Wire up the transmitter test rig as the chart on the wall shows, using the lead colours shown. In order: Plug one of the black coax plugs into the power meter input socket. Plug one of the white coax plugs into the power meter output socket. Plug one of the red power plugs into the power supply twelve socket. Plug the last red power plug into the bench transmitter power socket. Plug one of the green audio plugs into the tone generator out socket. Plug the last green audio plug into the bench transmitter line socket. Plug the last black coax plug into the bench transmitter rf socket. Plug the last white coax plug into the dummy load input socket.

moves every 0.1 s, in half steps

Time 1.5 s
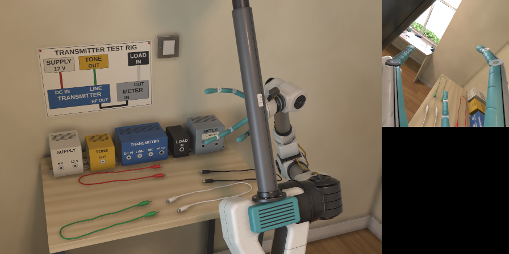C528 R521638523417507445445497584175t500404700i583548700m417548700e599713594

R500498496
R500494496
R499486494e505498491
R501474492502500500500e508488487
R501462490e511476478
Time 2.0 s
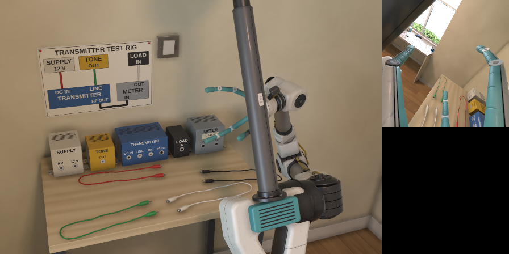C528 R521637522417507445445497584175t500404700i583548700m417548700e599712593

R501450490e515468472
R499440492502500500500e514458468
R499430492e514448468
R499428492e512448468
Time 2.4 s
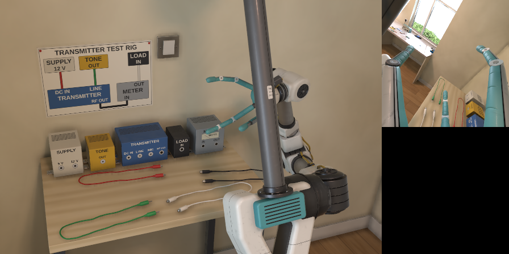C528 R522628521417507445445496583175t500404700i583548700m417548700e601703589

R500434496e514452466
R500438496e514458466
R500440498e514458466
R498440496e514458466
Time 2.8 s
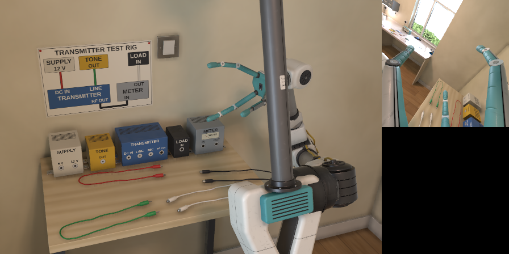C528 R522617521417507445445496583175t500404700i583548700m417548700e602694584

R498440498e514456466
R498440498e514454468
R498442498e514456468
R498442498e514454470
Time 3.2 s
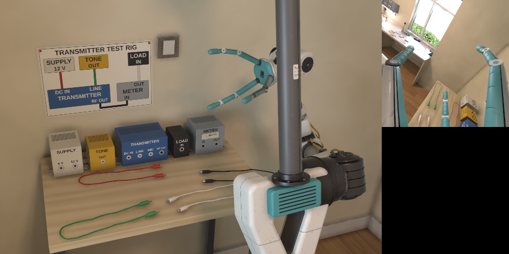C528 R522608521417507445445496583175t500404700i583548700m417548700e604686579

R498440498e512454470
R498440498e512452470
R496440499e512452470
R496440499e513450472
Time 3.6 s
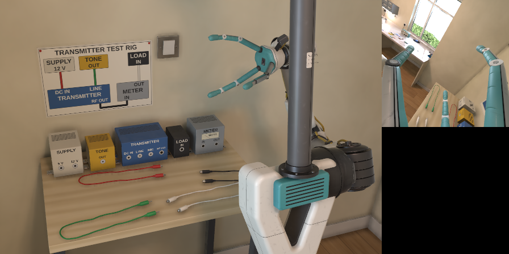C528 R522598521417507445445496583175t500404700i583548700m417548700e605677575

R498442500e513452472
R498440500e513450474
R498442500e513450474
R496440500e513448476
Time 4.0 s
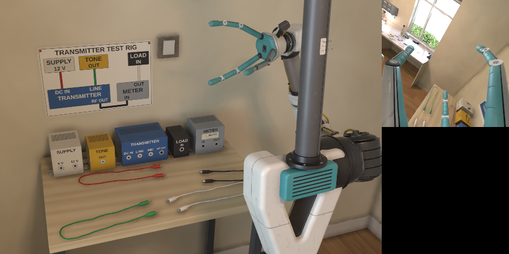C528 R522589521417507445445496583175t500404700i583548700m417548700e607668571

R496442500498500500500e513450476
R496446500e513454478
R496454500e513460478
R496466502e512470480
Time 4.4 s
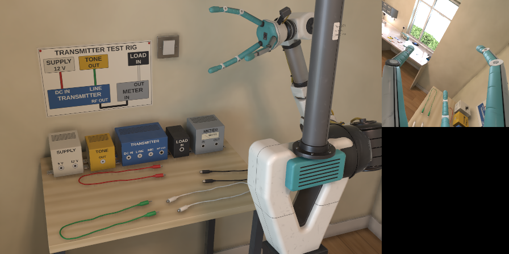C528 R521581522417507445445497583175t500404700i583548700m417548700e608660568

R496478500e510482487
R498490500e507494493
hold
hold
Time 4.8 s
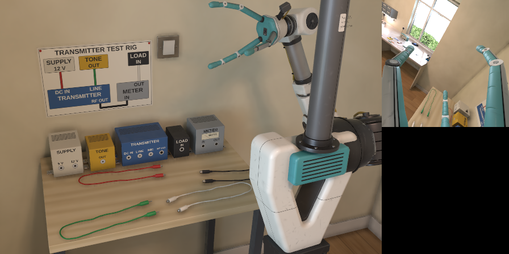C528 R521579523417507445445497583175t500404700i583548700m417548700e609658566

hold
hold
hold
B500501501
B500505509
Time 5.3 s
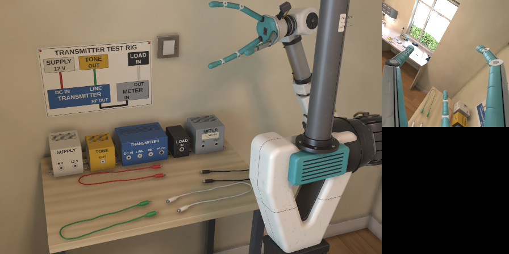C528 R521578523417507445445497583175t500404700i583548700m417548700e609657566

B499512524
R491498493500500498500 B499521541
B498529554
B497534562
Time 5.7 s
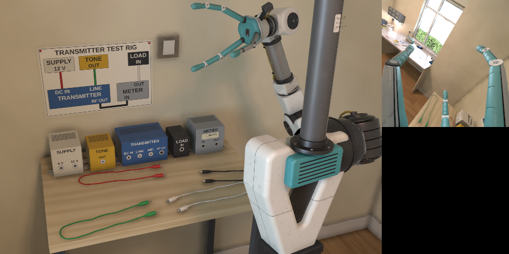C528 R507578514423507436436497577175t500404700i583548700m417548700e587657567

B497535566
R499496494 B498533564
B498529557
B498523546
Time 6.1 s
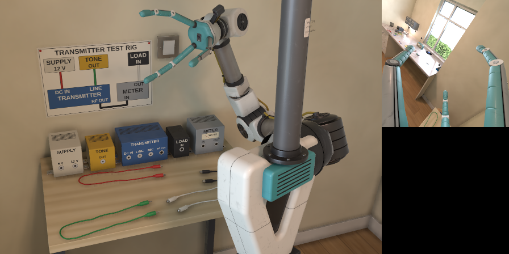C528 R480579493437507423422498563175t500404700i583548700m417548700e552657562

B498515531
B499506514
hold
hold
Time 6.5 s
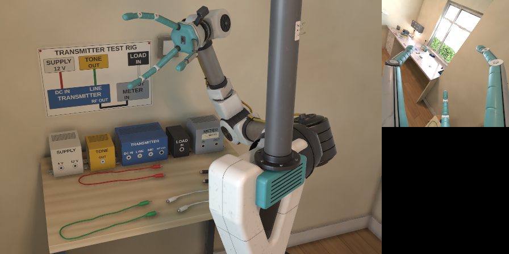C528 R474578487441507419419498559175t500404700i583548700m417548700e543657559

hold
hold
hold
hold
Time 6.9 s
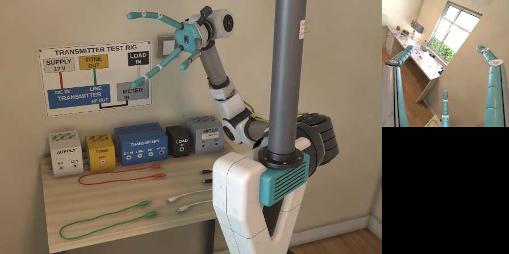C528 R476578488441507419419497559175t500404700i583548700m417548700e543657559

hold
hold
R500498496
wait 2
R494506497t500505500i496498500m504498500
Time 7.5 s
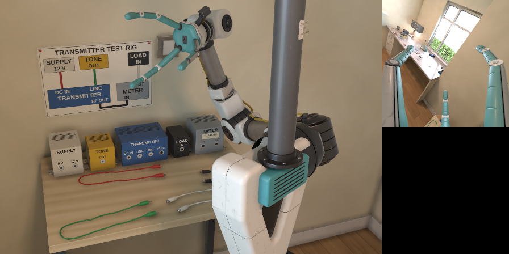C528 R475578487441507419419498559175t500404700i583548700m417548700e542657559

R490512497t500510500i491495500m509495500
R490512497t500512500i490494500m510494500
Rt500511500i491495500m509495500
Rt500511500i491495500m509495500
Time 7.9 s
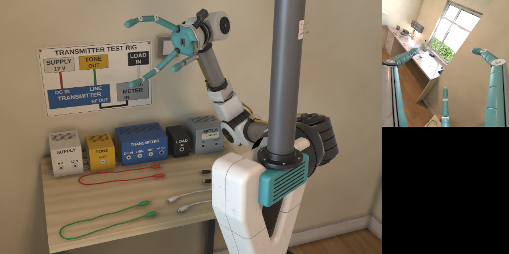C528 R474580488441507419419498559152t500418700i572541700m428541700e542659558

Rt500511500i491495500m509495500
Rt500511500i491495500m509495500
Rt500511500i491494500m509494500
Rt500511500i490494500m510494500
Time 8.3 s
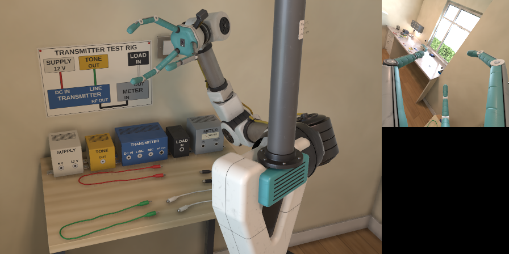C528 R474580488441507419419498559124t500433700i560535700m440535700e542659558

Rt500511500i490494500m510494500
R499498494t500511500i490495500m510495500
R499496492t500511500i490495500m510495500
Rt500511500i490494500m510494500
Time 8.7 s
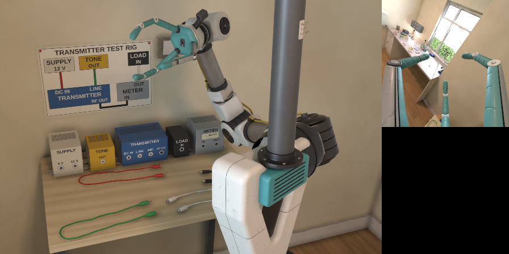C528 R473580487441507419419498559095t500448700i547527700m453527700e542659558

Rt500512500i490494500m510494500
Rt500512500i490494500m510494500
Rt500512500i490494500m510494500
Rt500512500i489494500m511494500
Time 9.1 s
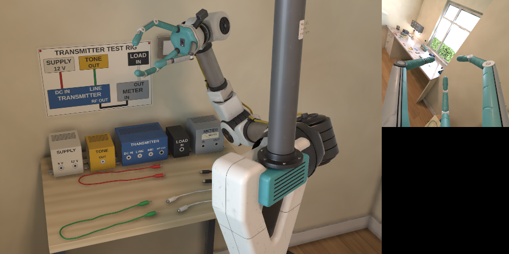C528 R473580487441507419419498559064t500463700i534520700m466520700e542658558

Rt500513500i489494500m511494500
R498500496t500512500i489494500m511494500
R494508497504502498500t500506500i495497500m505497500
R484518498507504493500t500503500i495497500m505497500e519492510
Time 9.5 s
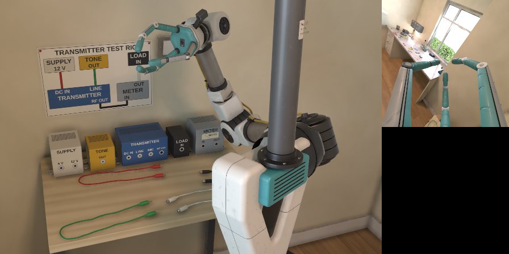C528 R473580487441507419419497559035t500478700i522513700m478513700e542659558

R472534499513506488500t500508498i491495498m509495498e532480518
R462550505516508486500t500501500i499499500m501499500e543472523
R453568512522510481500i500499500m500499500e554464530
R447586525525514477500i502501501m498501501e566456532
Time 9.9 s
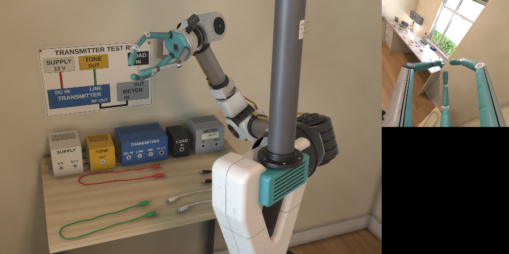C528 R468588488439518423421498562028t500480700i518510699m482510699e547654562

R444606539529518472500t500499500e579446535
R449622559530522468500e593440533
R458640582532526464500e604436529
R469654609532530462500e616434524
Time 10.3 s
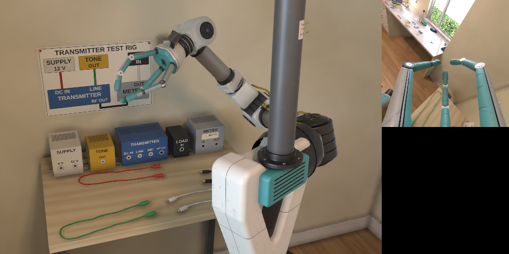C528 R459609498436540434428500570029t500479700i518510700m482510700e560645567

R488666632531532460500e623434517
R511672656529534458500e632434510
R539674672527538458500e635436499
R569672685523540459500e638440489
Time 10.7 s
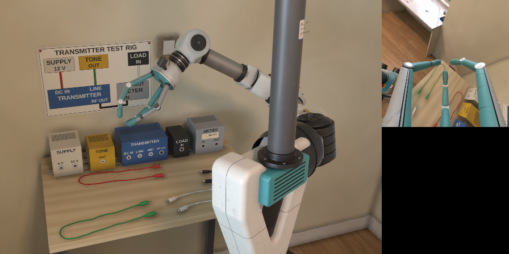C528 R458638522438563454442503582029t500479700i518510700m482510700e580634569

R598670687521540459500e640446479
R624664684515540460500e635454471
R644654674511540462500e634464461
R659644658508538465500e624472456
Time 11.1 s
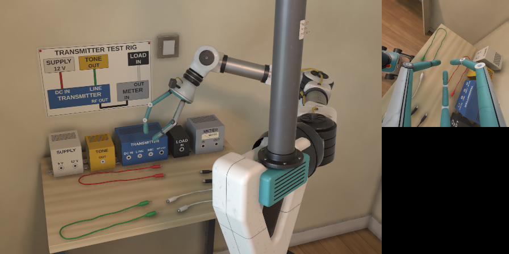C528 R476666554445580474463505593029t500479700i518510700m482510700e602627566

R666634637506536469500e615478452
R667622612505532471500e606488449
R660608589501530476500e593492450
R645594567499526478500e581500452
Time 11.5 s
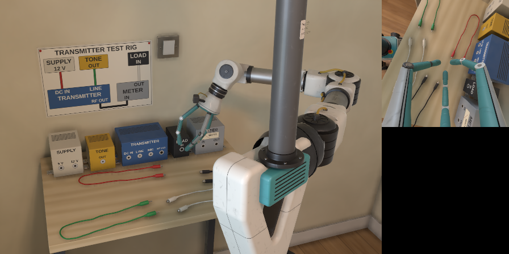C528 R503687575455588485481508598029t500479700i518510700m482510700e620624558

R627580549498522482500e567502457
R603564532498516486500e552502465
R577546519497512490500
R548528510
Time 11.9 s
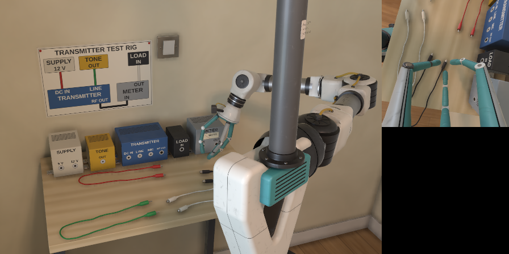C528 R522699583461591488493510599029t500479700i518510700m482510700e630624552

R525512503500504496500
hold
R502498498
hold
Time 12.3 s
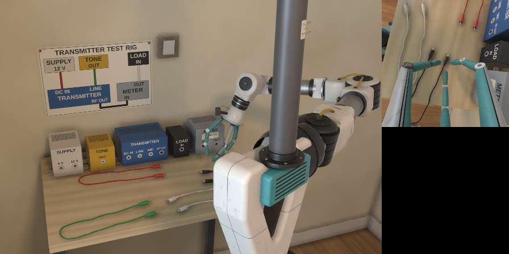C528 R525701584462592488495511599029t500479700i518510700m482510700e631624551

hold
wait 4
R494510499
R488524499500502500500
R482542498
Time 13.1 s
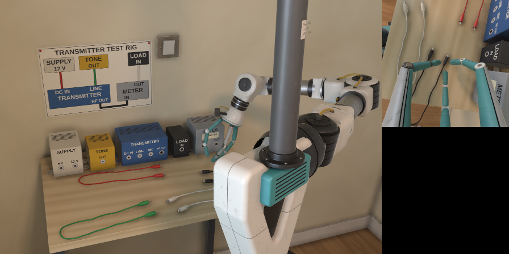C528 R524703584462592488495511599029t500479700i518510700m482510700e630624551

R480552498
R483554496
R486548498
R492538497
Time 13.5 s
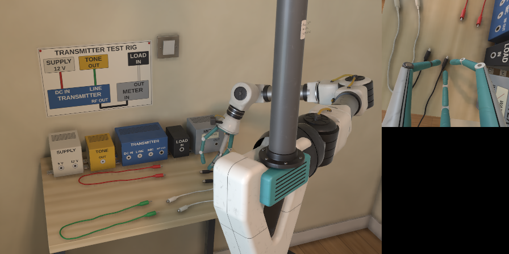C528 R522710584462592488495511599029t500479700i518510700m482510700e627626554

R496528499
hold
hold
R498502496
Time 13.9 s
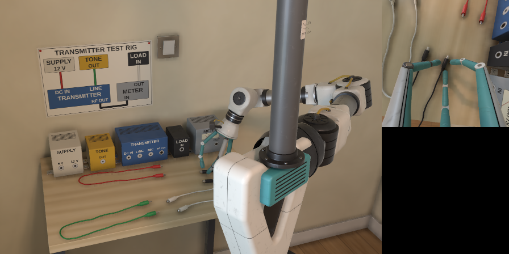C528 R521715584462592488495511599028t500479700i518510700m483510699e626626554

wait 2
Rm498501501
R500504496t500505500i495497500m503499501
R500510496m503498501
R500516496t500505500i495497500m503498501
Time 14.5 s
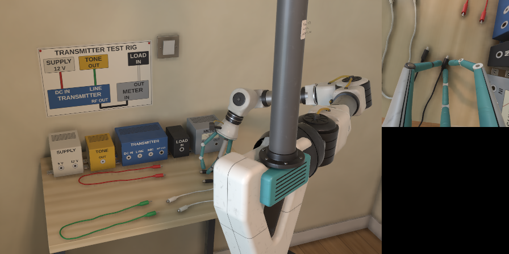C528 R521716584462592489495510599017t500484700i514508700m489507698e626626554

R500516496t500505500i495497500m502498501
R497514494t500501500i495497500m497501502
R497512494i495497500m495502502
Rt500507497i494496497m501498500
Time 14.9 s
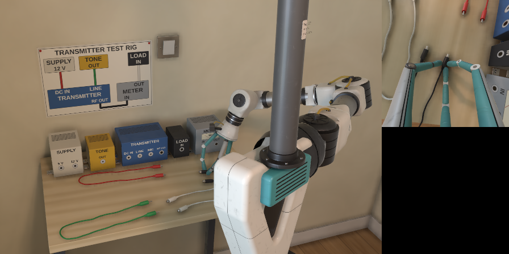C528 R521717584462592489496510599011t500484700i509506700m493505696e626627554

Rt500518494i484490492m512492496
Rt500526490i475484486m521486491
Rt500527489i475482486m522483489
R500500498500502500500t500525490i477482487
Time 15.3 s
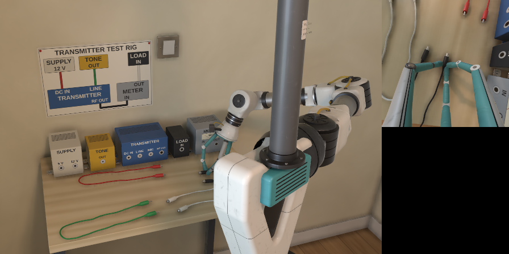C528 R521717584462592488495511599005t500486698i506506698m497505696e626627554

R500486500m519483489
R500464500500510498500i477481487m519482489
R502436500499522494500t500522492i478485488m517487491
R504422501499540490500t500518494i483488491m513489494
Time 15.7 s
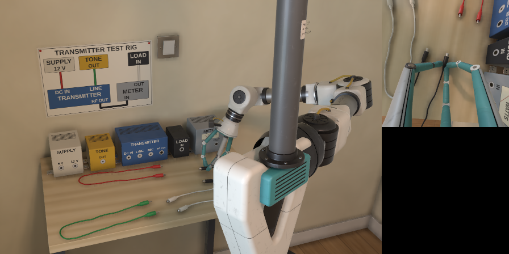C528 R521712584463592490503511599006t500487698i506506698m497505696e627626554

R506426503500562484500
R507440507500578482500t500519493i481487490m514488493
R509456507502586484500
R509472509502590488500t500522492i478485488m518486491e497482504
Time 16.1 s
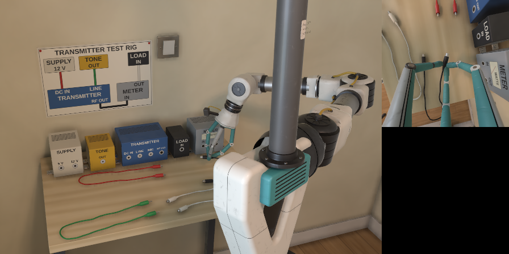C528 R523703587470595505543509590006t500486698i506506698m497506696e628624553

R509484509505592491500t500524491i476483487m520485489e491486505
R508492513507594495500t500525490i474482485m522484488
R506498517510594499500
R503504526510590501500
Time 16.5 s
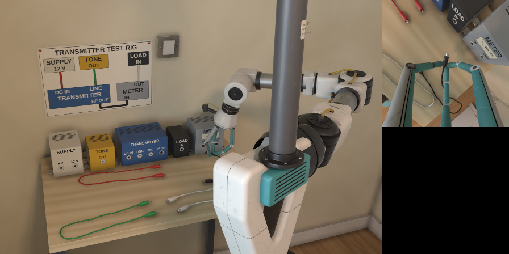C528 R525702590480596521582505557005t500487698i505506698m497506696e626622554

R498510534513584504500
R493518543513572506500
R488524552511558507500t500518494i483487491m513488494
R488526552509542505500t500517494
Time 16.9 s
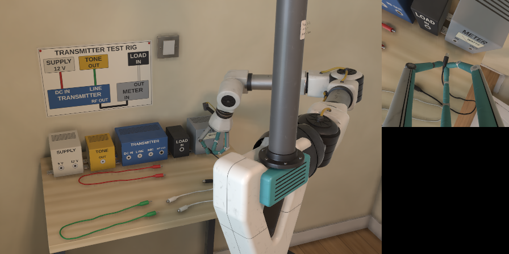C528 R524705599487593533597505522006t500487698i506506698m497506696e620621558

R488524546506526503500
R490516533
R493510521
R495504511
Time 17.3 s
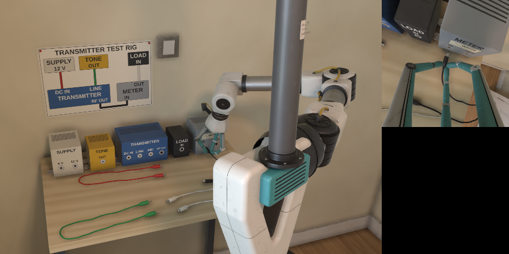C528 R523708605490593536599506514006t500486698i506506698m497506697e616622560

hold
R498498500
hold
R500498498
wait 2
R496500502500504502500
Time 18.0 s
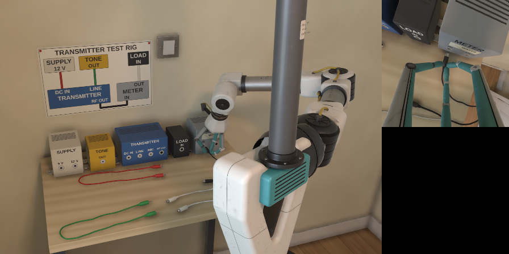C528 R523709605489593536599506514006t500486698i506506698m497506697e615622560

R493502509500506502500
R491502511500508500500
R493502509
R495500507e489492505
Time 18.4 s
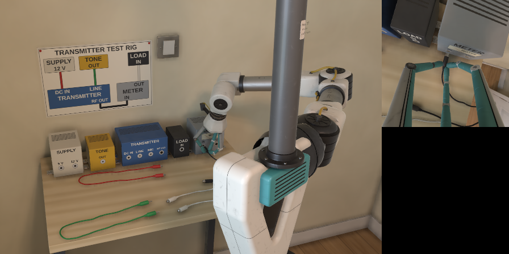C528 R522710607490593537599506511006t500486698i506506698m497506697e613622561

R497498506e494494503
R497496508
R497496508
R497496508
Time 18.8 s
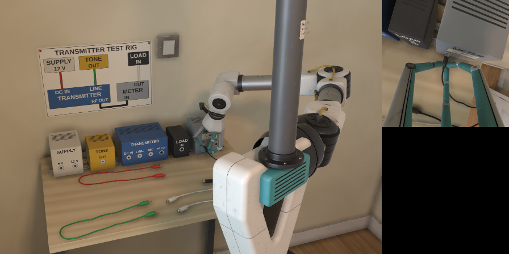C528 R521710609491593537599506510006t500486698i506506698m497506697e612621562

R495496509
Rt500519493i482486490m515487492
Rt500521493i479484489m518485490
Rt500523491i476482487m521484488
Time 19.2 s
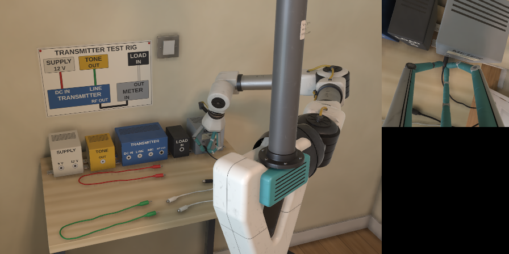C528 R521710610491593536599506511006t500487698i505506698m496506697e611621562

Rt500524491i475482486m523483487
hold
hold
R497498506502504502500t500537483i462473474m537475476
R495498511502508502500t500547475i450467461m548469463
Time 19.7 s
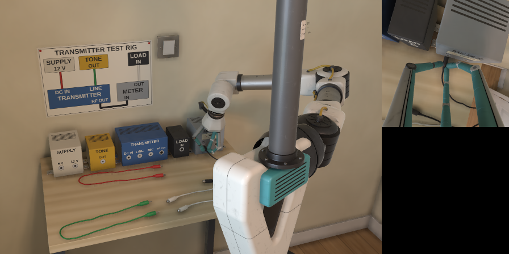C528 R521710610491593537599506510005t500488698i504506698m497506696e611621562

R494496513t500547474i450466460m548468462
R494496517t500547474i449467459
R494496519
R494496519
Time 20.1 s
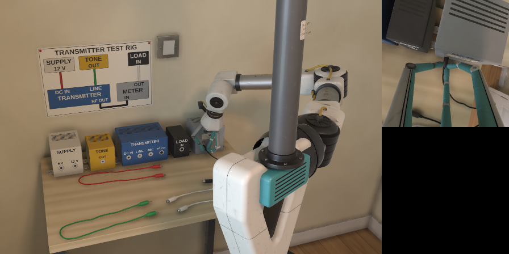C528 R520710611492593537600506508005t500489697i504507698m497506696e610621563

hold
hold
hold
R499496508
R500496502
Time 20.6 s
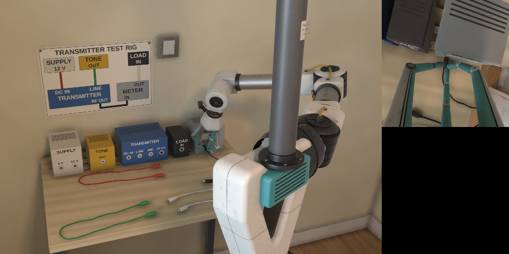C528 R520710611492593536600506508005t500489697i504507698m497506696e610621563

R503496496
R503496492
R503496492
R503496492500502500500
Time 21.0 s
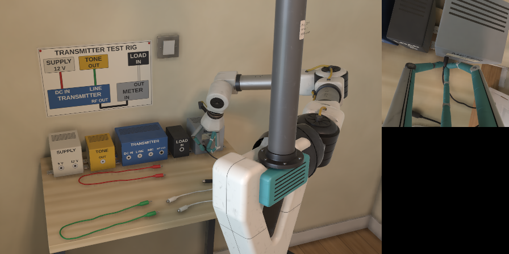C528 R520710611491592537600507507004t500488697i504507698m498506695e611621563

Rt500544477i452468463m544470467
Ri451468461m544470466
Rt500547475i449467459m546469464
hold
Rt500542478i453469464m542471469
Rt500524490i474482484m521483487
R503496490t500500499i502498498m494499501
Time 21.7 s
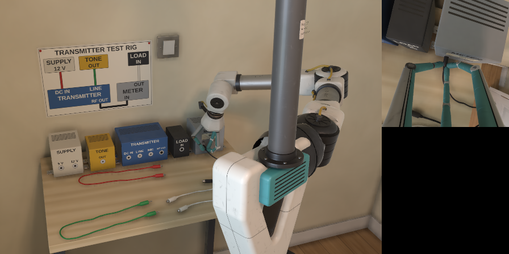C528 R520710611491592537600507507005t500488697i505506698m498506696e611621563

R504498487t500491502i513504501m484505504
R504490483500498500500t500491502i514505501m482505504
R503476479500496498500t500492502i512505502m483505503
R498458470498488496500t500498501i503502501m495502501
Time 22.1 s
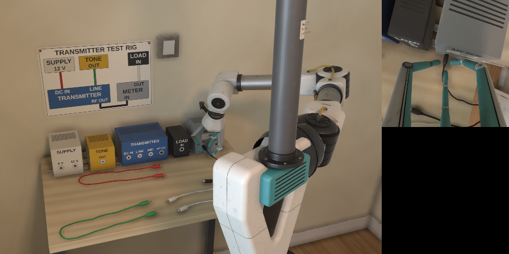C528 R521709609491592537600506507031t500478699i519511699m481511699e612621562

R492444453493474493500t500501500
R483440432489454489500i498499500m502499500
R474442417486434488500
R468454407482420486500
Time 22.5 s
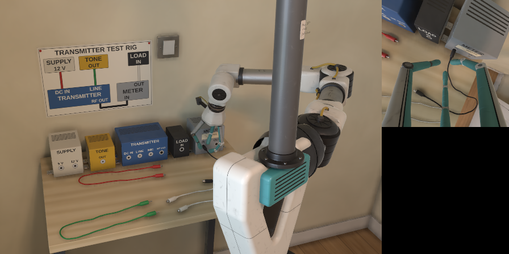C528 R519700599489595531596502528030t500479700i518511699m481511700e614619561

R464464406482412488500e498490500
R460474406483410490500m501500500e494492503
R458482408485408494500e489496505
R457488411486408500500e487504506
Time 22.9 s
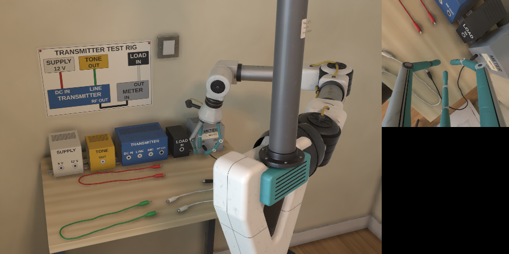C528 R513696584484598515572501570030t500479700i518511699m482511700e612618562

R457492413486408504500e487508506
R457494413487408508500e487510506
R459498410489408509500e489506505
R457502411492408513500
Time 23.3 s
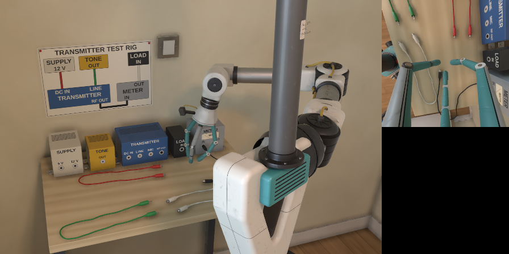C528 R505695569478598498528508596029t500479700i518511699m482511700e610619563

R455506411492408519500
R457510415493414521500
R460514422495422521500
R463516432497434521500
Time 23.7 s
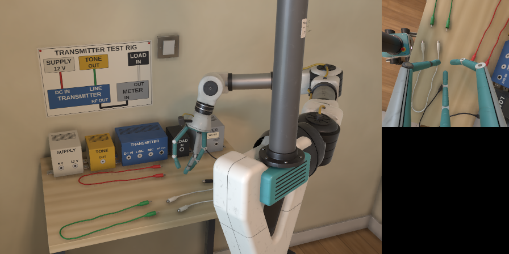C528 R498697554473595482480513597029t500479700i518511699m482511700e606621564

R469520443498448518500
R474522455498462514500
R482522468499474510500
R487518479
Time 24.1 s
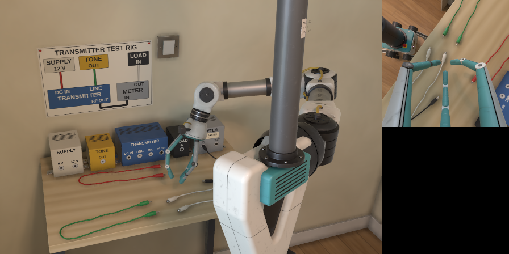C528 R494700546471592474455511589029t500479700i518511699m482511700e603624565

R493512489
R497506492
hold
hold
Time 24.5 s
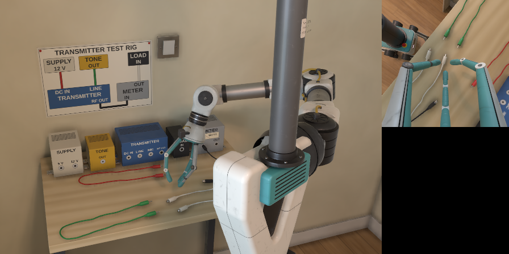C528 R493702545470592473453510587029t500479700i518511699m482511700e602625566

hold
R500498498
hold
R500500498
R495510495
R493522491
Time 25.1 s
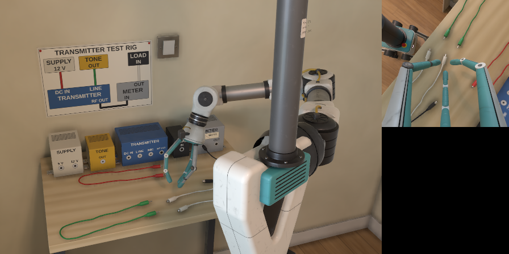C528 R492703545470592473453510588029t500479700i518511699m482511700e602625566

R488540487e489508505
R488552487
R488554487500502500500
R491548491
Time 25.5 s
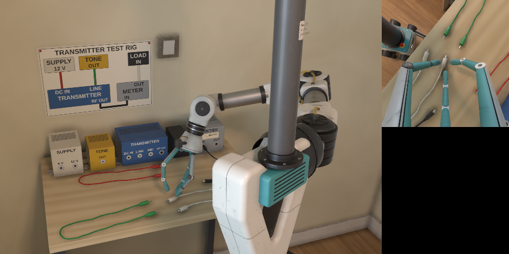C528 R491711543470592473453511588029t500479700i518511699m482511700e599627567

R495538493
R497528494
R500516496
hold
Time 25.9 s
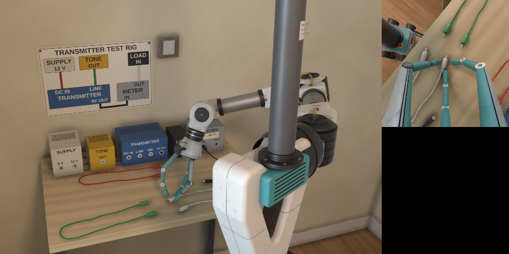C528 R490715543470592473453510588027t500479700i518511699m485509698e598629567

hold
R500504496m495502502
Rm494502502
Rm493503503
Rt500505500i496498500m500499502
R500506496
R499508494t500505500i496498500m501499502
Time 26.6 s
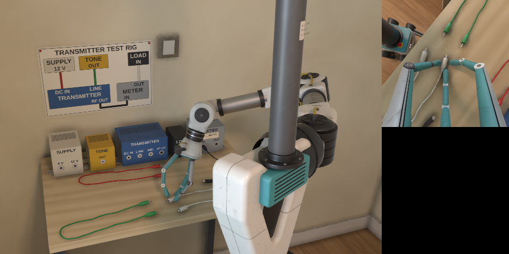C528 R490716543470592474454510588020t500483700i515509699m489507698e598629567

R499512494t500505500i496498500m501499502
Rt500501500i496498500m496501502
R500510496i496497500
Rt500499499i496497500
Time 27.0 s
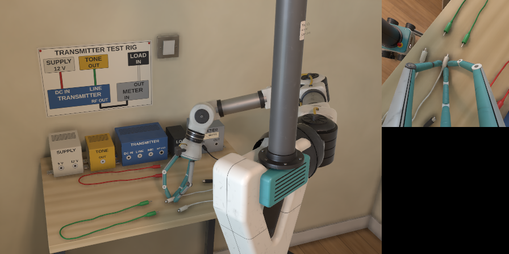C528 R490717543470592474453510588012t500484700i511507699m493506697e598629567

Ri496497500
Rt500506498i496497498m499499501
Rt500516495i486492493m510493497
R501498494t500524491i476486487m520487491
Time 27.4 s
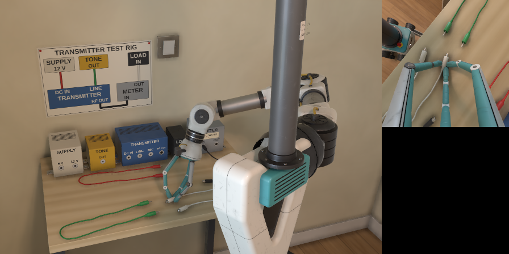C528 R490717543470592473453510588008t500484699i507505698m495505696e598630567

R501484496500502498500t500526490i475483486m522485489
R509464505500510496500t500524491m521484489
R518442518501522492500t500517494i485487492m512488494
R537432536502538486500t500516495i486487493
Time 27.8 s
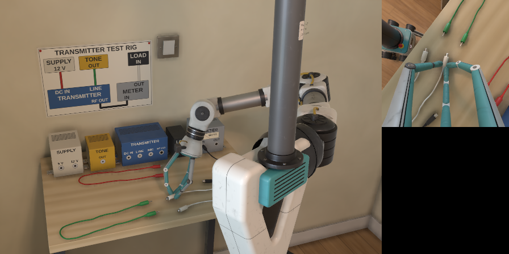C528 R491713544471592475458511590006t500486698i505506698m496505696e599628567

R555434554504558481500
R569444568505574477500i486486493m511491495e560464478
R576458573505582477500e562470476
R578470577507586479500t500519493i483484491m514489493e557480475
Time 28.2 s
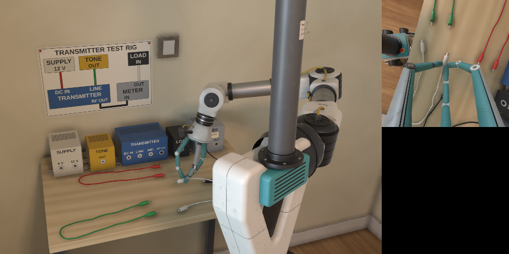C528 R501704555474596487493512599005t500486699i506505698m497504696e608622564

R578482577508588483500t500522492i480482488m517487491e555486475
R578488579510590487500t500524490i477480486m520486489
R578494579511590491500
R577496581513590494500i474483485
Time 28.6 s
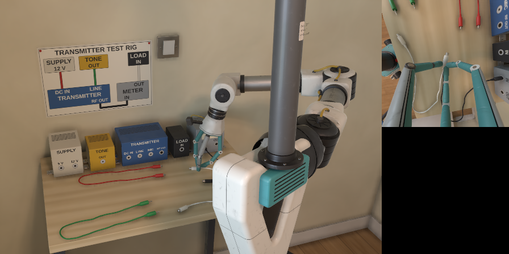C528 R514702569479598503542506591004t500486698i506505698m498504695e617621560

R577500581514590498500t500524491
R575504585516590502500
R574508592517590504500
R568512596517586508500
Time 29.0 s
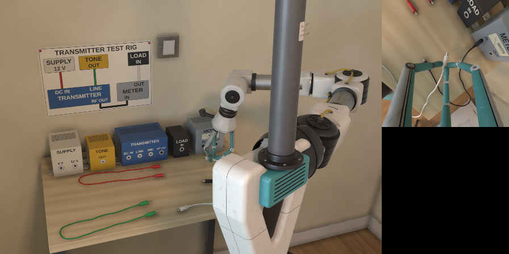C528 R527703584485597519580501560004t500487698i505506698m498504696e624622555

R559516600517580510500e522502485
R546520597517566510500t500521493i478485489m516488492
R531524589513552508500t500517495i483487492m511490495
R517524574511536507500i483487491
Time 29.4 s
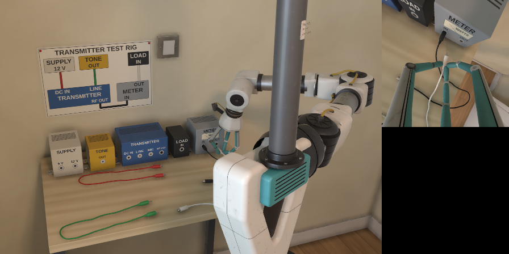C528 R535706601490594532597502524005t500486699i506506698m498505696e627622554

R505522556507522505500t500517494i482487491m512490494
R499514538
R497508521
R497504510
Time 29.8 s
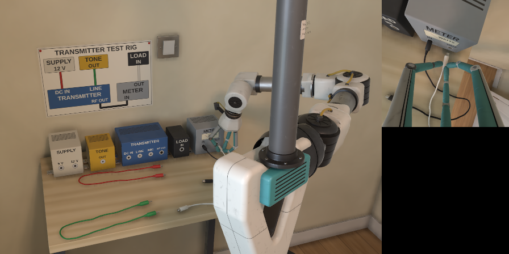C528 R536710609491593536599504515005t500486699i506506698m497505696e624623555

hold
R498500500502500500500
hold
hold
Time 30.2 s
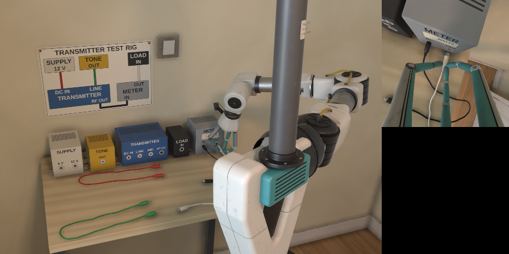C528 R535710610491593536599504515005t500486699i506506698m497505696e624623556

R500496498
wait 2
R498494500500502500500
R497492504
R497492506
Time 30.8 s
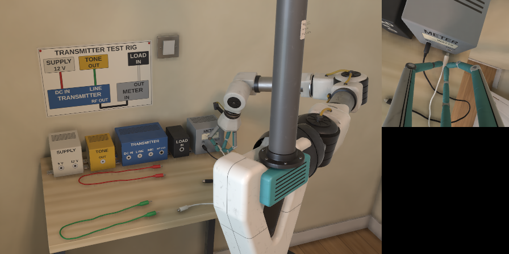C528 R535710611492593536599503514005t500486699i506506698m497505696e624623556

R497494506500502500500
R497494504
R497496504
R497496506
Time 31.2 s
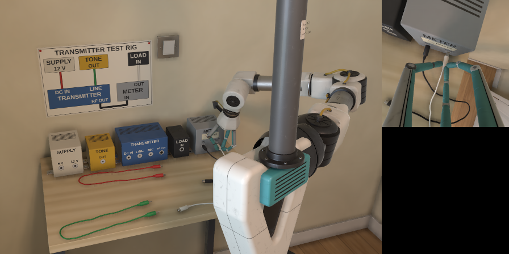C528 R535709612492593536599503513005t500486699i506506698m497505696e623623556

R497496506
R497496508
R495496509
Rt500519493i481486490m514489493
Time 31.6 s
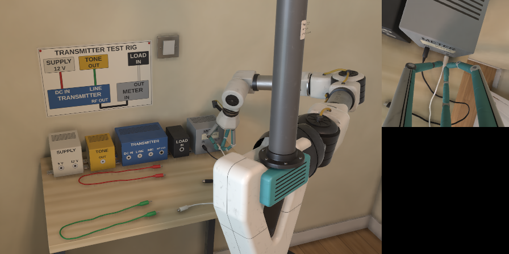C528 R534709614492593536599503513005t500486699i505506698m497505696e622623557

Rt500521492i478484488m517487491
R499496504502500502500t500523491i475482486m520485489
Rt500524490i474481485m522484488
hold
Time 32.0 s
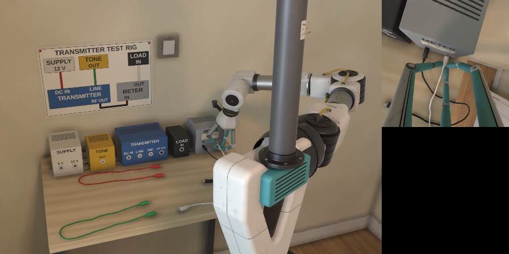C528 R534709614492593536599504513005t500487698i504506698m497505696e622623557

hold
R497496508502504500500t500536483i460473473m535476477
R496496513502508500500t500546475i449467460m547470464
R492496517t500547474i449466458m548469463
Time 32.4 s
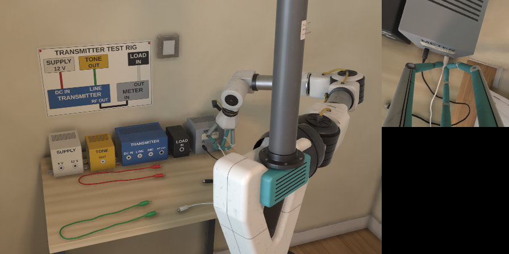C528 R534709614493593536599504511004t500488697i504507698m497505696e621623557

R493496521i449466458
R493494525
R493494525
R495496521
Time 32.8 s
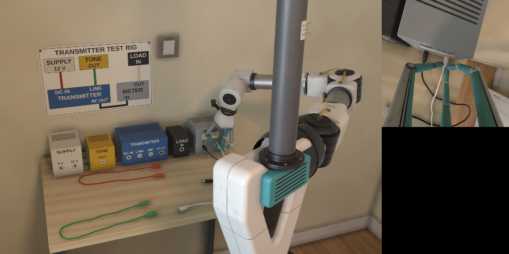C528 R533709615493593536599503510004t500489697i499508697m497506696e619623558

R496496519
R499496510
R502496502
R505496495
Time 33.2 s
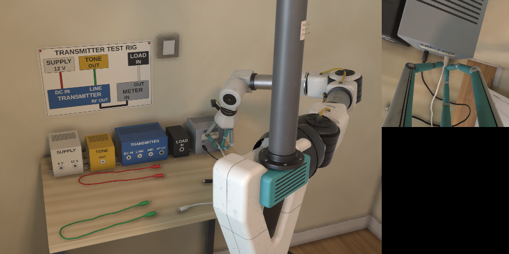C528 R533709615493593536599503510004t500489697i500508697m497505696e620623558

R507496491
R505496491i453465460
hold
hold
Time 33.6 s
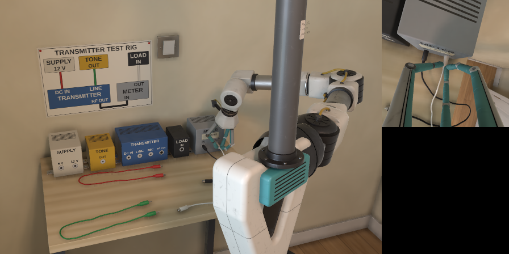C528 R534709615493593537599504510003t500488697i500507697m498504696e621623558

hold
R503496494t500542479i457469466m543472468
Rt500523491i478482486m522484487
R505496489t500499500i506498500m495500501
R504494487t500491502i517504503m484506504
R504484481t500491502i517504503m482507504
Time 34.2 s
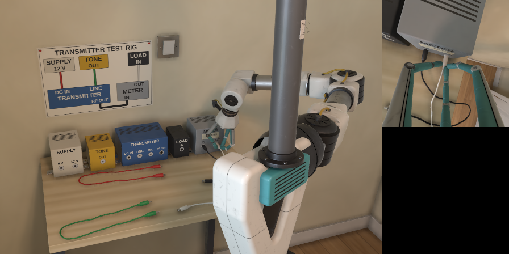C528 R534709614493593537599504510010t500484698i507507698m494506697e621623557

R497470478500502500500t500493502m482507504
R484452472498504500500t500498501m495502501
R465442460496506500500t500501500i501500500m501500500
R431438448492510503500e453476526
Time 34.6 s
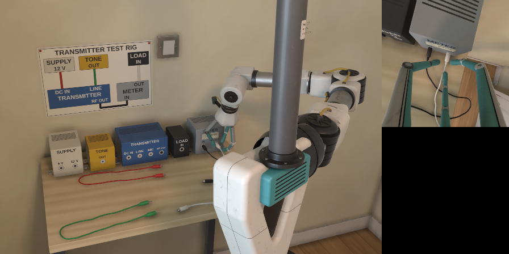C528 R532703610493593537600504508031t500478700i518511700m479512700e621622557

R402444438490512503500m503499499
R379456434488516503500
R367470434488516501500
R361482437486518502500
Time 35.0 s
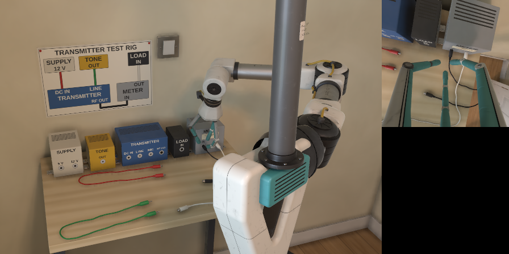C528 R515696600494595532600506500029t500479700i518510699m482511699e607617564

R357492439486518504500
R356498443486518504500
R358504445488518503500
R369510454488516503500e367498512
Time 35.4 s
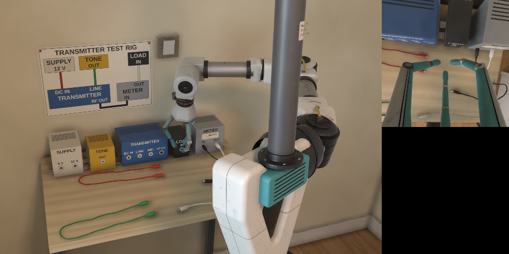C528 R493696591496597525599507490029t500479700i518510699m482511699e584616570

R383514464490514503500e386506506
R407520477492512503500e409512501
R430526488e427516499
R454524500e451514498
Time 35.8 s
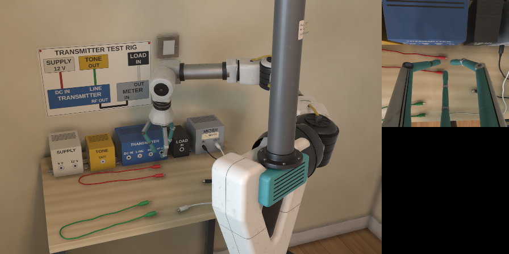C528 R476699586497598520598507482029t500479700i518510699m482511699e567617570

R474522503498502500500e476516499
R486512504
R494508503
hold
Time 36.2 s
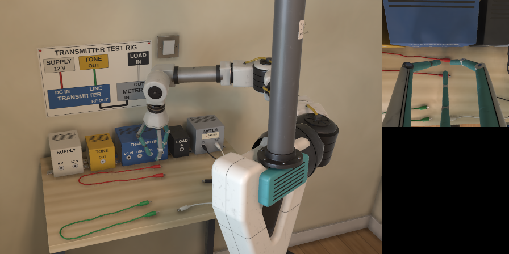C528 R473703587497598519598507481029t500479700i518510699m482511699e563619570

hold
hold
R498508502498500498500
R495522509494500497500
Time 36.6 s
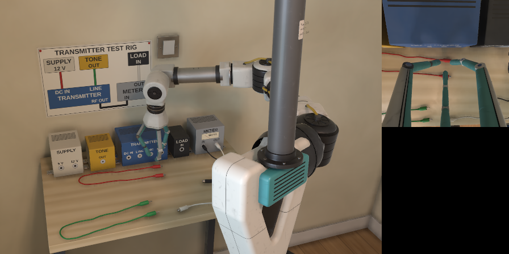C528 R472704588497598519598506481029t500479700i518510699m482511699e563619570

R492538513489500495500
R490548517487500496500
R492548515488500498500
R495544511490500497500
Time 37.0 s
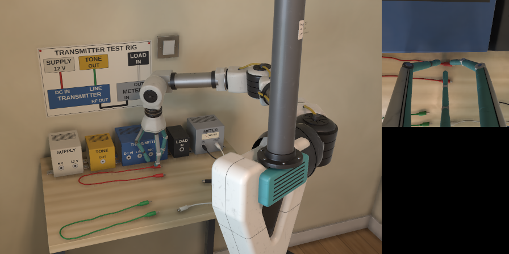C528 R471711590500599512598503481029t500479700i518510699m482511699e559623570

R497536504
R498526500
R500514496
R501506492
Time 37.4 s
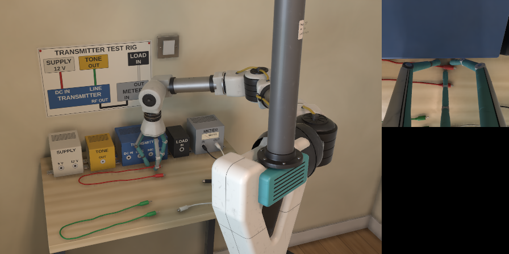C528 R471716590500600510598502481029t500479700i518510699m482511699e557626569

R504500485
R506498481
R507498475
R509498473
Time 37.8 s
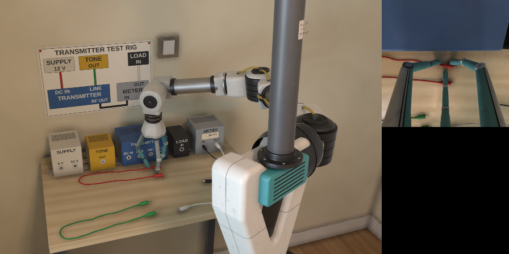C528 R472716588500600510598502481029t500479700i518510699m482511699e558626569

R510498470
R509498473
R507498477
R504498481
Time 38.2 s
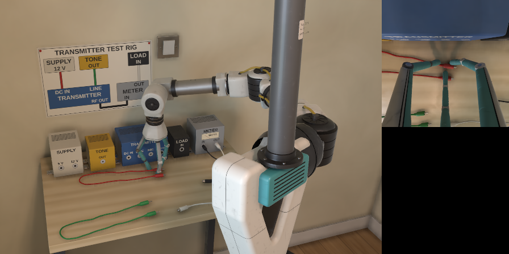C528 R473716584500600510598502481029t500479700i518510699m483510699e560626570

hold
hold
R501496496
Rm499500501
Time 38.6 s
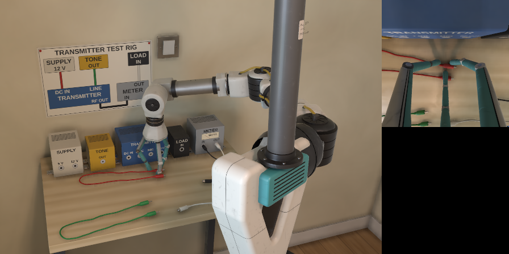C528 R473716583500600510598502481028t500479700i518510699m483510699e560626570

hold
Rm499500500
hold
hold
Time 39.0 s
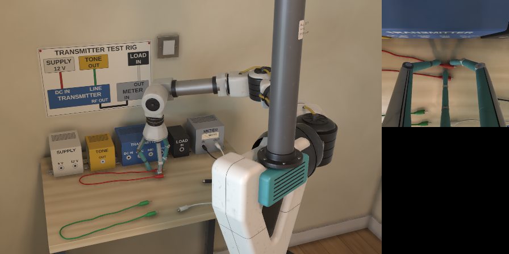C528 R473716583500600510598502481029t500479700i518510699m482510699e560626570

hold
hold
R500488496500502500500
R500476496500508498500
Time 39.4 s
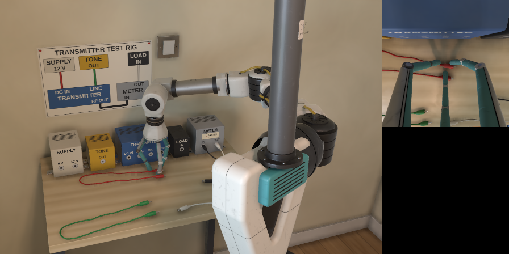C528 R473715583500600510598502480029t500479700i518510699m482510699e560626570

R498460496501522496500
R494452497503540492500
R491452495507560489500
R487456494510576485500
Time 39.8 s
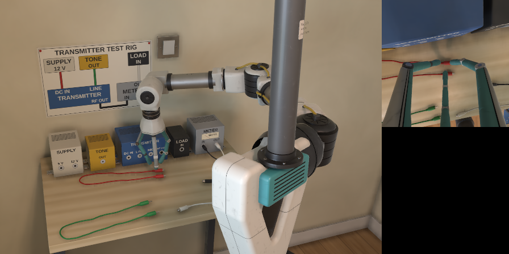C528 R473709583507599511591498458029t500479700i518510699m482510699e557623569

R487464492514586484500e428476485
R487470494516592482500
R487478494520592483500
R489482493524592483500
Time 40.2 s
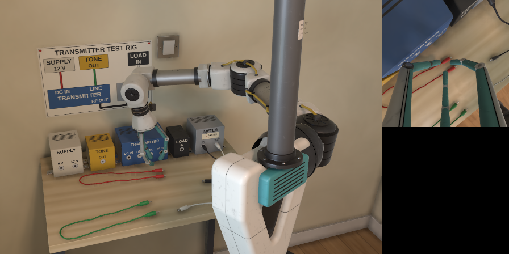C528 R472704582522597512559496420029t500479700i518510699m482510699e545619566

R489486493526584485500
R489488493525574487500
R491492495523558489500
R494494497519546492500
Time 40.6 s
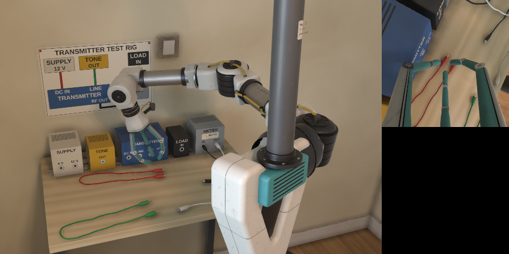C528 R471703582534593513523505403029t500479700i518510699m482510699e535619563

R498496496513532494500
R498496496510522497500
R500498496506514497500
hold
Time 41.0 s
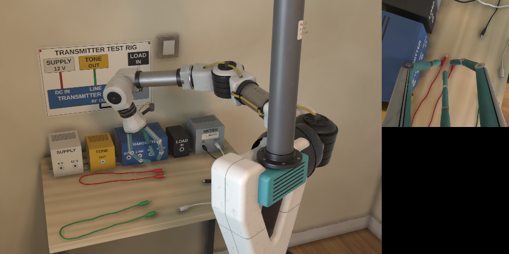C528 R471702582538592513511510401029t500479700i518510699m482510699e531619561

R500498496502504500500
hold
R500496498
R500496498
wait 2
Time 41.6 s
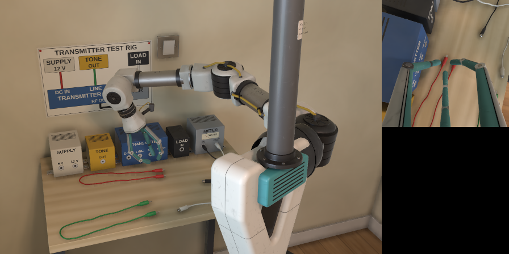C528 R471702582538592513510510401029t500479700i518510699m482510699e531619561

R504510498
R508522499500502500500
R512540501
R514550502
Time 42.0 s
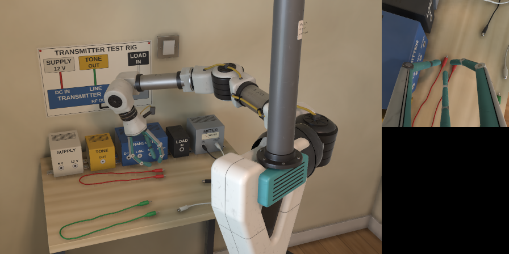C528 R472707582538592513509510401029t500479700i518510699m482510699e531621561

R514554500500502498500
R510548501
R506538499
R504528498
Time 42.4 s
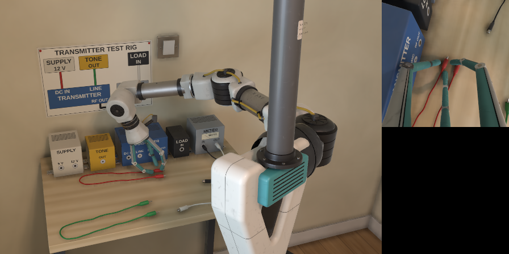C528 R474715583539591512508510401029t500479700i518510699m482510699e531625561

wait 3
Rm497502502
hold
Rm496502503
R504506500t500506500i496497500m501499502
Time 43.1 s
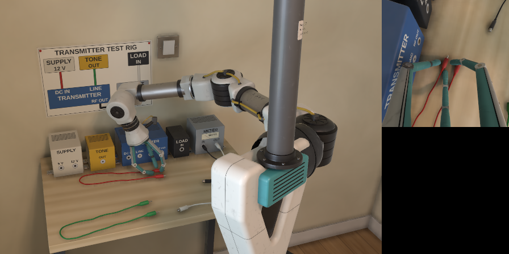C528 R473715582538591513508510401027t500479700i518510699m485509698e531626561

R504510500m502499502
R504514500t500506500i496498500m502499501
R504514500t500506500i496498500m502499501
R504514500t500501500i496498500m496501502
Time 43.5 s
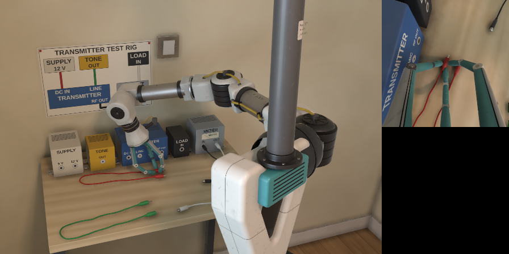C528 R473716582538591513508510401014t500485700i513507699m492506697e531627561

Ri496498500
Rt500508497i494496497m500498500
Rt500518493i484490492m511492496
Rt500527489i475484487m521485490
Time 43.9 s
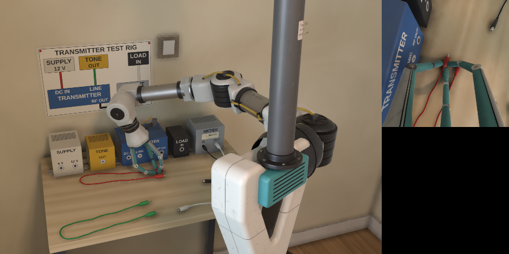C528 R473717583538591513508510401008t500486699i508507698m495506696e531627561

Rt500527489i476483488m522483489
R503500496i479482488
R501486494t500525490m520482489
R493468489498492502500m519482489
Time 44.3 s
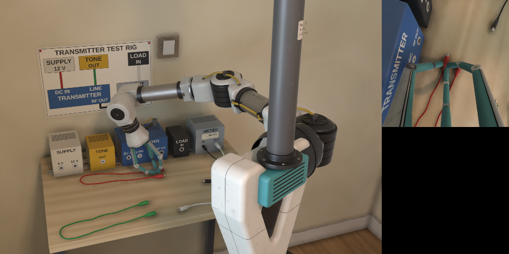C528 R473717583539591513508511401006t500487699i506506697m497506696e531627561

R478442483495482505500t500522492i480485490m517486492
R454428471493464509500t500518494i484488493m512489495
R428428458489444511500
R409442447488428514500m513489494
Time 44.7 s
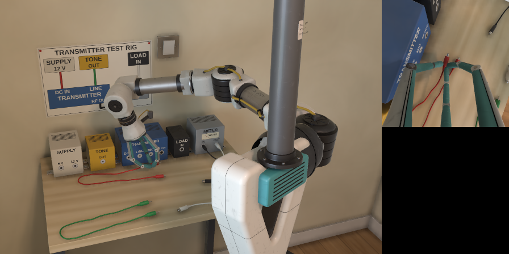C528 R467708580533593515524508403006t500487699i506507698m496506697e531622561

R396456442490418513500
R394472439492414513500
R392482439496414513500
R392488439499414512500
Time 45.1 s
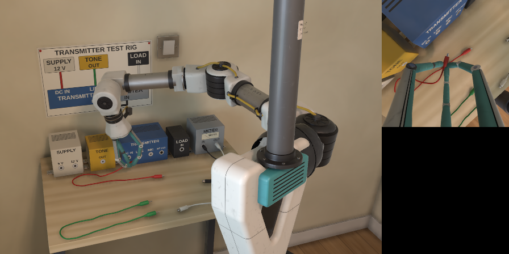C528 R449703571517596522564506424006t500487699i506507698m496506697e525619558

R392494441503412512500t500521492i481486490m516487491
R391500447507412511500t500523491i478484488m519485490
R389504451509412509500t500526490i476482486m521483488
R390510461513416506500
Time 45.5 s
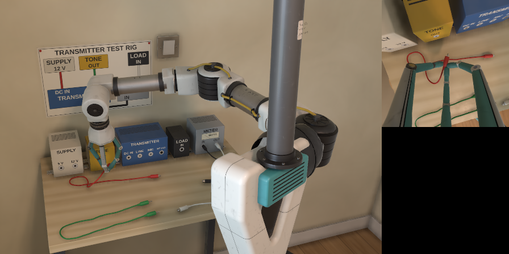C528 R431703563499596528592512463006t500488699i506507698m497506696e518619554

R394514473517422504500
R404520490517432504500
R418524506515446504500t500518494i484487492m513488494
R438526520510462503500i485488492m512488494
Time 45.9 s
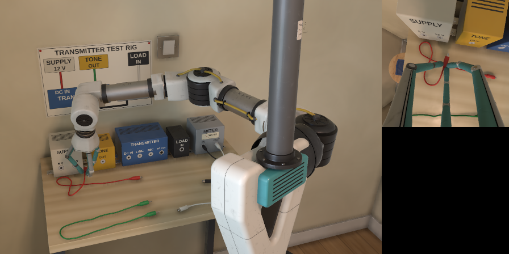C528 R414706561486593533599515502006t500488699i506507698m497506696e511621549

R457524525508476503500
R475516523
R486510516502494502500
R493506511
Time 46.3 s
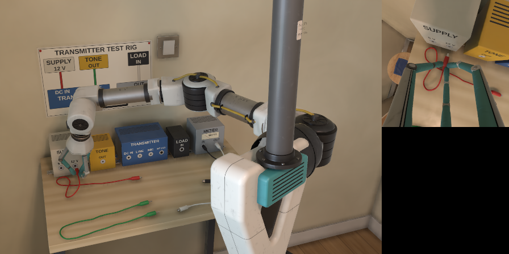C528 R408709565481592534598515513006t500487699i506507698m497506697e509624547

hold
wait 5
R502498498
hold
hold
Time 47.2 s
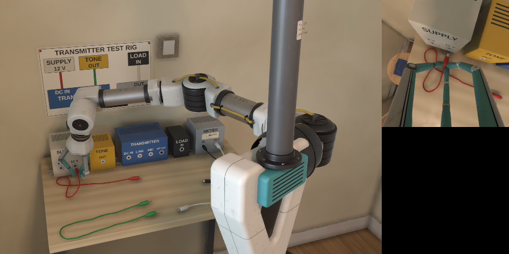C528 R407710566481592534598516513006t500487699i506507698m497506697e509625547

R499496504
R495496509502498500500
R495496511
R495498509
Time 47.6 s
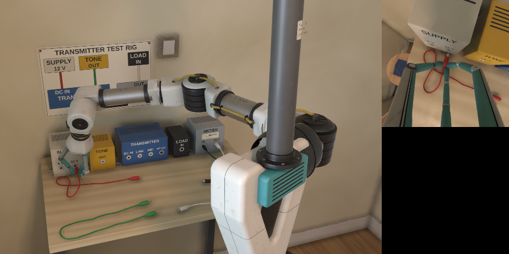C528 R407710567481592534598515514006t500487699i506507698m497506697e509625546

R497498506500498500500
R497498506
R497498506
R497498508
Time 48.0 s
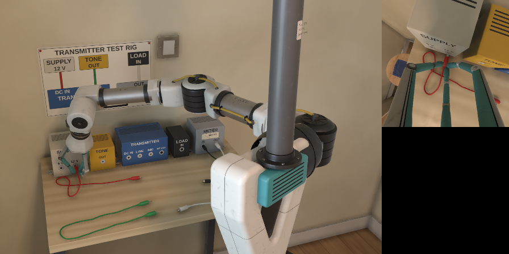C528 R406710569480592534598515515006t500487699i506507698m497506697e508625546

R497496508
R497496510
hold
Rt500521492i483486491m515486492
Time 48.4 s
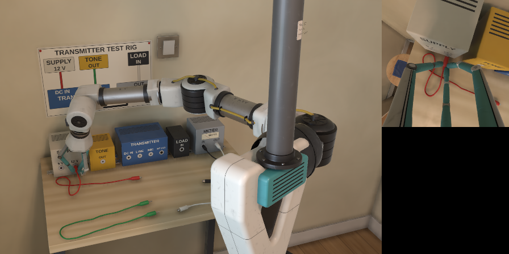C528 R406710570480592534598515515006t500487699i505507698m496506697e508625546

Rt500524490i480484489m519485490
Rt500526489i477482487m521483488
hold
Rt500525490m521483488
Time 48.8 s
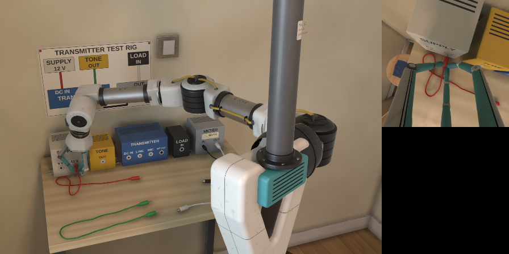C528 R406710570480592534598515515006t500488699i505507698m497506696e508625546

R501498506502504500500t500537482i463474475m535475477
R498498512502506500500t500547474i451468462m547469464
R496498517502508500500t500548473i450467461m547468463
R497498521
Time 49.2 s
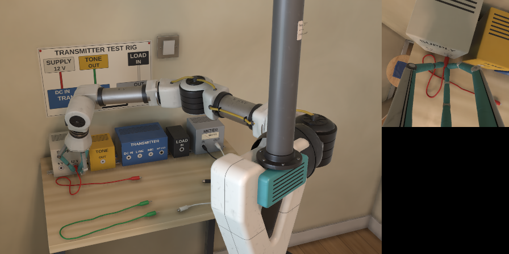C528 R405710570481592534598515513005t500490697i504508697m497507696e507626545

R497498525
R499498528
R501498524
hold
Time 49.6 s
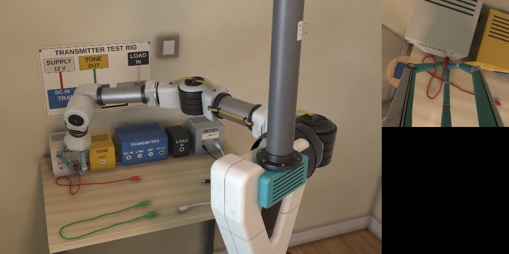C528 R404710571482592534598515512005t500490697i503508697m497507696e506626544

R502498518
R505498507
R506498499
R505498495
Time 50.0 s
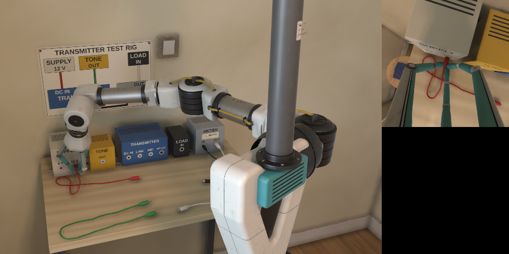C528 R405710571482592535598515512005t500489697i504508697m497506696e506626544

R505498493
hold
hold
hold
R503496494t500547474i451467461m546469464
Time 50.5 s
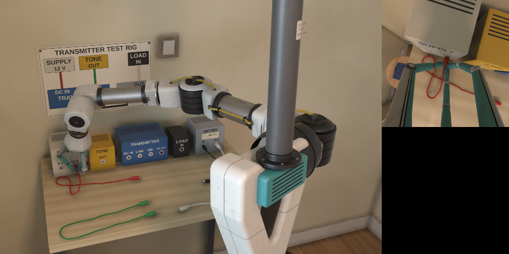C528 R405710571481592535598515512004t500489697i504507697m498506695e507626544

Rt500535483i463474474m534476477
R505496491t500511496i490490494m507491496
R506494487t500493501i511502501m487503503
R508482483498502500500t500490502i514504502m484505504
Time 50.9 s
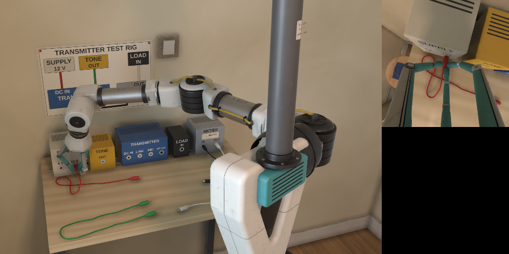C528 R406710570482592535598515512012t500484698i510507698m494507697e507625545

R511466478498506500500t500491502i514504502m481506504
R524446479494520499500t500495501i507503501m490503502
R537434477490538497500t500500501i501500500m498500500
R556436479486558498500t500502500i498500500m502499500
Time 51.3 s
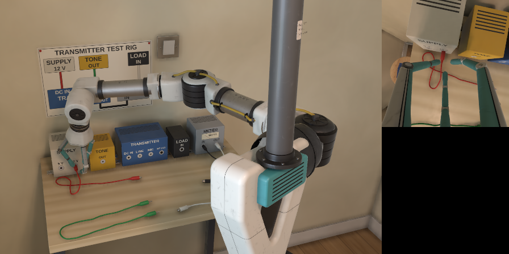C528 R410702567486593534599515498032t500478700i520511699m480511700e508621546

R568446483483576496500
R577462490485588494500e500478498
R578474496487592492500
R577484501493594491500
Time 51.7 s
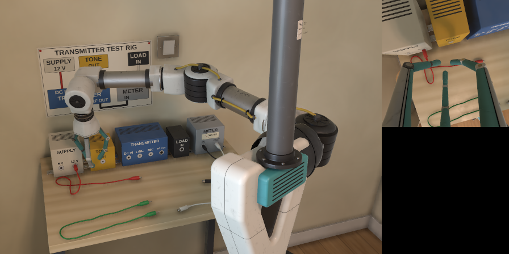C528 R423696566504596528587511453029t500479700i518511699m482510700e509617547

R579492502497596488500
R579498504502596488500
R579504504506594485500
R575508503508586485500
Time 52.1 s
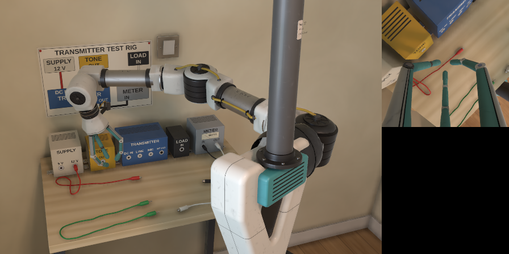C528 R437696567523595522552507415029t500479700i518511699m482510700e509617546

R567514504510574487500
R557520503511560489500
R549524504511548491500
R536524502507532493500
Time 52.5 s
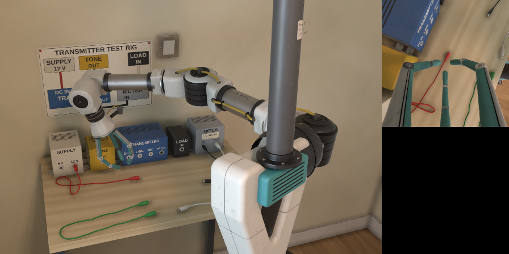C528 R447699567535592517522510403029t500479700i518511699m482510700e510620547

R526522501505520495500
R514516498
R508510497
hold
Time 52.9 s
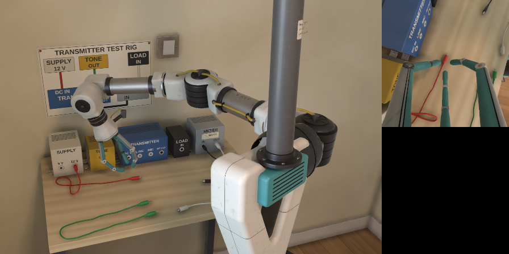C528 R449702568538591516516511402029t500479700i518511699m482510700e510622548

hold
hold
R500498498
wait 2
R506510499
R514522500
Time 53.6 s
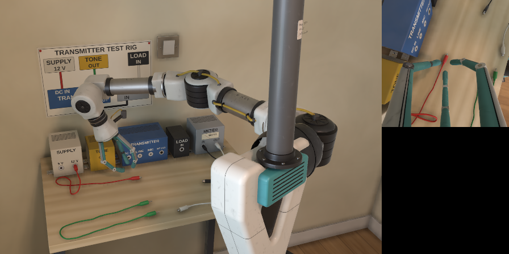C528 R450703568537591516516511402029t500479700i518511699m482510700e511622548

R523540503
R525550505498500498500
R523552505
R517548504
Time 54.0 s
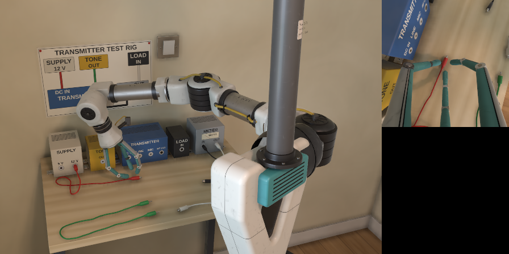C528 R453710569538591515516510402029t500479700i518511699m482510700e513626550

R510538501
R506528499
R502516498
R502508498
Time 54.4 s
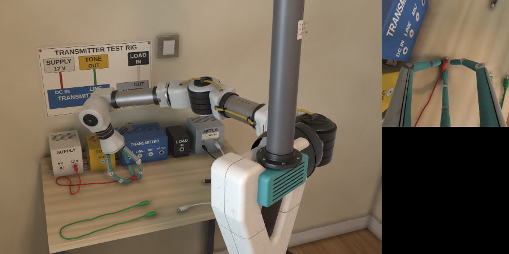C528 R454715569538591515516510402027t500479700i518511699m485509698e513628550

hold
Rm495502502
hold
Rm493503503
R502504500t500506500i496497500m500500502
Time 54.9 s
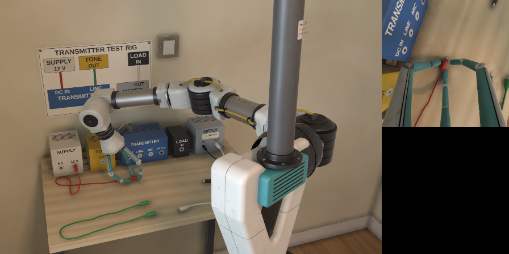C528 R454716569538591515516510402025t500480700i518511699m486508698e514629550

R502508500m500499502
R504510500t500506500i496497500m501499502
R504512500t500502500i496498500m497501502
R504512498t500501499i496498500
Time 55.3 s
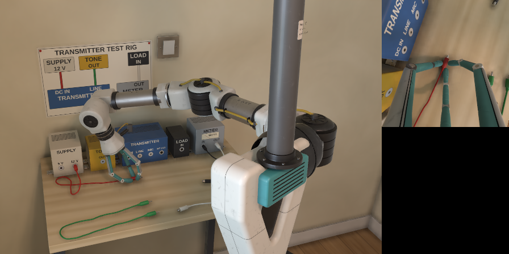C528 R454716569538591515516510402014t500485700i512507699m491507697e513629550

R504512498i496498500
Ri496498500
Rt500505499i496497499m498499502
Rt500514495i485491493m509493497
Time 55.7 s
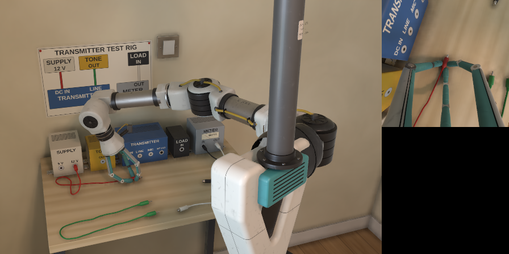C528 R454717569538591515516510402011t500485700i509506700m493506696e513629550

Rt500523491i475485487m520487492
R506500499500500500500t500526490i475483486m522485490
R506484497500498500500i479482487
R506462497498490502500t500523491m520484490
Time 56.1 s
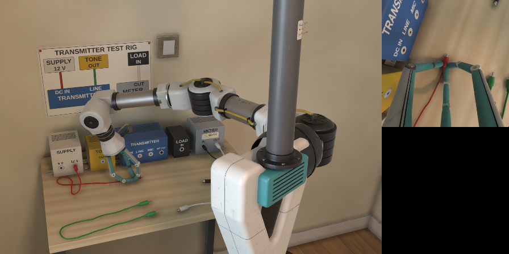C528 R454717569538591516517510402006t500487698i505506698m496506696e514629550

R505436495495478505500t500521492i483483490m515485492
R507424495491458509500t500517494i488486493m510488495
R511428493487436512500
R513442492488420514500i488486493
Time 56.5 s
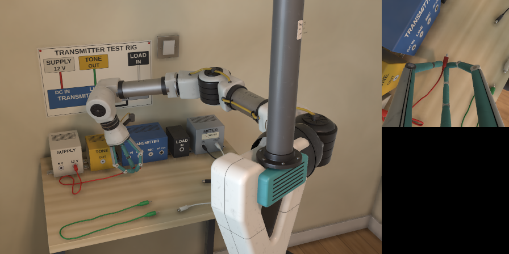C528 R455706569529594519540507409006t500486699i505506698m496505696e521622555

R513460492490410513500t500519493i487485492m512486493
R515474492494406513500t500521492i484483490m515484491
R515486492498406512500t500524491i481481489m517483490
R514494496501406510500t500525490i480480488m518482489
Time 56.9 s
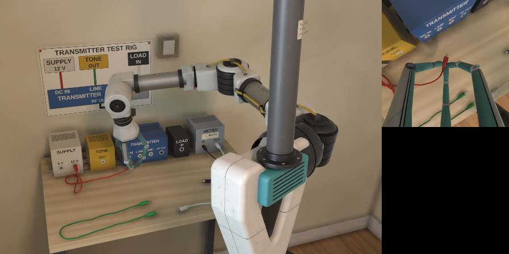C528 R456702569512596525576508435006t500486699i505505698m496505696e534618562

R512500501505404509500
R509508507509408507500t500524491m518482489e573492523
R506514517513414506500e569498520
R499520528515426504500
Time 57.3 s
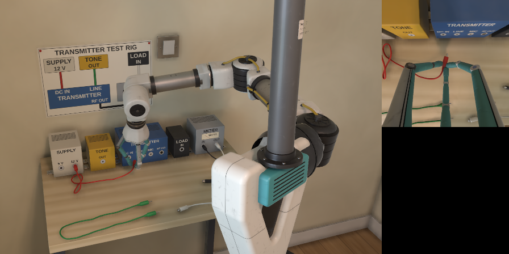C528 R456704572491595531598514486005t500486699i505505698m496505696e546616567

R493526541514438502500t500521492i485482491m513484492
R490528546512456502500t500517494i491485494m508487495
R489526544508472501500
R490518531t500520493
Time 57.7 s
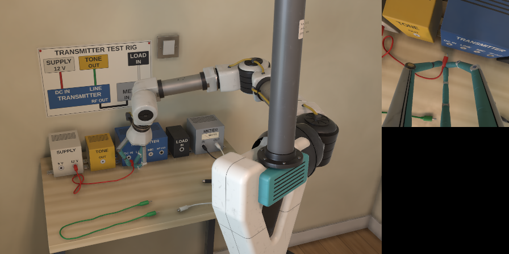C528 R454708579482593534598515511006t500485699i506504698m496504696e552618568

R493512521i491485494
R495506511502498502500
R497502504
hold
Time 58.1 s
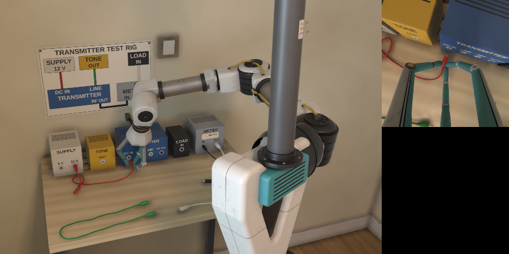C528 R453710581481592534598515513006t500485699i506504698m496504696e552620568

Rt500521492i492485494m508487495
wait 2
R499496504
R497496510500502500500
R496496513i493485495m507486495
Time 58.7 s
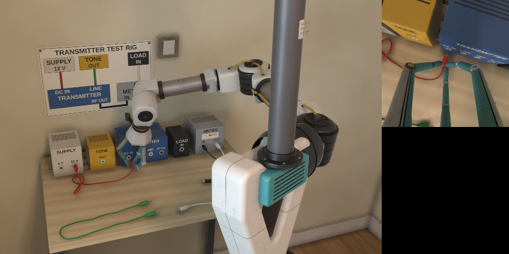C528 R453710582481592534598515513006t500485699i506504698m496504696e552620568

R495496511502502500500
R495496509
R497498506t500518494i483490492m512491495
R497498506
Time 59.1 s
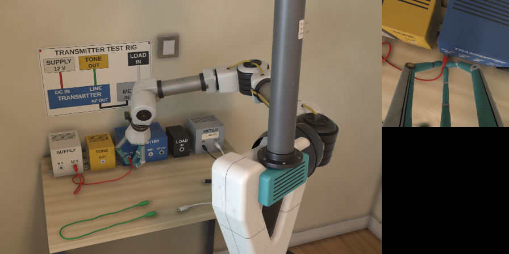C528 R452710584482592535598515512006t500485699i506505698m496504696e551620568

R497498508
R497496510
R497496510
Rt500519493i483487491m514489493
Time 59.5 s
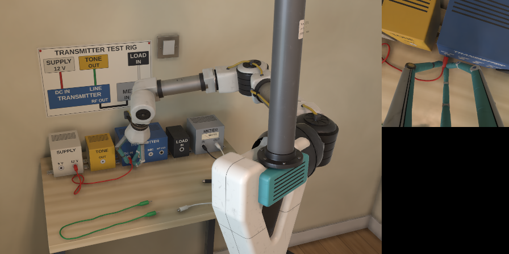C528 R451710586482592535598515512006t500486699i504506698m495506697e551620568

Rt500521492i481485489m518487491
Rt500523491i478483487m521485489
Rt500524491i477482486m522484488
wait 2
R497498510500506500500t500536483i463474475m536476477
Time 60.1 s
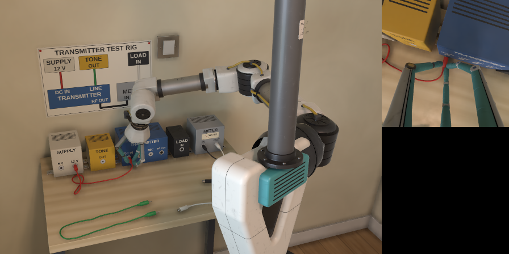C528 R451710586481592535598515512006t500486698i504506698m495506696e551620568

R496498515500508500500t500547474i452468461m547470464
R496498519t500548474i450467460m548469464
R497498521502506500500m548469464
R497498525t500546475
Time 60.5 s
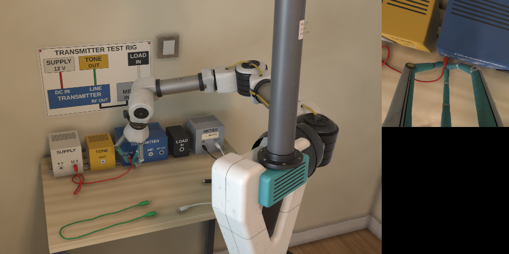C528 R451710586483592534598515509005t500488697i502507697m496506696e550620568

R497498529
hold
R500498520
R503496512
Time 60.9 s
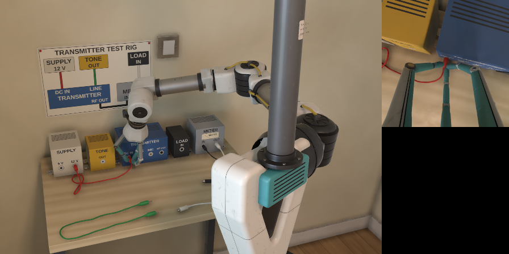C528 R450710587483592534598515509005t500488697i502507697m495506696e549621567

R504496501
R505496495
R507496491
R507496491
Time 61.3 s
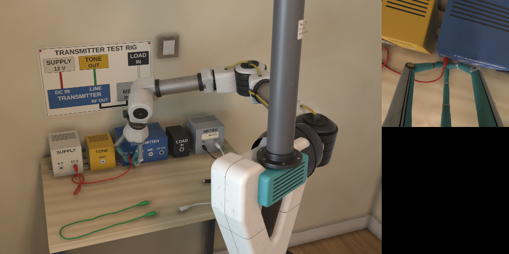C528 R451710587483592535598515509004t500488697i503507698m496506696e550620568

hold
hold
hold
Rt500543479i455470465m542472470
R503498492t500524490i476482484m522484487
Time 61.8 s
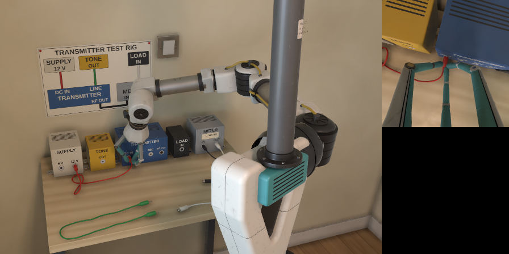C528 R451710587483592536598515508004t500487697i504506698m497505695e550620568

R505498489t500501500i503498499m495499501
R504496485t500492502i514504502m485505504
R506484481t500492502i515505502m482506504
R505470477498504500500t500493502i513505502m483506504
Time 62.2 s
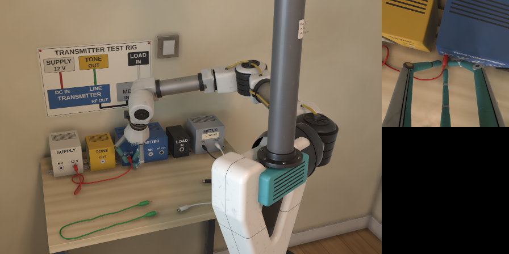C528 R452709586483592536599515508024t500480699i516509699m485509699e550620568

R506452463496512500500t500498501i504502501m496502501
R509440444494524499500t500501500i499500500m502500500
R510436418492544497500
R511442396489562495500e447464482
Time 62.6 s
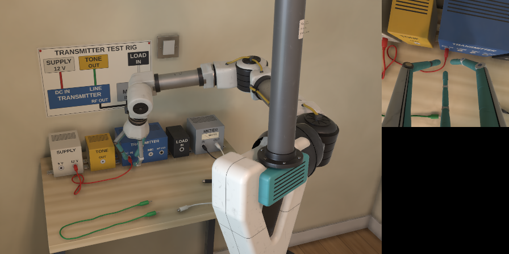C528 R453701578487593534599515496030t500479700i519511700m481511700e549616567

R510456386489574495500m501499500
R510470382489580493500
R510480386493582493500
R510490388497582490500
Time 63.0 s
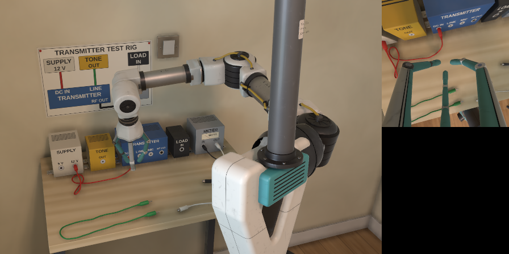C528 R456696560503595531589511455029t500479700i519510700m482510700e537612563

R511498390501582490500
R511502392505582489500
R510508402507576491500
R511514412509566491500
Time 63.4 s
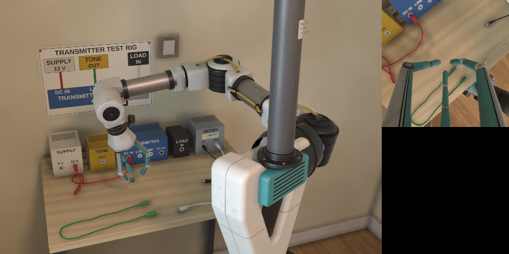C528 R459696543521594526561508421029t500479700i519510700m482510700e525614557

R513520430509554493500e452508472
R513524446507542493500e461496475
R512524466505528495500e478494485
R510522481504516498500
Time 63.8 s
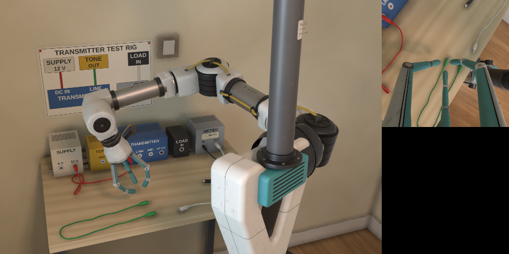C528 R462700533531592524539510409029t500479700i519510700m482510700e518614553

R507518489
R505510495500504500500
hold
R502500498
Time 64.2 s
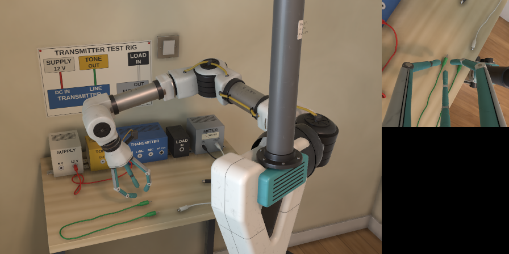C528 R463702532533592523536510407029t500479700i519510700m482510700e517615553

hold
hold
R504510498
R506524501
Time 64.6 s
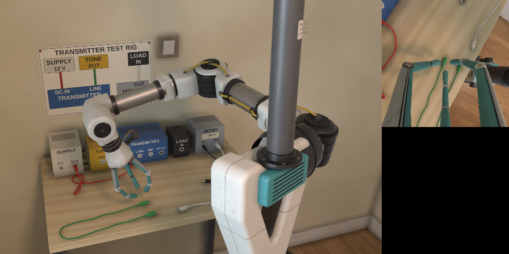C528 R463703532533592523536510407029t500479700i519510700m482510700e517615553

R510542503
R512552502
R510554503
R508550501
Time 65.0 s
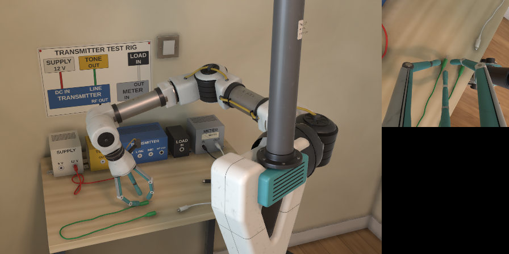C528 R465711533533592523536510407029t500479700i519510700m482510700e518619553

R504538500
R504528498
R502516498
hold
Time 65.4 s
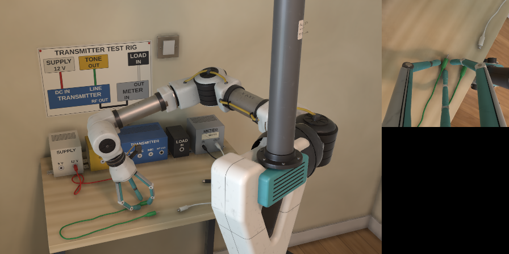C528 R465715533532592523536510407027t500479700i519510700m485509698e518622554

Rm497502501
Rm495503502
hold
Rm492504503
R502504500t500505500i495497500m499500502
R502506500m500499502
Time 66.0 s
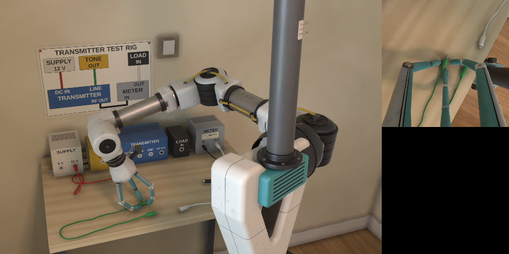C528 R465716533532592523536510407024t500480700i518510700m487508698e518622554

R502510500t500505500i495497500
R502512500t500505500i495497500m500499502
R502512500t500501500i495497500m495502502
Ri495497500
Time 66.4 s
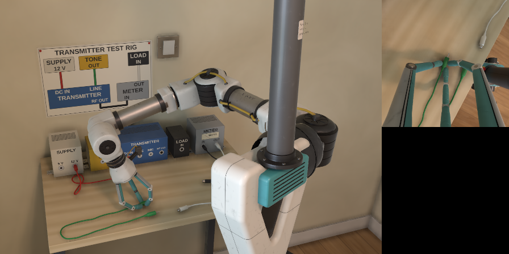C528 R465717533532592523536510407012t500484700i511506700m493506697e518623554

Rt500507497i494496497m500498501
R502508500t500517494i484490492m511492497
Rt500526490i475484486m521486491
Rt500527489i476483486m522484489
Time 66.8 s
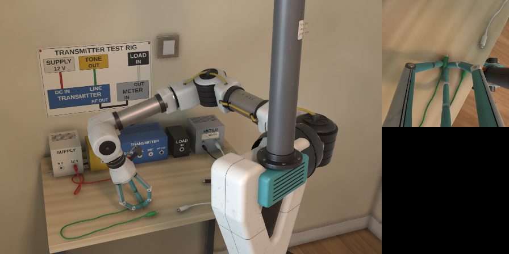C528 R465717533532592523536511407006t500486699i506506698m496506696e518623553

R504500498t500525490i477482487m520483489
R501486496
R498466500498492500500i478482488m519482490
R489440509496482502500t500521492i482483490m515484492
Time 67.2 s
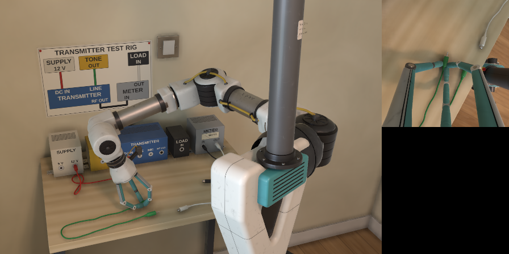C528 R465716534532592523537510408006t500487698i506506698m497505696e518622554

R474426521493464505500t500517495i487486493m510487495
R460428535489444507500t500518494m510486494
R449442547489428509500i487486493m510486494
R444458551491418511500t500520493
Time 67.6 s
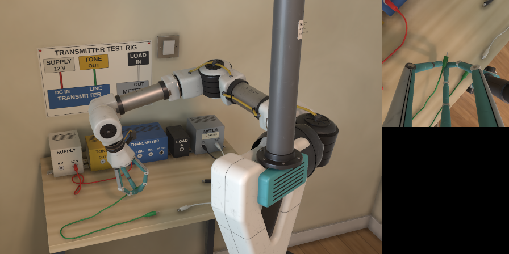C528 R459705539523594525559507420006t500486699i506505698m496505696e522616556

R442474555495414511500
R441486558497412508500i488486493m510486494
R439496562503412508500
R438502568507412507500
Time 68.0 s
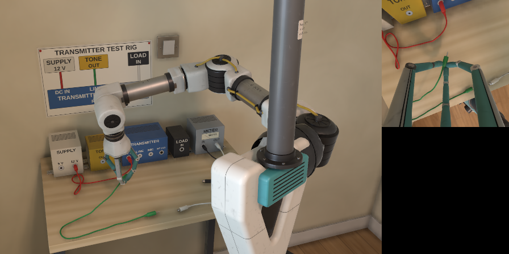C528 R448703549505596529589509455006t500486699i506505698m496505696e526613558

R436508572509414507500
R437516580511422507500t500521493i489486494m509485494e524512513
R442522582513434506500
R451526579511452505500t500522492i488484493m510484493
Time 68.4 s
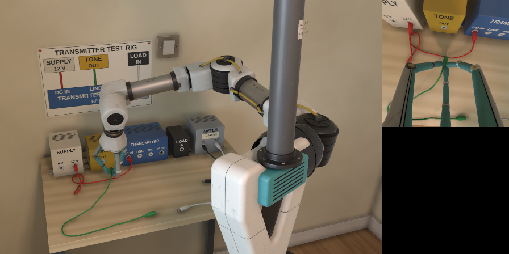C528 R437705561487594532599514498006t500485699i506505698m496504696e529615560

R464526567508468503500t500523491i478486488m517488491
R476522551506482501500t500519493i482489491m513491494
R484516534
R490510519502496502500
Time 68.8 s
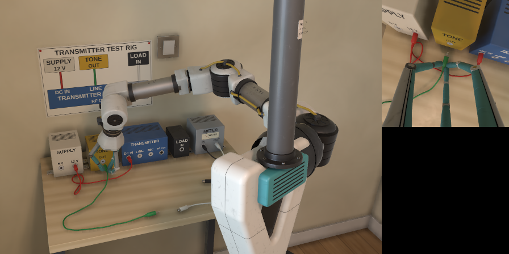C528 R431709571482593533598514513006t500486699i506506698m496505696e530618560

hold
R499502504
hold
hold
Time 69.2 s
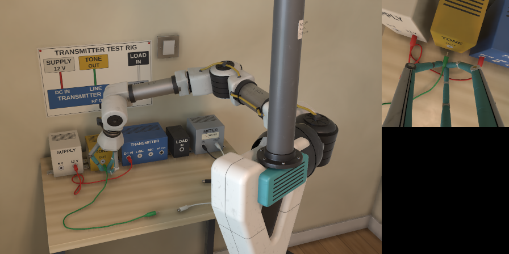C528 R431710573481592533598515513006t500486699i506506698m496505696e530619560

hold
R497496504500502500500
R495494509
R493494511500504500500
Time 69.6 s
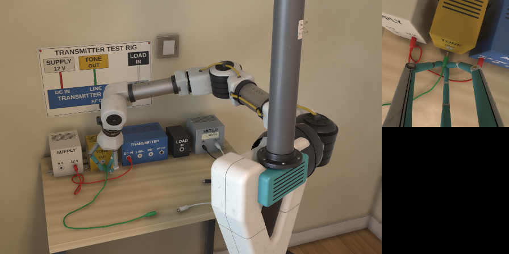C528 R430710574481592533598515513006t500486699i506506698m496505696e529619560

R495496509
R497496508
R497498506
R497498506
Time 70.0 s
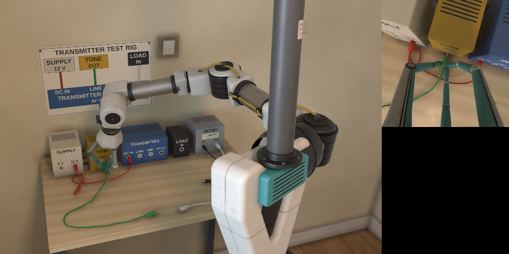C528 R430710576482592534598515511006t500486699i506506698m496505696e529619560

R497498506
R497496508
R497496510
hold
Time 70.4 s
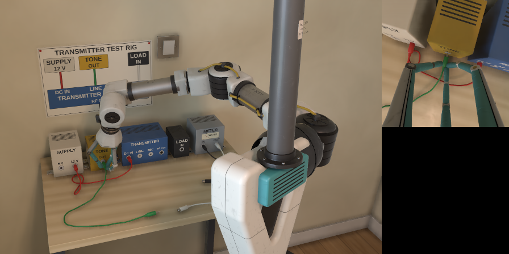C528 R429710577482593533598515512006t500486699i505506698m496506696e529620560

Rt500520493i482487491m515488493
Rt500522492i480485489m518486491
Rt500524491i477483487m521484489
Rt500525490i475482486m522484488
hold
R499498504502504500500t500537483i462474474m536476476
R495498509502506500500t500547475i451467461m547469464
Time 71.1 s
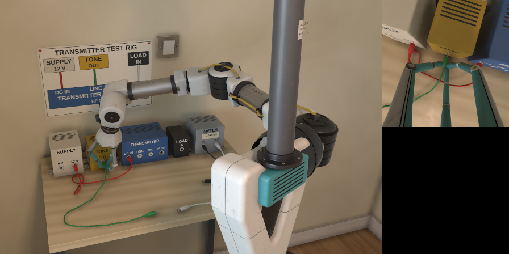C528 R429710577482593533598515511005t500487698i504506698m496506696e528620560

R494498513502508500500t500548474i450467460m548469463
R494498519t500547474
R496498519i450467459
R497496523
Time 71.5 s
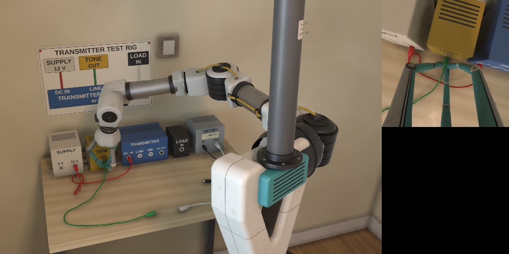C528 R428710578483593534599515509005t500489697i503507698m497506695e527620559

R497496527
R498498531
R498498531
R499496524
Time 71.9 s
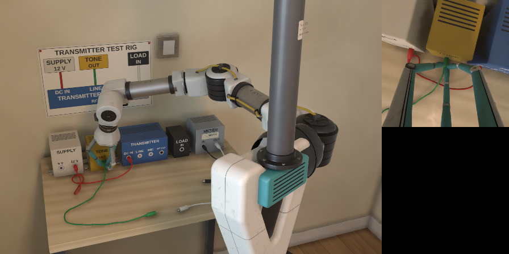C528 R428710580483593533599514509005t500489697i503508697m496507695e527621559

R500496518
R503496508
R504496500
R505496493
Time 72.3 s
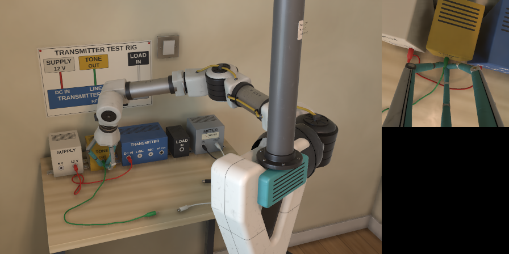C528 R428710579483593534599515509005t500489697i503508698m496507695e527620559

R505496491
hold
R503496494
hold
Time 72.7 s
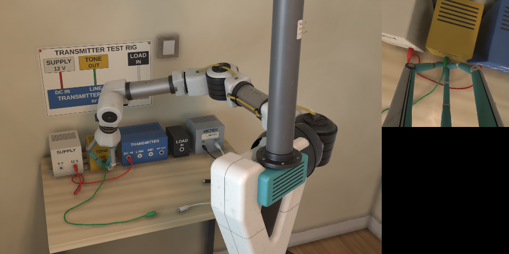C528 R428710579483592535599515508004t500489697i504507698m498506695e527620559

hold
R503496494t500542478i454469464m542471469
R503496492t500523490i475481484m522483487
R503496490t500499500i503497499m495498501
R504494485t500491502i513504501m485504504
R506484481500502500500t500491503i515505502m482505505
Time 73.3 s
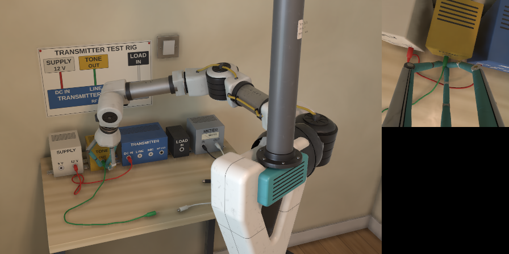C528 R428710579483592535599515508011t500484698i509507698m494507697e527620559

R509470475498504500500t500492502i514505502m483505504
R518454464496512500500t500498501i504501501m495502501
R527442444494522499500t500501499i499499500m501500499
R542438416492540497500i497499500m503499499
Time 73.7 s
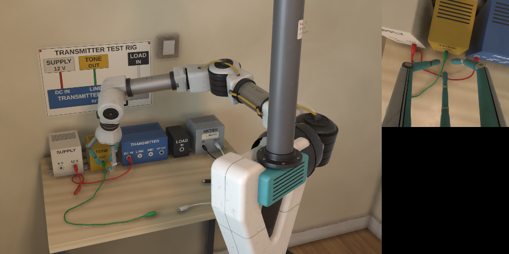C528 R431704573485593534599515502032t500478700i520511700m480511700e528616559

R557442392489558495500t500501500e493456491
R567456377489572495500
R575468372489580493500m501500500
R577482370493584493500
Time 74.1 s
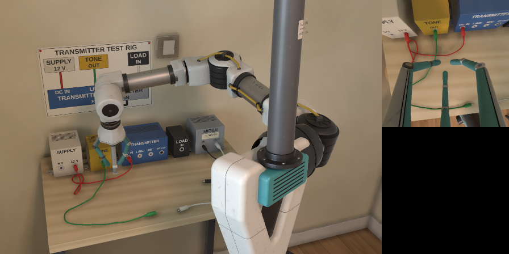C528 R442697555498595531594513467029t500479700i518510700m481510699e527610558

R575488372497586490500
R577496372501588490500
R577502376503586490500
R573510388507580489500
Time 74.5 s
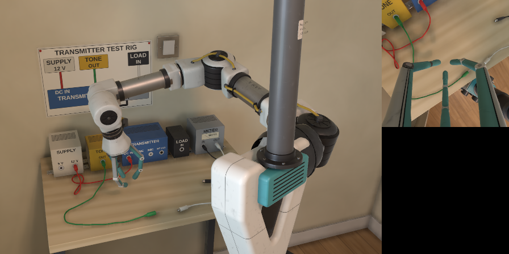C528 R455696535516595527569509428029t500479700i518510700m482510699e522610555

R567516403509570489500
R555522423509556491500
R545526442507542493500
R534524462505528495500
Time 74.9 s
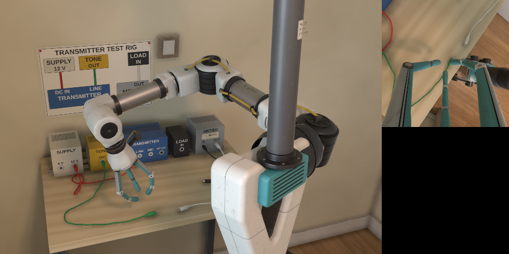C528 R466699521529593524541510410029t500479700i518510700m482510699e517613552

R521522477501516496500
R513516488
R505510493500504498500
R502504498
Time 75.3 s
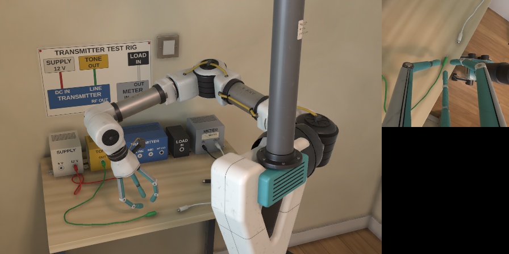C528 R469702519532592522535510407029t500479700i518510700m482510699e516615552

hold
hold
hold
R504510500
R508524501
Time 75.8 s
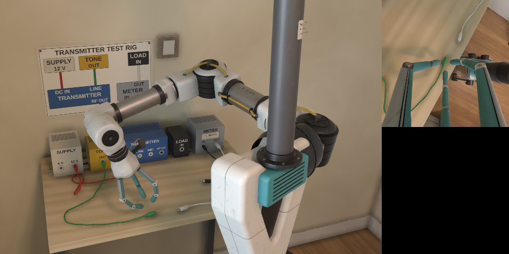C528 R469703519533592522534510407029t500479700i518510700m482510699e516616552

R512542502500498500500
R514552502e505522505
R512552501
R510548501
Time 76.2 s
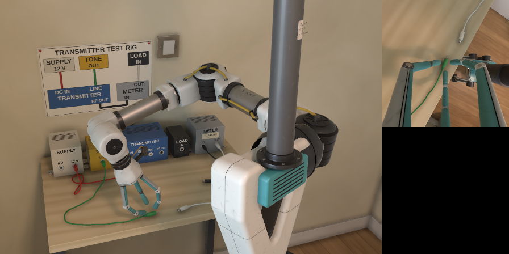C528 R471710520533592522535510407029t500479700i518510700m482510699e517619553

R506538499
R504528498
hold
hold
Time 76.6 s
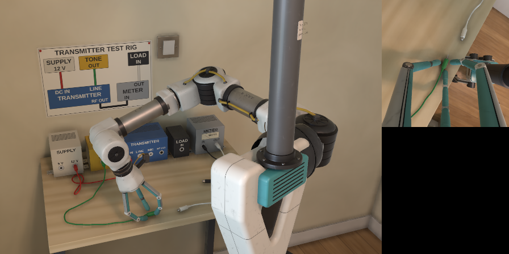C528 R472715520532592522535510407027t500479700i518510700m484509698e517621553

R502506500
Rm497502502
Rm496503503
Rm494503503
R502504500t500506500i495497500m500499502
R502508500m501499502
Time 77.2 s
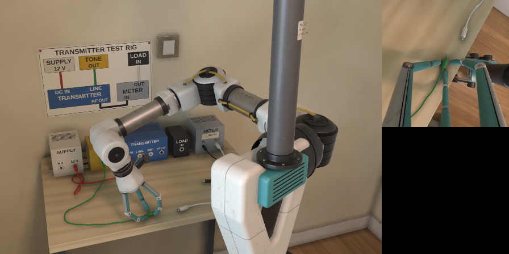C528 R471716520532592522535510407024t500481700i517510700m486508698e517622553

R502512500t500506500i495497500
R502514500t500506500i495497500m501499502
R504514500t500501500i495497500m496501502
Rt500503499i498499499m496501502
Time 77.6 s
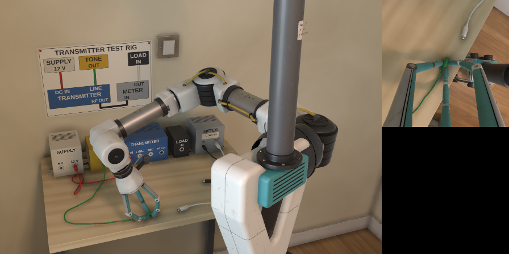C528 R471717520532592522535510407012t500485701i511507700m493506697e517622553

Rt500512495i489493494m506495498
Rt500522491i479486489m516489493
Rt500528489i473482486m523484489
Rt500526490i477482488m521483489
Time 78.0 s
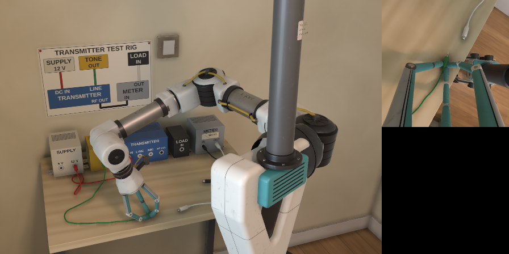C528 R471717520532592523535511407006t500487699i506506697m496506696e517622553

R504500498500498500500i479482488
R504486500m519483489
R503466508498492500500
R503440522496482502500t500522492i483483491m515484492
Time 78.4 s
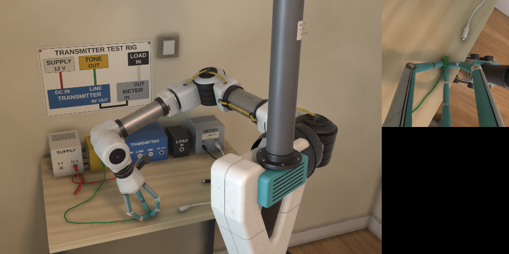C528 R472716521531592523537511408005t500487699i506506697m497505696e518621553

R501426544493464505500t500518494i489486494m510486495
R501428572489442507500
R500442595489426509500t500520493i489486494m510486494
R499458607491416509500i489486494
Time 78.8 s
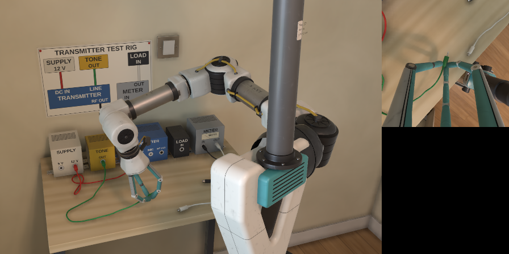C528 R471705531522594525559508420006t500486699i507505698m496505697e528614559

R498474611495412511500t500519493i483489492m513490493
R498486613499410510500
R497496619503410508500e611492535
R495502626509410507500e608498529
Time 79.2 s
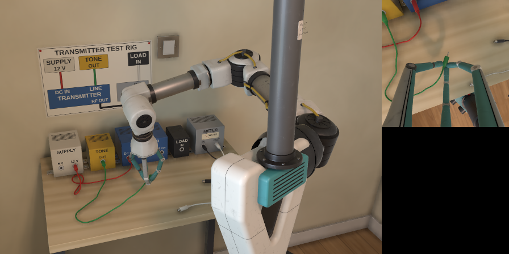C528 R469703550503596529590510457006t500487699i506506698m496506696e545611566

R492510630511414507500e597508522
R488518628513422506500e587514517
R486522619513438504500
R484524603512454502500
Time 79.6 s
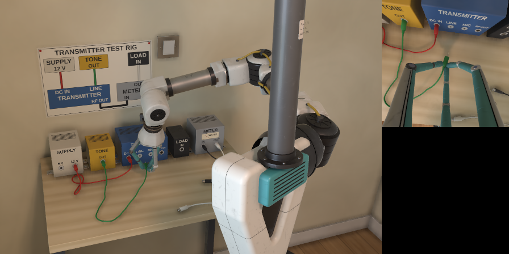C528 R466705571486594532599515499006t500487699i506506698m496506696e559612569

R486524580508470501500
R487520558506482501500
R491514537
R493510521
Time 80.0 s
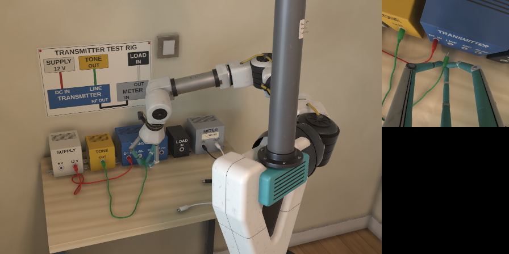C528 R464709582481593533598515513006t500487699i506506698m496506696e562615569

R495504511
R497502504
R498498500
hold
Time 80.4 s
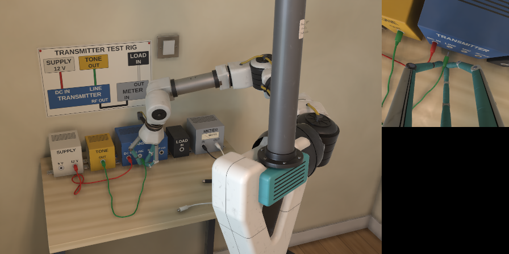C528 R463710584481592533598515514006t500487699i506506698m496506696e561616569

hold
R496496502
R495496509
R493496511
R495498509
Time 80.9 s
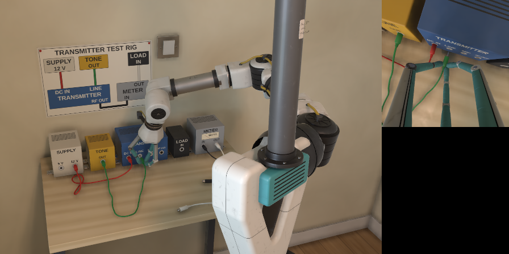C528 R462710585481592533598515514006t500487699i506506698m496506696e561616569

R497498506
R497498504
R497498506
R497498508
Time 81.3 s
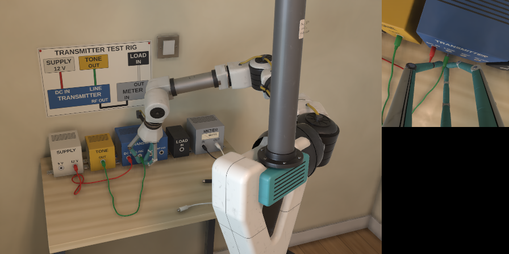C528 R462710587481592533598515514006t500487699i506506698m496506696e561616569

R497496510
R497496508
R497496506
Rt500520493i483487491m515488492
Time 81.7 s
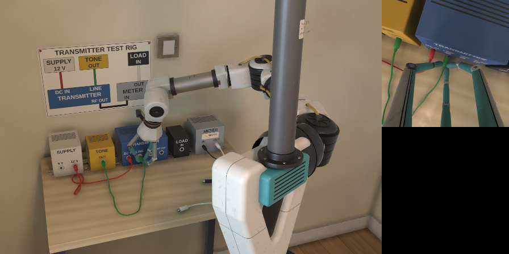C528 R461710588481593533598515514006t500487699i505506698m496506696e560616569

Rt500522492i480485490m518486491
Rt500524491i478483488m521484489
Rt500525490i477482487m523483488
hold
R500498504t500537482i463474475m537476476
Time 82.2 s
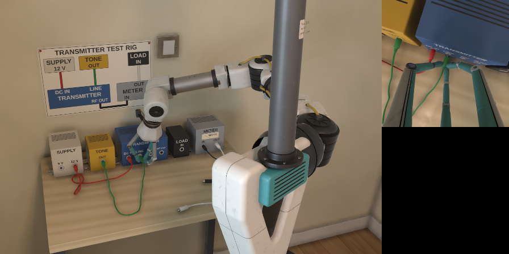C528 R461710588481593533598515514005t500487699i505506697m496506696e560616569

R499498508502506500500t500547474i451468462m548469463
R497498510t500548473i450467460m548469462
R496496515500506500500
R496496519m547468463
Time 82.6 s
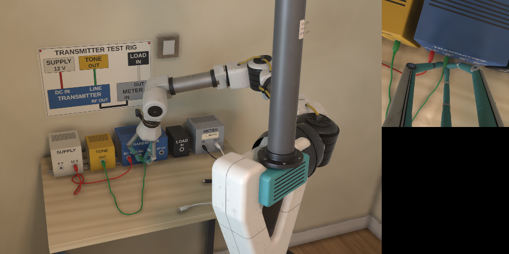C528 R461710589482593533598515511004t500489697i504507697m498506695e559616569

R497496521
R495496525502502502500
R495496525
R497496525
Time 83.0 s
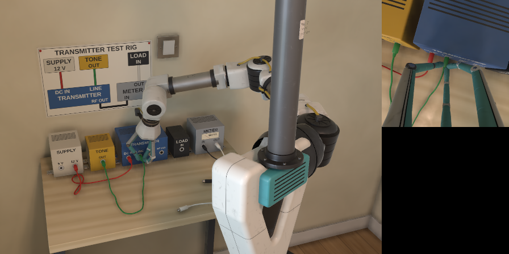C528 R460710590482593532598515511005t500489697i503507697m497506696e559617569

hold
R500496518
R503496508
R504496500
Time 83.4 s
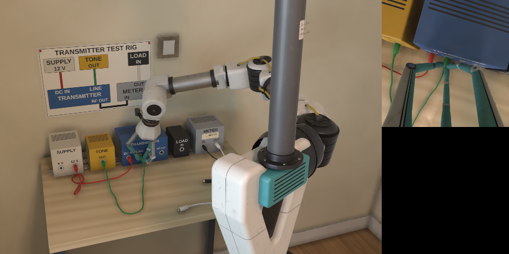C528 R460710590482593533598515511005t500489697i503507697m497506696e559617569

R505496493
R505496491
hold
R503496494
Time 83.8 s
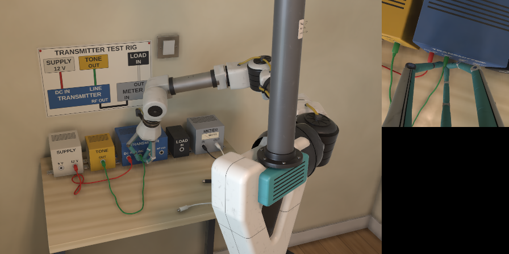C528 R461710590481592534598516511004t500488697i505506697m498505695e560617569

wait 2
R501496494t500543478i454470466m542472469
R501496492t500524490i475482485m521484487
R503496490t500500499i503498499m494499501
R504494485t500491502i513504502m484505504
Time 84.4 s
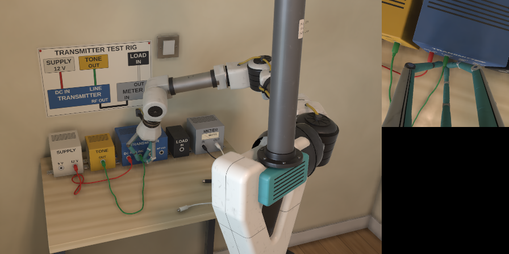C528 R461710590482592534598516511008t500485698i507507698m497506696e560617569

R508482481500498498500t500491502i514505502m482506504
R513468478500494498500t500492502i513505502m483506504
R531450474498484496500t500498501i503501501m496502501
R555440469497470494500t500501500m501499500e575470503
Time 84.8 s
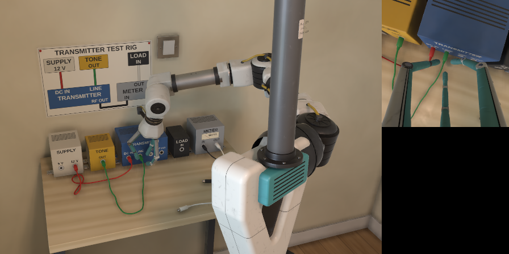C528 R464705586481593532598514515033t500477700i520511700m479512700e562615569

R590438465495450493500
R620446459495430491500m502499500
R638458461493418491500m501500500
R644470462495412493500
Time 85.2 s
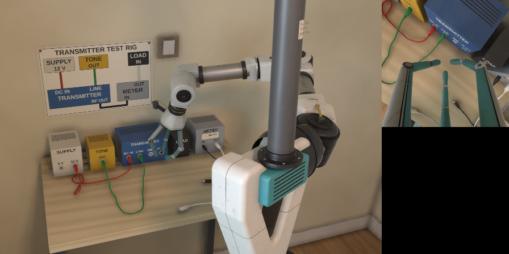C528 R482697580475594522586511550030t500479700i519510700m482510700e584612569

R645482466496408497500
R643490468498408500500
R643498470500406504500
R639504471503408506500
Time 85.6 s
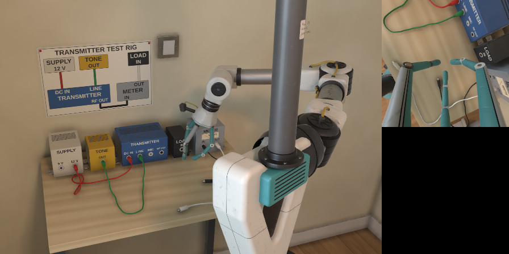C528 R505696575468594506551512585030t500479700i519510700m482511700e613618561

R626510472503416510500
R608514475503426510500
R584518480503440510500
R565524484503452508500
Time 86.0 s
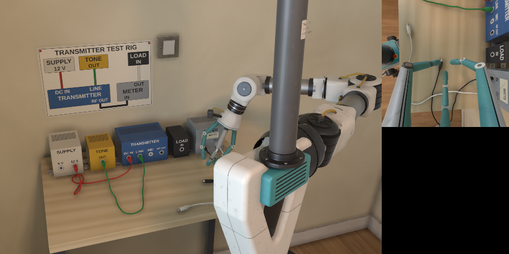C528 R522698571462592494513512598030t500479700i519510700m482511700e632623550

R541526487503466506500
R523524491502478504500
R507516493
R501510496
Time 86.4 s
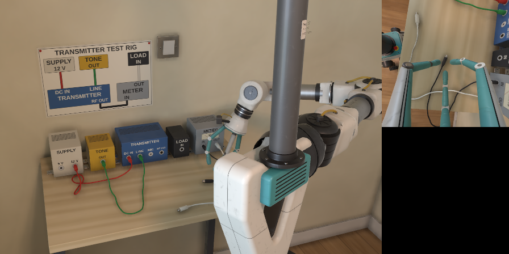C528 R526702569461592491501511599030t500479700i519510700m482511700e637624546

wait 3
R500498498
hold
hold
R496510497
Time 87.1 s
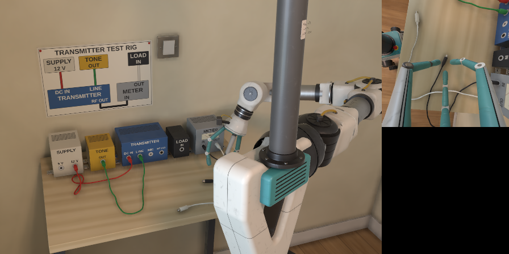C528 R526703569461592490501511599030t500479700i519510700m482511700e637625546

R491522495
R487540496
R483550496
R487552496
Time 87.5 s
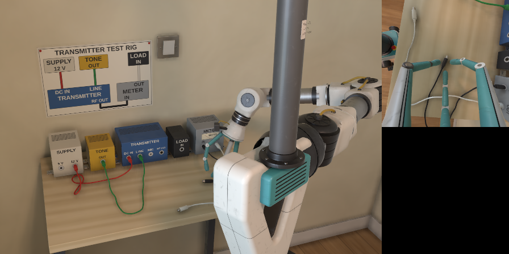C528 R524709569461592490501511599030t500479700i519510700m482511700e635625548

R489546495
R494536497
R496526497
hold
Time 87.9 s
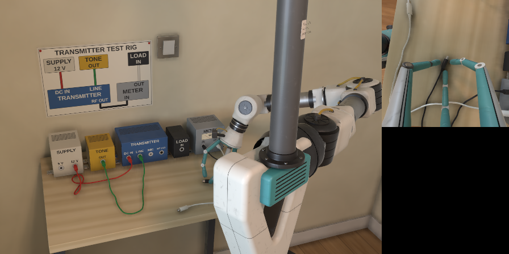C528 R523715569461592490501511599028t500479700i519510700m484509699e633626550

R500508496
hold
Rm495502502
hold
Rm493503503
R500504496t500505500i495497500m500499502
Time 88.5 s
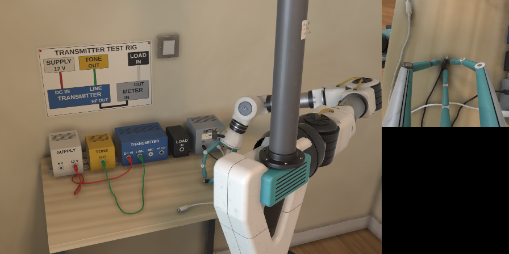C528 R523716569461592491501510599026t500479700i519510700m486508698e632626550

R500508496m501499502
R500512496t500505500i494497500
R500514496t500505500i494497500m501499502
Rt500501500i494497500m495502502
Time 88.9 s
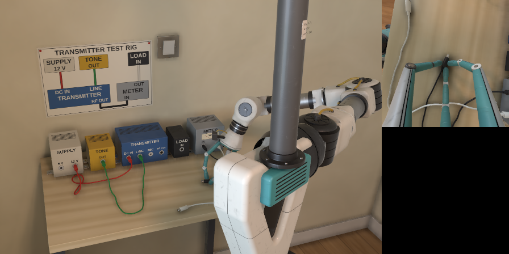C528 R523717569461592491501510599012t500484700i511506700m494505697e632626550

R500510496i494497499
Rt500507498i494496497m499498501
Rt500516495i485490493m511492497
Rt500525490i476484487m521486490
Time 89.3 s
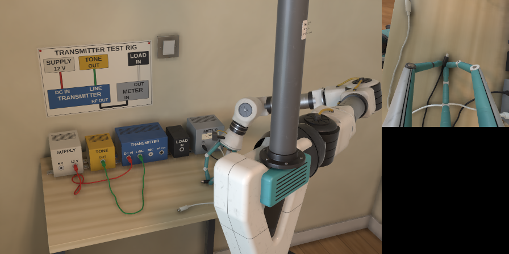C528 R522717569461592490501511599007t500485699i506505699m496505696e632626550

R500508496t500528489i475483486m523484488
R500500498t500526490m522483488
R500486500i476482486
R492466501500508498500m521483488
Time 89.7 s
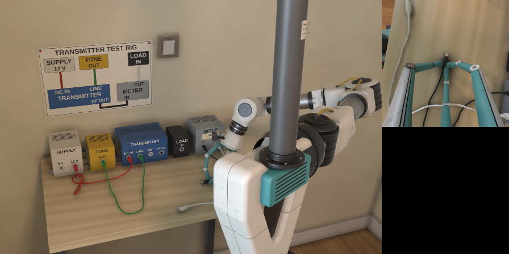C528 R522717569461592490501511599005t500486699i506505698m497505696e632626550

R480438502500520496500t500522492i480484489m517484491
R464424502499540492500t500518494i485486492m512487494e478480519
R444426507497560488500
R431442511496576486500m512486493
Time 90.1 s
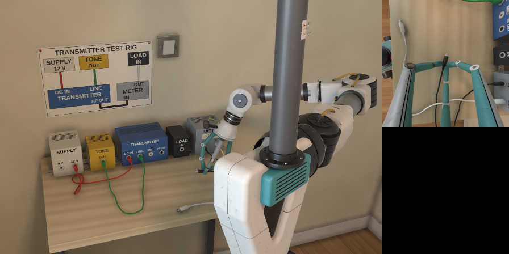C528 R517706571464593498524512596006t500485699i506505699m497505696e629624552

R423458514497586488500t500520493i484485491m513485492
R419474514499590490500t500519493i485486492m512486493
R417484514500592496500i486486492
R416494518502592500500e393470547
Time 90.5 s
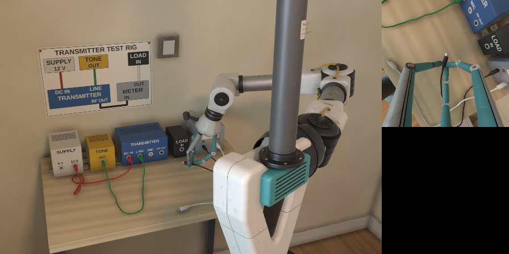C528 R506703574471595510562511578006t500485699i506505699m497504696e614619561

R414500523504592503500e382472543
R415506531507590505500e382478539
R416514539507584507500m511485493e383488533
R423522548507572509500e392496523
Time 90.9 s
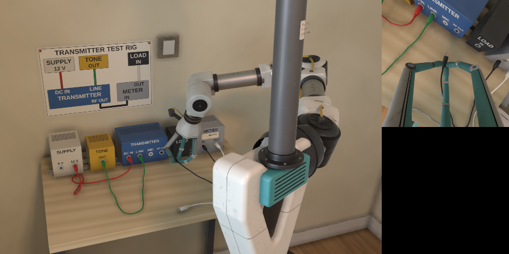C528 R491704581479594527593511534006t500485699i506505699m497504696e595615567

R434524556505554509500
R452524552505538507500
R469522542t500520493i487486493
R480518533502512502500
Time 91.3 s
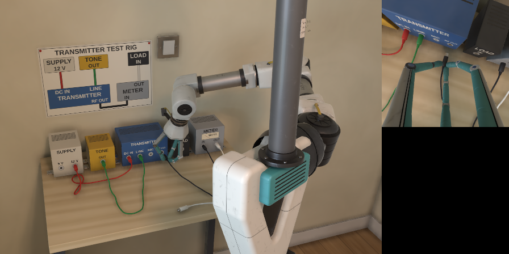C528 R484708590482593533598514515006t500485699i506504699m497504696e583615570

R488510520
R493504509
R497500504
Rt499521493i488486493m511484493
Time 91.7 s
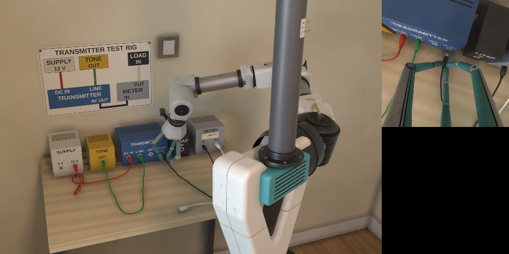C528 R482710592482593533598514513006t500485699i506504699m497504696e580616570

hold
hold
R498498502500502502500
R497498506500504500500
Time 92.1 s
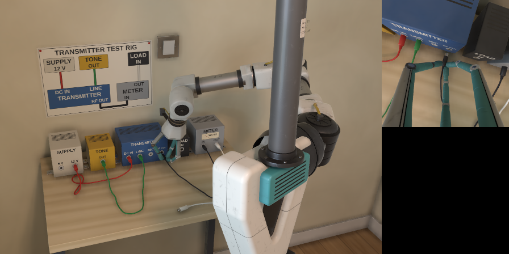C528 R482710592482593533598514513006t500485699i506504699m497504696e580616570

R497498508500506500500t499522492i489486493m511484492
R497498508
R497498508
R497498506
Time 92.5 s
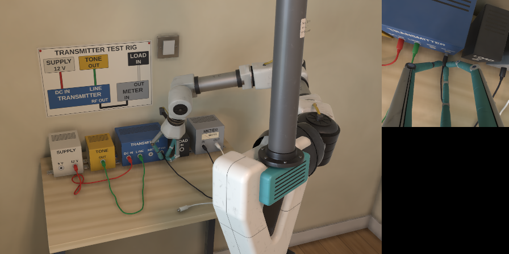C528 R482710594483593534598514510005t500485699i507504699m497504696e579617570

R497496506
R497496506t499521493i489487494m510483493
R497496508
R497498508t499522492i490487494
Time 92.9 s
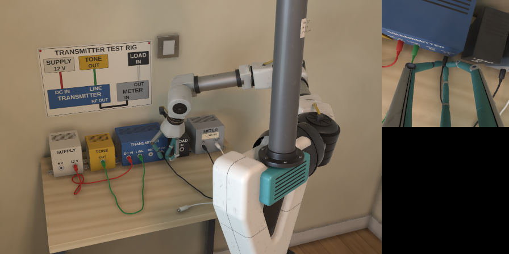C528 R482710595483593534598514510006t500485699i507504699m497504696e579617570

R497498508t499524491i487485493m513481491
Rt499526490i484483491m516479489
Rt499527489i482481489m519478486
Rt499526490m519478487
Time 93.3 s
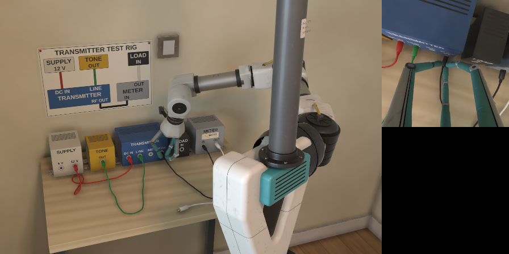C528 R481710596483593533598514511005t500485699i506504698m497503696e579617570

Rt499526490
Rt499526490i483482490
R497498506502504500500t499542479i469474479m533471475
R495496511502508500500t499552470i456467466m544465462
R494496517t500550473i447469458m548471463
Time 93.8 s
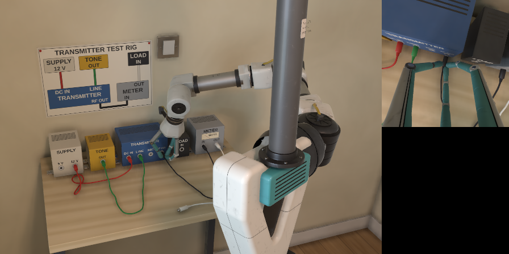C528 R481710596484593534599514509004t500486698i505504698m497503695e578617570

R495496521502506502500
R495496525
R495496529
R495496529
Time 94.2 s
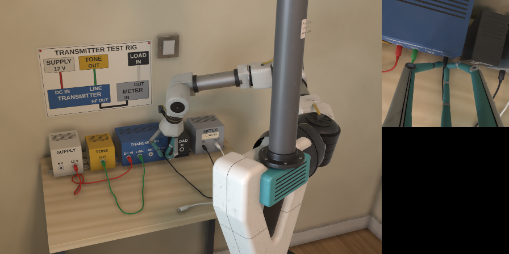C528 R481710597484593534599514507004t500488697i504506698m497506695e578617570

hold
R500496516
R503498506
R504498498
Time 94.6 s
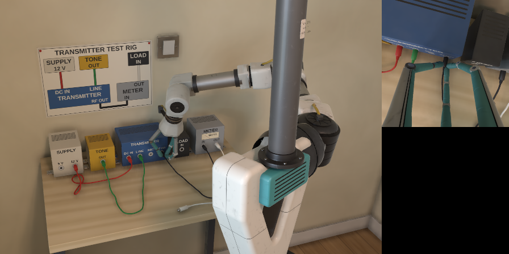C528 R481710597484593534599514507004t500488697i504506698m497506695e578617570

R505498491
R505498491
hold
hold
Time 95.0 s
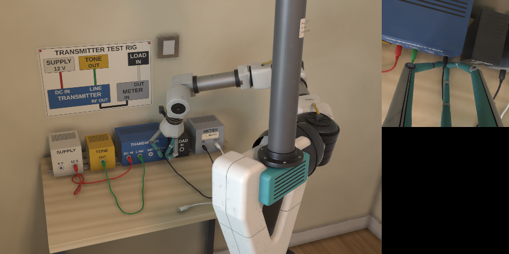C528 R481710597484592535599515507004t500487697i505505698m499505695e578617570

hold
R503496492t500547475m546469464
Rt500535484i460475473m533476478
R502496488t500512496i488491492m507492496
R504496485t500494502i510503501m486504504
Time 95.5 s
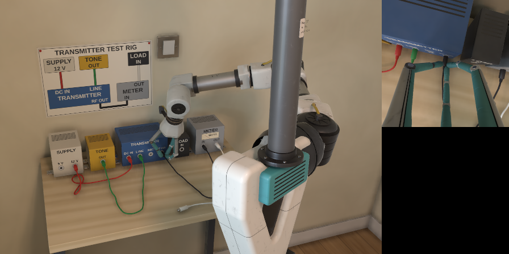C528 R481710597484592535599515507006t500486698i507506698m499505696e578617570

R505484479500498498500t500492502i513505501m482505504
R509470473498494498500t500492502i513506502m480506505
R513452462497482494500t500496501i507504501m488504502
R519442445495468493500i501501500m493502501e538476495
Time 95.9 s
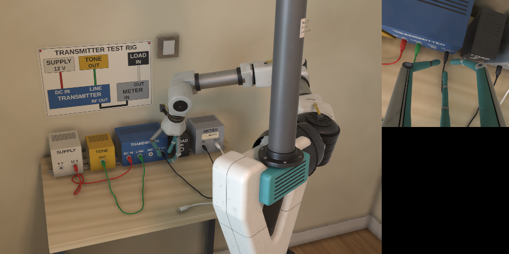C528 R483705592484593533598513512033t500478700i520511700m478511700e580616570

R529440426493450489500t500501500m499500500e547474492
R535448411490434487500m504499500
R539458407490422487500i499499500m505499499
R539470405491416489500
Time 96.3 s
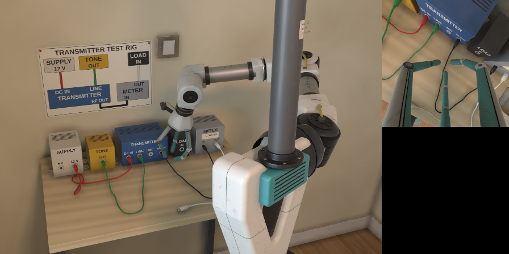C528 R488698578480595522589508546030t500479700i519511700m481511700e589612568

R537480407491414491500
R535486409491412495500
R535490411494412497500
R536494413494412501500e559516485
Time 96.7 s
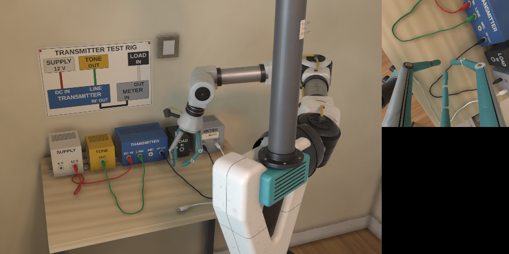C528 R494696563475597508558508581029t500479700i518510700m482511699e598614567

R534496413495414505500e556516483
R534500413495414509500e554518481
R533504411497414510500
R531508411498414514500
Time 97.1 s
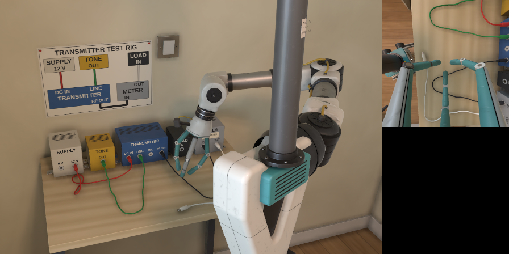C528 R499696548471596493513511598029t500479700i518510700m482511699e606616564

R526512418498422516500
R523516427500432516500
R517518439500444514500
R512522450499456512500
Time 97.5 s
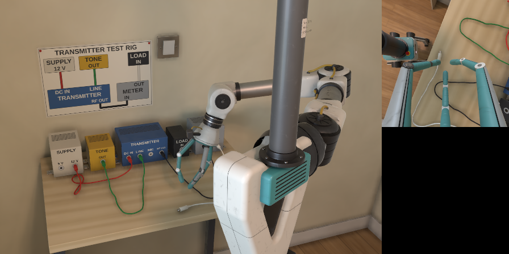C528 R502699537468593481476511596029t500479700i518510700m482511699e612620562

R506522463499470508500
R501522476501480506500
R498516484
R497510490
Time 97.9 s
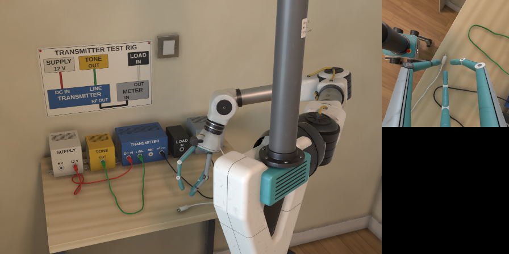C528 R503702533467592478464510593029t500479700i518510700m482511699e613622562

hold
hold
hold
R497510494
R493524493
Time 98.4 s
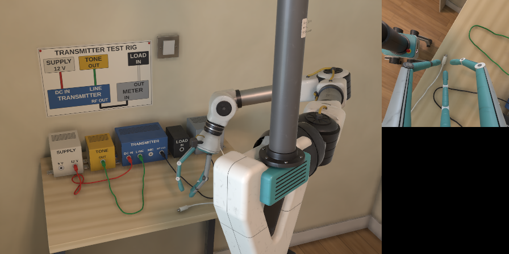C528 R502703532467592477464510593029t500479700i518510700m482511699e612622562

R489540489500500498500
R486550488e477510511
R489552489
R491548491
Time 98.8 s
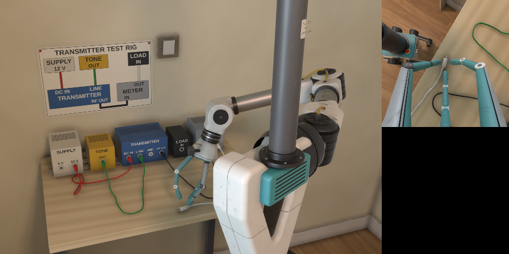C528 R501711531468592477464511593029t500479700i518510700m482511699e608624564

R495536495
R497528494500500500500
R498516496
hold
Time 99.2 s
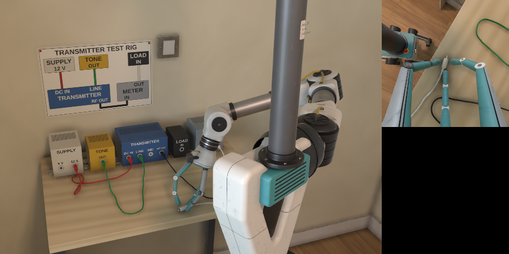C528 R500715531468592477464511593027t500479700i518510700m485509698e607625564

Rm497501502
Rm495502503
hold
Rm493503504
Rt500506500i495498500m500500503
R499508494m501499502
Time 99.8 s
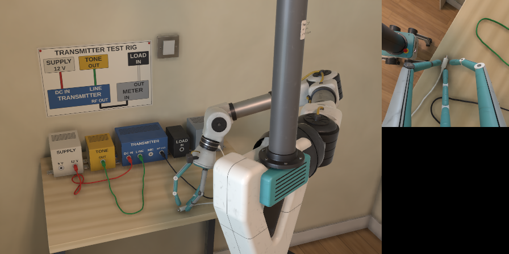C528 R500716531468592477464510593021t500482700i516509700m488508698e607626564

R499512494t500506500i495497500m502499502
R499514494t500502500i496497500m502498502
R500512496i496497500m496501502
R500510496t500501499i495497500
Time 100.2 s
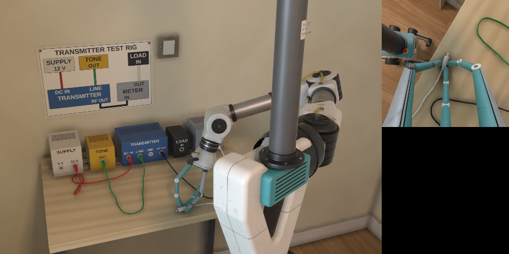C528 R500717531468592477464511593011t500484700i511506700m495505697e606626564

Ri495497500
Rt500507498i494496498m501497501
Rt500517495i484490492m512491496
Rt500526490i475484485m522485489
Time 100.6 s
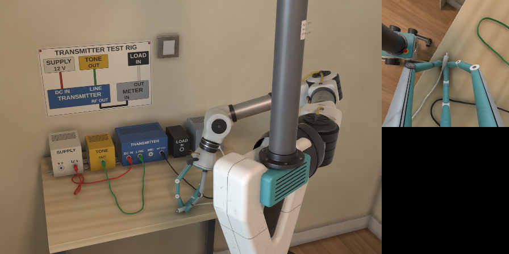C528 R500717530468592477464511593006t500485699i506505699m497505697e606626564

R500500498t500528489i475483485m523484487
R500488500500502500500t500526490i476483486m522483488
R501464506500506498500
R501436510501514496500t500522492i480484489m518485491
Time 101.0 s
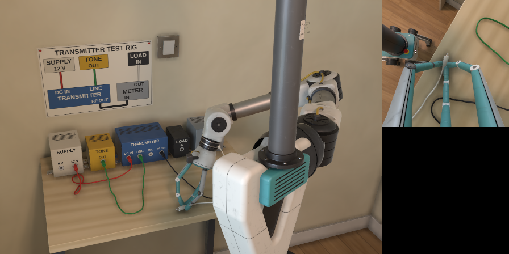C528 R500715531468592477466512593005t500486699i506505698m498504696e607626564

R503418526501528492500t500518494i485487492m512488494
R506414548502550486500e513462492
R506424568502568482500m513487493e509462495
R508442578502580480500e502466498
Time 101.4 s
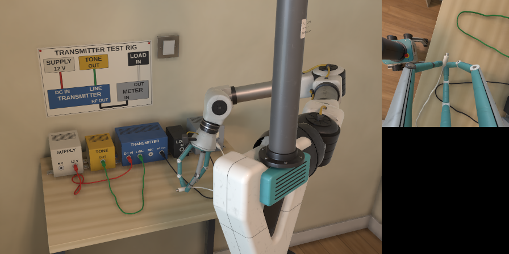C528 R501702540470594486493512599005t500485699i506505698m497504696e609620563

R510464579502584482500i486486492e498476498
R508480582504586485500
R508490582507588489500
R508500582507588493500t500519493m512486493
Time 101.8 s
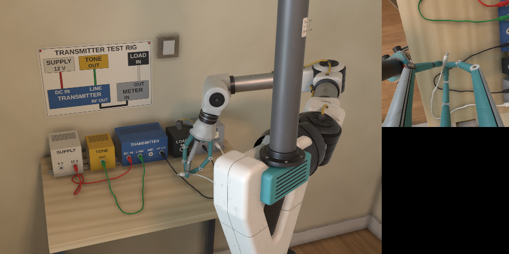C528 R503699554475597501541509591005t500485699i506505698m497504696e608617563

R509504586508588497500
R507510588510588499500
R507514592510588503500e491494505
R504518596511588507500
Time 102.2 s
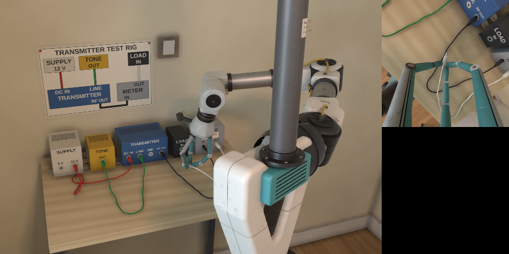C528 R504701570480597516579506562005t500485699i506505698m497504696e606616564

R501522603511584509500
R497524605511578511500
R494528599511566511500i487485492
R491530590509550509500
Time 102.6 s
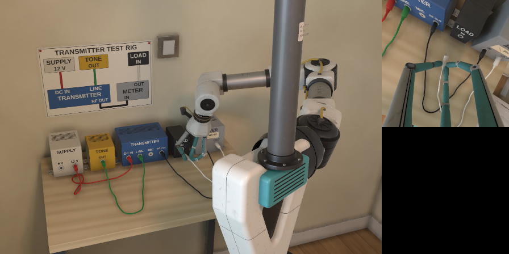C528 R504706588484594529597508525005t500485699i506504698m497504696e602617566

R489526572507534507500
R491522554
R492516535504510501500
R493508521t499520493i487486493m511485493
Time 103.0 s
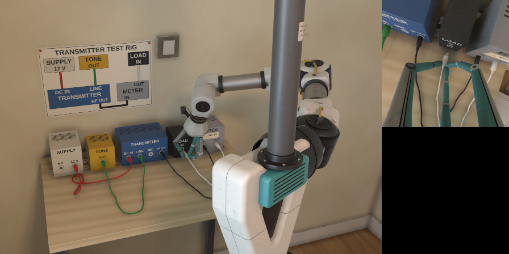C528 R502710597486593533599510514005t500485699i507504698m497504696e599618567

R495504511
hold
Rt500519493i481489490m514490493
R500498498
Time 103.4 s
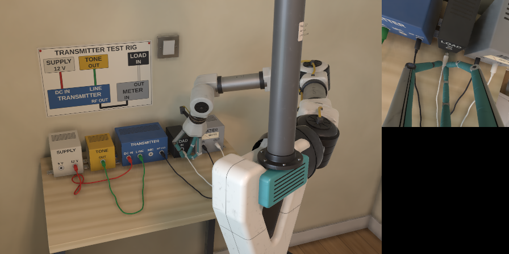C528 R502710598486593534599510513005t500485699i506505698m497504696e597619567

hold
hold
R498496502500502502500
R495494509502502502500
R495494511502504502500
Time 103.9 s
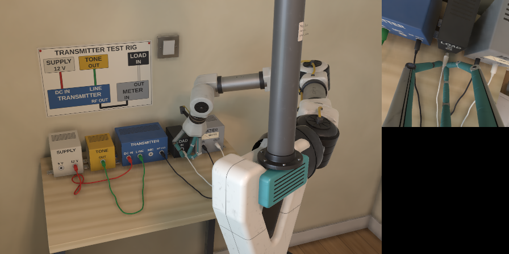C528 R502710599486593534599510513005t500486699i506505698m498505696e597619567

R495494509
R497496506
R497496504
R497498506
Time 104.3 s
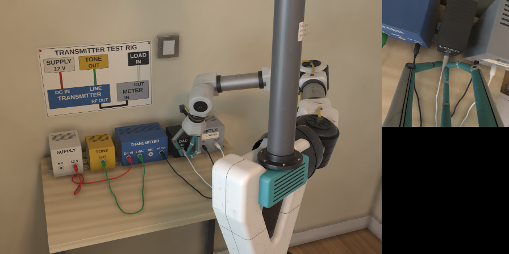C528 R501710601486593535599511512005t500486699i506505698m498505696e597619567

R497498506
R497496508
R497496508
R497496508t500521492i480486489m517487491
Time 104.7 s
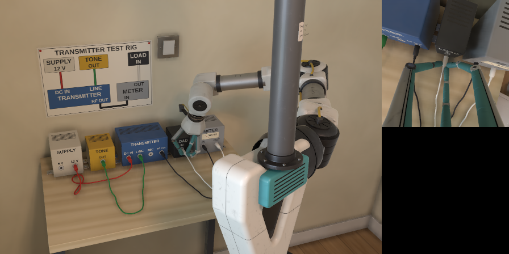C528 R501710602486593535599511512006t500486699i506506698m497505697e596619568

Rt500523491i477484487m520485489
Rt500525490i474482485m523483487
hold
Rm522483488
hold
R497498504502502500500t500537483i460474473m536475476
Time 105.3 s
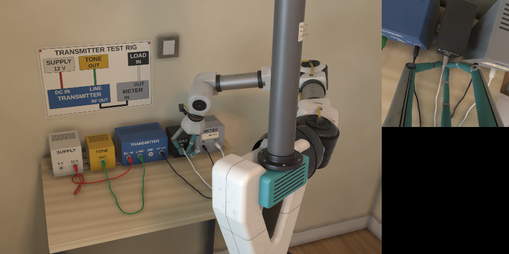C528 R500710602486593534599511512005t500487698i505506698m497505696e596619568

R495498509502506500500t500547475i449468460m548469463
R494496513502508500500t500548474i448467459m548468462
R494496519i448467458
R493496523
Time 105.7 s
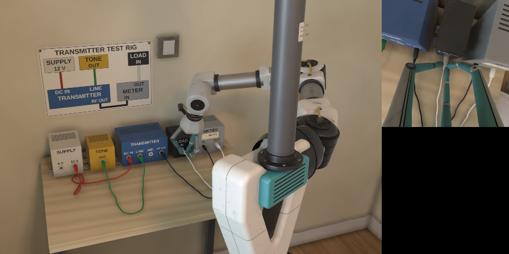C528 R500710603487593535599510509004t500489697i505507698m498506696e594619568

R493496525
R495496523
hold
R498496516
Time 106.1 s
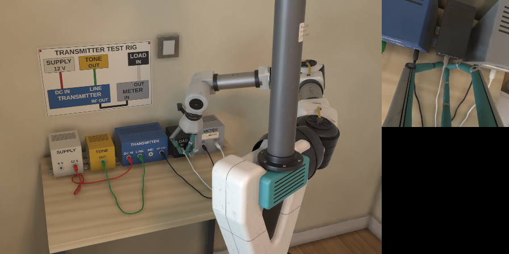C528 R499710604488593534599510509005t500489697i503507698m497506696e594619568

R503498506
R504498498
R505498493
R505498491
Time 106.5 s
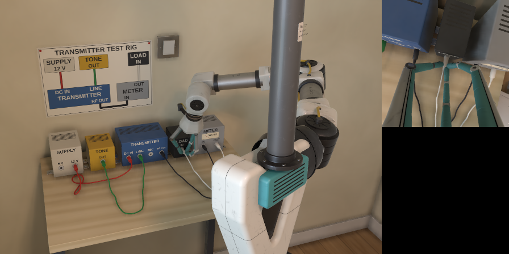C528 R500710604487593535599511508004t500488697i504506698m498505696e594619568

hold
R503496494
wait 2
R501496494t500542478i456469466m542471467
R503496492t500522491i479482486m520484487
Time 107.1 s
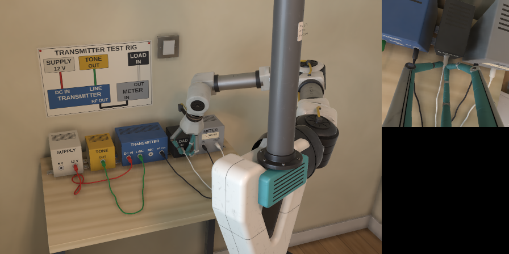C528 R500710603487593536599511508003t500488697i502507697m499505696e595619568

R503496490t500497500i508499500m492500501
R504494485t500488502i519505502m480507503
R503482479t500488502i519506503
R503466473t500490502i513506502m484507503
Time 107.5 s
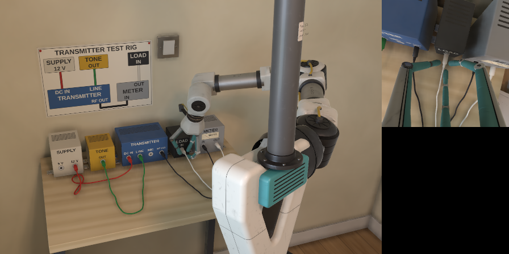C528 R501709602487593536599510508029t500477699i518510699m483510698e595619568

R501446460500498498500t500498501i504502501m495502501
R498428438t500501500m499500500e505470495
R495410408501494496500m501499500
R489400382501492494500
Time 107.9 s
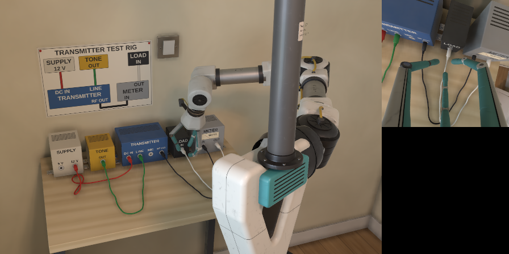C528 R500699593488593535599510509037t500475700i522512700m478512699e597615567

R487398363503492492500
R484404355503492490500
R485416361503492490500
R485428375501492490500
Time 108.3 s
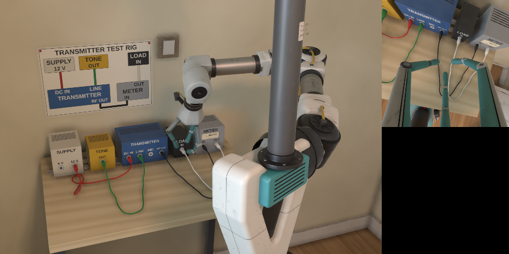C528 R498684572490592537599505514037t500475700i522512700m479512699e591607567

R487442397501492492500e452460500
R490456419e457466497
R492468438500496496500e473472497
R495478456e484484498
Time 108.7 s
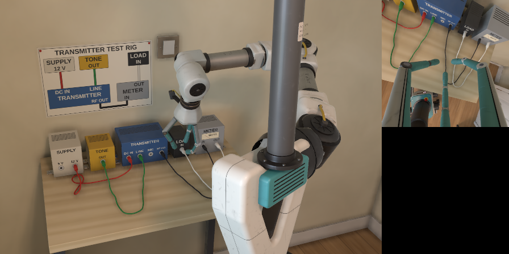C528 R497676557492593537598502518037t500475700i522512700m479512699e583601567

R497486472500498498500
R498490484
hold
hold
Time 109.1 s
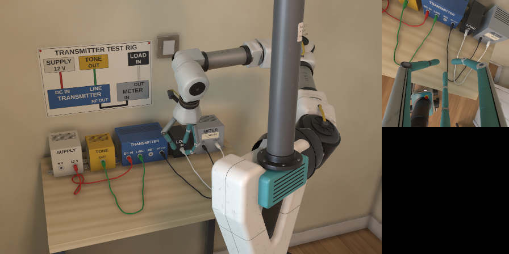C528 R496675554492593537598501519037t500475700i522512700m479512699e580599567

hold
hold
hold
hold
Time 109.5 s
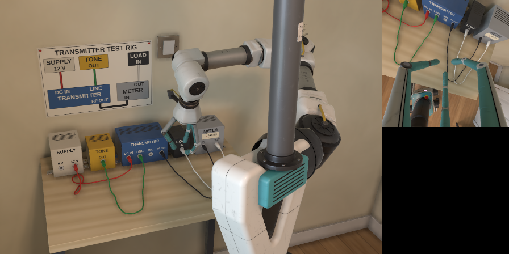C528 R496675554492593537598501519037t500475700i522512700m479512699e580599567

hold
hold
hold
hold
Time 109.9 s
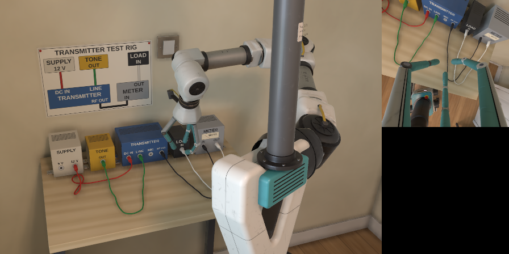C528 R496675554492593537598501519037t500475700i522512700m479512699e580599567

done
